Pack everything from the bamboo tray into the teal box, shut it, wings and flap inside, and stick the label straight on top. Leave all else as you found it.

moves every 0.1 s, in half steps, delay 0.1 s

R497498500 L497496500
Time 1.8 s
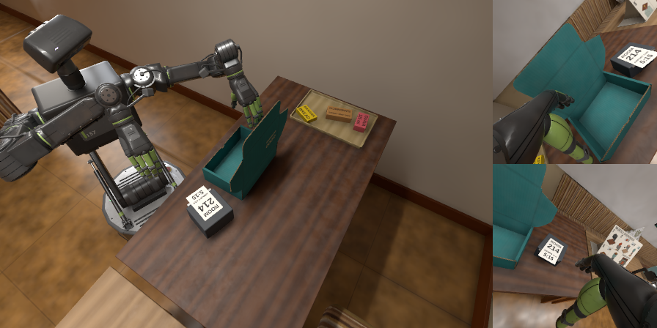C555 R419677379500600499558500419096t515488623i521606624m504606625r487607622l472604602e343643354 L492680430501600499442501582096t515512623i521394624m504394625r487393622l472396602e466682505

R497494500 L497494500
R497486500e501488502 L497486500e500486503
R498472501e503474500 L497472500e498472504
R498460501e503462500 L497460500e498460504
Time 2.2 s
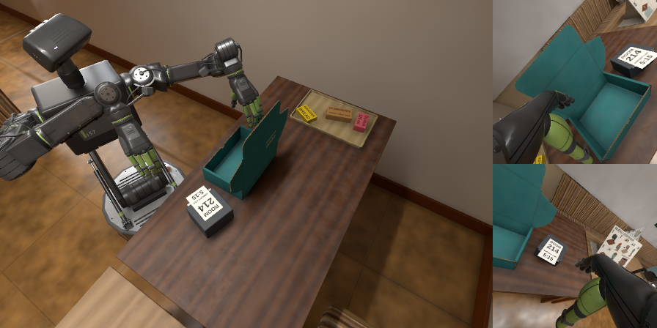C555 R419675379499600499558500419096t515488623i521606624m504606625r487607622l472604602e343642354 L492678430500600499442501582096t515512623i521394624m504394625r487393622l472396602e466681505

R496454501e501456502 L497452500e500458500
R496446501e501452504 L497444500e502458493
R497446500e501452504 L497446500e502458493
R497454500e502456503 L497454502e500458500
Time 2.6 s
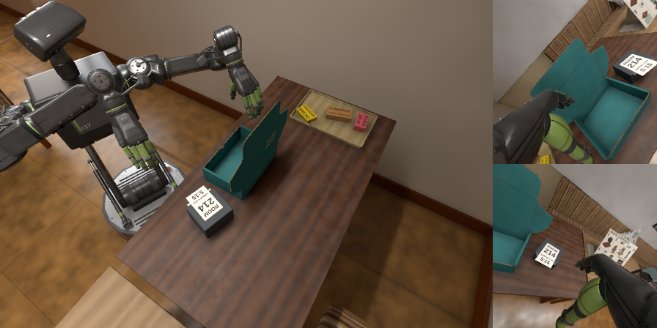C555 R419664379500600499558500419096t515488623i521606624m504606625r487607622l472604602e343632354 L492667430500600499442501582096t515512623i521394624m504394625r487393622l472396602e467672504

R498458501e504460502 L497456502e498458504
R497458502e503460500 L497456500e498458504
R496458501e501458502 L497456500e498456504
R497458500e501460502 L497456500e500460503
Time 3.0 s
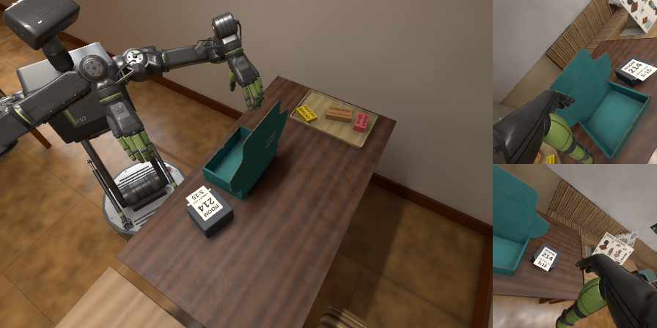C555 R419654379500600499558500419096t515488623i521606624m504606625r487607622l472604602e343621355 L492657430500600499442501582096t515512623i521394624m504394625r487393622l472396602e467660504

R497458500e502460503 L497456502e500462500
R496462501e503462500 L497462500e498462504
R496458501e503460500 L497458500e498460504
R497456500e503458500 L496456501e498456504
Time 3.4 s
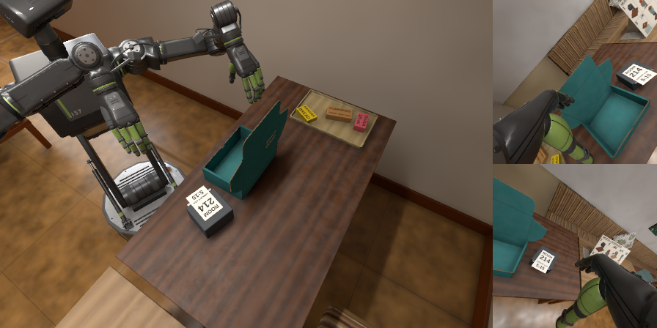C555 R419645379500600499558500419096t515488623i521606624m504606625r487607622l472604602e343612354 L492648430500600499442501582096t515512623i521394624m504394625r487393622l472396602e467652504

R497454500e502456503 L496454501e498456504
R497458502e502460503 L498456501e500458503
R497466502e503466500 L498464501e498462507
R496478501e503474498 L496478501e495468514
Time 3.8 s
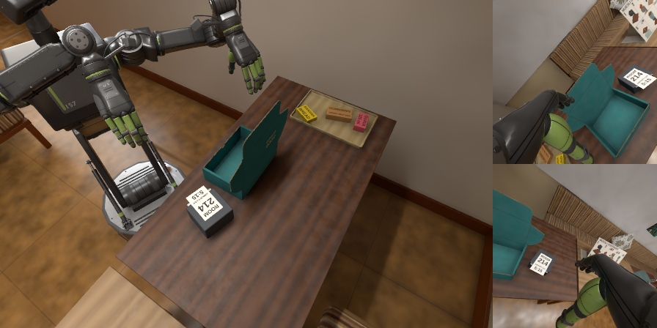C555 R419637379500600499558500419096t515488623i521606624m504606625r487607622l472604602e343605355 L492640430500600499442501582096t515512623i521394624m504394625r487393622l472396602e467645504

hold
R497498500
hold
hold
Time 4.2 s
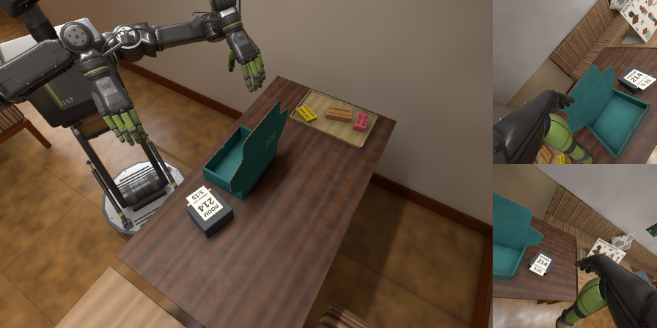C555 R419636379500600499558500419096t515488623i521606624m504606625r487607622l472604602e343602354 L492639430500600499442501582096t515512623i521394624m504394625r487393622l472396602e466640506

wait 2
R496500505504500499500
R497504512512500496500
R498508521521500494500e497506492 L497496500
R499512528528502494500e494506492
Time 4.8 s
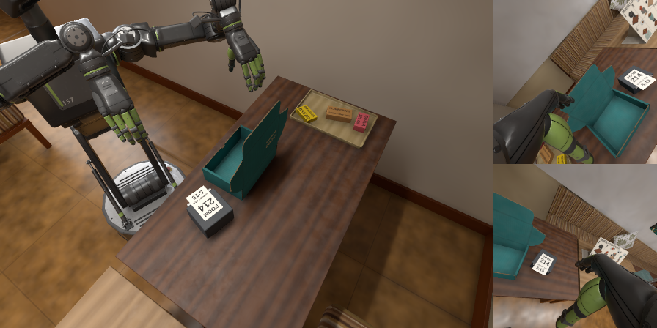C555 R419637381501600506558504419096t515488623i521606624m504606625r487607622l472604602e343603353 L492639430500600499442501582096t515512623i521394624m504394625r487393622l472396602e466640506

R498514537535502493500e494514489
R498514547545504493500e494522485
R497508555554506492500e488522481
R494502562562510493500e487526480
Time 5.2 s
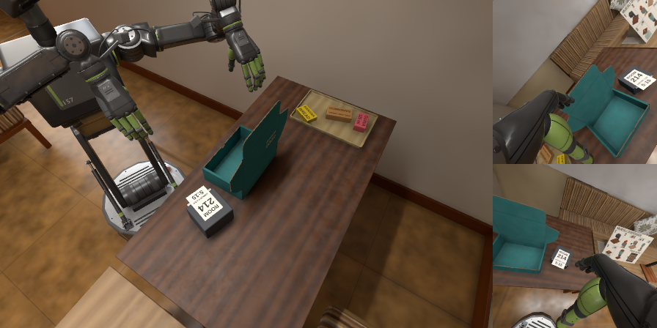C555 R419640389506595530557521421096t515488623i521606624m504606625r487607622l472604602e341606350 L492639430500600499442501582096t515512623i521394624m504394625r487393622l472396602e466640505

R491492567569512495500e485534476
R487478570578516496500e482534476
R485462569586520500500e476536475
R483446563593524507500e476542475
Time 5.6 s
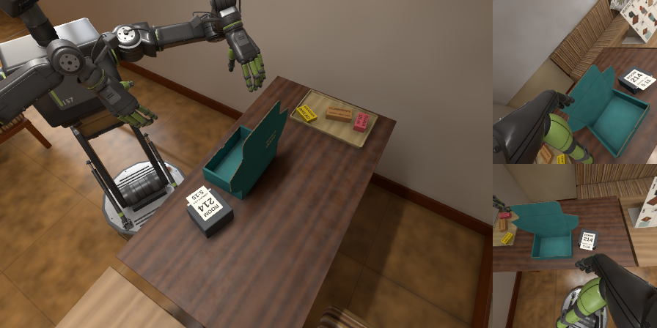C555 R419637406514568572552557436096t515488623i521606624m504606625r487607622l472604602e337612345 L492639430500600499442501582096t515512623i521394624m504394625r487393622l472396602e466640506

R483430550600526512500e473546475
R485414534604530519500e469546476
R487404512611532527500e465548477
R489398486617530535500e463556478
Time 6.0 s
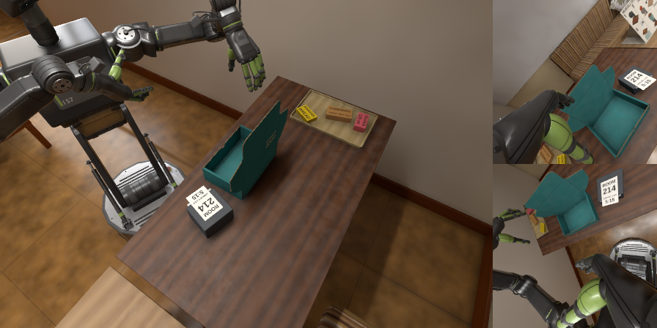C555 R416618418532495594533594493096t515488623i521606624m504606625r487607622l472604602e328624339 L492639430500600499442501582096t515512623i521394624m504394625r487393622l472396602e466640506

R493398458620530539500e460556480
R497408430622528545500e457558483
R499422403625524549500e453554488
R503442378627522552500e452554489
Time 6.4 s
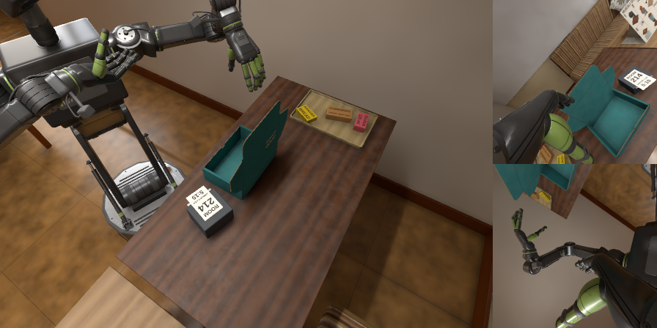C555 R417597409558444559514578561096t515488623i521606624m504606625r487607622l472604602e321632335 L492639430500600499442501582096t515512623i521394624m504394625r487393622l472396602e466640506

R503468358628520553500e450552493
R499494343628518553500
R495520334626518550500
R486542332625518546500
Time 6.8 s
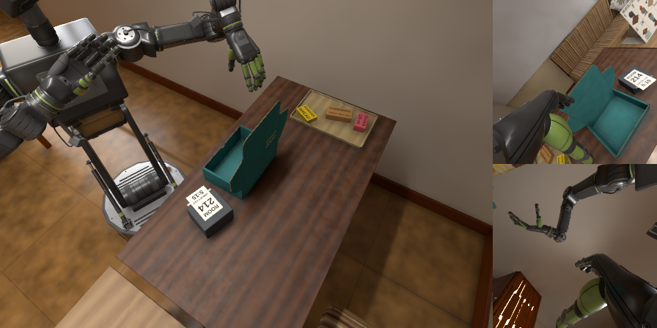C555 R419590371589457483512487598096t515488623i521606624m504606625r487607622l472604602e306645333 L492639430500600499442501582096t515512623i521394624m504394625r487393622l472396602e466640506

R474560337621518541500
R460574345618518536500
R449584356614520532500e438530511
R438588371609520525500
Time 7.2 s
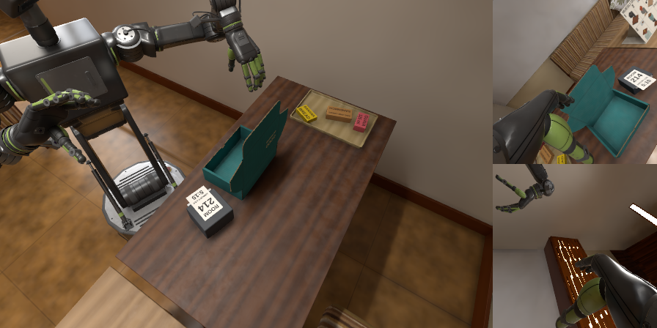C555 R413607335589516458537422550096t515488623i521606624m504606625r487607622l472604602e291651335 L492639430500600499442501582096t515512623i521394624m504394625r487393622l472396602e466640506

R431588389604520522500
R424584407599520518500e442510516
R422578426592520516500e446510518
R422570444585520513500e450502517
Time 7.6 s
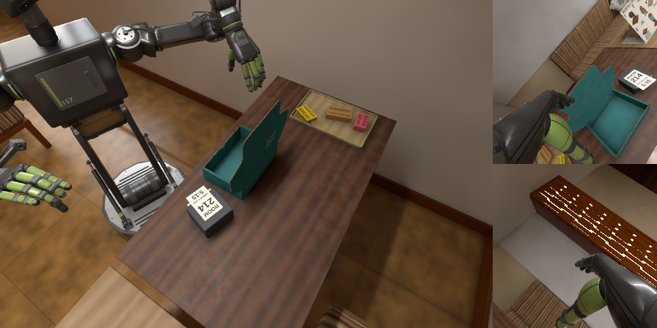C555 R400626314579554472552416485096t515488623i521606624m504606625r487607622l472604602e281653338 L492639430500600499442501582096t515512623i521394624m504394625r487393622l472396602e466640506

R424562460580518510500e453500518
R427556473573516507500
R432544483566516508500
R440534490559514505500
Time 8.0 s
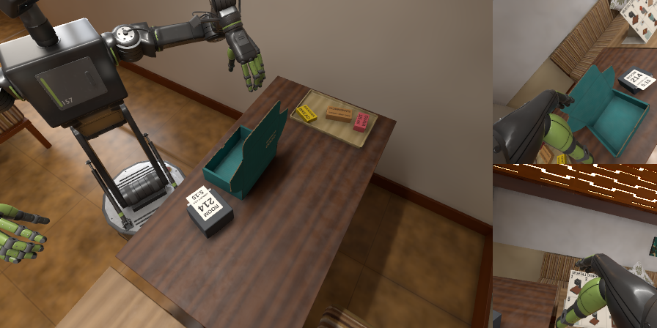C555 R382642305572569505551451429096t515488623i521606624m504606625r487607622l472604602e268653343 L492639430501600499442501582096t515512623i521394624m504394625r487393622l472396602e466640506

R446528495551512504500
R453522501545510503500e475498514
R458516504538508504500e481500512
R466512505531506504500
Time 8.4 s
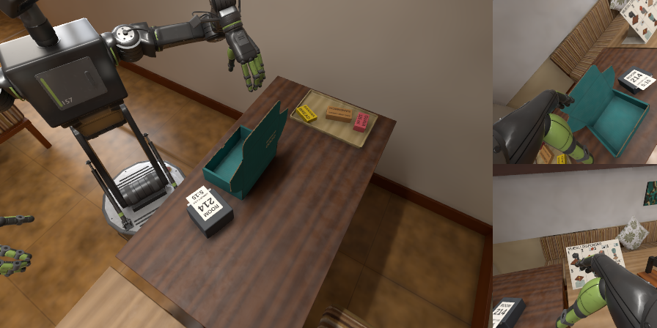C555 R372648305571566523546480413096t515488623i521606624m504606625r487607622l472604602e263652346 L492639430501600499442501582096t515512623i521394624m504394625r487393622l472396602e466640506

R474506505524504502500
R481502504516504501500
R490502503510502500500
hold
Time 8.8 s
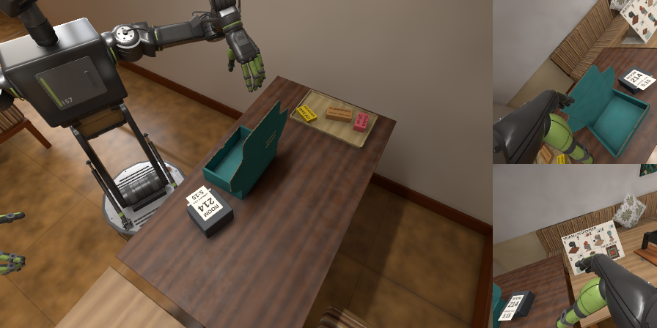C555 R366650306572562533542499409096t515488623i521606624m504606625r487607622l472604602e259651348 L492639430501600499442501582096t515512623i521394624m504394625r487393622l472396602e466640506

R498498501
hold
hold
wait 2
R497496502
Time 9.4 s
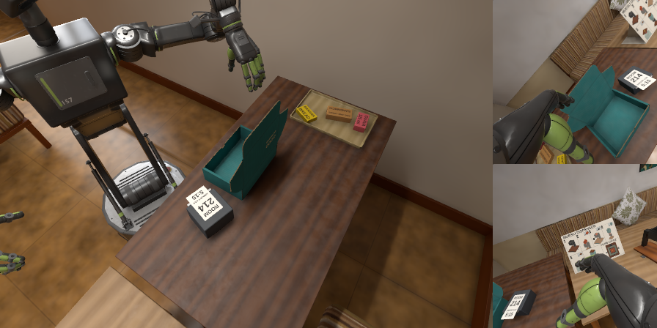C555 R366650306572561533542500409096t515488623i521606624m504606625r487607622l472604602e259651348 L492639430501600499442501582096t515512623i521394624m504394625r487393622l472396602e466640506

hold
hold
R497498502
hold
hold
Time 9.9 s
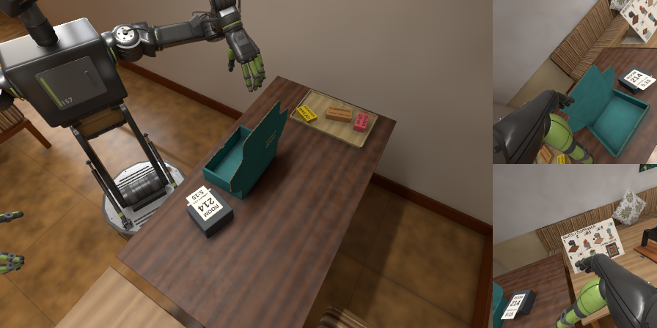C555 R366650307572561533542500409096t515488623i521606624m504606625r487607622l472604602e259651348 L492639430501600499442501582096t515512623i521394624m504394625r487393622l472396602e466640506

B500503499
B499510498
B497520496
B496529494
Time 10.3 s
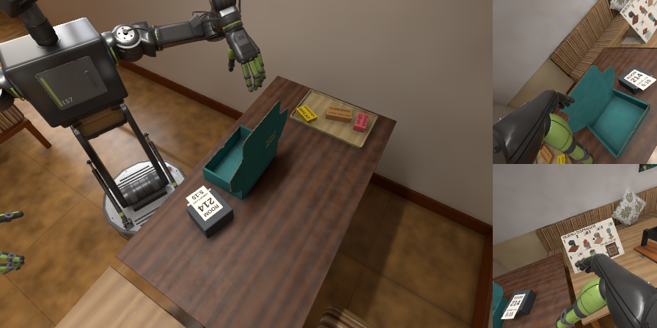C555 R366650307572561533542500409096t515488623i521606624m504606625r487607622l472604602e262651351 L493638430501600500443501582096t515512623i521394624m504394625r487393622l472396602e469640508

B495536492
B494543491
B493549490
B493554488
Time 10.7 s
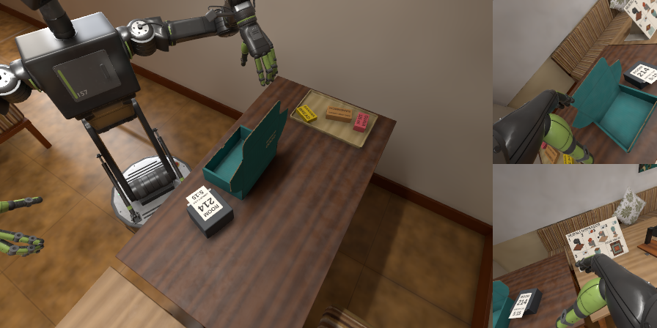C555 R376650319573561531540500408096t515488623i521606624m504606625r487607622l472604602e273651366 L506638439501600499445501583096t515512623i521394624m504394625r487393622l472396602e484640517

B492558487
B492561487
B492563487
B492564486
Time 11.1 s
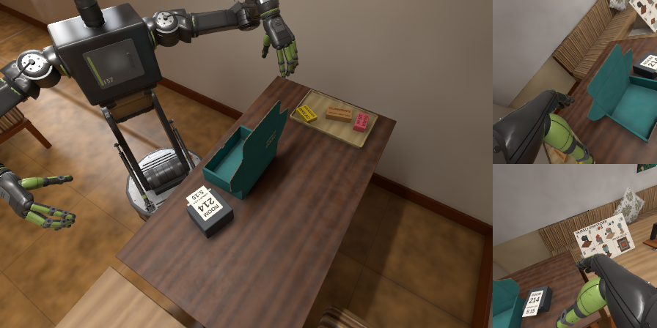C555 R388650334574561529537500407096t515488623i521606624m504606625r487607622l472604602e284651381 L522638449501600499448501585096t515512623i521394624m504394625r487393622l472396602e501640526

B492563486
B492560487
B492557488
B493553489
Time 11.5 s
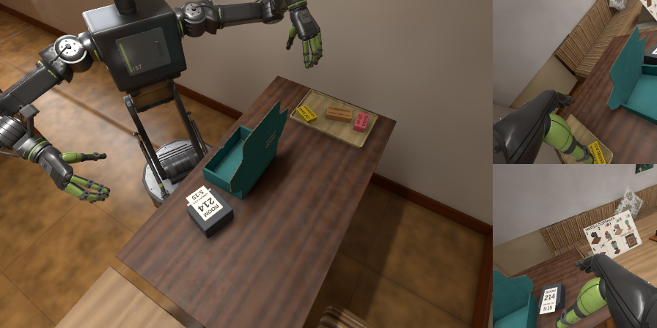C555 R406649353575561525532500405096t515488623i521606624m504606625r487607622l472604602e306651407 L545639462500600499452501588096t515512623i521394624m504394625r487393622l472396602e530640541

B494548490
B494541491
B495533493
B496526494
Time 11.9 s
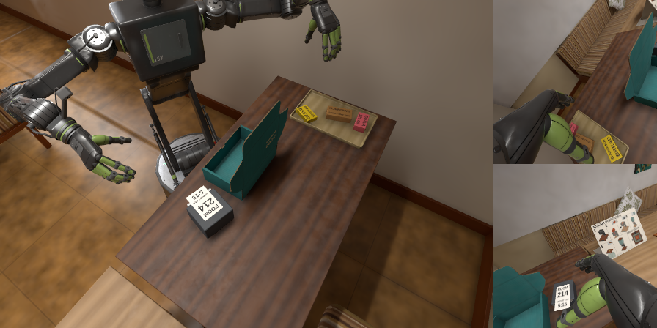C555 R418649365575562523529500404096t515488623i521606624m504606625r487607622l472604602e319651421 L561639469500600499454501589096t515512623i521394624m504394625r487393622l472396602e546640548

B498518496
B499509498
hold
hold
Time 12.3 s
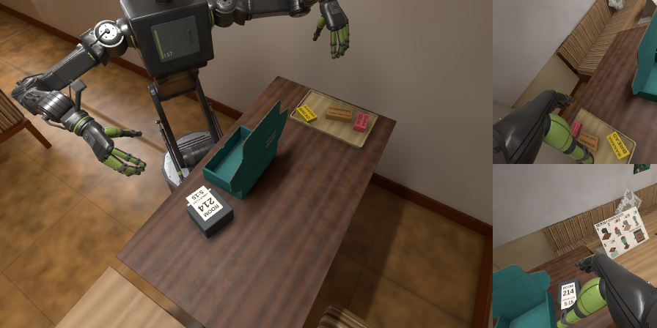C555 R422649368576561522528500404096t515488623i521606624m504606625r487607622l472604602e322651425 L565639472500600499455501589096t515512623i521394624m504394625r487393622l472396602e550640550

hold
hold
hold
hold
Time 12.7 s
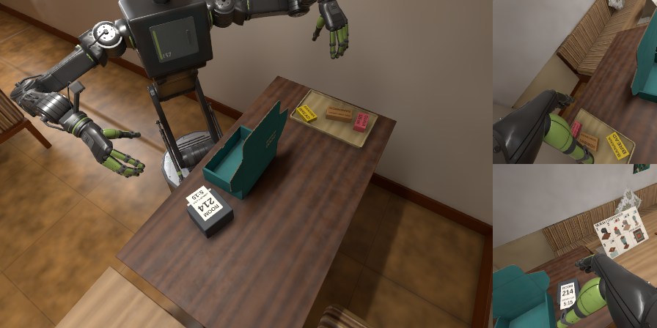C555 R421650368576561522528500404096t515488623i521606624m504606625r487607622l472604602e322651424 L564638471501600499455501589096t515512623i521394624m504394625r487393622l472396602e550640550

hold
hold
L500502503500502500500t500499500i500501500m500501500r500501500l500501500
L514526505500510497500t500490501i500510501m500511500r500511500l500508504
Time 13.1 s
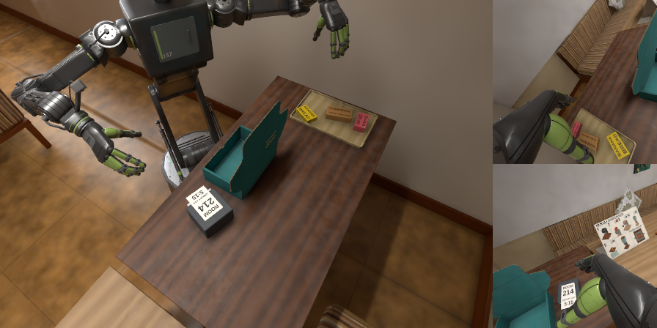C555 R422650368576561522528500404096t515488623i521606624m504606625r487607622l472604602e322651424 L565639471500600499455501589096t515512623i521394624m504394625r487393622l472396602e550640550

L530556507501518494500t500491502i500505501m500503500r500507500l500504502
L544584509500526493500t500494501i500505501m500503500r500503500l500501501
L553600510500532493500t500494501i500503501m500501500r500503500l500502501
L556610511500534490500t500481501i500511501m500507500
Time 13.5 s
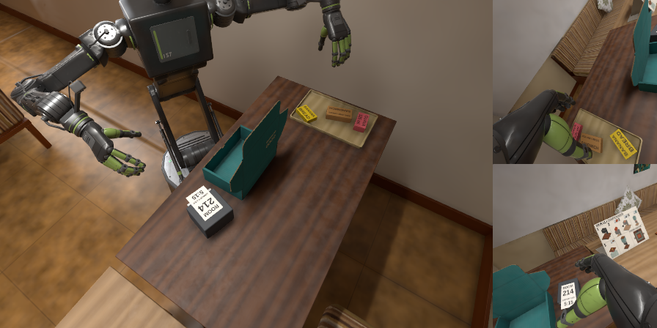C555 R421650368576561522528500404096t515488623i521606624m504606625r487607622l472604602e322651425 L571650472504600500467501594088t515503625i521401625m504399625r488401622l472400605e547637560

L558614511499534488500t500499500i500502500m500505500l500502501
L560614513500536490500t500493500i500503500l500501501
L558614514502536489500t500509499i500496499
L556616511502536489500
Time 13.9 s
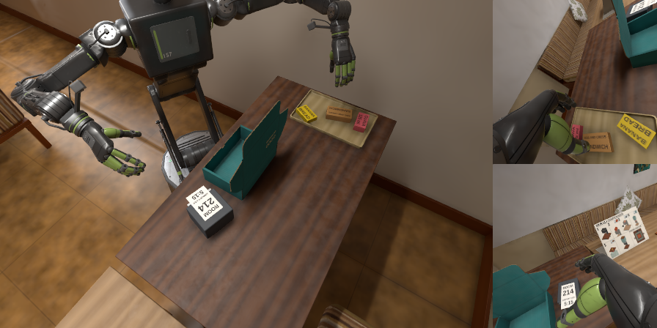C555 R421650368576561522528500404096t515488623i521606624m504606625r487607622l472604602e322651425 L586678475512599498496502600073t515494625i521407626m504405625r488404622l472402606e545636564

L552614509500534490500t500507499
L543604507500530490500
L534588505500526490500
L520560503500518493500
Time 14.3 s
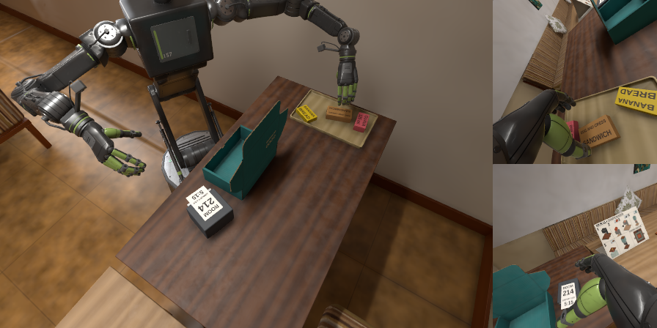C555 R422650368576561522528500404096t515488623i521606624m504606625r487607622l472604602e322651424 L596700476517598496518501598081t515501625i521405625m504405625r488404622l472404607e547645558

L510532503501510494500
L501512502
L498502501
L498496501500500500500
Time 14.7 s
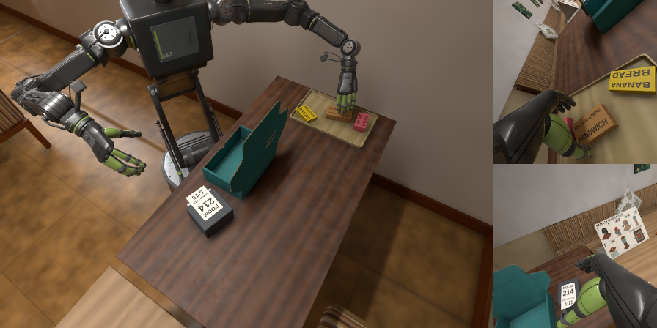C555 R421650368576561522528500404096t515488623i521606624m504606625r487607622l472604602e322651425 L600710476520598494527500596082t515501624i521405625m504405625r488404622l472404607e548651554

L498496501
L497500500
L500520500
L503538500
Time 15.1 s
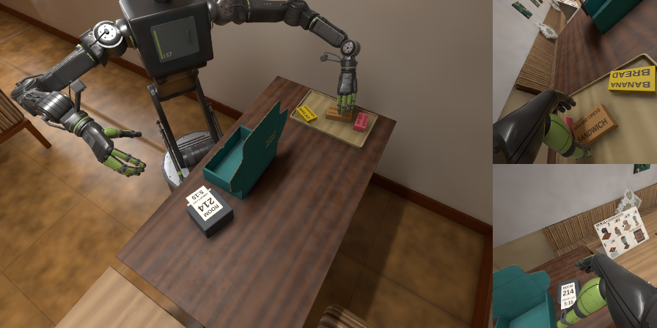C555 R421650368576561522528500404096t515488623i521606624m504606625r487607622l472604602e322651425 L600712476520598494527500596082t515501624i521405625m504405625r488404622l472404607e548652553

L503544500
L503542500t500495500i500505500m500505500r500505500l500505502e499514488
L500536500
L498526501i500505500m500505500r500505500l500505502
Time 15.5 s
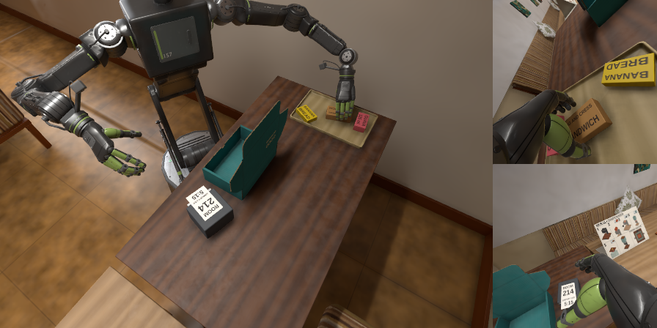C555 R422650368576561522528500404096t515488623i521606624m504606625r487607622l472604602e322651424 L601721476520598495527500596077t515499625i521407625m504407625r488407622l472407608e548655551

L497516502t500496500i500505500m500505500r500505500l500505501
L498504501t500496500i500505500m500505500r500505500l500505500
Lt500496500i500505500m500505500r500505500l500504500
Lt500496500i500505500m500505500r500505500l500504500
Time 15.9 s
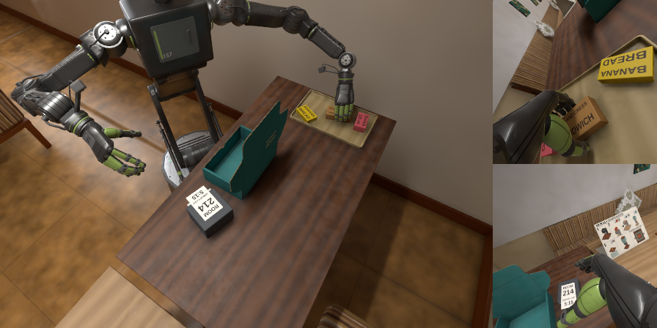C555 R421650368576561522528500404096t515488623i521606624m504606625r487607622l472604602e322651425 L601724476520598494527500596065t515494624i521414625m504413625r488413622l472414609e548657550

Lt500496500i500505500m500505500r500505500l500505500
Lt500496500i500505500m500505500r500505500
Lt500496500i500505500m500505500r500505500l500504500
Lt500501500i500505500m500505500r500505500l500505500
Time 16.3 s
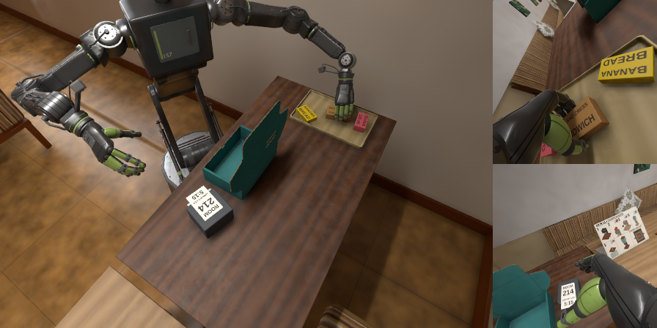C555 R421650368576561522528500404096t515488623i521606624m504606625r487607622l472604602e322651425 L601724476520598494527500596056t515490624i521419625m504419625r488419622l472420609e548657550

Lt500497500i500501500m500500499r500505500l500502500
Lt500491500i500502500r500503500
Lt500485499i500503500m500500499r500501500
Lm500502500
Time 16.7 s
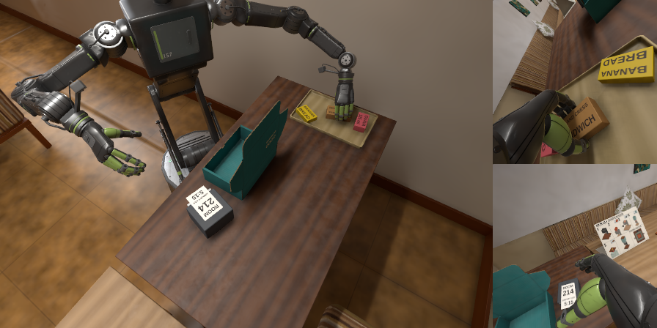C555 R421650368576561522528500404096t515488623i521606624m504606625r487607622l472604602e322651424 L601724476520598495527500596054t516489625i521420626m504420625r488421622l472422609e548657550

Li500507499m500504500l500502500
Lm500505500
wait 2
L497496502t499488499
L497494502
hold
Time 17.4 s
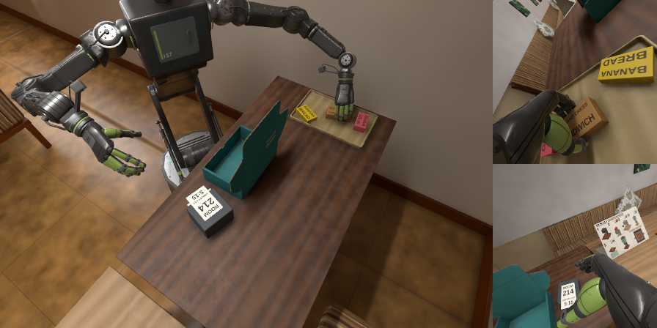C555 R421650368576561522528500404096t515488623i521606624m504606625r487607622l472604602e322651424 L601724476520598494527500596052t515488625i521421625m504421625r488421622l472424609e548657550

hold
hold
L493472500
L484448499
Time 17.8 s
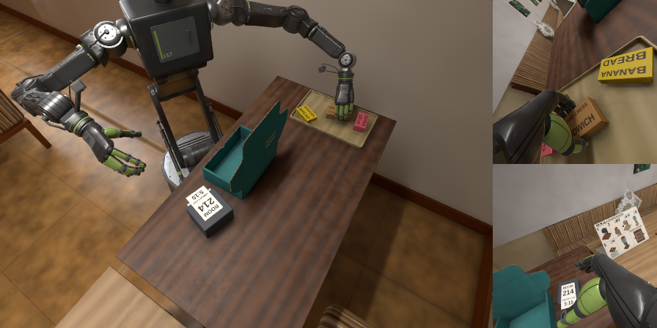C555 R422650368576561522528500404096t515488623i521606624m504606625r487607622l472604602e322651425 L600722476520598495526500596052t515488625i521421625m504421625r488421622l472424609e548655551

L469436499
L448440497500502500500
L419448496500504500500
L394458495500506503500
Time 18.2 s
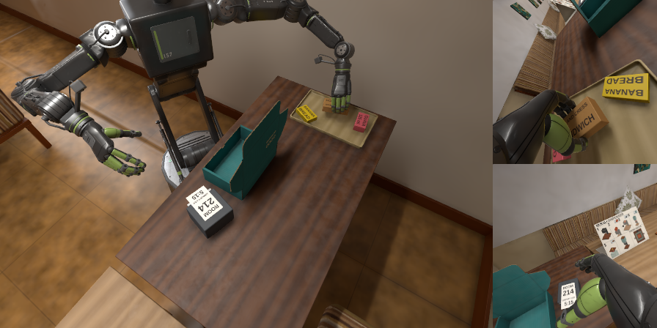C555 R422650368576561522528500404096t515488623i521606624m504606625r487607622l472604602e322651425 L589710475521598494528500596052t515488625i521421625m504421625r488421622l472424609e547644559

L378462492500506503500
L370464488500506500500
L368466485500508500500
L367466480500508503500
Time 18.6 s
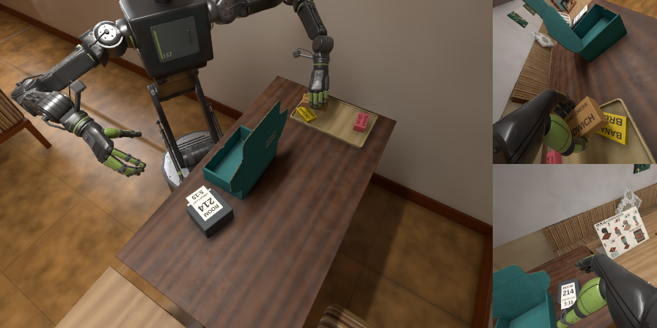C555 R421650368576561522528500404096t515488623i521606624m504606625r487607622l472604602e322651424 L562702472520598493533500595052t515488625i521421625m504421625r488421622l472424609e544632566

L371466475500508503500
L373466468498510501500
L376470456498510501500
L384474442500510500500
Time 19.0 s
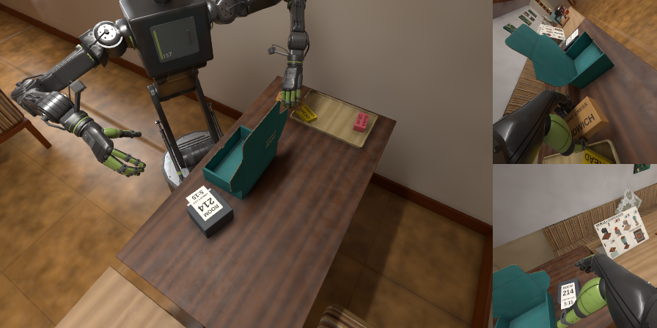C555 R421650368576561522528500404096t515488623i521606624m504606625r487607622l472604602e322651424 L538696466520598492539500592052t515488625i521421625m504421625r488421622l472424609e544632566

L394484427501510502500e522632406
L402492414500510503500e510630374
L411500402498512501500
L420508395499514498500
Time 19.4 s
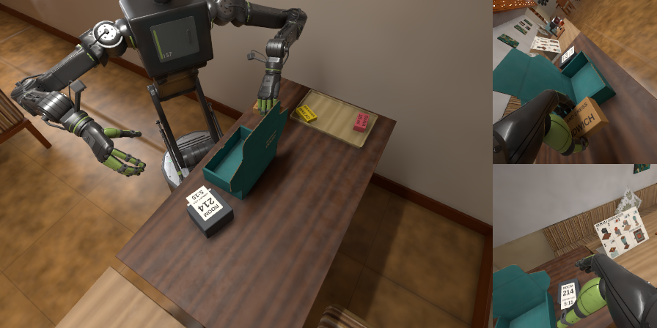C555 R421650368576561522528500404096t515488623i521606624m504606625r487607622l472604602e322651424 L515694449518598491545500589052t515488625i521421625m504421625r488421622l472424609e548657547

L431514392499514498500
L438520394498512501500
L450524410498510501500
L463526431498510501500
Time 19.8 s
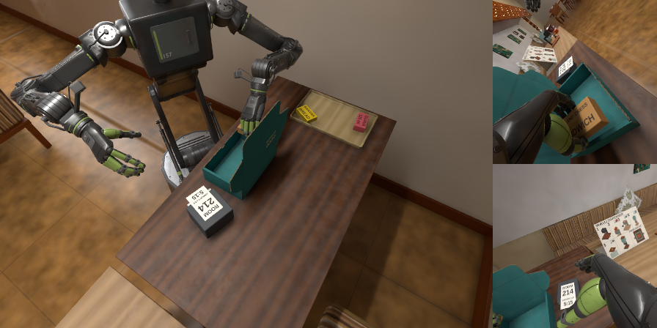C555 R421650368576561522528500404096t515488623i521606624m504606625r487607622l472604602e322651425 L499699423517598489554500584052t515488625i521421625m504421625r488421622l472424609e540675511

L479520458
L491514482
L498506494
L500502500499502498500
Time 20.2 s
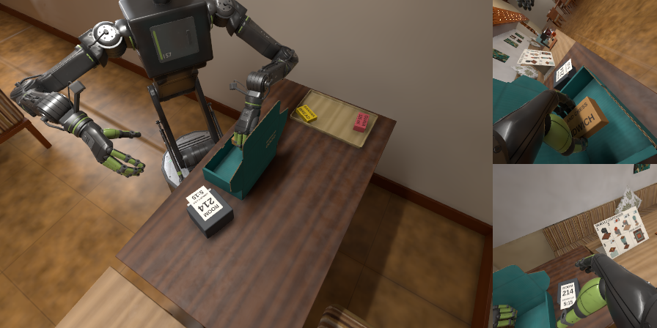C555 R421650368576561522528500404096t515488623i521606624m504606625r487607622l472604602e322651425 L496702417517598489556500583052t515488625i521421625m504421625r488421622l472424609e537677506

hold
hold
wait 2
L504498505
hold
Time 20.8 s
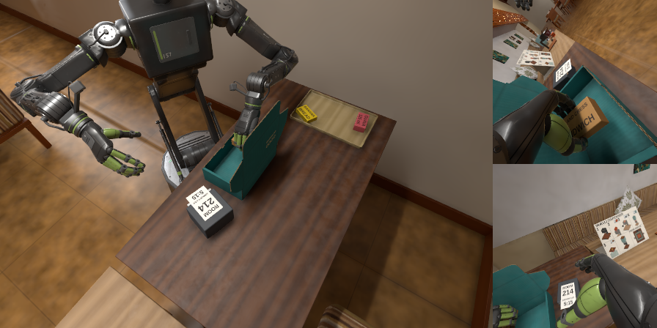C555 R421650368576561522528500404096t515488623i521606624m504606625r487607622l472604602e322651425 L496703417517598488557500582052t515488625i521421625m504421625r488421622l472424609e536677506

hold
hold
L501524504500498500500
L502552506
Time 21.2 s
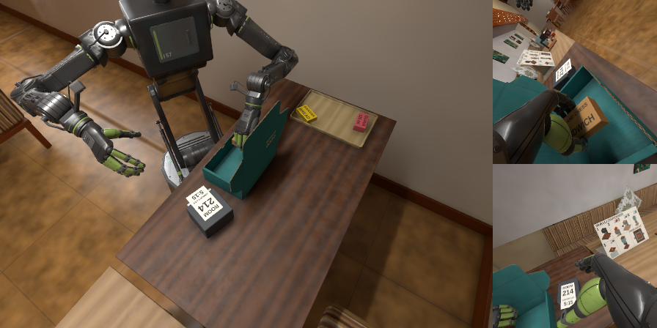C555 R421650368576561522528500404096t515488623i521606624m504606625r487607622l472604602e322651425 L497703417517598488557500582052t515488625i521421625m504421625r488421622l472424609e536678506

L502568506
L500568503
L500560503
L500546503t500491499i500504499m500503499
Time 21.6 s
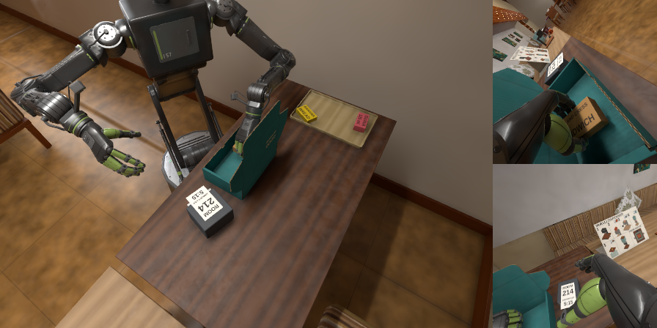C555 R421650368576561522528500404096t515488623i521606624m504606625r487607622l472604602e322651425 L497718417517598489556500583052t515488625i521421625m504421625r488421622l472424609e534683510

L500532503t500497500i500501500m500501500r500501500
L500518503t500501500i500499500m500499500r500499500l500499500
Lt500503500i500497500m500497500r500496500l500496500
L501500502t500505500i500495500m500495500r500494500l500494500
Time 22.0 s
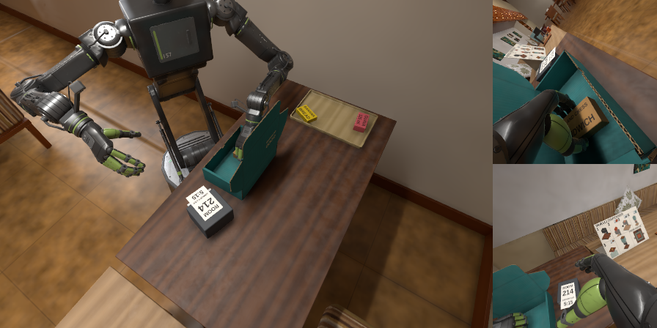C555 R421650368576561522528500404096t515488623i521606624m504606625r487607622l472604602e322651425 L497725417517598488556500583055t515490625i521420625m504420625r487420622l472424609e533685511

Lt500507500i500491500m500491500r500491500l501489500
L500498503501500502500t500505500i500493500m500493500
Lt500502500
Ll500499500
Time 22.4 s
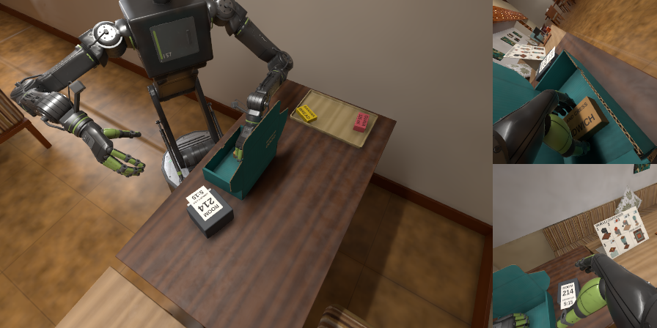C555 R421650368576561522528500404096t515488623i521606624m504606625r487607622l472604602e322651425 L497725417517598489556500583070t515496625i521411625m504412625r487411622l473412609e533685511

L501492502t500499500l500498500
L501466502l500497499
L502434503t500496500i500503500m500503500r500503500l500501500
L504406509500498500500m500501500
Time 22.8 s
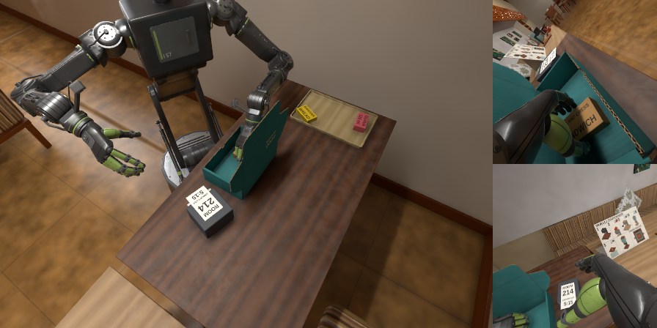C555 R421650368576561522528500404096t515488623i521606624m504606625r487607622l472604602e322651425 L497722417517598489556500583069t515496625i521411625m504411625r487411622l473411609e533684510

L508386514500496500500m500503500
L512380526498490501500t500497500i500502500
L520384540500484503500t500501500i500501500m499500500
L530394560500480503500t499500500m500501500
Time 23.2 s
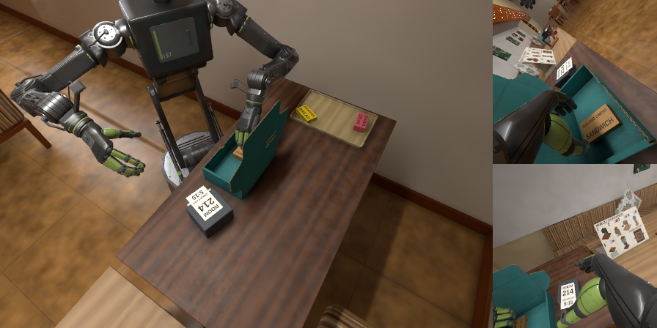C555 R421650368576561522528500404096t515488623i521606624m504606625r487607622l472604602e322651425 L499696421517598489551501586062t515491625i521414625m504414625r487414622l474415610e540673509

L541404577500476503500
L552418589501474504500
L563432593501472504500
L574446592501470504500
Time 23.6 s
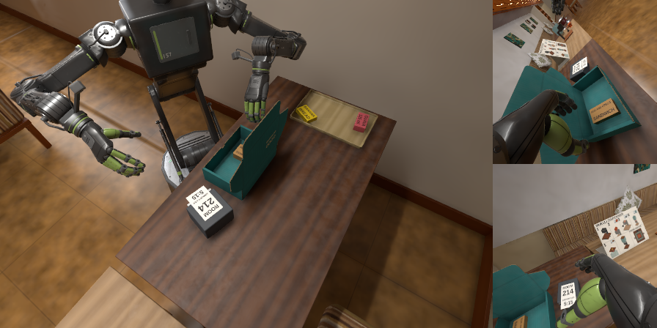C555 R421650368576561522528500404096t515488623i521606624m504606625r487607622l472604602e322651425 L508676438516598491535503594062t515492625i521415625m504415625r487414622l474415610e548663524

L582460586501470504500e520438626
L594480572501470504500
L605496556499468506500m500499500
L613512537499466506500
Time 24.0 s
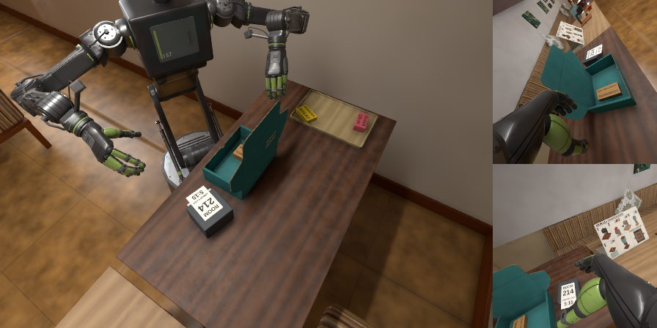C555 R421650368576561522528500404096t515488623i521606624m504606625r487607622l472604602e322651425 L527669455514599494513504599062t515492625i521415625m504415625r487414622l474415610e549648551

L620526522500464503500
L624538511500460503500
L625544506498460504500
L622548503498458504500
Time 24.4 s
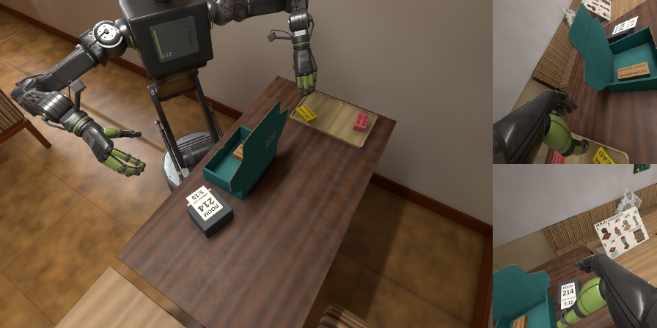C555 R421650368576561522528500404096t515488623i521606624m504606625r487607622l472604602e322651425 L554676460512599497484505599063t515492625i521415625m504414625r487414622l474415610e547641560

L622550503498456504500
L622552503499456506500
L621552504499454506500
L620552507498452504500
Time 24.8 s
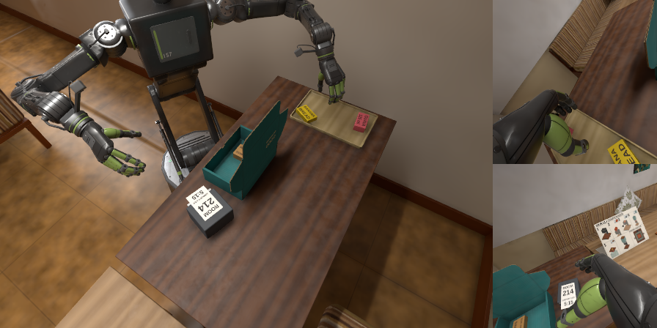C555 R421650368576561522528500404096t515488623i521606624m504606625r487607622l472604602e322651424 L581687461507600499453504588063t515492625i521415625m504414625r487414622l474415610e548649555

L620552507498450504500
L618552506498450504500
L613552507498450504500
L595548506500456503500
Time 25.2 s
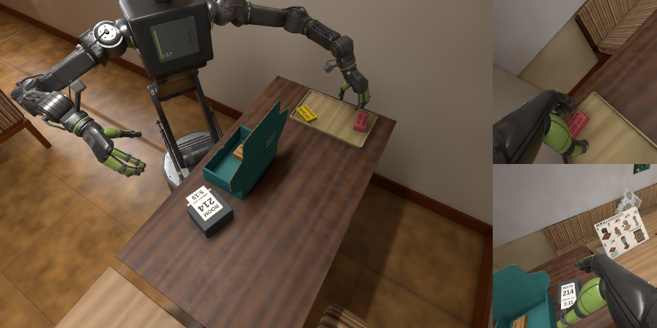C555 R421650368576561522528500404096t515488623i521606624m504606625r487607622l472604602e322651425 L605697462503600500427502568063t515492625i521415625m504414625r487414622l474415610e548657545

L574542504500464503500
L547532502500476500500
L523520498500488500500
L508506497
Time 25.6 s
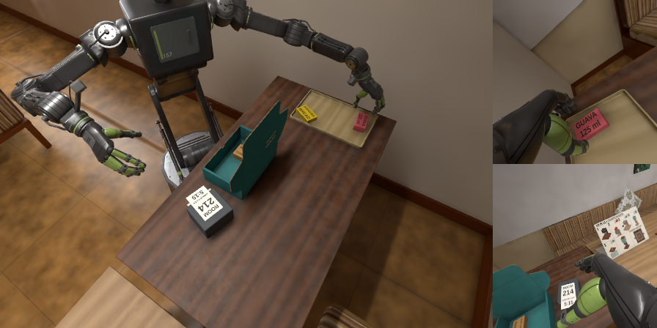C555 R422650368576561522528500404096t515488623i521606624m504606625r487607622l472604602e322651425 L622707464499600500411500546063t515492625i521415625m504414625r487414622l474415610e548663532

L499500498
hold
hold
hold
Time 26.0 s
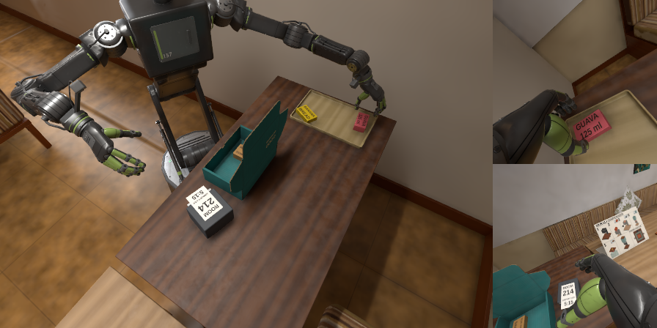C555 R421650368576561522528500404096t515488623i521606624m504606625r487607622l472604602e322651425 L623709464499600500410500544063t515492625i521415625m504414625r487414622l474416610e548663530

hold
L496496498
L493496498
hold
hold
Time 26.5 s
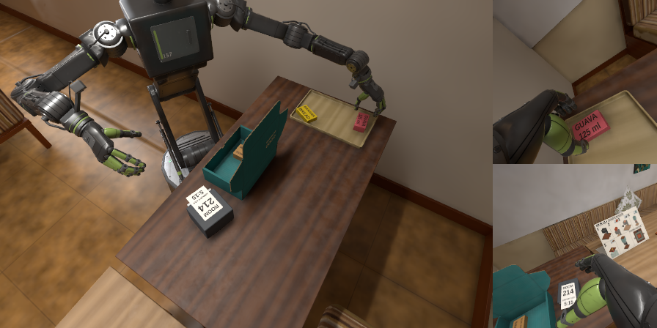C555 R421650368576561522528500404096t515488623i521606624m504606625r487607622l472604602e322651425 L622708463499600500410500544063t515492625i521415625m504414625r487414622l474416610e548663530

L500522503
L501546502500500497500t500496500i500505500m500505500r500505500l499499499
L500554500l499499499
L500546500t500496500i500505500m500505500r500505500l499498499
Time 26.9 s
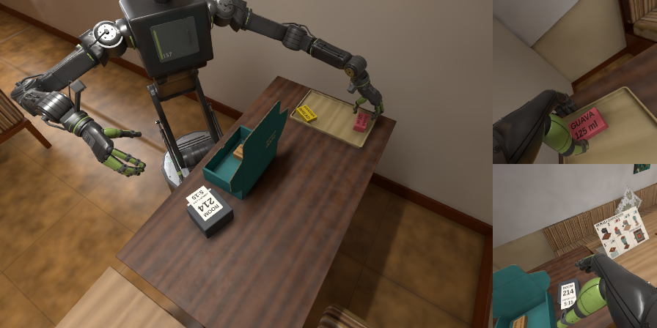C555 R421650368576561522528500404096t515488623i521606624m504606625r487607622l472604602e322651425 L623715463500600500410500544059t515490625i521417625m504416625r487416622l473417611e547665529

L498534501t500496500i500505500m500505500r500505500l499497498
L498522501t500496500i500505500m500505500r500505500l499496498
L500508503t500496500i500505500m500505500r500505500l499496498
Lt500496500i500505500m500505500r500506500l499492498
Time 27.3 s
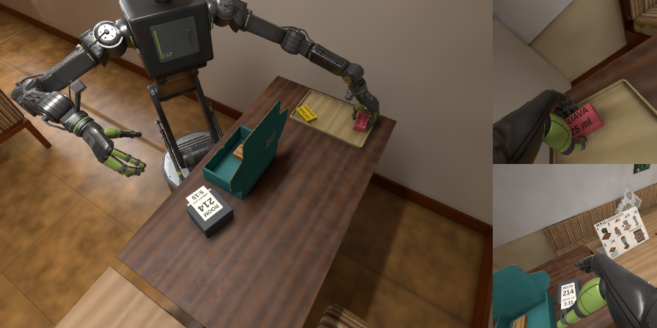C555 R421650368576561522528500404096t515488623i521606624m504606625r487607622l472604602e322651425 L623723463501600500410501544047t515485625i521423625m504423625r488423622l473418611e546668527

Lt500496500i500505500m500505500r500506500
Lt500501500i500499500m500505500r500506500
Lt500496500i500501500m500500499r500501499
Lt500491498i500503499r500502499
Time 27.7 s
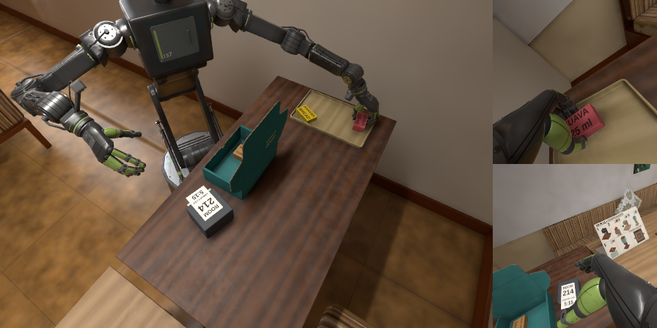C555 R421650368576561522528500404096t515488623i521606624m504606625r487607622l472604602e322651425 L623723463501600500410501544045t515486625i521425625m504427626r487428622l472410609e546668527

Lt500485498i500506499m500500499
Lt500488498m500502500r500501500
Lt500488498i500507499m500504500
Lr500502500
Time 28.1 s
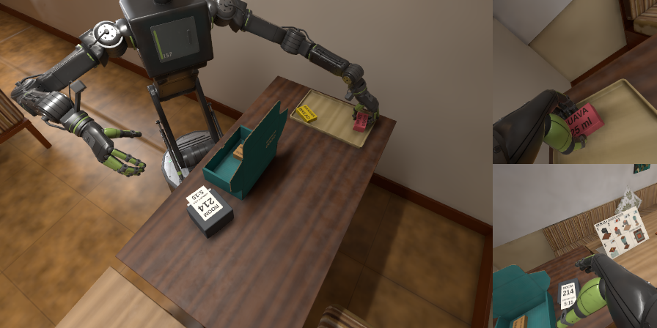C555 R421650368576561522528500404096t515488623i521606624m504606625r487607622l472604602e322651425 L623723463501600500410501544042t515483624i521426625m504425625r487427622l472410609e546668527

hold
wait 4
L496470501e507484510
L488444501t499489498r501503499
L474434499
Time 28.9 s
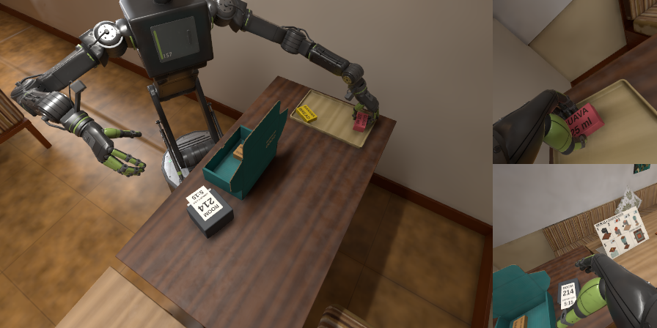C555 R422650368576561522528500404096t515488623i521606624m504606625r487607622l472604602e322651425 L623721463501600500410501544042t516483624i521426625m504426625r487427622l472410609e546667528

L454438495
L427444490
L403454488
L382466486r500501500
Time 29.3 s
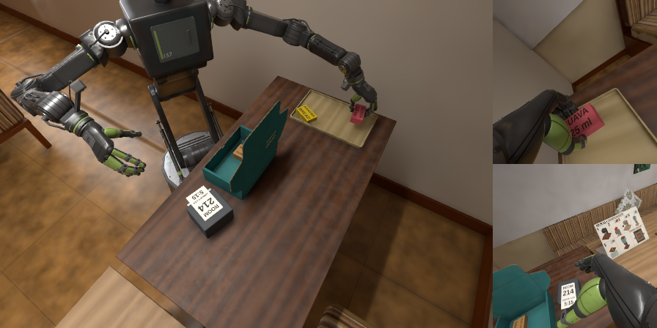C555 R421650368576561522528500404096t515488623i521606624m504606625r487607622l472604602e322651425 L610707461501600500410501544042t515483624i521426625m504426625r488427622l472410609e548662540

L372470487501502502500
L368472487
L367474490500502503500
L368474495500502503500
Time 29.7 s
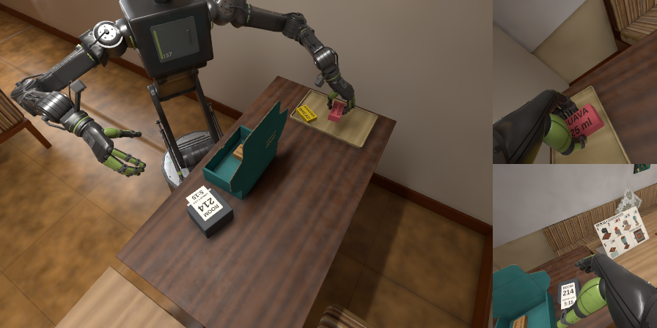C555 R421650368576561522528500404096t515488623i521606624m504606625r487607622l472604602e322651425 L583700458502600500411501545042t515483624i521426625m504426625r488427622l472410609e547661546

L368472497e501502494
L368472497501504502500
L369470496
L370470493501504502500
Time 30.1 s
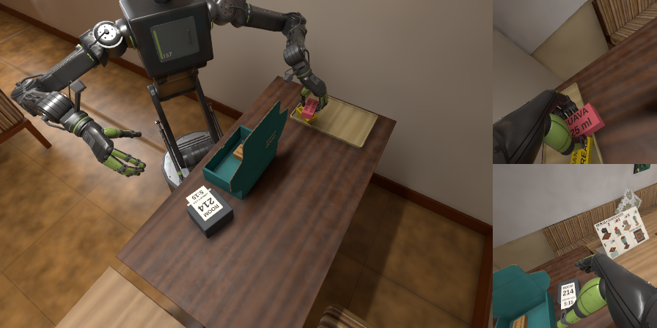C555 R421650368576561522528500404096t515488623i521606624m504606625r487607622l472604602e322651425 L554695457501600500412501547042t515483624i521426625m504426625r488427622l472410609e547663542

L372470489501504502500e492536423
L386476481501504502500e495520414
L402482474500504503500e498496411
L406486466500504503500e506460405
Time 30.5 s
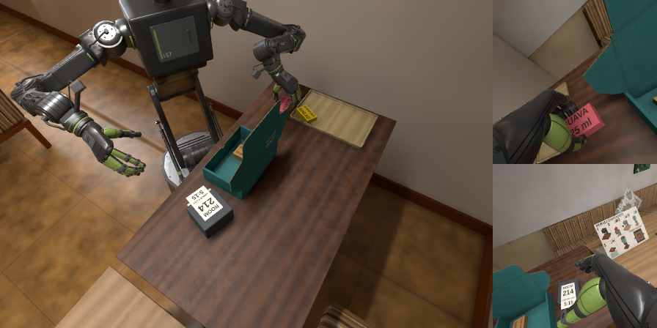C555 R421650368576561522528500404096t515488623i521606624m504606625r487607622l472604602e322651425 L531690455501600500413501549042t515483624i521426625m504426625r488427622l472410609e546668530

L405490451501504502500e504434389
L407494437501504502500e487434377
L410502420500506500500e470440375
L414510407500506500500e454442377
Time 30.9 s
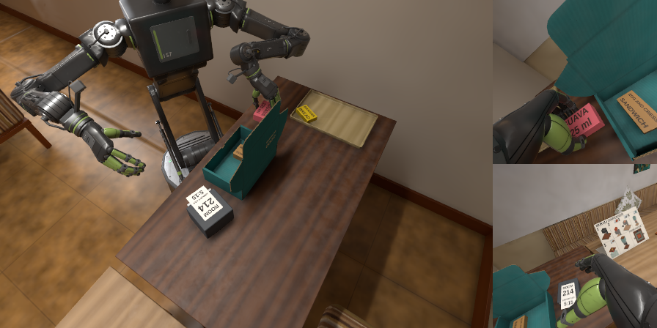C555 R421650368576561522528500404096t515488623i521606624m504606625r487607622l472604602e322651425 L508689442500600500414500552042t515483624i521426625m504426625r488427622l472410609e543654499

L424514397500506500500e448434389
L434516392498506501500e437446400
L442520393498506501500e434476417
L449524396500506503500
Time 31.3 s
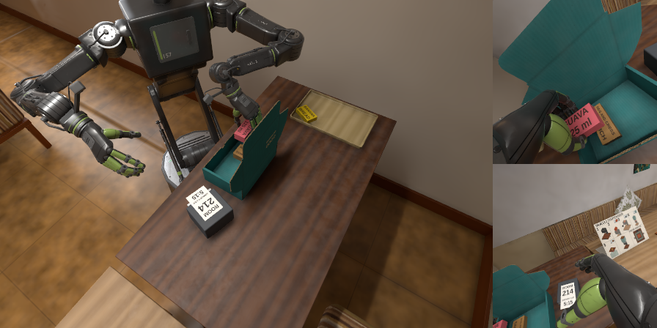C555 R421650368576561522528500404096t515488623i521606624m504606625r487607622l472604602e322651425 L492693418501600500417500555042t515483624i521426625m504426625r488427622l472410609e530643477

L458528411498506501500
L467526430498504501500
L480522457
L491516482498502501500
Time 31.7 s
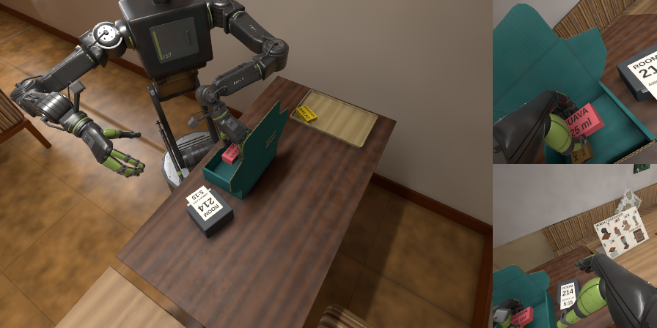C555 R421650368576561522528500404096t515488623i521606624m504606625r487607622l472604602e322651425 L483699400500600501418500558042t515483624i521426625m504426625r488427622l472410609e518646467

L499508496
hold
hold
hold
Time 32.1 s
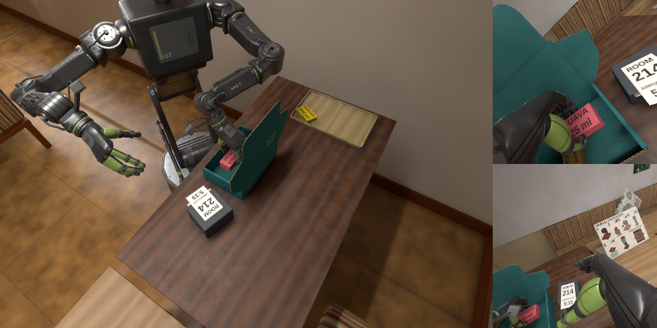C555 R421650368576561522528500404096t515488623i521606624m504606625r487607622l472604602e322651425 L482701398500600501419500558042t515483624i521426625m504426625r488427622l472410609e518647467

hold
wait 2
L504498505
hold
hold
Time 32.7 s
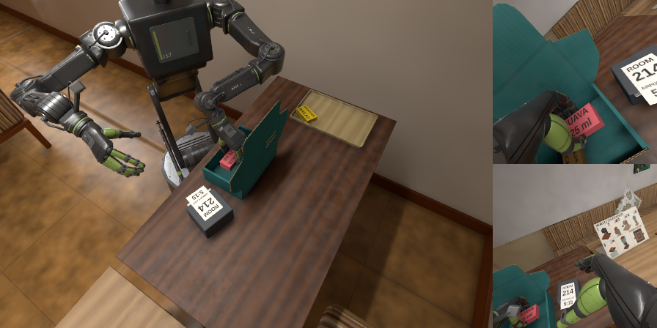C555 R421650368576561522528500404096t515488623i521606624m504606625r487607622l472604602e322651425 L483701399500600500419500558042t515483624i521426625m504426625r488427622l472410609e518647467

hold
L500524503
L498552504
L498568504498500501500e491534502
L500566503e491530502
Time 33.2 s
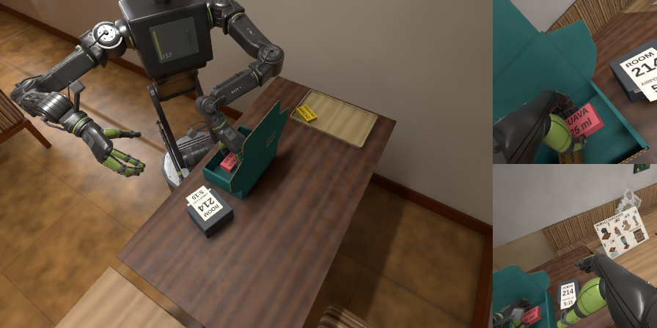C555 R421650368576561522528500404096t515488623i521606624m504606625r487607622l472604602e322651425 L483707399500600501419500558042t515483624i521426625m504426625r488427622l472410609e517651467

L500558503e491526502
L498548504t500492499i500504499
L500532503t500497500i500501500m500501500r500501500
L501518504t500501500i500499500m500499500r500499500l500499500
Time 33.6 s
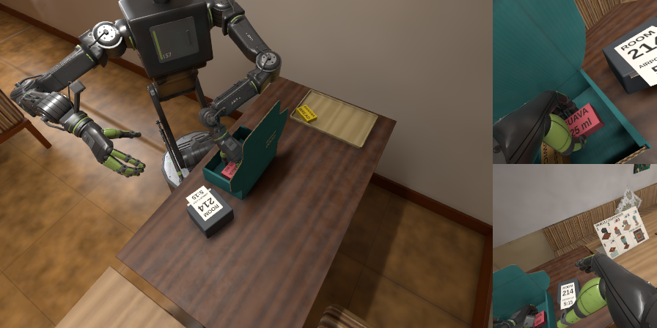C555 R421650368576561522528500404096t515488623i521606624m504606625r487607622l472604602e322651425 L482721399500600500419500558042t515483624i521426625m504426625r488427622l472410609e515658468

L502506503t500503500i500497500m500497500r500496500l500497499
Lt500505500i500495500m500495500r500494500l500495498
Lt500507500i500492500m500491500r500490500
Lt500504500m500493500r500493500l500499500
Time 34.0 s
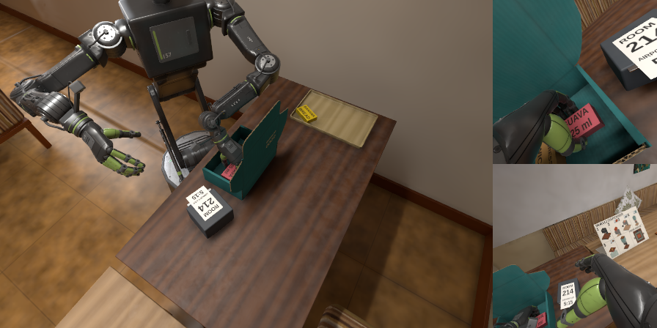C555 R421650368576561522528500404096t515488623i521606624m504606625r487607622l472604602e322651425 L482723399500600500419500558048t515487624i521423625m504423625r488423622l472408608e515659468

Lt500501500l500503501
Ll500505501
L500492503l500506501
L501470504
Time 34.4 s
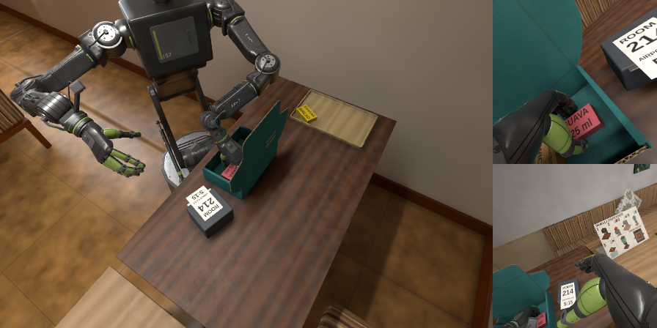C555 R421650368576561522528500404096t515488623i521606624m504606625r487607622l472604602e322651425 L482723399500600500419500558058t515490624i521417625m504417625r488416622l473411609e515658468

L503444508l500502500
L508428517
L512426529t500506500i500494500m500494500r500494500l500495499e526460508
L523434548500496500500t500508500i500491500m500492500r500491500l500492499
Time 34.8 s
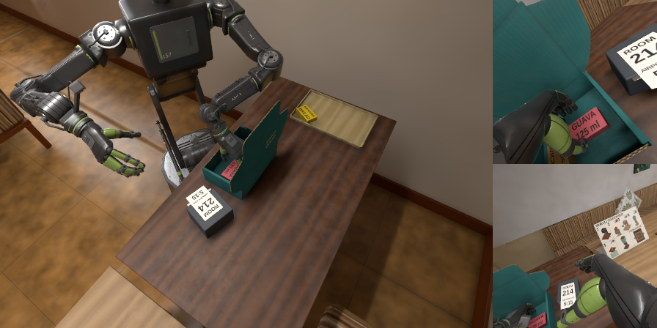C555 R421650368576561522528500404096t515488623i521606624m504606625r487607622l472604602e322651425 L483711401500600500419500558059t515490624i521417625m504416625r488416622l473414609e520652469

L533444567500494500500m500493500
L545456589502490499500
L553466603502486499500e559480558
L561476607500482500500e565462569
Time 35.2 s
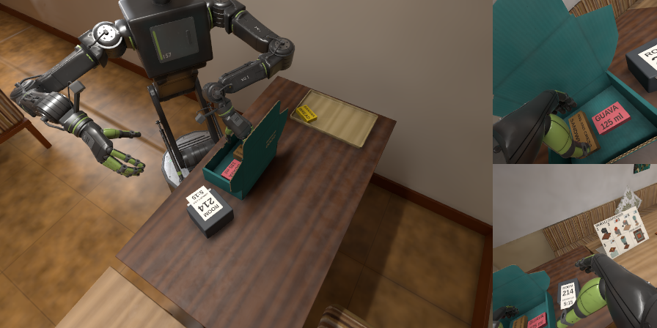C555 R421650368576561522528500404096t515488623i521606624m504606625r487607622l472604602e322651425 L491700417500600499415501553074t515498624i521408625m504409625r488407622l473406607e532647480

L568484607501480502500e561444574
L576492603503476500500e553462580
L582496598503472500500e549488591
L592502591503468500500e546494601
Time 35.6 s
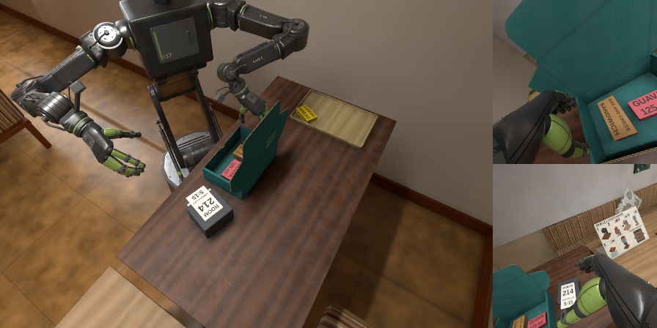C555 R421650368576561523529500404096t515488623i521606624m504606625r487607622l472604602e322651425 L504697437500600499409500542075t515498624i521408625m504408625r488407622l473406607e542640493

L598510584503464500500e537500602
L602512576500460500500e528500599
L606516570502458499500
L606518568502456499500
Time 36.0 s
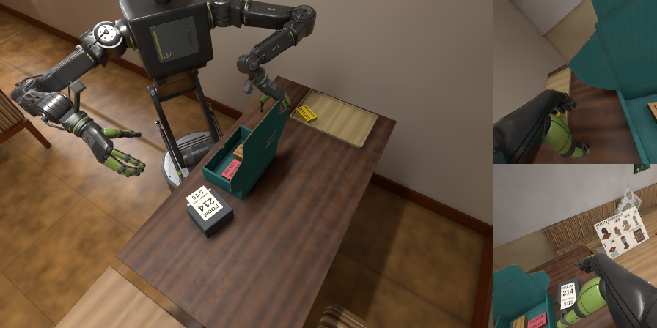C555 R421650368576561522528500404096t515488623i521606624m504606625r487607622l472604602e322652424 L528699457500600499401500512075t515498624i521408625m504408625r488407622l473406607e552639521

L605518566500452497500
L602522566500448497500
L595524563500448500500e499496556
L581524554500456500500
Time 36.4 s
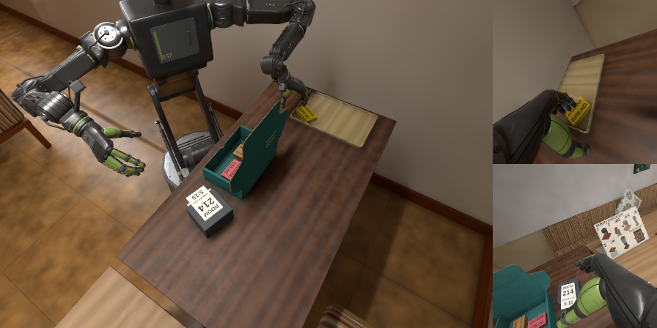C555 R421650368576561522528500404096t515488623i521606624m504606625r487607622l472604602e322652424 L549703469500600500402500480075t515498624i521408625m504408625r488407622l473406607e552641533

L561524541500466497500
L538520527500478497500
L518512514500488500500
L505504506500496500500
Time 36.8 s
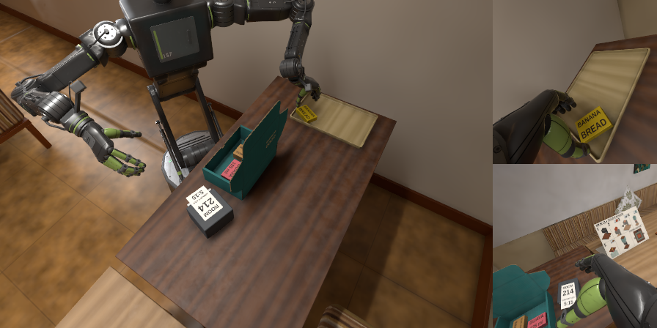C555 R421650368576561522528500404096t515488623i521606624m504606625r487607622l472604602e322651425 L563709479500600500411500454075t515498624i521408625m504408625r488407622l473406607e552641540

hold
hold
hold
hold
L497498500
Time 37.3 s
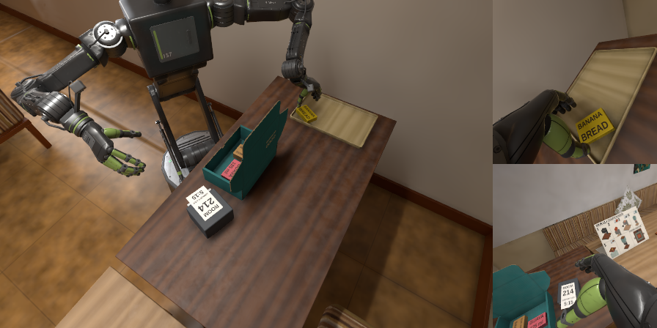C555 R421650368576561522528500404096t515488623i521606624m504606625r487607622l472604602e322651425 L563710479500600500412500453075t515498624i521408625m504408625r488407622l473406607e552641540

L496498498
hold
hold
hold
L501522504
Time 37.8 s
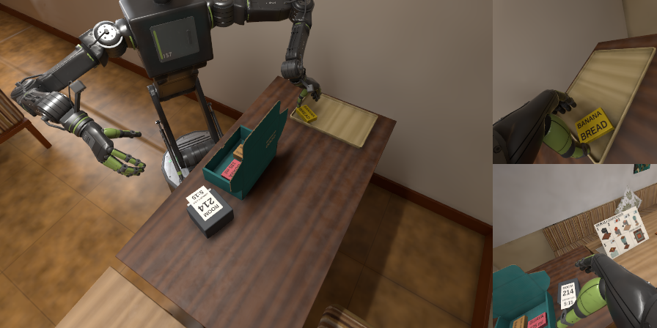C555 R421650368576561522528500404096t515488623i521606624m504606625r487607622l472604602e322651425 L563710479500600500412500453075t515498624i521408625m504408625r488407622l473406607e552641539

L501546504500502500500
L501554504
L501550504t500494500i500506500m500505500r500504500l500508502
L500538503l500510502
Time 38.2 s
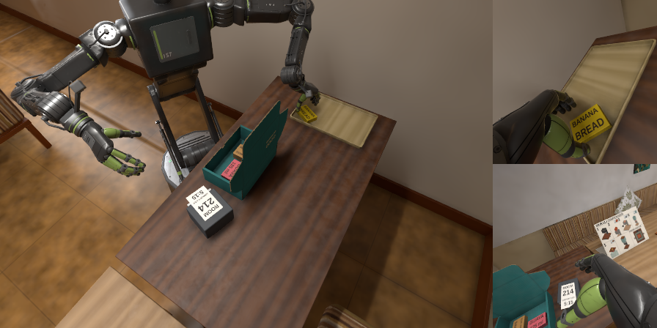C555 R421650368576561522528500404096t515488623i521606624m504606625r487607622l472604602e322651425 L563718479500600500411500454075t515498624i521408625m504408625r488407622l473406607e552644538

L498526501i500506500m500505500
L498514501t500495500i500506500m500505500r500504500l500505500
Lt500495500i500505500m500505500r500504500l500504500
Li500505500m500505500r500504500l500504500
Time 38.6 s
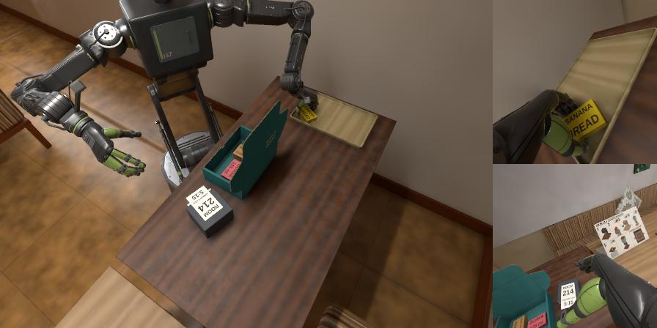C555 R421650368576561522528500404096t515488623i521606624m504606625r487607622l472604602e322651425 L564725479500600500411500454060t515491624i521417625m504415626r488413622l473417609e552646536

L500498503t500496500i500505500m500505500r500504500l500504500
Lt500496500i500505500m500505500r500505500l500504500
Lt500501500i499500500m500505500r500505500l500504500
Lt500498500i500501500m500501500r500508500l500502500
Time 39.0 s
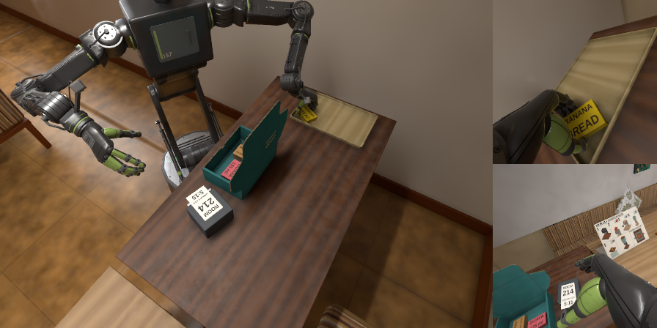C555 R421650368576561522528500404096t515488623i521606624m504606625r487607622l472604602e322651425 L564725479500600500411500454052t515488624i521421625m504420626r488417622l473422609e552646536

Lt500493500i500503500
Lt501487499i500505499m500501499
Lt501487499i500505500m500503499r500502499
Lt500487498i500506499m500504499l500501500
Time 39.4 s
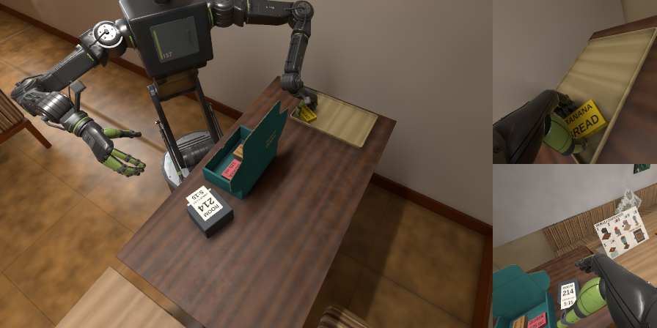C555 R421650368576561522528500404096t515488623i521606624m504606625r487607622l472604602e322651425 L564725479500600500411500454051t515488625i521422625m504421626r488423622l472424609e552646536

Li500507499
L498494501r500502500
L494474499500502500500t499488499l500501500
L486450495500506500500
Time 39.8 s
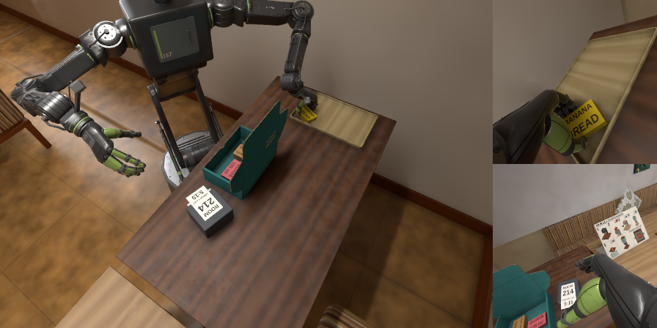C555 R421650368576561522528500404096t515488623i521606624m504606625r487607622l472604602e322651425 L563724479500600500411500454049t516487624i521422625m504422625r487422622l472425609e552645537

L470438487500514500500
L450436477500524500500e502482496
L428442464500534500500e503480478
L408450452500542500500
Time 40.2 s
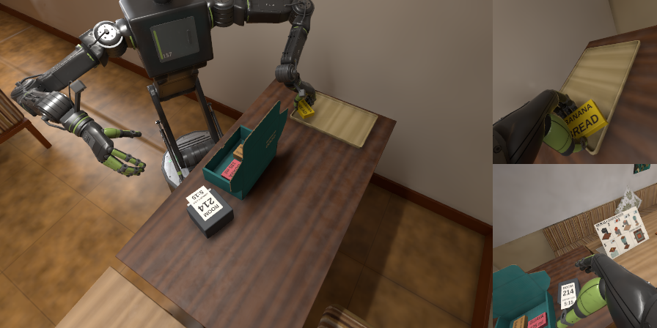C555 R421650368576561522528500404096t515488623i521606624m504606625r487607622l472604602e322651425 L555711475500600500406500467050t515487624i521422625m504422625r487422622l472425609e552641536

L397456440500544500500
L393462435500544500500
L394468430501542502500
L398470422501540502500e483492395
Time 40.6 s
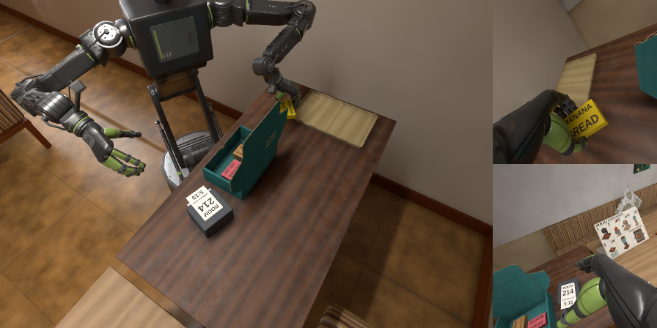C555 R421650368576561522528500404096t515488623i521606624m504606625r487607622l472604602e322651425 L533702462501600500400501499050t515487624i521422625m504422625r487422622l472425609e551641519

L402474414498538501500e472472386
L407480410498534501500e462468386
L413486405498532501500e453480395
L416492403501530502500e448496401
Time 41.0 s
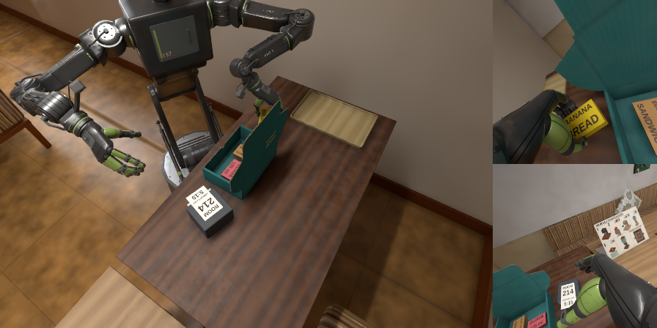C555 R421650368576561522528500404096t515488623i521606624m504606625r487607622l472604602e322650425 L514698445501600500403501524050t515487624i521422625m504422625r487422622l472425609e546637500

L420494398498528501500e441500409
L425500394498526501500e436502415
L430506395498522501500e431506422
L437510400498518501500e433506431
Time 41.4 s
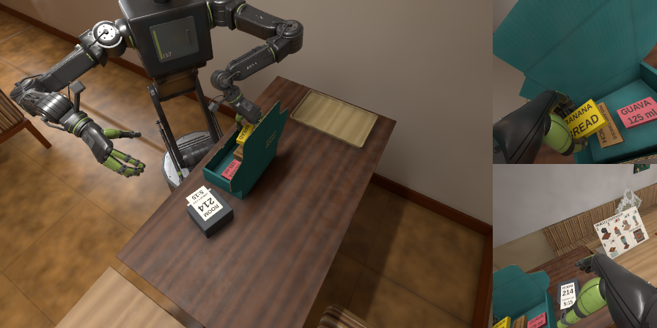C555 R421650368576561522528500404096t515488623i521606624m504606625r487607622l472604602e322651425 L496697422500600501410500544050t515487624i521422625m504422625r487422622l472425609e533636479

L449518416497516500500
L465522437497512500500e452528463
L481520464
L494514485
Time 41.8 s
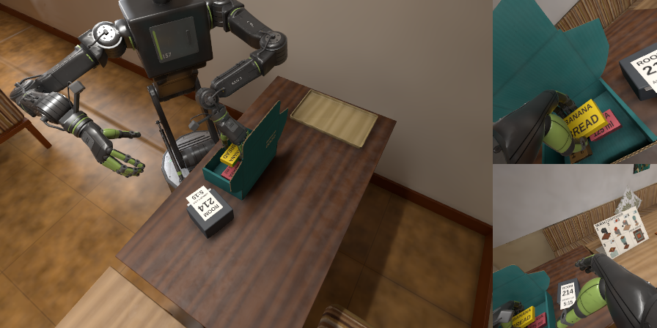C555 R421650368576561522528500404096t515488623i521606624m504606625r487607622l472604602e322651425 L483702402501600501417500555049t515487624i521422625m504422625r487422622l472425609e518640466

hold
L503500500
L501498502498502501500
hold
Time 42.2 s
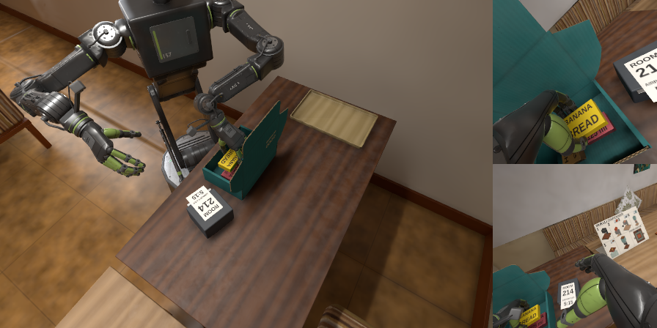C555 R421650368576561522529500404096t515488623i521606624m504606625r487607622l472604602e322651425 L483703400500600500417500555049t515487624i521422625m504422625r487422622l472425609e517641466

hold
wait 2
L504498505
hold
hold
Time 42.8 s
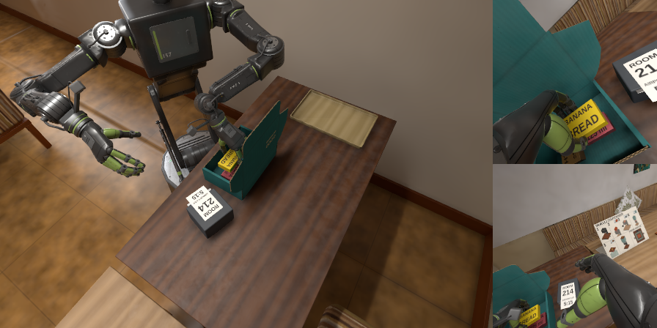C555 R421650368576561522528500404096t515488623i521606624m504606625r487607622l472604602e322651425 L483703400500600500417500556049t515487624i521422625m504422625r487422622l472425609e518641466

L502496503
hold
hold
L501524502500498500500
L501550502
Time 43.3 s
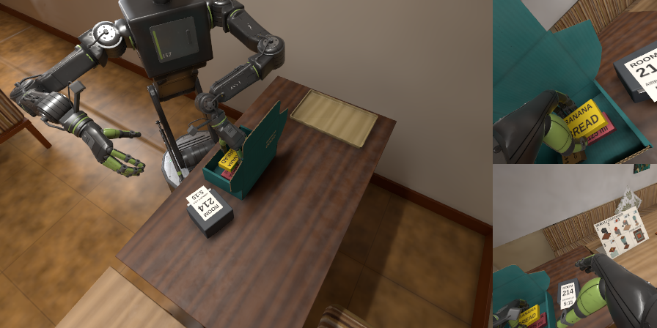C555 R421650368576561522528500404096t515488623i521606624m504606625r487607622l472604602e322651425 L483705400500600500417500555049t515487624i521422625m504422625r487422622l472425609e518642466

L500558503
L501548502t499491499i500505500m500502500
L501532502t500497500i500502500m500501500r500501500
L500518503t500501500i500499500m500499500r500499500l500499500
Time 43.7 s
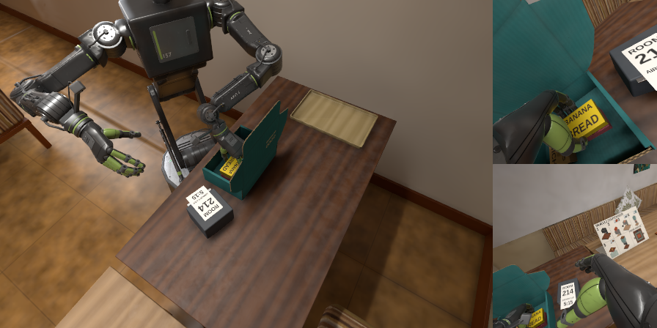C555 R421650368576561522528500404096t515488623i521606624m504606625r487607622l472604602e322651425 L483715400500600501416500555050t515487624i521422625m504422625r487422622l472425609e516648466

L500508503t500503500i500497500m500497500r500497500l500496500
Lt500505500i500495500m500495500r500494500l500494500
L502498503t500507500i500492500m500492500r500491500l501488500
Lt500505500
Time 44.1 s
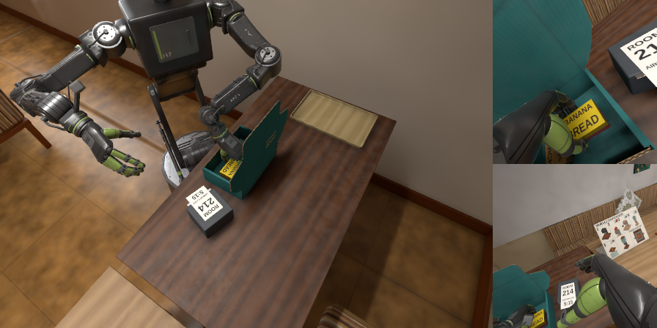C555 R421650368576561522528500404096t515488623i521606624m504606625r487607622l472604602e322651425 L483717400500600500416500555058t515491624i521418625m504418625r487418622l472420609e516650466

Lt500502500
Li500499500l500498500
L500492503t500499500l499498500
L500466503e504478499
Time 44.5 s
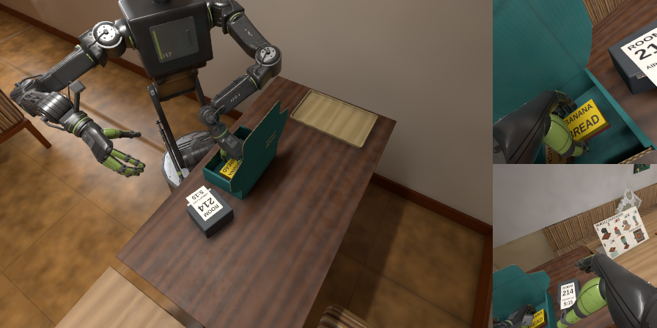C555 R421650368576561522528500404096t515488623i521606624m504606625r487607622l472604602e322651425 L483717400500600500416500555067t515494624i521413625m504413625r487412622l473411609e516650466

L498436504497502500500t500494500i500506500m500506500r500505500l500505500e505462496
L494408505496506498500t500488500i500512500m500512500r500512500l500510500e511448502
L486388505495512496500t500488500i500512500m500512500e508440501
L479378506494516495500t500489500i500512500m500512500r500512500l500505498e504432502
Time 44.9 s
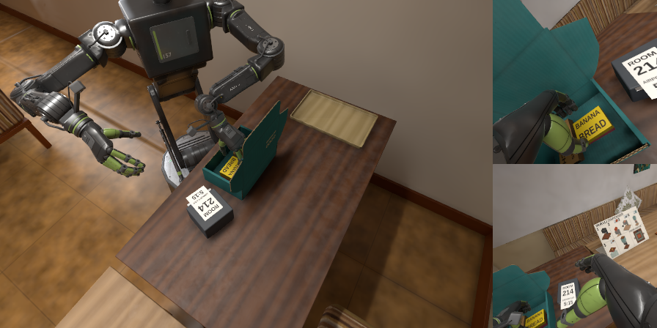C555 R421650368576561522528500404096t515488623i521606624m504606625r487607622l472604602e322651425 L481699401502600497419503559046t515484625i521423625m504423626r487422622l473421610e518639466

L475374504495518494500t500491500i500505500m500505500r500506500l500507499
L477372500494520492500t500498500i500505500m500505500r500505500l500504500
L478372491492522493500t500497500l500505500
L486376481492522493500t500498499e489434506
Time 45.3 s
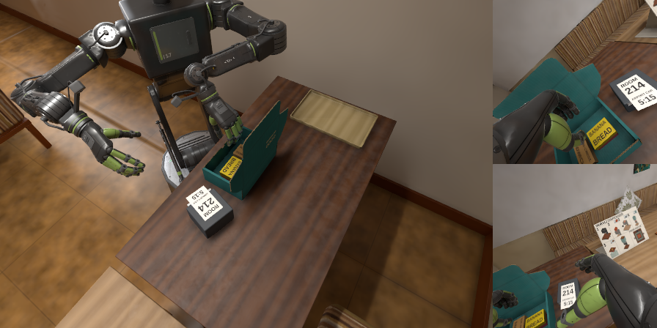C555 R421650368576561522528500404096t515488623i521606624m504606625r487607622l472604602e322651424 L476671400506599492429510570033t515478625i521430625m504430625r487429622l473426609e518624467

L494382469492520493500t500498500e488436507
L507392457491520494500e492452509
L523408448491520494500e493466508
L542426436491518494500e496480505
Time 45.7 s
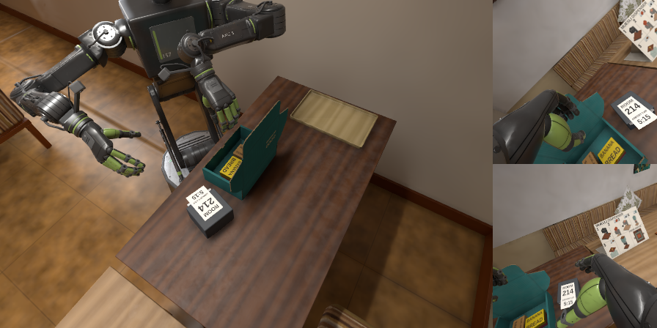C555 R421650368576561522528500404096t515488623i521606624m504606625r487607622l472604602e322651425 L477650392509599486440517578030t515476624i521431625m504431625r487430622l473428609e516615469

L555442431492518493500e500492503
L561462434492518493500e502504499
L557478442492516496500e502506499
L543490460493510498500e500508497
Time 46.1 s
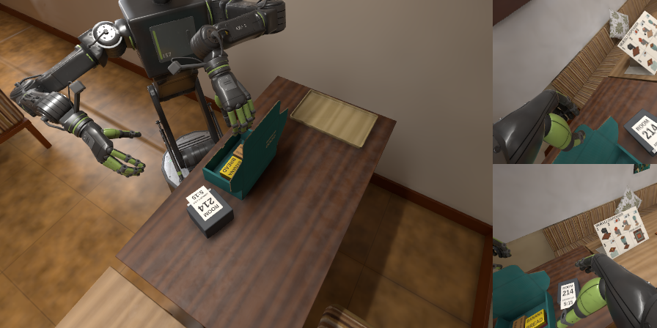C555 R421650368576561522528500404096t515488623i521606624m504606625r487607622l472604602e322651425 L489638375511597479453524585030t515476625i521431625m504431625r487430622l473428609e516612470

L526494478496506498500
L511498492
hold
L501500504
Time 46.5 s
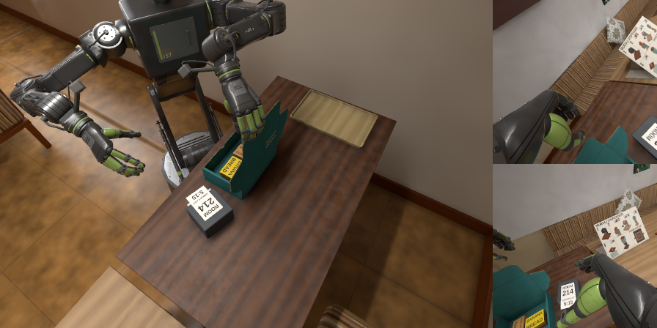C555 R421650368576561522528500404096t515488623i521606624m504606625r487607622l472604602e322651425 L493638372512597477456526586030t515476625i521431625m504431625r487430622l473428609e516613469

hold
B500499501
B499494507
B497485520
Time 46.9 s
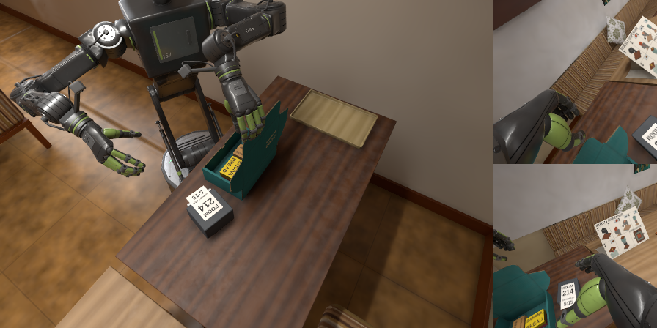C555 R422650368576561523529500404096t515488623i521606624m504606625r487607622l472604602e322651424 L494638372512597477455526586030t515476625i521431625m504431625r487430622l473428609e516613470

B495474535
B493464547
B492455556
B491449564
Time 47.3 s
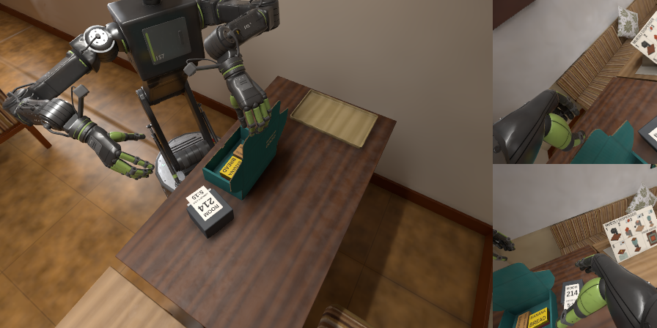C555 R427649366572561531540500408096t515488623i521606624m504606625r487607622l472604602e321651413 L497638378514597478446526580030t515476625i521431625m504431625r487430622l473428609e510613476

B491446569
B491446571
B491447569
B492451564
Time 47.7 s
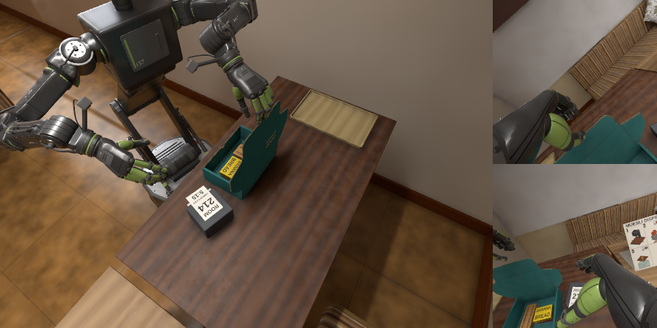C555 R434650362565561546558500419096t515488623i521606624m504606625r487607622l472604602e322651387 L501638389519597482430526567030t515476625i521431625m504431625r487430622l473428609e494613487

B493457556
B494464546
B495474534
B497485521
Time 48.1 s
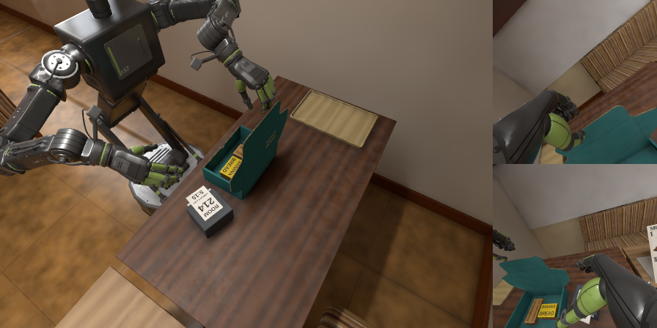C555 R442650360556561556570500429096t515488623i521606624m504606625r487607622l472604602e328651365 L503638397521597485421526555030t515476625i521431625m504431625r487430622l473428609e480613495

hold
hold
hold
hold
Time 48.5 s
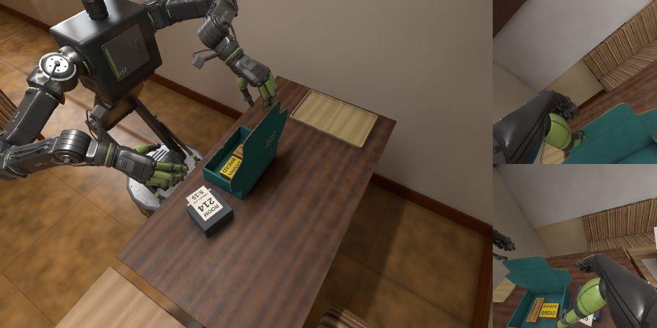C555 R444650361555561557572500431096t515488623i521606624m504606625r487607622l472604602e330651361 L505638400521597485419526553030t515476625i521431625m504431625r487430622l473428609e477613497

hold
hold
hold
hold
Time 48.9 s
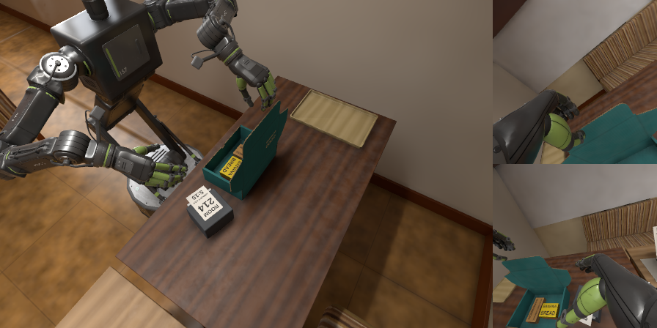C555 R443650360555561557572500430096t515488623i521606624m504606625r487607622l472604602e329651361 L504638399521597486419526553030t515476625i521431625m504431625r487430622l473428609e476613496

hold
hold
R519514498t500508501i500493501m500492500r500492500l500494503 L508518497
R540532493t500512501i500488501m500488500r500488500l500491505 L516540488499500498500
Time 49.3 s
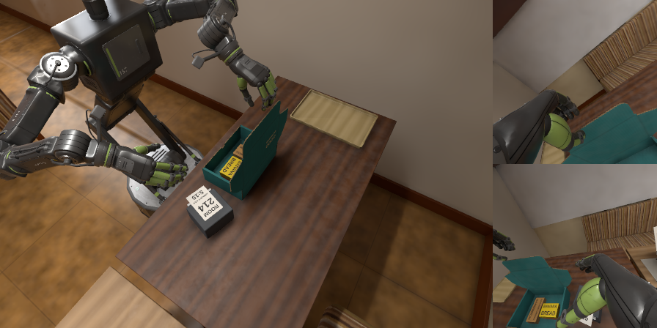C555 R445651360555561557572500431096t515490624i521604625m504605625r488605622l472603603e331652361 L505639399521597485419526553030t515476625i521431625m504431625r487430622l473428609e477614496

R560546487t500513501i500486501m500488500r500488500 L520554487
R572554483t500512500i500489500m500488500r500488500l501494503 L516552491499498498500t500495500i500505500m500505500r500506500l500505500
R576560485t500512500i500489500m500488500r500488500l501491503 L506546498
R578560486t500512500i500489500m500488500r500488500l501490502 L500538503t500495500i500505500m500506500r500506500l500505500
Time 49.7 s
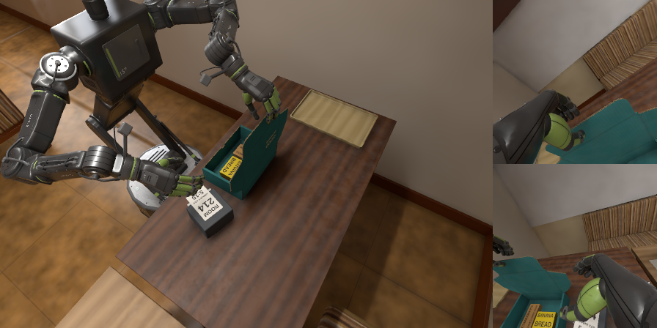C555 R460663356555561557572500431066t515506624i521587626m504588625r488588622l472593608e345659361 L508651396523596485419527552023t515473625i521434625m504434626r487434622l473432609e478620494

R575558486500500500500t500512500i500489500m500488500r500488500l500489501 L498526504t500495500i500505500m500506500r500506500l500505500
R568554487t500511500i500488500m500488500r500488500l500488500 L498514504t500496500i500505500m500506500r500506500l500505500
R554542489497500500500t500509500i500495500m500489500r500490500l500488500 Lt500495500i500505500m500506500r500506499l500505500
R540530493t500502500i500494500m500495500r500495500l500495500 Lt500495500i500505500m500506500r500506499l500505500
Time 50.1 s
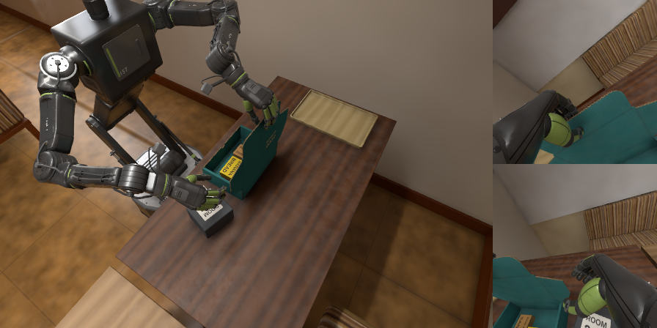C555 R474674353554561558573501431041t515519624i521574626m504575625r488575622l473579609e357664363 L508655396523596485419527552013t515468625i521439626m504440626r487440622l472437609e478623494

R520516497t500502500m500497500r500497500l500496500 L496496505499500498500t500495500i500505500m500506500r500506500l500505500
R507504500t500499500i500498500 L493498508495500494500t500495500i500506500m500506500r500505500l500505500e502494506
Rt500505499i500497499m500497499 L485500514490500483500t500495500i500506500r500504500l500505500
Rt500503500i500499500m500499500 L477504520483500475500t500498499i500501499m500501499r500501500l500508500
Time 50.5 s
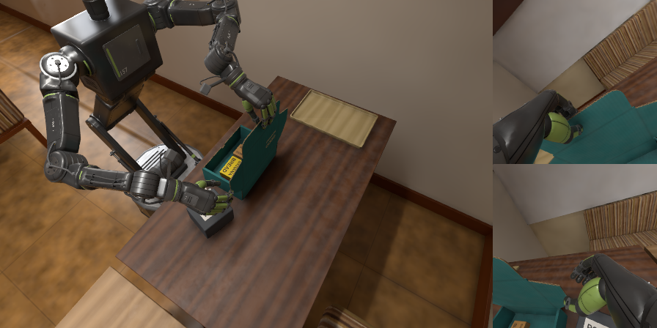C555 R478677352554562557573500431034t515521624i521570625m504570625r488570622l473573609e363666365 L507655397529594481421534551001t515463625i521447626m504447626r487446622l472443609e479622497

Rt500504500i500497500m500499500 L471512522477500467500t500493497i500502498m500501498r501502499l501501500
Rt500499500i500501500m500501500 L468518524475500461500t501488495i499503498m501502498l501502499
Rt500499500m500501500 L468524524474500459500t501487496i499504499m501503499l501504499
Rt500499500i500501500 L471530522473498461500t501489497l500504499e506540501
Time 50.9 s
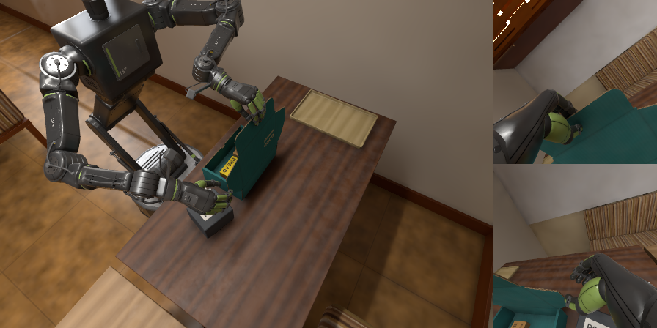C555 R478677352554562557573500431031t515524624i521569625m504569625r488570622l473573609e363666365 L502656400550580468433560544000t515462624i521447625m504447625r488446622l472443610e482625501

L477538520473498461500t501490497i500505498m500504498l501505499e502548493
L480546517473500461500l502506498e498554484
L485552514473498461500t501490497i500504498m500503498r500502499l501505499
L490556510473498461500
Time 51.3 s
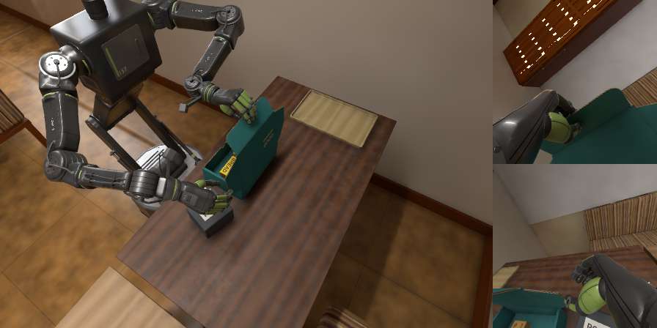C555 R478677352554562557573499431032t515523624i521570625m504570625r488570622l473573609e363666365 L496660404571552453456585529000t515460623i521446625m504446625r488446622l472444610e482633501

L495556506473498461500
L496550505473500461500t501494498r500502499e482584479
L496542505475500464500t500498499i500502499m500502499r500501500l500499500e479588486
L498536504480500470500t500501500i500499500m500499500r500499500l500497500e476578485
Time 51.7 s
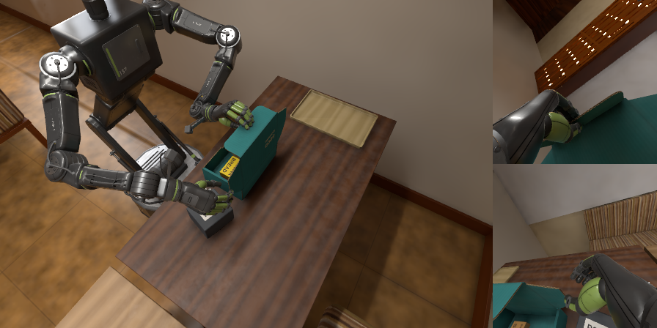C555 R478677352554562557573500431032t515523624i521570625m504570625r488570622l473573609e363666365 L495669404583515446487599508000t515460624i521446625m504445625r487446622l472447610e479653496

L500526503487500480500t500503500i500497500m500497500r500496500l500495500e482554493
L501514502494500489500t500505500i500495500m500496500r500496500l500494500e489532498
Lt500513500i500487500m500485500r500486499l499485500e494516499
Lt500512500i500486499m500485499r500485500l500486500
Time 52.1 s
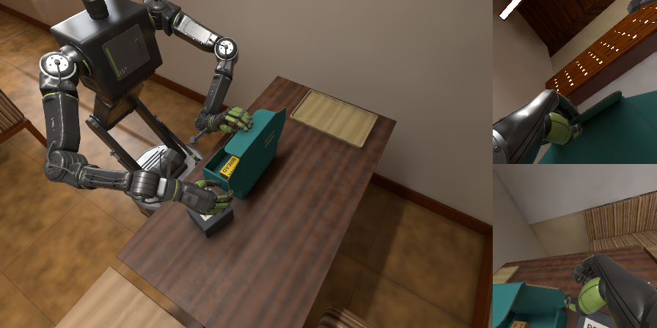C555 R478677352554562557573500431032t515523624i521570625m504570625r488570622l473573609e363666365 L495672405583503445498600502014t515466624i521437626m504437626r487438622l472438610e476660495

L501502502i500488498m500489498r501488499
Lt500504500m500495498r501494498
Li500498500m500502500l501499499
Lt500501501i500503501m500504501r500503500l501501499
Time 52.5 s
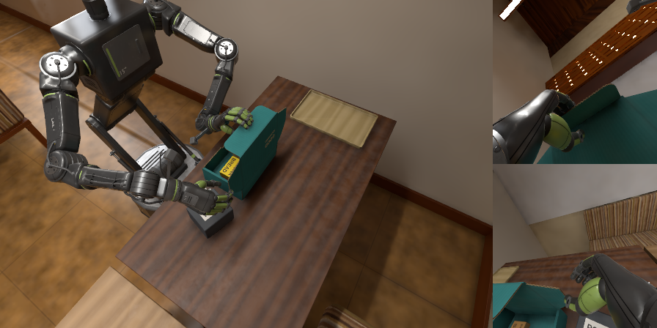C555 R478677352554562557573500431032t515523624i521570625m504570625r488570622l473573609e363666365 L495673404584503445497600502034t515475624i521425624m504426624r488425620l472426609e476660495

R501498504 Li500505501m500505501r500505501
Li500505501m500505500
R501498504 Li500504501m500505500
Li500504500m500505499r499503500
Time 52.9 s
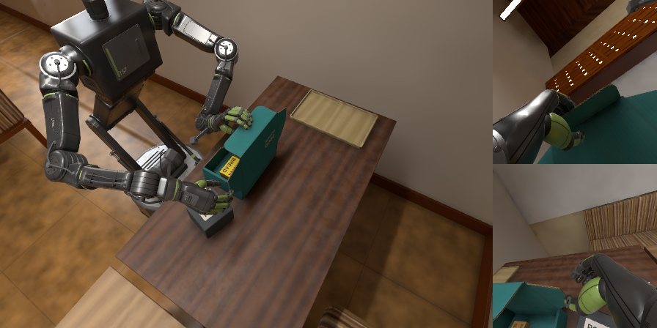C555 R478677352554562557573500431032t515523624i521570625m504570625r488570622l473573609e363666365 L495672404584503445498600502032t515475625i521428626m504429626r488428622l473428609e476660495

hold
Li500504499m500504499l500500501
Lm500504499r500502500
hold
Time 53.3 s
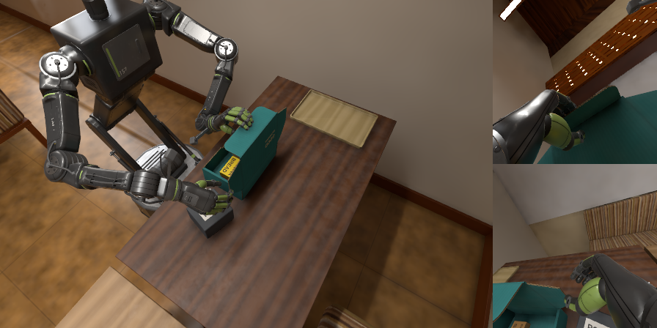C555 R478677352554562557573500431032t515523624i521570625m504570625r488570622l473573609e363666365 L495672404584503445498600502030t515475625i521430626m504431626r487430622l473428609e476660495

hold
hold
L490492510e502508509
L478482517r501501500e504512519
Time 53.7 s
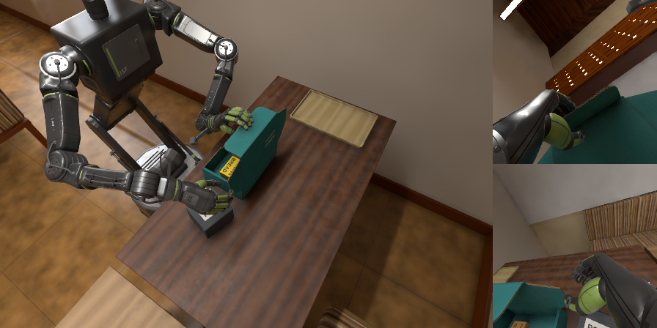C555 R478677352554562557573500431032t515523624i521570625m504570625r488570622l473573609e363666365 L495672405584503445497600502029t515475625i521431625m504431625r487431622l473428610e477661496

L469476526r501500500e507504520
L467470533498500501500r500499500e511482512
R498496504 L477466545499502508500m501501499e519472526
L492466559500504517500i500499500m501500499e527474552
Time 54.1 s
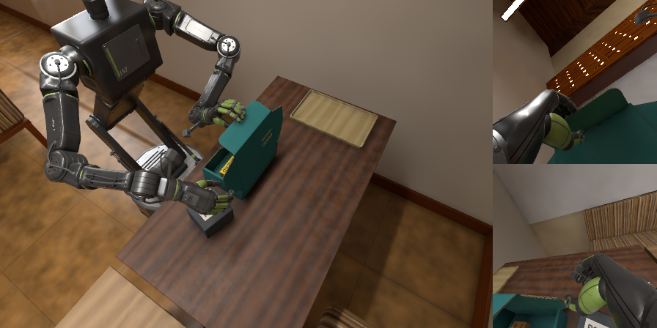C555 R478677352554561557573500431032t515523624i521570625m504570625r488570622l473573609e363666365 L488666411583506444494600502027t515475625i521433625m504433625r487431622l473428610e480658501

L517466575500508530500i500498500e534468585
L542466586500514540500m500498500e534458615
L564466587500518550500m499498501e526450641
L576468583501520557500e511440654
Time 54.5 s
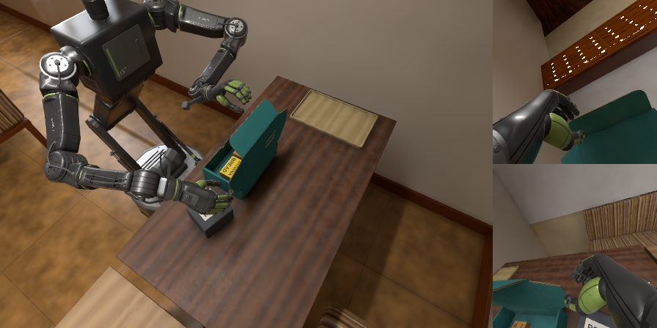C555 R478677352554562557573500431032t515523624i521570625m504570625r488570622l473573609e363666365 L494661426575525438471596504029t515475625i521431625m505432624r487430622l473428610e485652517

L584472574499520558500e493440650
Re503498500 L589478565499518558500e478446637
L592490556502518559500e472456612
Re503498500 L593500547502520559500e471462585
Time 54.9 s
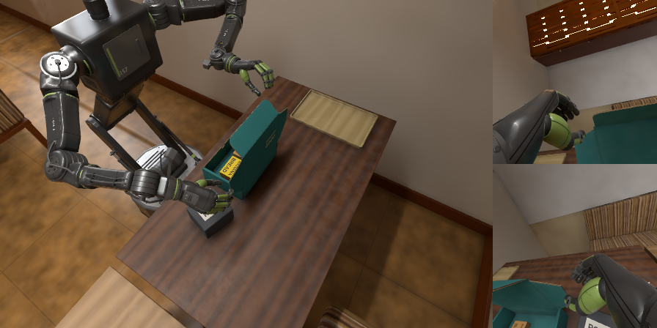C555 R478677352554562557573500431032t515523624i521570625m504570625r488570622l473573609e363666365 L515657442542556429430570513029t515475625i521431625m504431625r487430622l473428610e483637555

L589514535501520557500e479468548
L580528522501518554500e492470513
L562534509501516547500e504462485
L543540497500514540500
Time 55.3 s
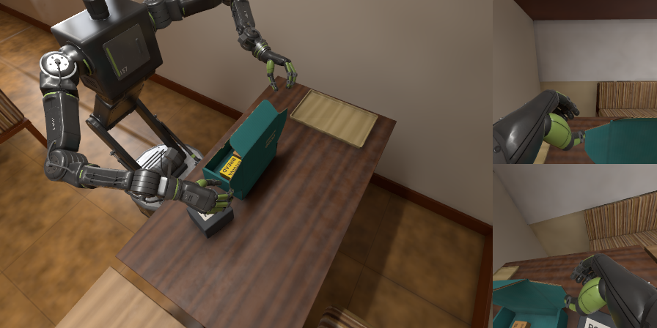C555 R479677353554562557573500431032t515523624i521570625m504570625r488570622l473573609e363666365 L529662447510566425412541523029t515475625i521431625m504431625r487430622l473428610e480632562

L534540492501512537500
L524532492500510530500
L515524494498506521500
L511524494500504517500
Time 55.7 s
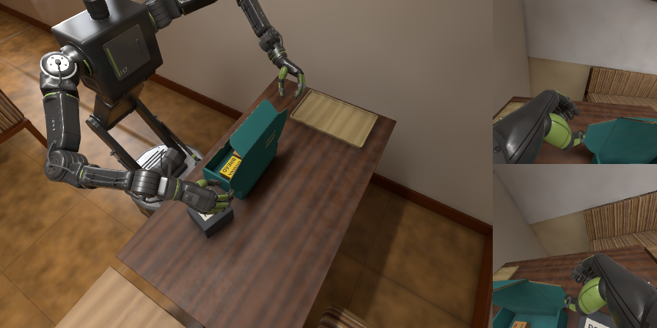C555 R479677352554562557573500431032t515523624i521570625m504570625r488570622l473573609e363666365 L536671445485564425407516532029t515475625i521431625m504431625r487430622l473428610e482618549

L511520494500506517500e507474442
R498498501 L510520493502506519500e507498457
L505528494502506519500e508510464
L504520495501504514500e507510470
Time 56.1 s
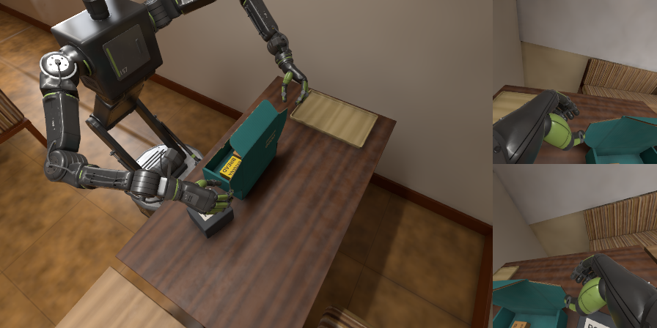C555 R479677352554562557573500431032t515523624i521570625m504570625r488570622l473573609e363666365 L538676444475563426407505536029t515475625i521431625m504431625r487430622l473428610e483615541

L500508497
hold
hold
hold
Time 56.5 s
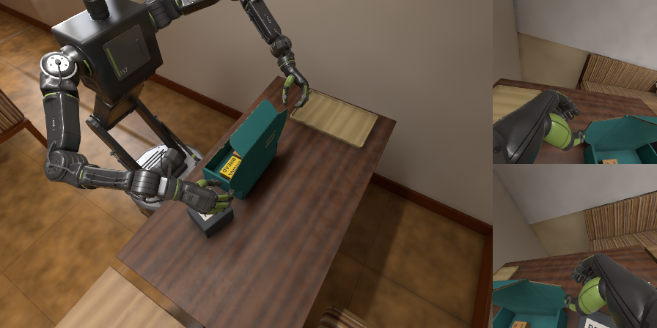C555 R479677352554562557573500431032t515523624i521570625m504570625r488570622l473573609e363666365 L538678443471562427407500538029t515475625i521431625m504431625r487430622l473428610e484616538

hold
hold
L497498500
L496498498
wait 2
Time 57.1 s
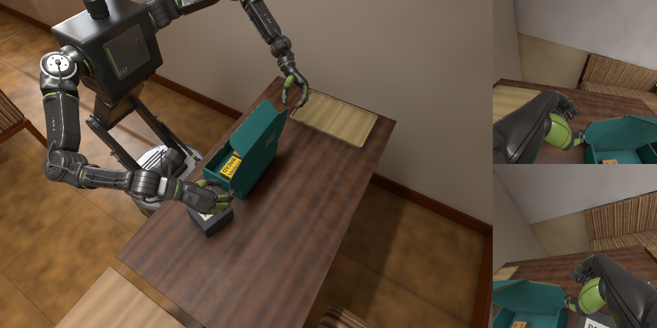C555 R479677352554562557573500431032t515523624i521570625m504570625r488570622l473573609e363666365 L538678443471562427407500537029t515475625i521431625m504431625r487430622l473428610e484616538

hold
R506498518500502500500t500502500i500499500r500499500l500499500 L486498488501498502500l500501500
R514498532500504500500t500506499i500497499m500499500r500494500l500494500 L475496474501496502500t500494500i500504500m500505500r500505500l500504500
R519498538500504500500t500505500i500495500m500495500r500495500l500495500 L472496463
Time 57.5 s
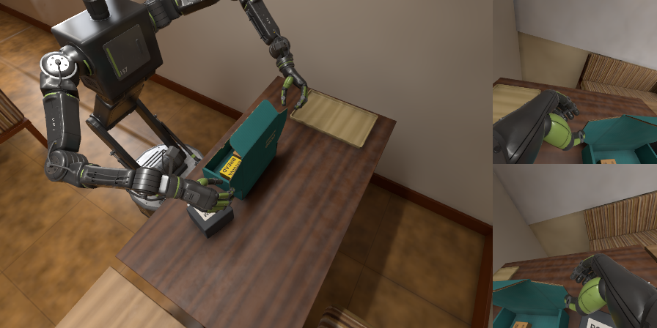C555 R480677355555562557572500431030t515524624i521569625m504570625r488570622l473572609e363666365 L536678440471562427407499537029t515475625i521431625m504431625r487430622l473428610e484615537

R519498536r500495500l500495500 L475496464t500494500i500504500m500505500r500505500l500504500
R519498531t500502500i500497500m500495500r500495500l500495500 L479498468t500494500i500504500m500505500r500505500l500505500
R515498524t500503500i500495500m500495500r500495500l500495500 L483498478t500495500i500504500m500505500r500505500l500505500
R508498514t500503500m500495500r500495500l500495500 L489498488t500494500i500504500m500505500r500505500l500506500
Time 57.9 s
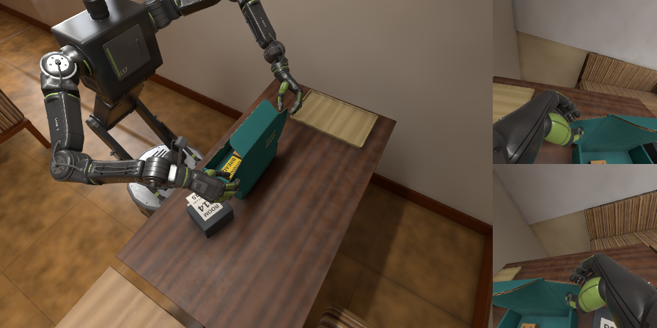C555 R485677362556562556571500430019t515529624i521564625m504564625r488562622l472564609e367667366 L531678433472562427407499536013t515466625i521437625m504439625r487438622l473435610e484615533

R500496507t500503500i500496500m500495500r500495500l500495500 L494496495t500494500i500505500m500505500r500506500l500506500
Rt500503500i500495500m500495500r500495500l500495500 Lt500494500i500505500m500505500r500506500l500506500
Rt500504500i500495500m500495500r500494500l500495500 Lt500494499i500505500m500505500r500503500l500506500
R498498501i500495500m500495500r500494500l500495500 Lt500499499i500505500m500505500r500500499l500506500
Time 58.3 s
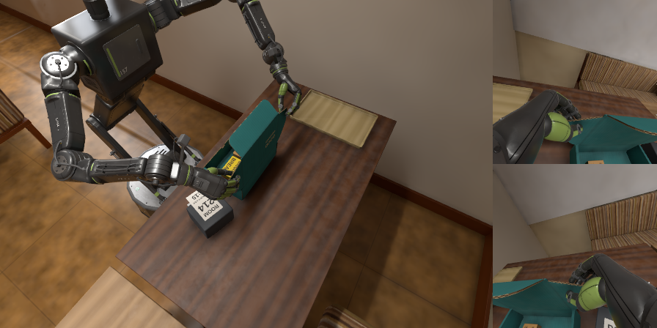C555 R485677363556562556571500430009t515533624i521558625m504557625r487556622l472558609e367667366 L530677432471562427407500536003t515462625i521443625m504445626r487442623l473443610e484615533

Rt500504500i500495500m500495500r500500499l500495500 L498498501i500505500m500501500
Rt499504500i500495500m500495500 Li500505500
Rt500501500i500499500m500500499r500498499l500497500 Lt501493498i500501499m500502499r501501500l500503499
Rt500505498i500498499m500500499r500499500 Lt501488497i500502498m500504498
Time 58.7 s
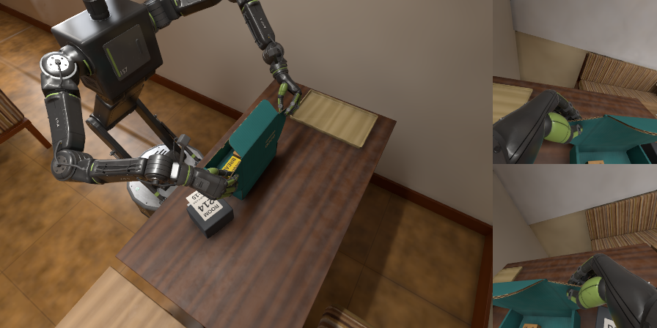C555 R485677363556562556571500430002t515536624i521553626m504553626r487556621l472553609e367667366 L531677432471562427407500536002t514463625i521447626m504445626r487442622l473447610e484615533

Rt501509497i500497498m500499498 Lt502485496i499503498m501505498
Rt501510497m500498499r501498499 Lr500502499l500501500
Rt501509497i500496498m500496499l501498500 Lr500503499
R497498500 Lt501488496i500505498m500506497
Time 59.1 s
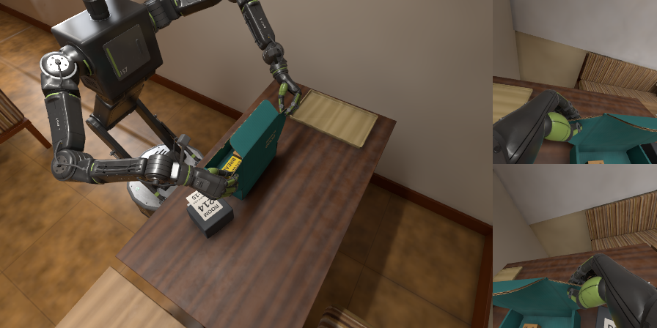C555 R485677363556562556571500430000t516538624i521552625m504554625r488555622l472552609e367667366 L530677432471562427407500536000t515460625i520447625m504445626r488442622l472449609e484615533

hold
hold
R492498503501512502500t500509497 L492498503500486500500
R486498508501522502500 L485498506500474500500
R482500513500530500500 L476500508500468500500e506540541
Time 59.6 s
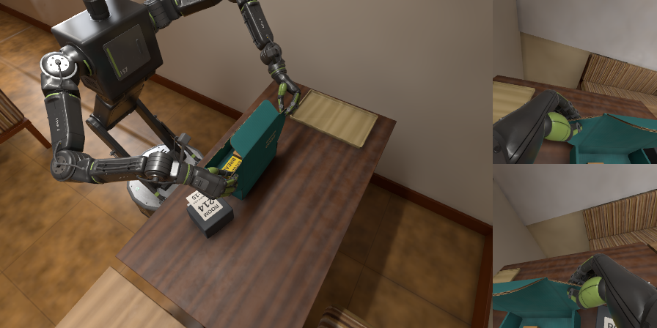C555 R484677363559562551565501424000t516538624i521551624m504553625r488555622l473550609e365667366 L530677432479562424404500527000t515460625i521447625m504445626r488442622l472449609e484617537

R482500516500536500500 L475500507500466500500e506552538
R484500519500536500500 L475500507500464500500e505550524
R487500520500536500500 L477498502500464500500e505536504
R490498523501538502500 L476498498500464500500e506528488
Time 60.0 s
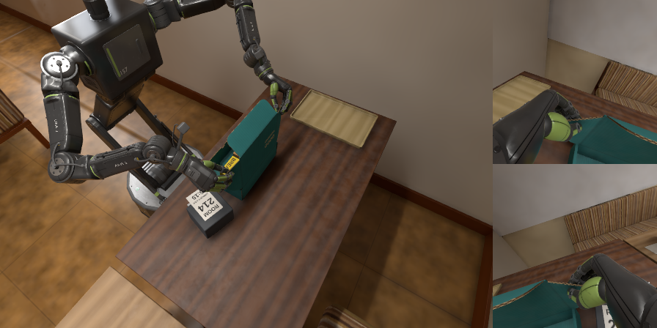C555 R481678366571562533543500410000t515538624i521551624m504554626r488557622l473550609e363672368 L526678434500562421400500500000t514460625i521447625m504445626r487441622l472449609e485627543

R492498526503538500500 L474498495500464500500i500503499r500505498e507528480
R492498529502536499500t502508497i499497499m501495497 L470498493500466500500e507522467
R494498532500532500500 L468498491500468500500e507520460
R498498534500528500500 L469498489500472500500e506526455
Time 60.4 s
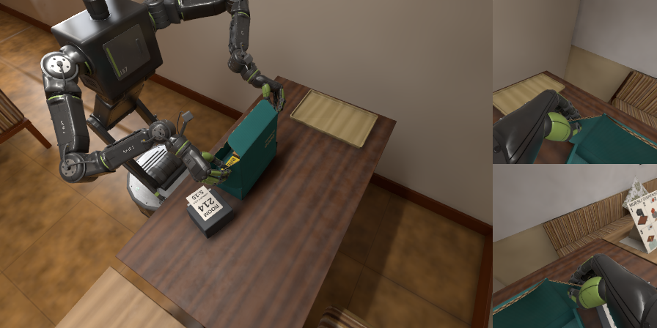C555 R480678369577562515519500402000t515538623i521552625m504554625r488556622l473550609e366676371 L522678434518562423403500477000t514460624i521447625m504445626r487442622l472449609e486631539

R499500536502526499500 L468498487500476500500e505528456
R501500537503524500500 L466500485500478500500t502490496i499506497e503530455
R500500540501522502500e544508525 L467500483498480501500e501536452
R503500538500520500500t500507498i500494498m500496499 L469500479500480500500e500534450
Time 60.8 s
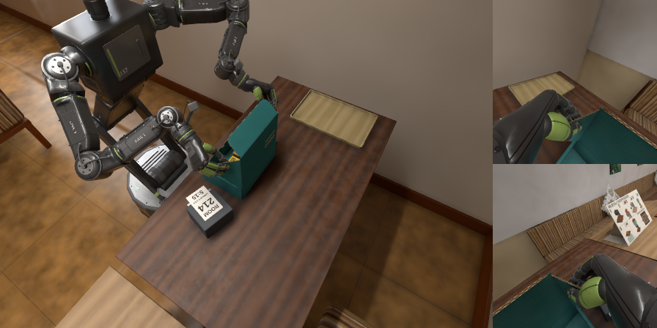C555 R479678375579561500499501400000t516539623i521553625m505553624r488553621l473550609e374680376 L517678432532562428409500459000t515459624i521445625m504446625r487445621l472449609e487637531

R507502535500518500500 L473502478499482498500e497534450
R506502528501514502500 L477502482500486500500i500506499m500504499r500499501e496528458
R506502521500508503500 L485500486500490500500e495524471
R504502515500504503500 L490500490e497516482
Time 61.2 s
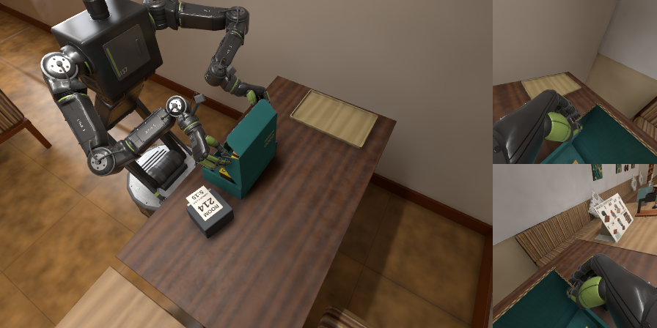C555 R480678380578561489486500401000t517538624i521554625m504551624r488553621l473550609e382681381 L513678430542562433415500447000t516459624i521444626m504447625r487445621l472449609e487643522

R503500510501500502500m500499499 Lt499490497i500506498r500501500e498506491
hold
L494500492
R500502510 L492502493
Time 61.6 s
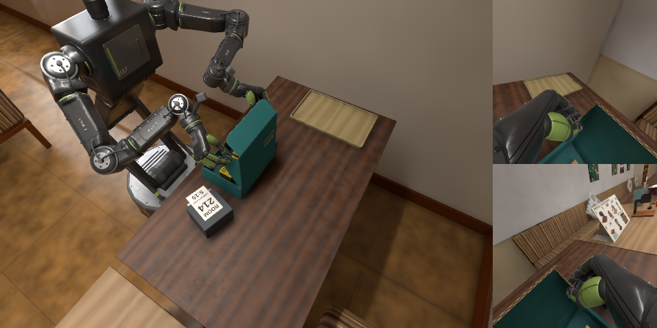C555 R480678380578561487484500401000t517538624i521555626m504551624r488553621l473550609e384681382 L512678429543562434416500446000t516460625i521444626m503447626r487446621l472449609e487645520

R488508517500496497500 L481508504497504500500
R475516524499496496500 L468516514493506498500e496538518
R470524530498496491500t497508498m500499500 L459524516492504496500t498490496m501503498r500501500e493558520
R467530533499496488500 L458530517491504494500e489558516
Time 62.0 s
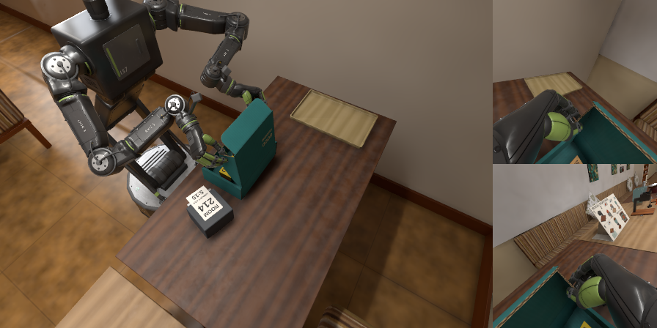C555 R475681383581557487484500401000t516538624i521555626m504551624r488553621l473550609e379684382 L508681432544558431416500446000t516460625i521443626m504446626r487446621l472449609e486652524

R469534531499496488500 L458534517488504494500e487556520
R471538527498496491500 L461538515488504494500e484558519
R475544527498496491500 L464542512488504494500e480562520
R475546524500498490500 L467546513488502494500e476562518
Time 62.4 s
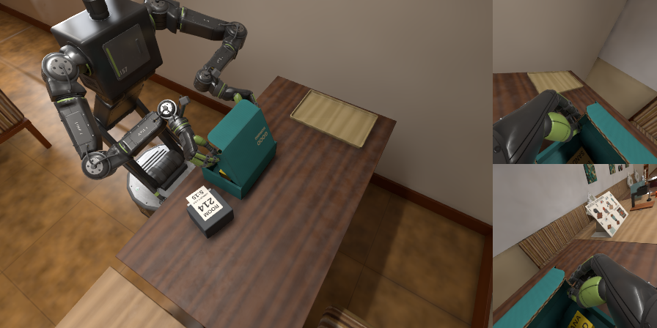C555 R469688388586549486484500401001t515537624i522555626m504552625r488553621l473550609e370690383 L501688437546549426415500447001t515460624i521443626m504446626r487447621l472449609e482665528

R478548521500498490500 L470548510491502494500e473562518
R484548519500496490500t501509497 L473546508491504494500e473556518
R489540516500496493500 L480538503492504496500e476544515
R494528512499496496500 L486528501e483530510
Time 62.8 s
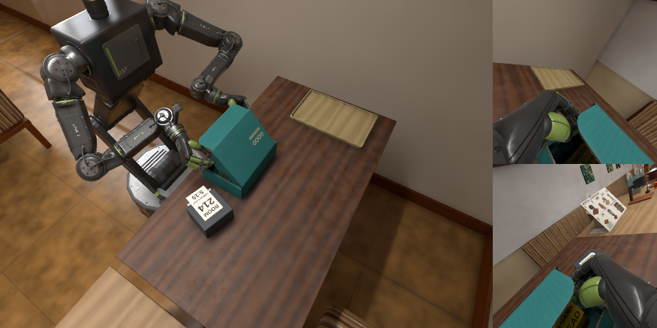C555 R464696391590541486484500401001t514537624i522555626m504552625r488553621l473550609e363695385 L496696440549542423416500446001t514460624i521443626m504445626r487447621l472449609e477676532

R499518508 L490516497497504500500
hold
hold
R501504504t501507498i499494498m500499500 L496504495
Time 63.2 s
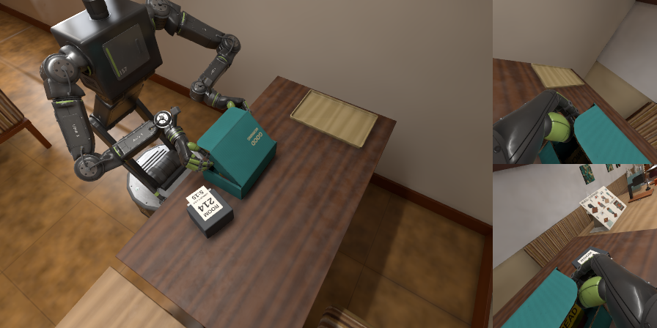C555 R464698392591539486485500401001t515537624i522555626m504552625r488553621l473550609e361695385 L496698440549540423416500446001t514460624i521443626m504445626r487447621l472449609e476678533

R499504506t500502499i500498499 L498504497e494508505
R490502510t500499500i500501500m500501500r500501500l500501500 L499502498t502490497i499508497r500501500e490514507
R479500516t500497500i500503500m500503500r500504500l500504500 L500502500e492512509
R465496517t500495500i500504500m500505500r500506500l500505500 L497502500i499509497m500505498e492512506
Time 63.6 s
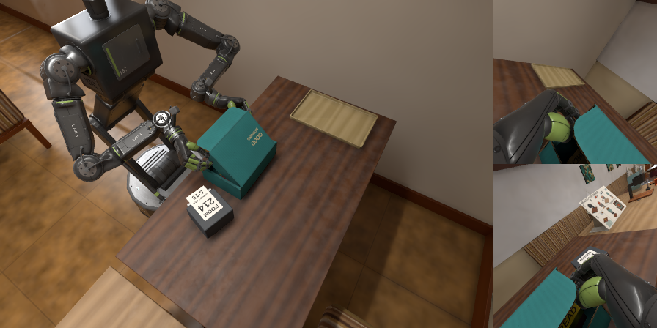C555 R461698393591540487485500401005t515536624i522558626m504554626r488554621l473551609e360696385 L496699441549540423415500447001t514460624i521444625m504446626r487447621l472449609e474680535

R453490511t500491500i500510499m500512499r500509500l499516501 Le492510503
R447484493500500500500t500494500i499509499m500511499r500509501l500511500 L496500498
R448478474t500497500i499504499m500507500r500505501l500508500
R456468455500498503500t500488500i500511500m500513500r500511500l500515499e451462459
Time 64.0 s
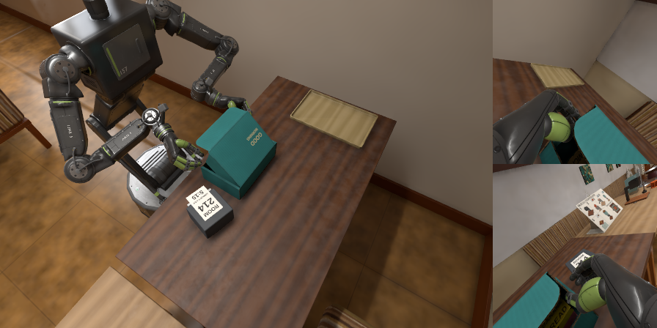C555 R452695393591540487486500401023t515529624i521567625m504565625r488564621l472564610e354695383 L496699441548540422415500447001t514461625i521444626m504446626r487448621l472449609e473682535

R465458444498494507500t500483500i500515500m500515500r500517500l500517500e455446451
R485448444494490512500i500513500m500514500l500514500e468440451
R507444452492484519500r499510500l501508500e491438454
R535438466489476526500l500505499
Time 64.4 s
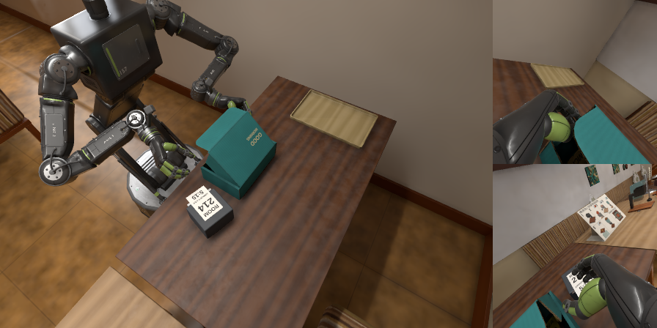C555 R447685380587548492493496400054t515513624i521581625m504581625r488581622l472582610e344681371 L496699440548540422415500447000t514461625i521444626m504446626r487448621l472449609e473681536

R557434482487470532500
R570432507483466538500
R574434532483462540500
R570440560483460543500e615440496
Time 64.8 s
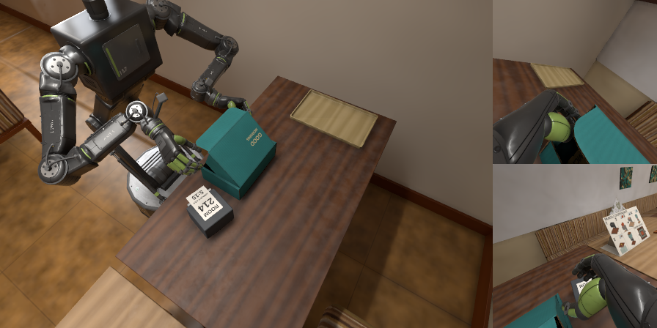C555 R459673380574567504517487402055t515512624i521582625m504582625r487583622l472585609e355673367 L496699440548540422415500447000t514461625i521444626m504446626r487448621l472449609e473682535

R566448583479458546500e623436510
R561462604479454548500e630434529
R558480617477452550500e628438546
R554504617477452550500e617448559 Le496506501
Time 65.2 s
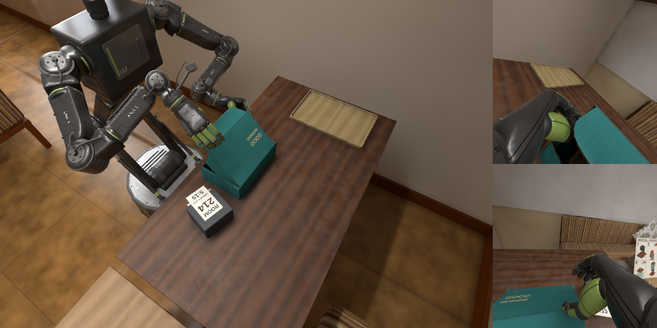C555 R472665400543590511553486416055t515512624i521582625m504582625r487583622l472585609e381659369 L496699440548540422415500447000t514461625i521445626m504446626r487448621l472449609e473682535

R549522611479454548500e601460567 Lt502492498i499506498m500503499r500501500
R540536593481460542500e582468566 L496500501t501497499i500502499m500501499r500501500e490514503
R530544573485468534500e557466552 L494500502t500501500i500499500m500499500r500499500l500499500e486518505
R515544544491480522500e531480531 L489498506t500503500i500497500m500496500r500496500l500496500e488516507
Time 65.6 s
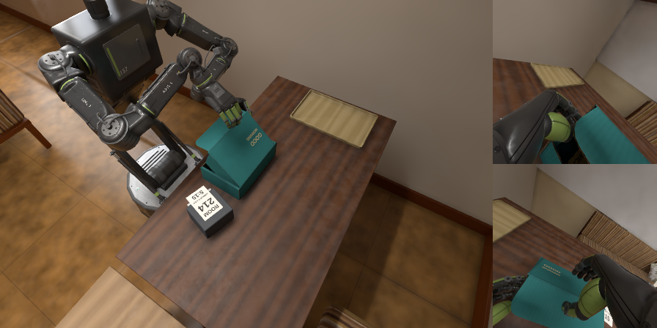C555 R482672422506600504579498439055t515512624i521582625m504582625r487583622l472585609e404649383 L496699441548541422415499447002t515462625i521444626m504446626r487448621l472449609e472683536

R506538521496490511500e512500516 L483494510t499505500i500495500m500495500r500493500l500495500e488514511
R500530507 L474492522t500510500i500489500m500489500r500488500l499487500e483518520
R498520501 L471490535i500491500m500492500r500491500l500489500e476520528
R497512500 L481486544t501505500i500496500r500493500l500492500e473520543
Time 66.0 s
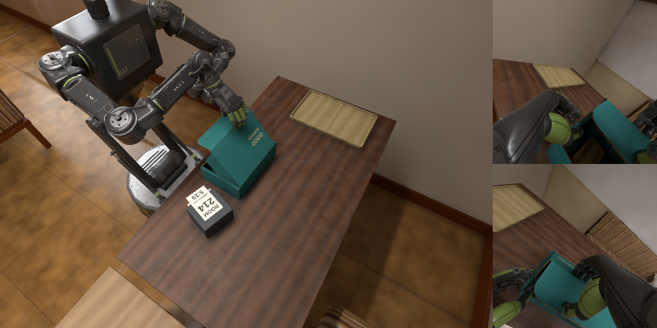C555 R483679426498600501583502445056t514511624i521582625m504582625r487583622l472585609e408647388 L492698444547541422415499448017t514469625i521436626m504437626r487439621l472440609e469687539

Rt501501500 L497484550t500503500i500499500m500497500r500496500l501493500e474512555
L522482549503506498500t500514500i500488500m500486500r500489500l499483500e492484566
L544484542508516497500t500519500i500482500m500483500r500484501l500482501
Rm500499500 L564488525516532495500m500486499l501487500
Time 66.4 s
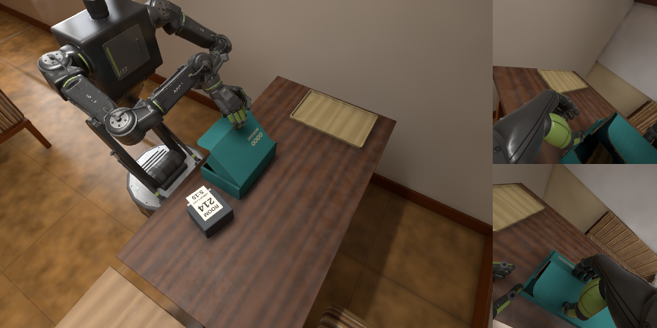C555 R483680426498600501583502445056t515511624i521582625m504582625r487583622l472585609e408648388 L496695456544543421412502453044t515483625i521423626m504423626r487426622l472421610e466685555

L574492504524546492500m500492499r500490500l501495500
L580498487532556489500l500496499
Rt501502500 L579504472534562489500
L574512462536564491500e538428491
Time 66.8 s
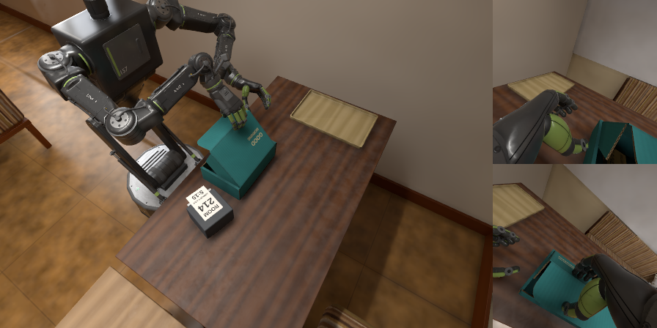C555 R483680426498600501583502445056t515511624i521582625m504582625r487583622l472585609e408648387 L510695455519556420402514486060t515491625i521416626m504416625r487416622l472415609e470671565

L566514458534564489500e546430465
L549510463527550489500e541438459
L533508470518536491500
Ri500500501 L521510474515530494500
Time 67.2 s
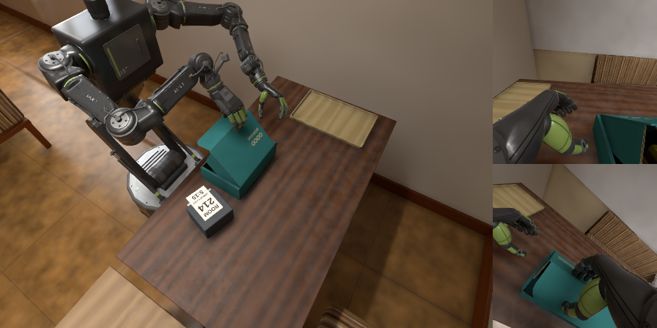C555 R483680426498600501583502445055t516512624i521582625m504582625r487583622l472585609e408649387 L522700446491574433408519533060t515491625i521416626m504415625r487416622l472413609e480654558

Rt500501500 L518512474516528495500
L515510476515526496500
Rm499500501 L511506482510520497500
Ri500500499 L514502489508512494500e515452454
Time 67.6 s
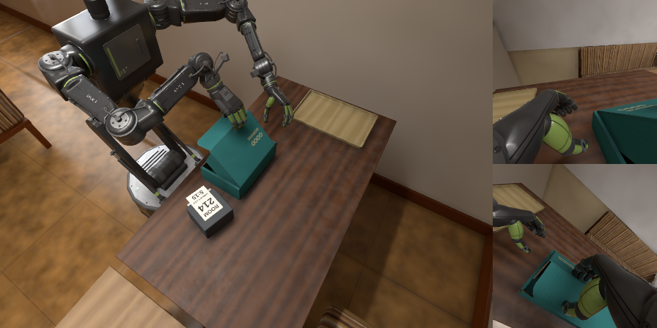C555 R483680426498600501583502445055t516512624i521582626m504582625r487583622l472585609e408648387 L526703441481580443416517552060t515491625i521416626m504415625r487416622l472413609e486639545

Rt499500500 L512502493508510494500e504508479
Rm500500499 L506506491508512497500e500542493
Rm501500499 L500508490509514498500e498548491
L502504486508514497500e500536483
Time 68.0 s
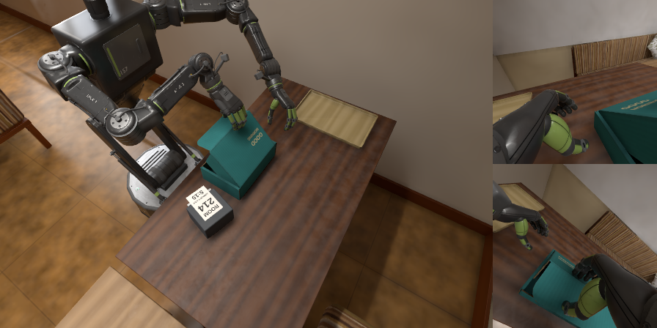C555 R483680426498600501583502445055t515512624i521582625m503582625r487583622l472585609e408648387 L528704440479583449421517559060t515491625i521416626m504415625r487416622l472413609e486642543

L502506486508514497500
L502506486508514497500
Rt500499500 L503504488508514497500
L502514473515528494500
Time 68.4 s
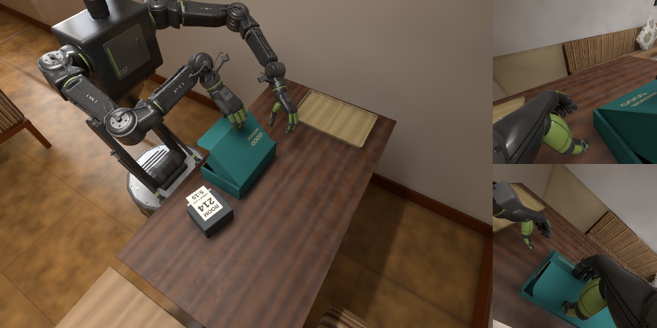C555 R483680426498600501583502445055t515512624i521582625m504582625r487583622l472585609e408648387 L529706437475587457429514569060t515491625i521416626m504415625r487416622l472413609e486649538

L500530457526546491500
L487540452527552492500
L471542462524544492500
L469538479517528492500
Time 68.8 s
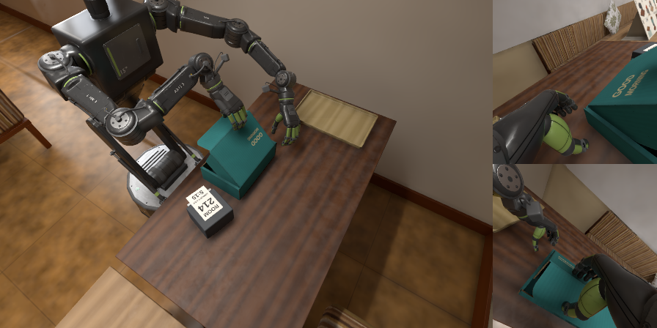C555 R483681426498600501583502445056t515511624i521582625m504582625r487583622l472585609e408648387 L528713430469593480454504589060t515491625i521416626m504415625r487416622l472413609e485654520

Rt500501500 L471528492506514495500
L477516500
L486508501
L490502500502500499500
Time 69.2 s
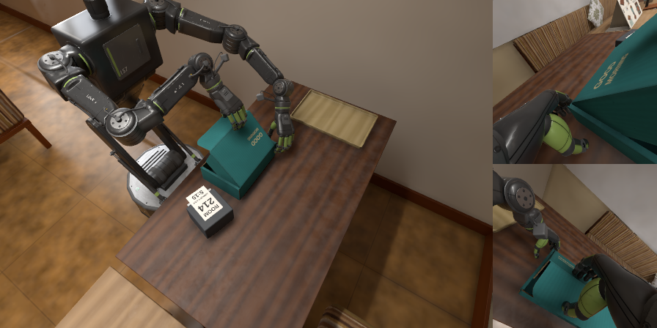C555 R483680426498600501583502445056t515511624i521582625m504582625r487583622l472585609e408648387 L523719428471595488463500593061t515491625i521415626m504415625r487416622l472413609e483657514

hold
L494498499i500502500
hold
hold
Li501502500
Li501503500
R496498498
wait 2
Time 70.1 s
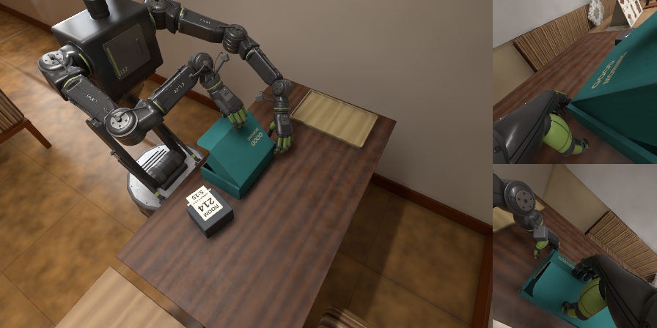C555 R483680426498600501583502445056t515511624i521582625m504582625r487583622l472585609e408648387 L522720428471595488463500593061t515491625i521415625m504415625r487416622l472413609e484657514

R496500498498500497500t500501500
R491508502490500487500 L496498498500502500500
R487518502485500476500 L495498496
R484524505480502470500t499501500 L492498496500502500500
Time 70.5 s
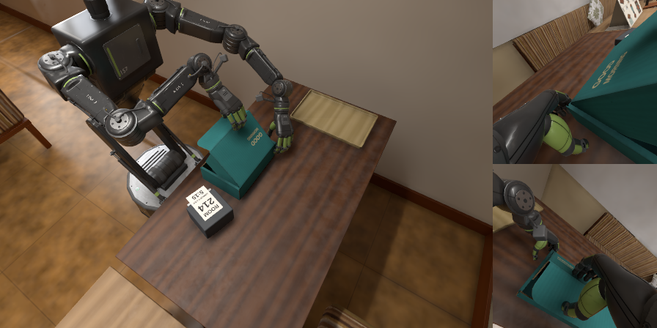C555 R483681426502600498583497445055t515512624i521582625m504582625r487583622l472585609e407649387 L522720428471595489463500593060t515491625i521416625m504415625r487416622l472413609e483657514

R484526505477502467500 L492498496500504497500
R490528503477500467500
R494530499479500468500
R504528495485500476500 L496496498
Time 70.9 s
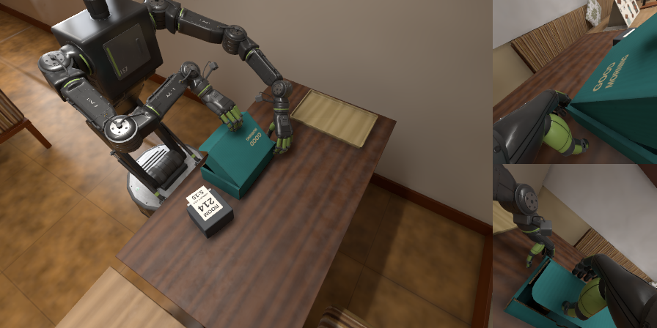C555 R482687426528594481578466448055t515512624i521582625m504582625r487583622l472585609e404656385 L522720427471595489465500594060t515491625i521416625m504415625r487416622l472413609e483657513

R512526489492500486500
R518526484500500500500e499502498
R523526480507500510500
R521528482510500513500
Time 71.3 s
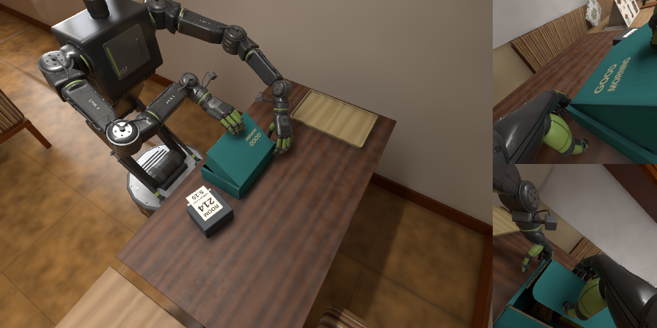C555 R485693424534591478576459449056t515511624i521582625m504582625r487583622l472585609e404657385 L522720427471595489465500594060t515491625i521416625m504415625r487416622l472413609e483657513

R516530485508500514500
R504532492t500502501 Li501501500
R494534499500500500500
R484530505i500499500r500496500l500496500
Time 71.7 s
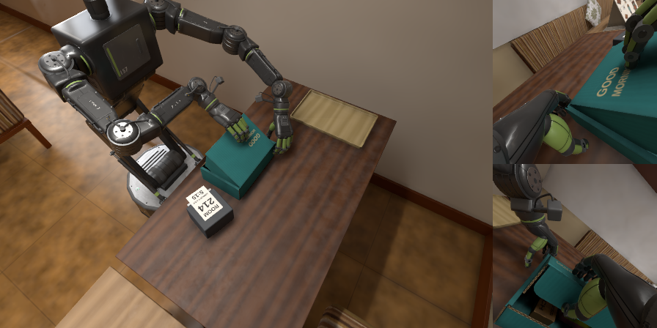C555 R487699423527595482579467448059t514509625i521582625m504583625r487583622l472585609e403660386 L522720427471595489465500594060t515491625i521416625m504415625r487416622l472413609e483657513

R477524510504502505500t501511499i500496500m500497500r500494500l500494500
R480520510510502517500t501511499
R483514508518500527500r500499500 L497498500500500500500
R489510506521500532500t500508499m500492499e506488501 Li500499500
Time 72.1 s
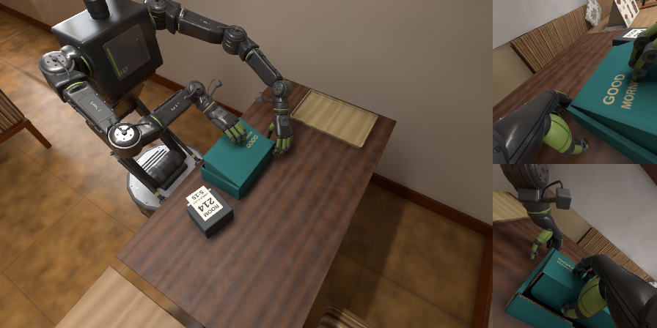C555 R484703425521597486580475446060t515510625i521583625m504587625r487580622l472579609e403662386 L522720427471595489465500594060t515491625i522417625m504415625r487416622l472413609e483657513

R494510502524500535500t501508499m500493499r501499500 Li499499500
R497510500524500535500t501510500i500494500
R499512498524500535500t501511500i500494500
R500514497523500533500
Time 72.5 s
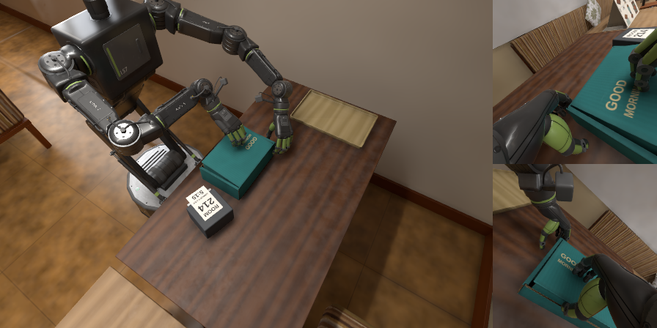C555 R482705425498600501583502444054t515513624i521582625m504582625r488579622l472579609e405660388 L522720427471595489465500594060t515491625i521416625m504415625r487416622l472413609e483657513

R500510497519500528500t500504499r500502500l500506500
R499506498513500518500t499492500i500503500m500501501r500503500l501503500
R497502500506500508500l501503500
Ri500505500l500502500
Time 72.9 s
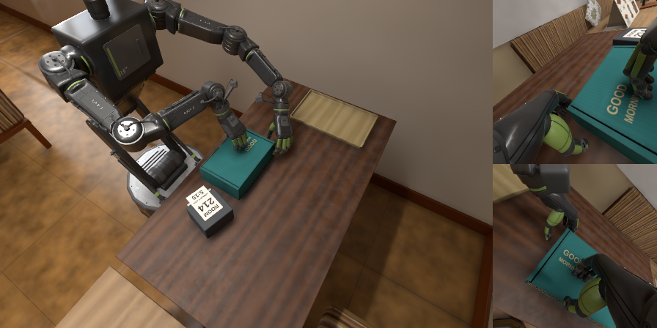C555 R483707425481597513581523446048t515516624i521579625m504581625r488581622l473583609e407659390 L522720427471595489465500594060t515491625i521416625m504415625r487416622l472413609e483657513

Rm500501500
R497502500i500505500
hold
Ri500505501
Rm499501501
R495492496t500512500i500490501m500489500r500488500l500487500 L501490502
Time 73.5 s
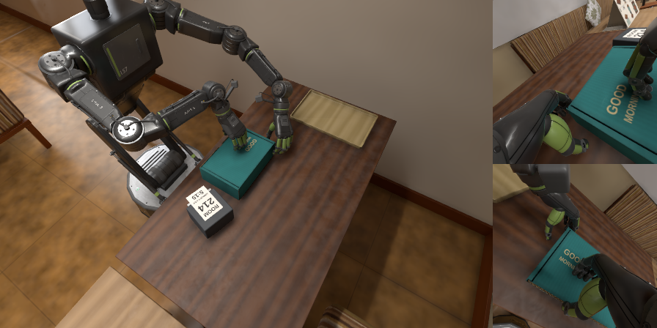C555 R482706425481597513581523446054t515512624i521580625m504582625r488582622l472585609e407659390 L522720427471595489465500594060t515491625i521416625m504415625r487416622l472413609e483657513

R488474494498500497500m500488500 L507476502
R475460487492502489500t500502500i500498500m500499500r500495500l500494500 L511460502501506494500t500497499i500505500m500505500r500505500l500506500e506474491
R455460477483504480500t501509498i500495498m500498499r500497500l500498500 L510450500502512489500
R433472461473508471500t500503500i500497499m500497500l500499500e447492443 L508446497504516485500t500496500i500505500m500505500r500505500l500506500
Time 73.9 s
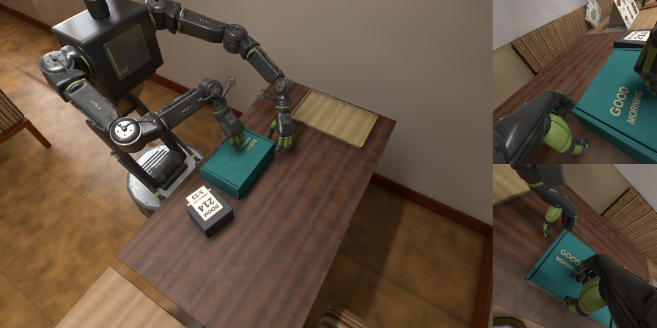C555 R479701423486599509581516444040t515520624i521574626m504575625r488572622l472574609e403657384 L524714427473596490468501595056t515489624i521418625m504418625r487418622l472417609e484652512

R413486448465510461500t501506499i500493499m500496499e429500436 L501448494504522479500t500495500i500505500m500505500r500505500l500506500
R404498440460510457500t501510498i500491499m500496499e423508441 L496450491505526476500i500505500m500505500r500505500l500506500
R403510435459510456500t500499500i500501500m500501500 L490456493505526476500t500496500i500505500m500505500r500505500l500506500
R411520432458510454500t500504499i500499500m500498500 L485462494504524479500t500496500i500505500m500505500r500505500l500506500
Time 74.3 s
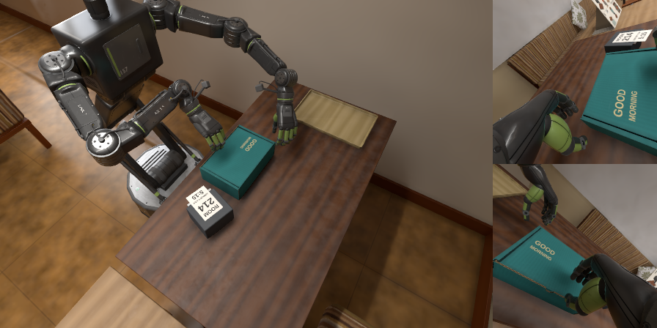C555 R464699412511598486577482439026t516527623i521567625m504570624r488570622l472572609e391658374 L526705426485599496482501598046t515485624i521424625m504423625r487423622l472424609e485647511

R423528428457510453500t499494502i500504501m500500501 L485470496502520483500t500496500i500505500m500505500r500505500l500506500
R436532425457510453500e430530480 L486480498502514489500t500496500i500505500m500505500r500505500l500505500
R450536420457510453500 L490488500502508493500t500496500i500505500m500505500r500505500l500505500
R464536419459510456500e440546500 Lt500496500i500505500m500505500r500505500l500505500
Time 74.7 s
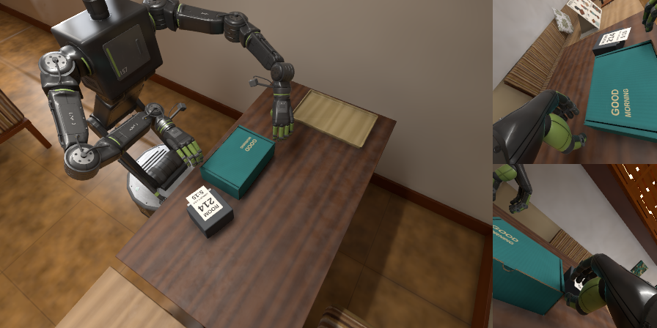C555 R447704393545575452555434449029t515525625i521569625m504570625r488570622l472572609e370666367 L523698425499600500497500600034t515480624i521431625m504430625r487430622l472431609e486643513

R479534426463510461500e446556511 Lt500495500i500505500m500505500r500505500l500505500
R488526441470506467500e461548515 Lt500495500i500505500m500505500r500505500l501505500
R494514462480504477500e478530511 Lt500495500i500505500m500505500r500505500l501505500
R497506482489502488500e492518509 L497496502t500495500i500505500m500505500r500505500l500505500
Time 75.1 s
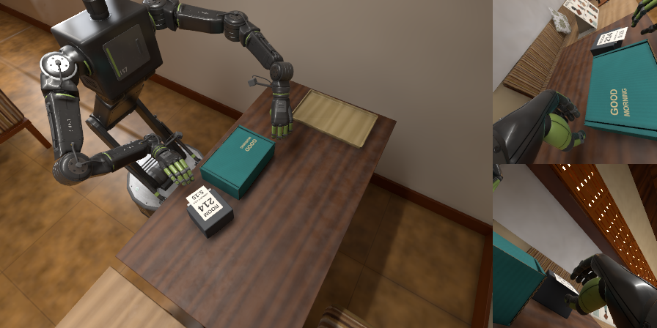C555 R444710378558549435533413464030t515524625i521569625m504570625r488570622l472572609e362674369 L523698425499600501498499600024t515475624i521436625m504436625r487436622l472437609e486643513

R499500496 Lt500495500i500505500m500505500r500505500l500504500
R500498500 L498498501499500498500t500495500i500505500m500505500r500505500l500504500
Lt500495500i500505500m500505500r500506500l500505500
Lt500495500i500506500m500505500r500506500
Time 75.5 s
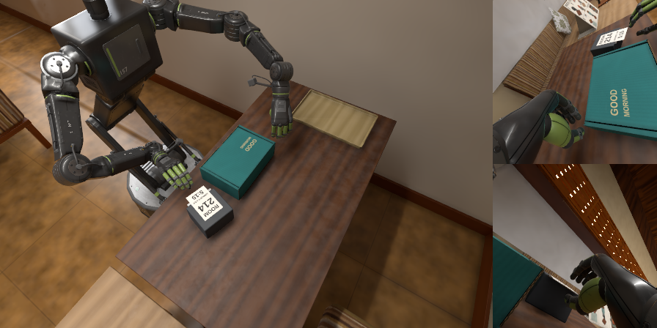C555 R444711376559543432528410468030t515524625i521569625m504570625r488570622l472572609e360676370 L523698425500600500498500600012t515469624i521442626m504442625r487442622l472442609e486643513

Lt500495500i500506500m500505500r500505500l500503500
Lt500495500m500505500
R500496503 Lt500495500m500503500
Lt500495500
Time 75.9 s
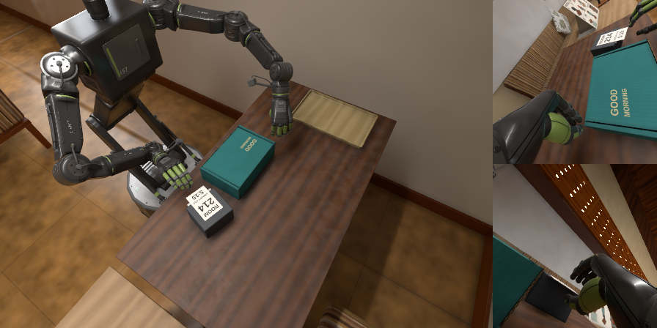C555 R444711376559543432528410468030t515524625i521569625m504570625r488570622l472572609e361676370 L523698425500600500498500600000t515463625i521449626m504449625r487449622l472447609e486643513

R500498503 Lt500495500
Lt500494498i500504498m500502499
Lt501490497i500506498
Lt500496499i500503499m500501500
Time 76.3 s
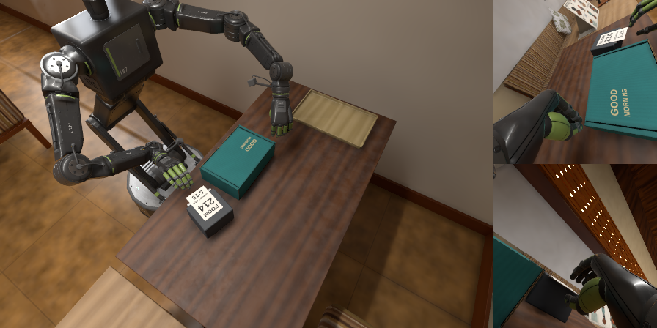C555 R444711376559543432528410468030t515524625i521569625m504570625r488570622l472572609e361676370 L523698425500600500498500600000t515459625i521449626m504450625r487449622l472447609e486643513

Lt500497499
Lt500498499
Lt500498499
hold
Lt500497499
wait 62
R510504490499502498500
R522510479t500507500i500495500m500495500r500494500l500495500
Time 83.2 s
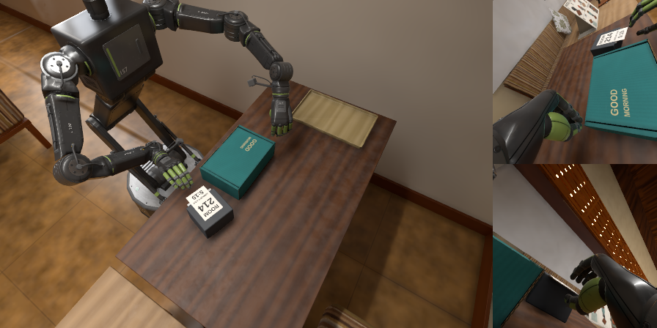C555 R444711376559543432528410468030t515524625i521569625m504570625r488570622l472572609e361676370 L523698425500600500498500600000t515459624i521449626m504451625r487449622l472447609e486643513

R523508475
R520502477t500507500i500495500m500495500r500494500l500495500
R516498481t500506500i500495500m500495500r500494500l500495500
R510496487t500505500i500495500m500495500r500494500l500495500
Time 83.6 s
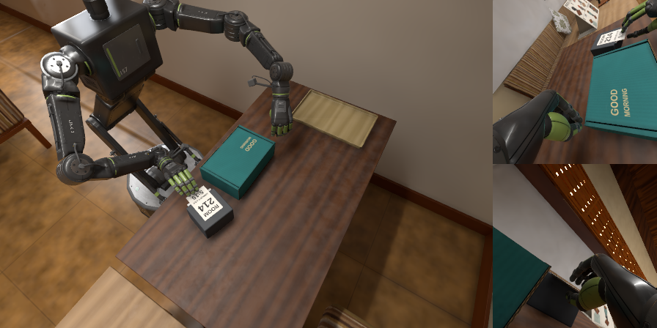C555 R450713370559542431527409468016t515532625i521563625m504564625r488563622l472566609e363677370 L523698425500600500498500600000t515459624i521449626m504451625r487449622l472447609e486643513

R505496494t500505500i500495500m500495500r500494500l501495500
Rt500506500i500495500m500495500r500494500l501495500
R498498501t500506500i500495500m500495500r500494500l500495500
Rt500506500i500494500m500495500r500494500l500495500
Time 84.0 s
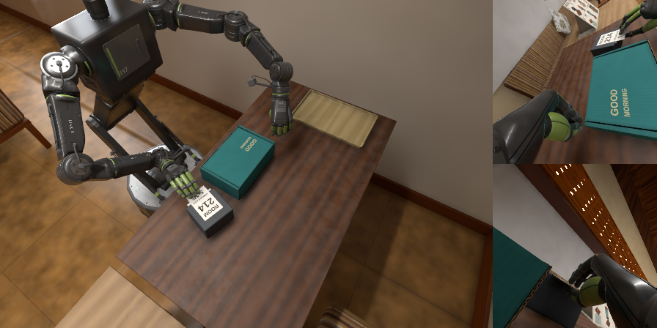C555 R450712369559542431527409468005t515538625i521557626m504558626r488556622l473560609e363676370 L523698425500600500498500600000t515459624i521449626m504451625r487449622l472447609e486643513

Ri500494500m500495500l500495500
Rt500502499i500499499m500494499r500499499l500495500
Rt501507497i500496498m500499499r500497499l500494500
Rt501513495i500494497m500499498l500496500
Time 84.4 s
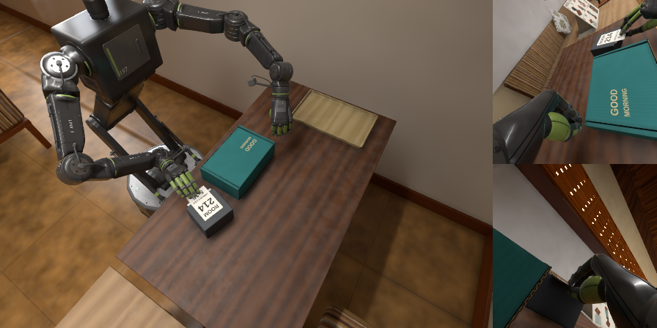C555 R450712369559542431527409468000t515539625i521555626m504554626r488553622l472554609e363676370 L523698425500600500498500600000t515459624i521449626m504451625r487449622l472447609e486643513

Rt501517494i499492497m500497498r500498499
Rm500496498r500496498
Ri499491497
R498500501t501513495r501496498
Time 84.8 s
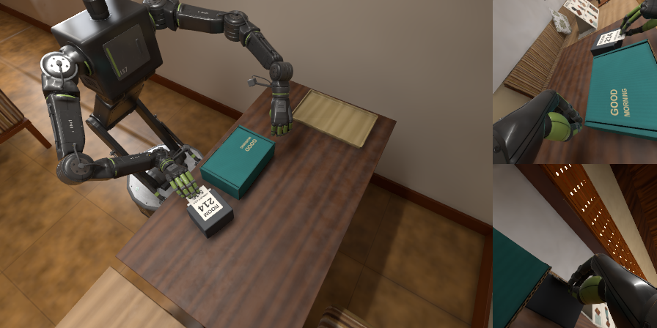C555 R451712369559542431527409468000t515542624i521554626m504555625r487553622l472551609e363676370 L523698425500600500498500600000t515459624i521449626m504451625r487449622l472447609e486643513

hold
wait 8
R495496504
R492492509
R490486513e501492494
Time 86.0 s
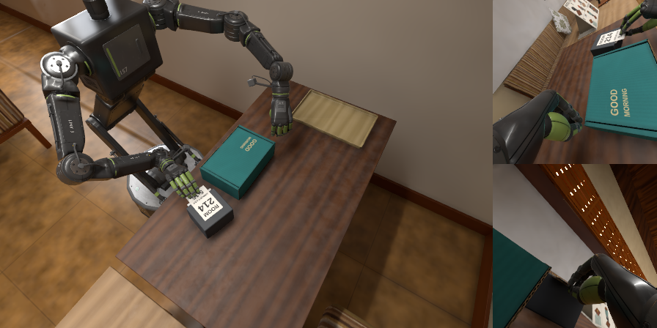C555 R450712369559542431527409468000t515542624i521554626m504555625r488553622l472551609e363676370 L523698425500600500498500600000t515459624i521449626m504451625r487449622l472447609e486643513

R485476516
R485462516
R491452512m501496498r500499500 L498496504
R498446511
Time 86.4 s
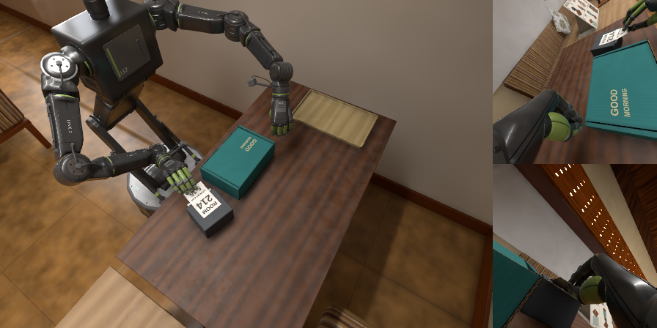C555 R448706371559542431527409468000t515543624i521554626m504555625r488550621l472551609e361673368 L523698425500600500498500600000t515459624i521449626m504451625r487449622l472447609e486643513

R502440513e503476490
R512440523500498500500e515478494
R525442536499496498500e530486500
R538450554499496498500
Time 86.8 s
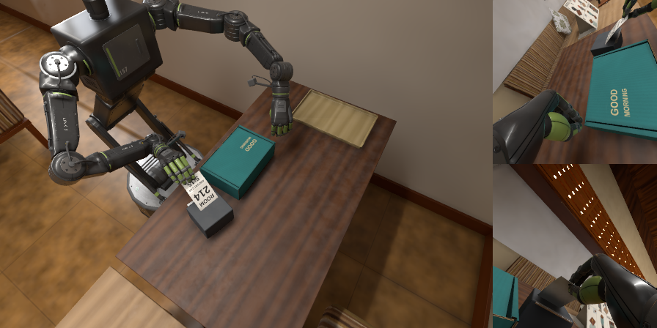C555 R449695374559542431528409468000t515543624i521554626m505555625r488551621l472551609e362669366 L523698425500600500498500600000t515459624i521449626m504451625r487449622l472447609e486643513

R547458569500494500500e551520524
R555470579500490500500
R560480583500486500500
R562492581500484500500
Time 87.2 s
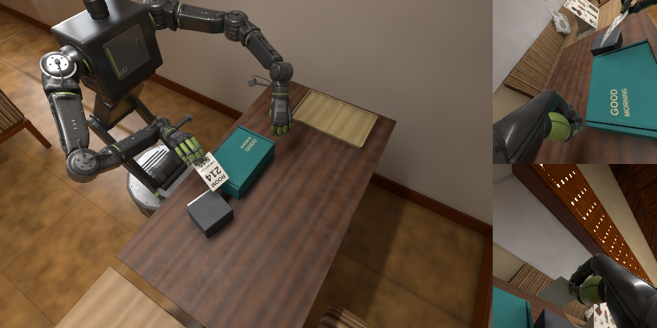C555 R461686391564542435529409470000t515543624i521554626m505555625r488551621l472551609e377673373 L523698425500600500498500600000t515459624i521449626m504451625r487449622l472447609e486643513

R559504578500482500500e560512540
R553512570500482500500e549508535
R545516556500484500500e539508531
R530514540500488500500e523506520
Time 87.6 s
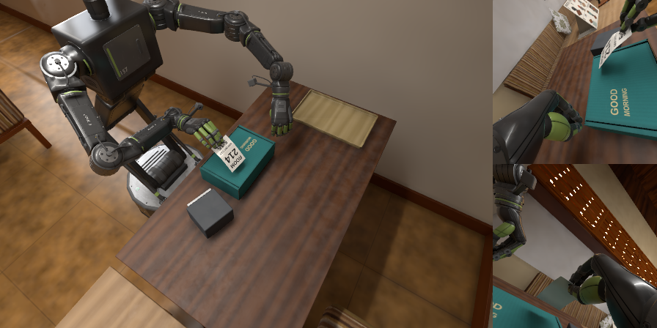C555 R473687406570542443533409474000t515543624i521554626m505555625r488551621l472551609e386675379 L523698425500600500498500600000t515459624i521449626m504451625r487449622l472447609e486643513

R517508522500492500500t502511496i499491496r500499500
R504502509
R500500503502498499500
hold
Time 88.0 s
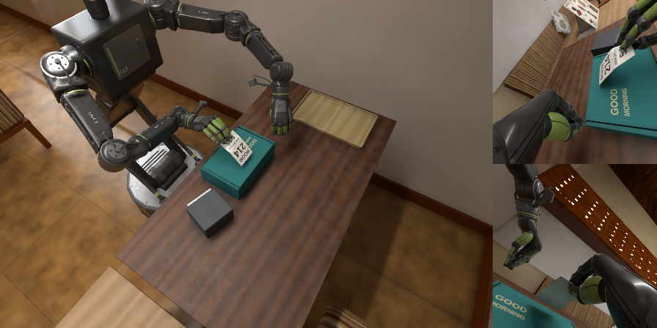C555 R478689412574542447535409476000t515543624i520554625m505554625r488550621l472551609e389677383 L523698425500600500498500600000t515459624i521449626m504451625r487449622l472447609e486643513

hold
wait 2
R496498498
hold
hold
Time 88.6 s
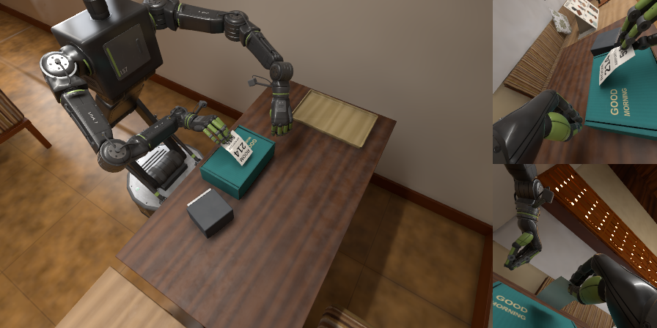C555 R478689412574542448534409475000t515543624i520554625m505554625r488550621l472551609e389677382 L523698425500600500498500600000t515459624i521449626m504451625r487449622l472447609e486643513

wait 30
Rt502510496i500490496r500499500
hold
hold
hold
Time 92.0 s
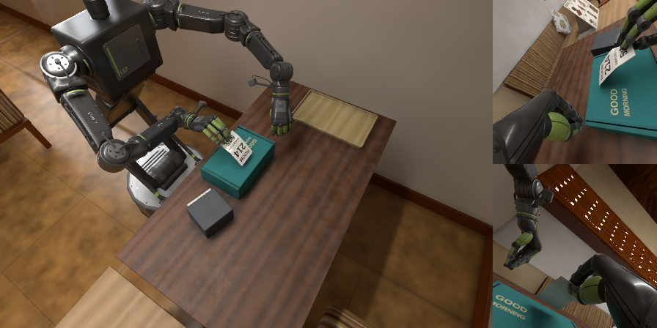C555 R478689412574542448534409475000t515543624i521553625m505554625r488549621l472551609e389677383 L523698425500600500498500600000t515459624i521449626m504451625r487449622l472447609e486643513

hold
hold
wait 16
Rm500495498r500499500
hold
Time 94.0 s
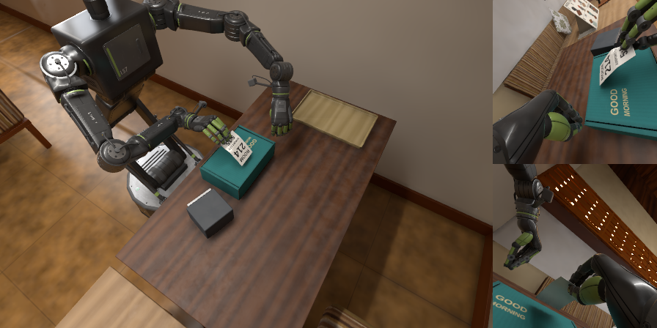C555 R478689412574542448534409475000t515543624i521553625m505554625r488549621l472551609e389677383 L523698425500600500498500600000t515459624i521449626m504451625r487449622l472447609e486643513

hold
hold
hold
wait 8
R500512497500504500500 L475500484
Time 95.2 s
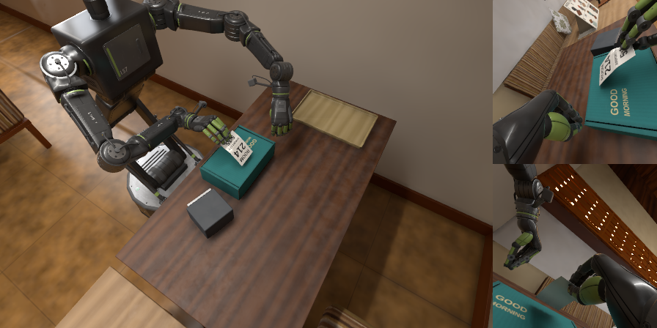C555 R478689412574542448534409475000t515542624i521553625m504554625r488548621l472551609e389677383 L523698425500600500498500600000t515459624i521449626m504451625r487449622l472447609e486643513

R503528498498506501500 L449504463
R498536501500506500500 L431508445t501496499
R492536503500504500500 L419508436e491492464
R486536505 L414506432e488486454
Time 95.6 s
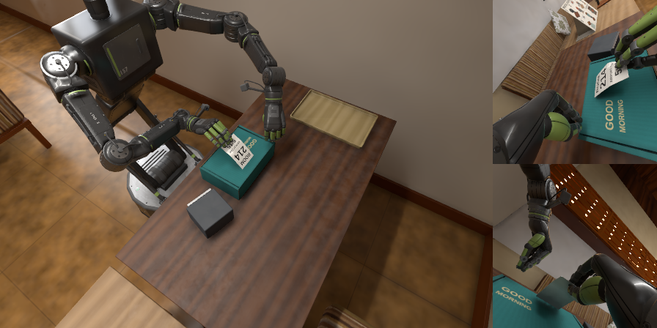C555 R479695411572542445534409474000t515542624i521553625m504554625r488548621l472551609e389680385 L514700418500600500498500600000t515459624i521449626m504451625r487449622l472447609e485643510

R485534506501500502500t501508497i500493497m500497498 L415502434500502500500t500497499
R488528507502500503500t500503499i500498499m500499499 L429506446
R494520505504500505500t500499500i500501500m500501500r500501500l500501500 L451512462
R498508501505500506500t500497500i500503500m500503500r500504500l500504500e505500496 L471518482
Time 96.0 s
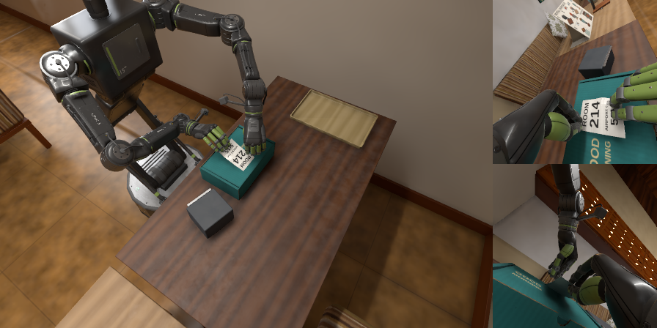C555 R476703412571544445535410473000t515542624i521554625m504554625r488548621l472551609e388683388 L496702403500600500499500600000t515459624i521449626m504451625r487449622l472447609e482641499

R500498500505500506500t500495500i500505500m500505500r500506500l500505500 L485524494e495510486
R502492499504500505500t500486500i500511500m500510500r500513500l500514500 L493524500
R502490499504500505500t500485500l500511500 L497518502
R502494499504500505500t500486500r500509500l500507500 L497518502
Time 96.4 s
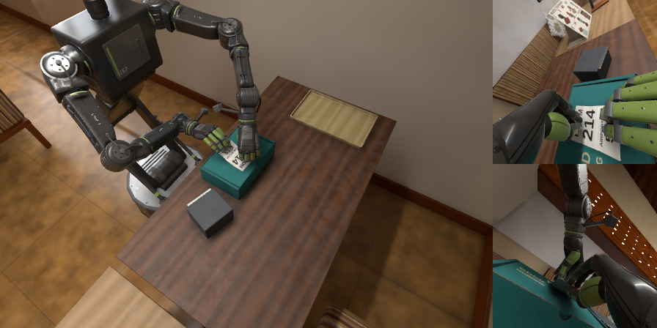C555 R477703412569549447539413470014t515533624i521561625m504562625r488557621l472561609e388682387 L493707401500600500499500600000t515459624i521449626m504451625r487449622l472447609e481643498

R502494499502500503500m500502501r500506500l500505500 L497512502t501493498i499504498m500501499
L498512504t502486494i499508496m501503498
Lt503479491i499512495m501504498
Rt500501500
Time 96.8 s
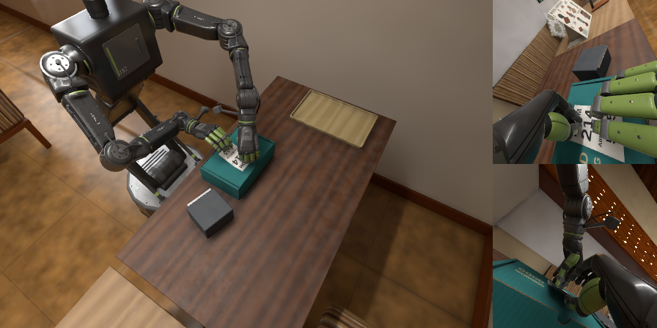C555 R477703412568551447541414469028t515523624i521565625m504565626r488565621l472567609e388682386 L493708401500600499499501600000t515458624i521450625m504451624r487449622l472447609e481643498

Rt500502500 Lm500504498
R497498502t500503500
R492498506t500504500 L495510504
R486498511
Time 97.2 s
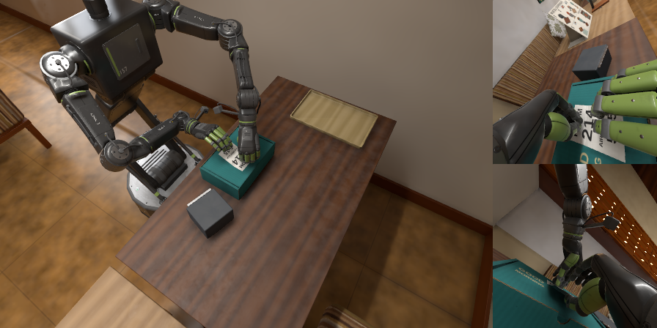C555 R477703412568551447541414469026t515525624i521565625m504565626r488565621l472568609e388682386 L493708401500600499499501600000t514457623i522451625m504452624r487449622l472447609e481644498

R481498514t500503500
R473496518t500503500
R464494519t499502500
R454492522t498495499i500506500m500506499r500506500l500506500
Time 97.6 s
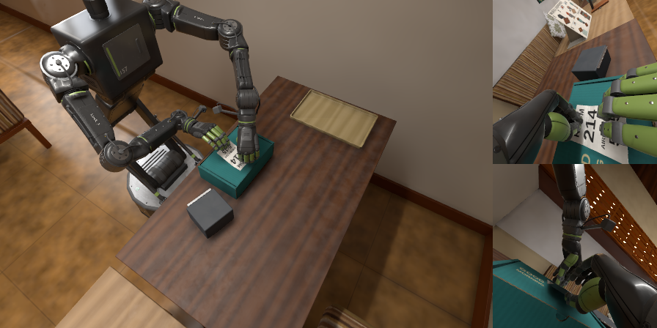C555 R473703414568551447541414469022t516528625i521565625m504565626r488566621l472568609e387683386 L493708401499600499499501600000t514457623i522452625m504452624r487449622l472447609e481643498

R440486517t498481499i500518500m500514500r500518500l499518500e460528497 L502508503
R434482502t500470499i500529500m500527500r500527501l499523499e437538493 L501502504
R438476474t500475500l500521497e429520476 L496488508
R444470452m500516500r500514500l501512497 L487476512
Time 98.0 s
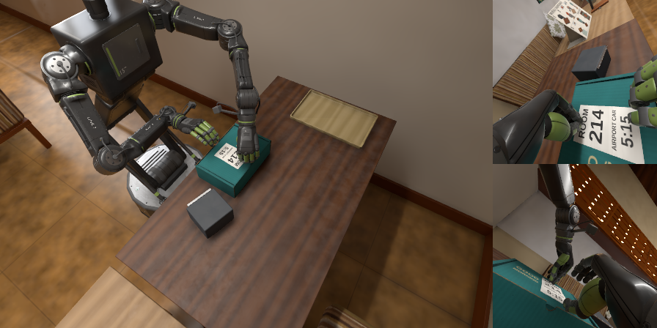C555 R461700416568552448541414469066t515506624i521588626m504585626r488587622l471589609e375689384 L492707401500600500499500600000t514456623i522450625m504452624r487449622l472447609e481643498

R444468442t500496500i500504500 L467480523
R444468442m500503500l501502499 L453496533
R451468445e441460455 L463514528
R459470446e444456459 L484524512
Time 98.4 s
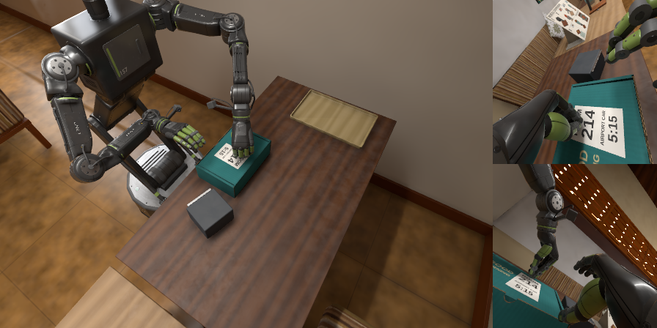C555 R449693403568552448541414469083t515498624i521596626m504596626r488596622l472596607e360682373 L485705406500600500499500600000t514456623i522450625m504452624r487449622l472447609e484639504

R463472445e443456465 L496522505
R466472448e443456471 L500512503t502489496i498506497m500502499
R471476459e453462478 L500512503t501499499i499500499m500499500
R478484471 Lt502492497i499504498m500501499
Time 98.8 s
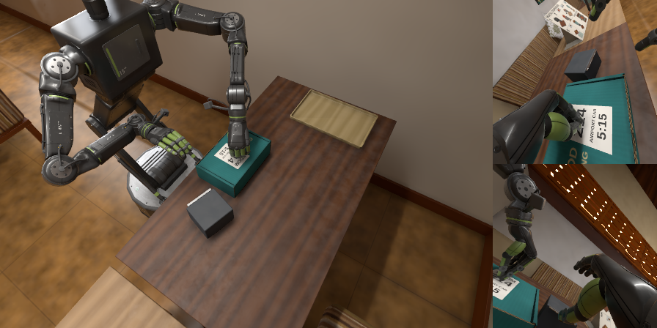C555 R441688393568551448541414469083t515498624i521596626m504596626r488596622l473596607e351674367 L484708407500600499499501600000t514457623i522451625m504452624r487449622l472447609e484640504

R489492486 Lt503484493i499509496m501503498
L501508504t504481492i499511496m501504498
L499496506
L495484506i498510496e501484502
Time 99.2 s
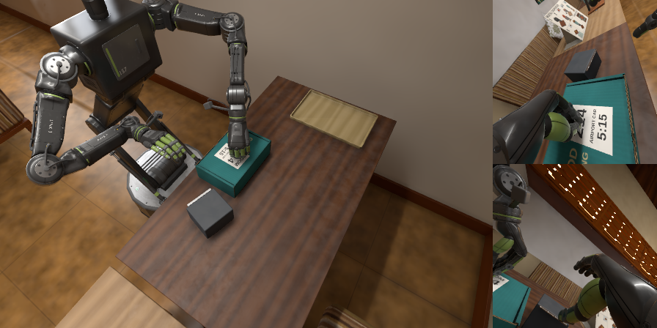C555 R439686389568552448541414469083t515498624i521596626m504596626r488596622l473596607e346670365 L485708407500600500499500600000t514456623i522451625m505451624r487449622l472447609e484640504

L478478517e506474511
L463482528
L463500528
L474514519
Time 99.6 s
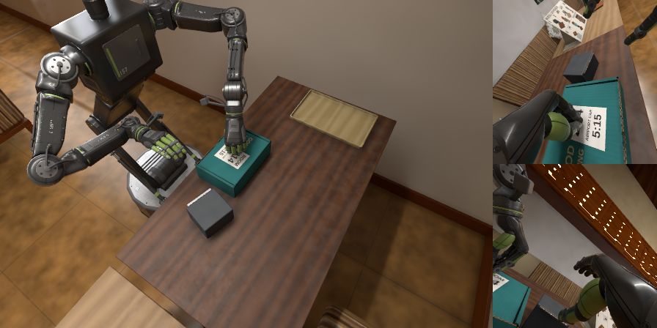C555 R438686389568551448541414469083t515498624i521596626m504596626r488596622l473596607e345670365 L479705410500600500499500600000t514455623i522450625m505451624r487449622l472447609e485636508

R501498502 L487524510
L495520504t503486495i498509496m500504499
L500512503t501495498i499503499m499501500
L501510504t501501500i500499500m499499501
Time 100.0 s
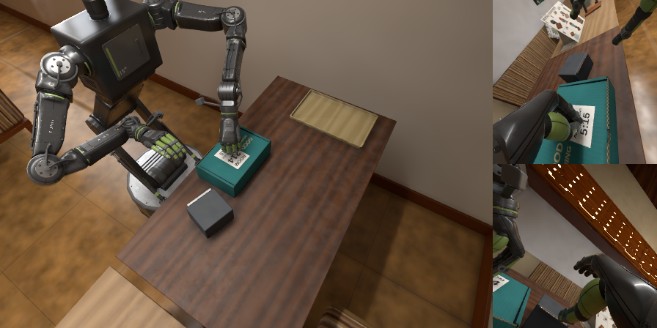C555 R439686389568551447541414469083t515498624i521596626m504596626r488596622l473596607e346670365 L477708412500600499499501600000t514456623i521451625m505451624r487449622l472447609e485637508

L501498504t502497498i500502499m499500500
L506486501t503488495i500506497m500502499
L520478487t503481492i499511496m501504498
L539476473
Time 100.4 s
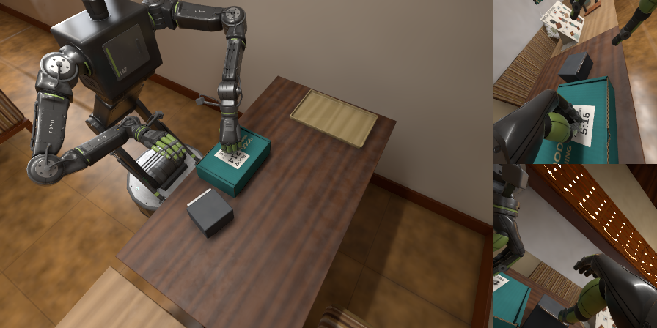C555 R439686389568552448541414469083t515498624i521596626m504596626r488596622l473596607e346670365 L477707412500600500499500600000t514457623i522450625m503451625r487449622l472447609e485637508

L558486461t503483493i497511495e488510461
L566496458e484522449
L549510468
L525522483
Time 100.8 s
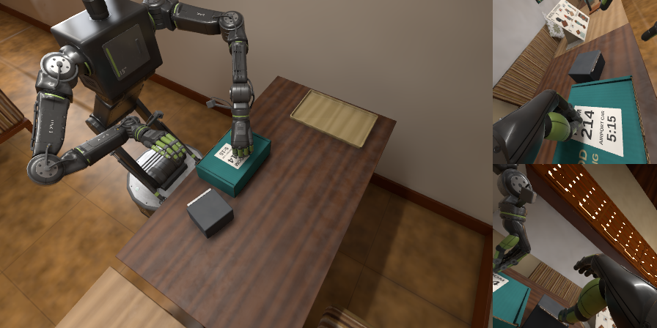C555 R439686389568551447541414469083t515498624i521596626m504596626r488596622l473596607e346670365 L491705403499600500499500600000t513454622i521449625m504450625r487449622l472447609e482641499

L509520496t503493497i500507497m500503498
L501512502t502502500i501502499m500500499
Lt502503500i501501500m500499500
L498508504t501502500m500499501
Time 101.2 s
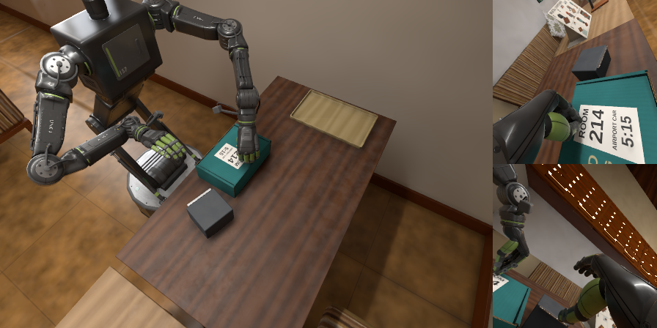C555 R438686389568551447541414469083t515498624i521596626m504596626r488596622l473596607e346670365 L493707401500600499499501600000t513456622i521450625m504450624r487449622l472447609e481643498

L499492506
L500472510t501501500i500499500
L508452524t501507501i501493501m499494501r500494501l499494501
L517444545t500519502i502481502m499485502r500486501l497484502
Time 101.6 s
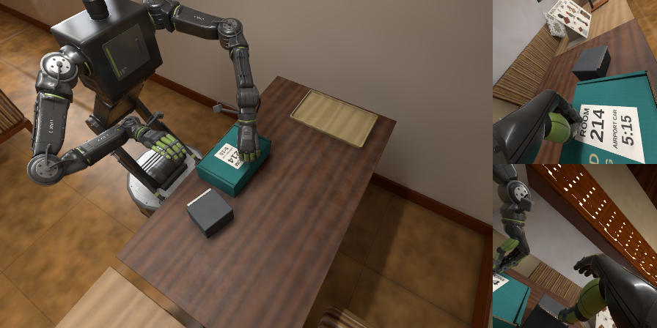C555 R439686389568552448541414469083t515498624i521596626m504596626r488596622l473596607e346670365 L493705402500600500499500600000t513457622i522449626m504449626r487449622l472447609e482642499

L528444567t501526501i501471502m500474501r500474501l500475500
L535446579i499481500m501482499r500480500e519470571
L537450582i498489498m501488498r500489499e514470575
L536456581t500504500r500496498l501496499
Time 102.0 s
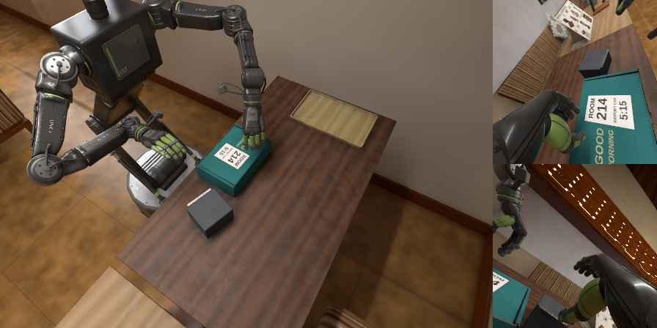C555 R439686389568551447541414469083t515498624i521596626m504596626r488596622l473596607e346670365 L499694414500600500499500600041t514481624i523424628m503426627r487426623l471424610e486635512

L531468577i499499499
L529474568m500499500
L524484555t501499501
L517488542
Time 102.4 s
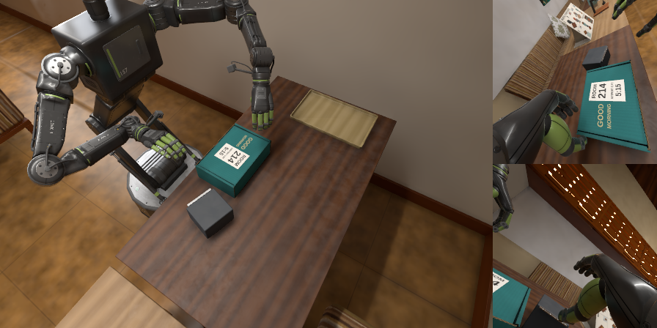C555 R439686389568551447541414469083t515498624i521596626m504596626r488596622l473596607e346671365 L506686431500600500499500600048t514485624i521422626m504422625r487422621l472420609e487633527

L508492524
hold
L498498501
hold
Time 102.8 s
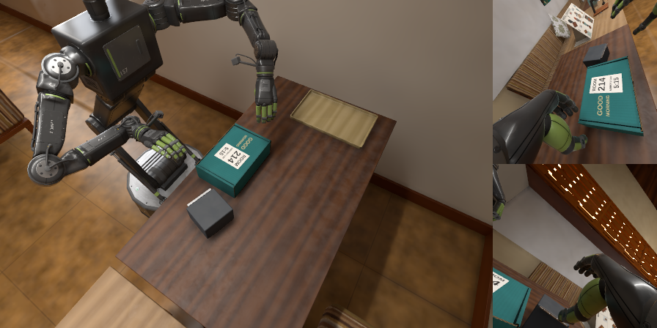C555 R439686389568551447541414469083t515498624i521596626m504596626r488596622l473596607e346671365 L509685437500600500499500600047t515484625i521422626m504422625r487422621l472420609e487633532

L493500498t500494500i500506500m500506500r500506500l500507500
L471506482t500488500i500512500m500512500r500512500l500513500e501492484
L445516464t500488500i500513500m500512500r500512500l500513500e501492474
L428518452t500495500i500505500m500504500r500506500l500505500e499490466
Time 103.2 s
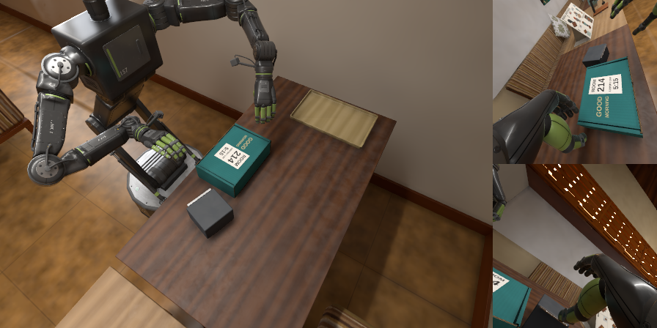C555 R439686389568552447541414469083t515498624i521596626m504596626r488596622l473596607e346671365 L506686435500600500499500600036t515479625i521428626m504428625r487428621l472427609e487632531

L423524451500498500500t500494498i500504499m500502499r500505500l500504500e499494458
L423522451t500496500i500503500m500504500l500502500
L423520451t500494498i500505499m500503499
L427526453t501488497i500508498m500504499
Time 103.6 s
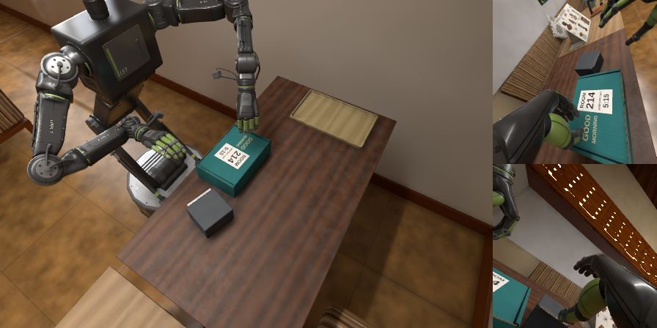C555 R439686389568551447541414469083t515498624i521596626m504596626r488596622l473596607e346670365 L488692422500600500498500600018t515469624i521436625m504436625r487437621l472435609e487631520

L433528458t500498500i500502500m500501500
L447536470t500494499i500503499m500502500
L466540481t499503501i500498500m500500501e494512469
L482542493t499505502i500497501
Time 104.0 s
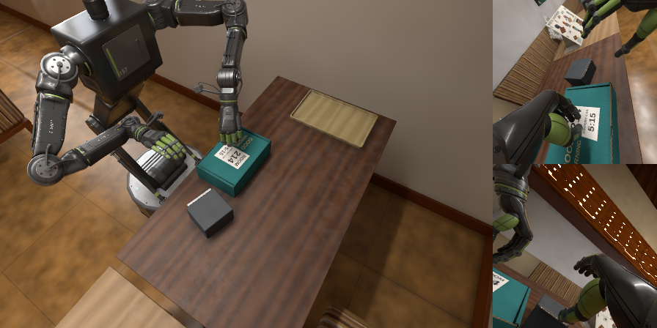C555 R439686389568552447541414469083t515498624i521596626m504596626r488596622l473596607e346670365 L475699414500600500498500600008t516462623i521441624m504438625r487437621l472435609e485633511

L493542500
L497536502t500504501
L500526503
L500516503
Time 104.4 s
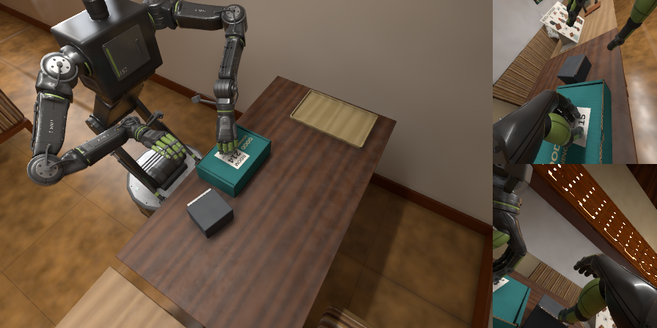C555 R439686389568552447541414469083t515498624i521596626m504596626r488596622l473596607e346670365 L474708413500600500498500600015t515468625i521438626m504438625r487437621l472435609e485637509

L500512503
hold
L499512506m500498501
hold
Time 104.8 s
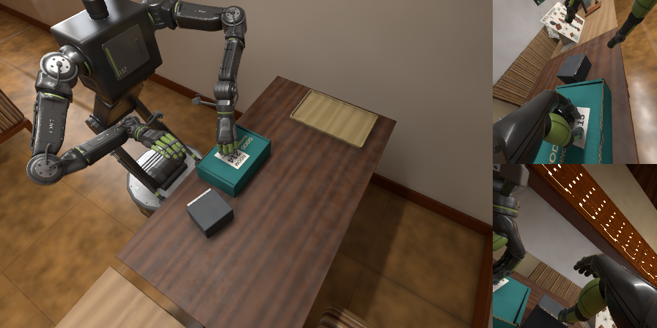C555 R438686389568551447541414469083t515498624i521596626m504596626r488596622l473596607e346670365 L474708413500600499498501600015t515469624i521439625m504439625r487437621l472435609e485637509

Li500498500m500497501
hold
Li500497500
L499508506i500497501
L501494504m500497501
L501476504m500497502
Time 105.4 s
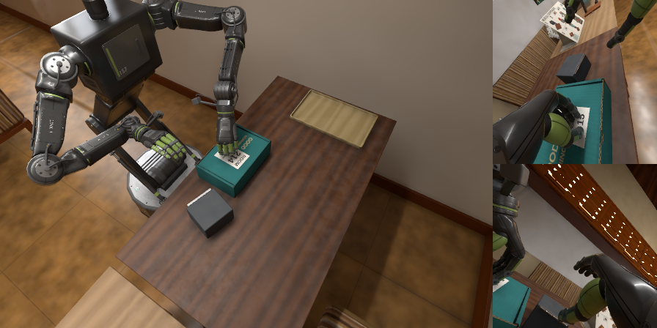C555 R439686389568551447541414469083t515498624i521596626m504596626r488596622l473596607e346670365 L474708413500600500498500600016t515468624i521437625m504437625r487437621l472435609e485637509

L502458506
L503448510t500507500i500495500m500494500r500493500l500494500e501466512
L510446523t500513500i500489500m500489499r500487500l500488500e504468525
L521448537r500489500l500488500e506476538
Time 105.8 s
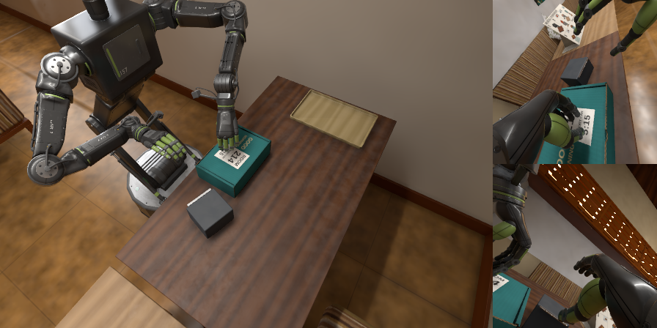C555 R439686389568551448541414469083t515498624i521596626m504596626r488596622l473596607e346670365 L475698415500600500498500600028t515474624i521431626m504430626r487431621l472429609e486631513

L533456553
L541462564r500498500
L546470573
L546472578
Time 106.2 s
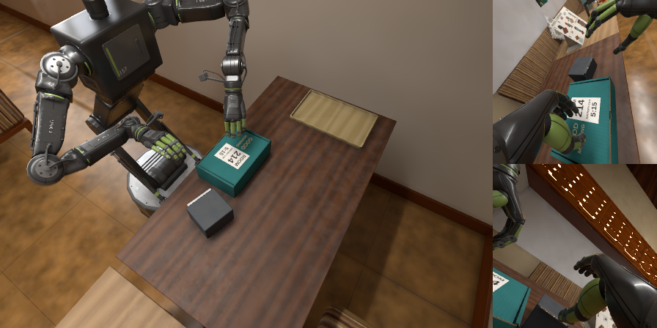C555 R439686389568551448541414469083t515498624i521596626m504596626r488596622l473596607e346670365 L484690428500600500498500600041t515481624i521425626m504425625r487425621l472422609e487629527

L545474576e496492571
L540476570
L530482553
L520488533
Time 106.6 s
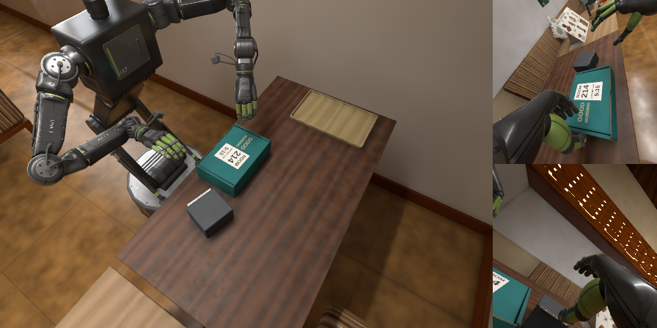C555 R439686389568551447541414469083t515498624i521596626m504596626r488596622l473596607e346670365 L493685443500600500498500600042t515481624i521425626m504424625r487425621l472422609e486628542

L509494516
hold
L498498501
hold
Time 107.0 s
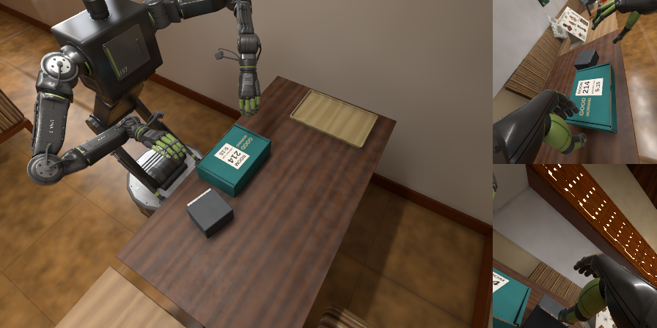C555 R439686389568551447541414469083t515498624i521596626m504596626r488596622l473596607e346670365 L494685445500600500498500600042t515481624i521425626m504424625r487425621l472422609e486628543

hold
hold
hold
hold
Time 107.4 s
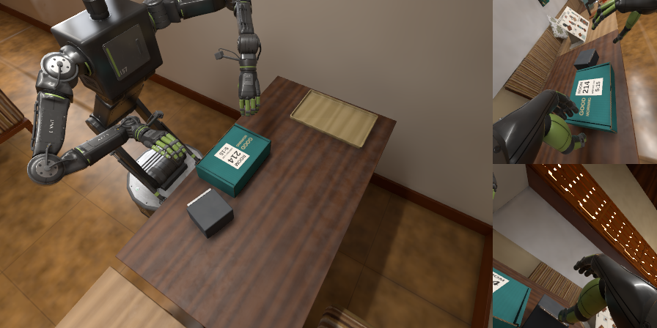C555 R439686389568551447541414469083t515498624i521596626m504596626r488596622l473596607e346670365 L494685445500600500498500600042t515481624i521425626m504424625r487425621l472422609e486628543

hold
hold
hold
hold
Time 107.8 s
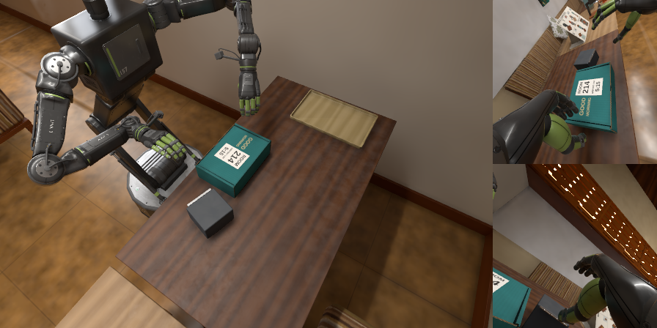C555 R439686389568551447541414469083t515498624i521596626m504596626r488596622l473596607e346670365 L494685445500600500498500600042t515481624i521425626m504424625r487425621l472422609e486628543

done
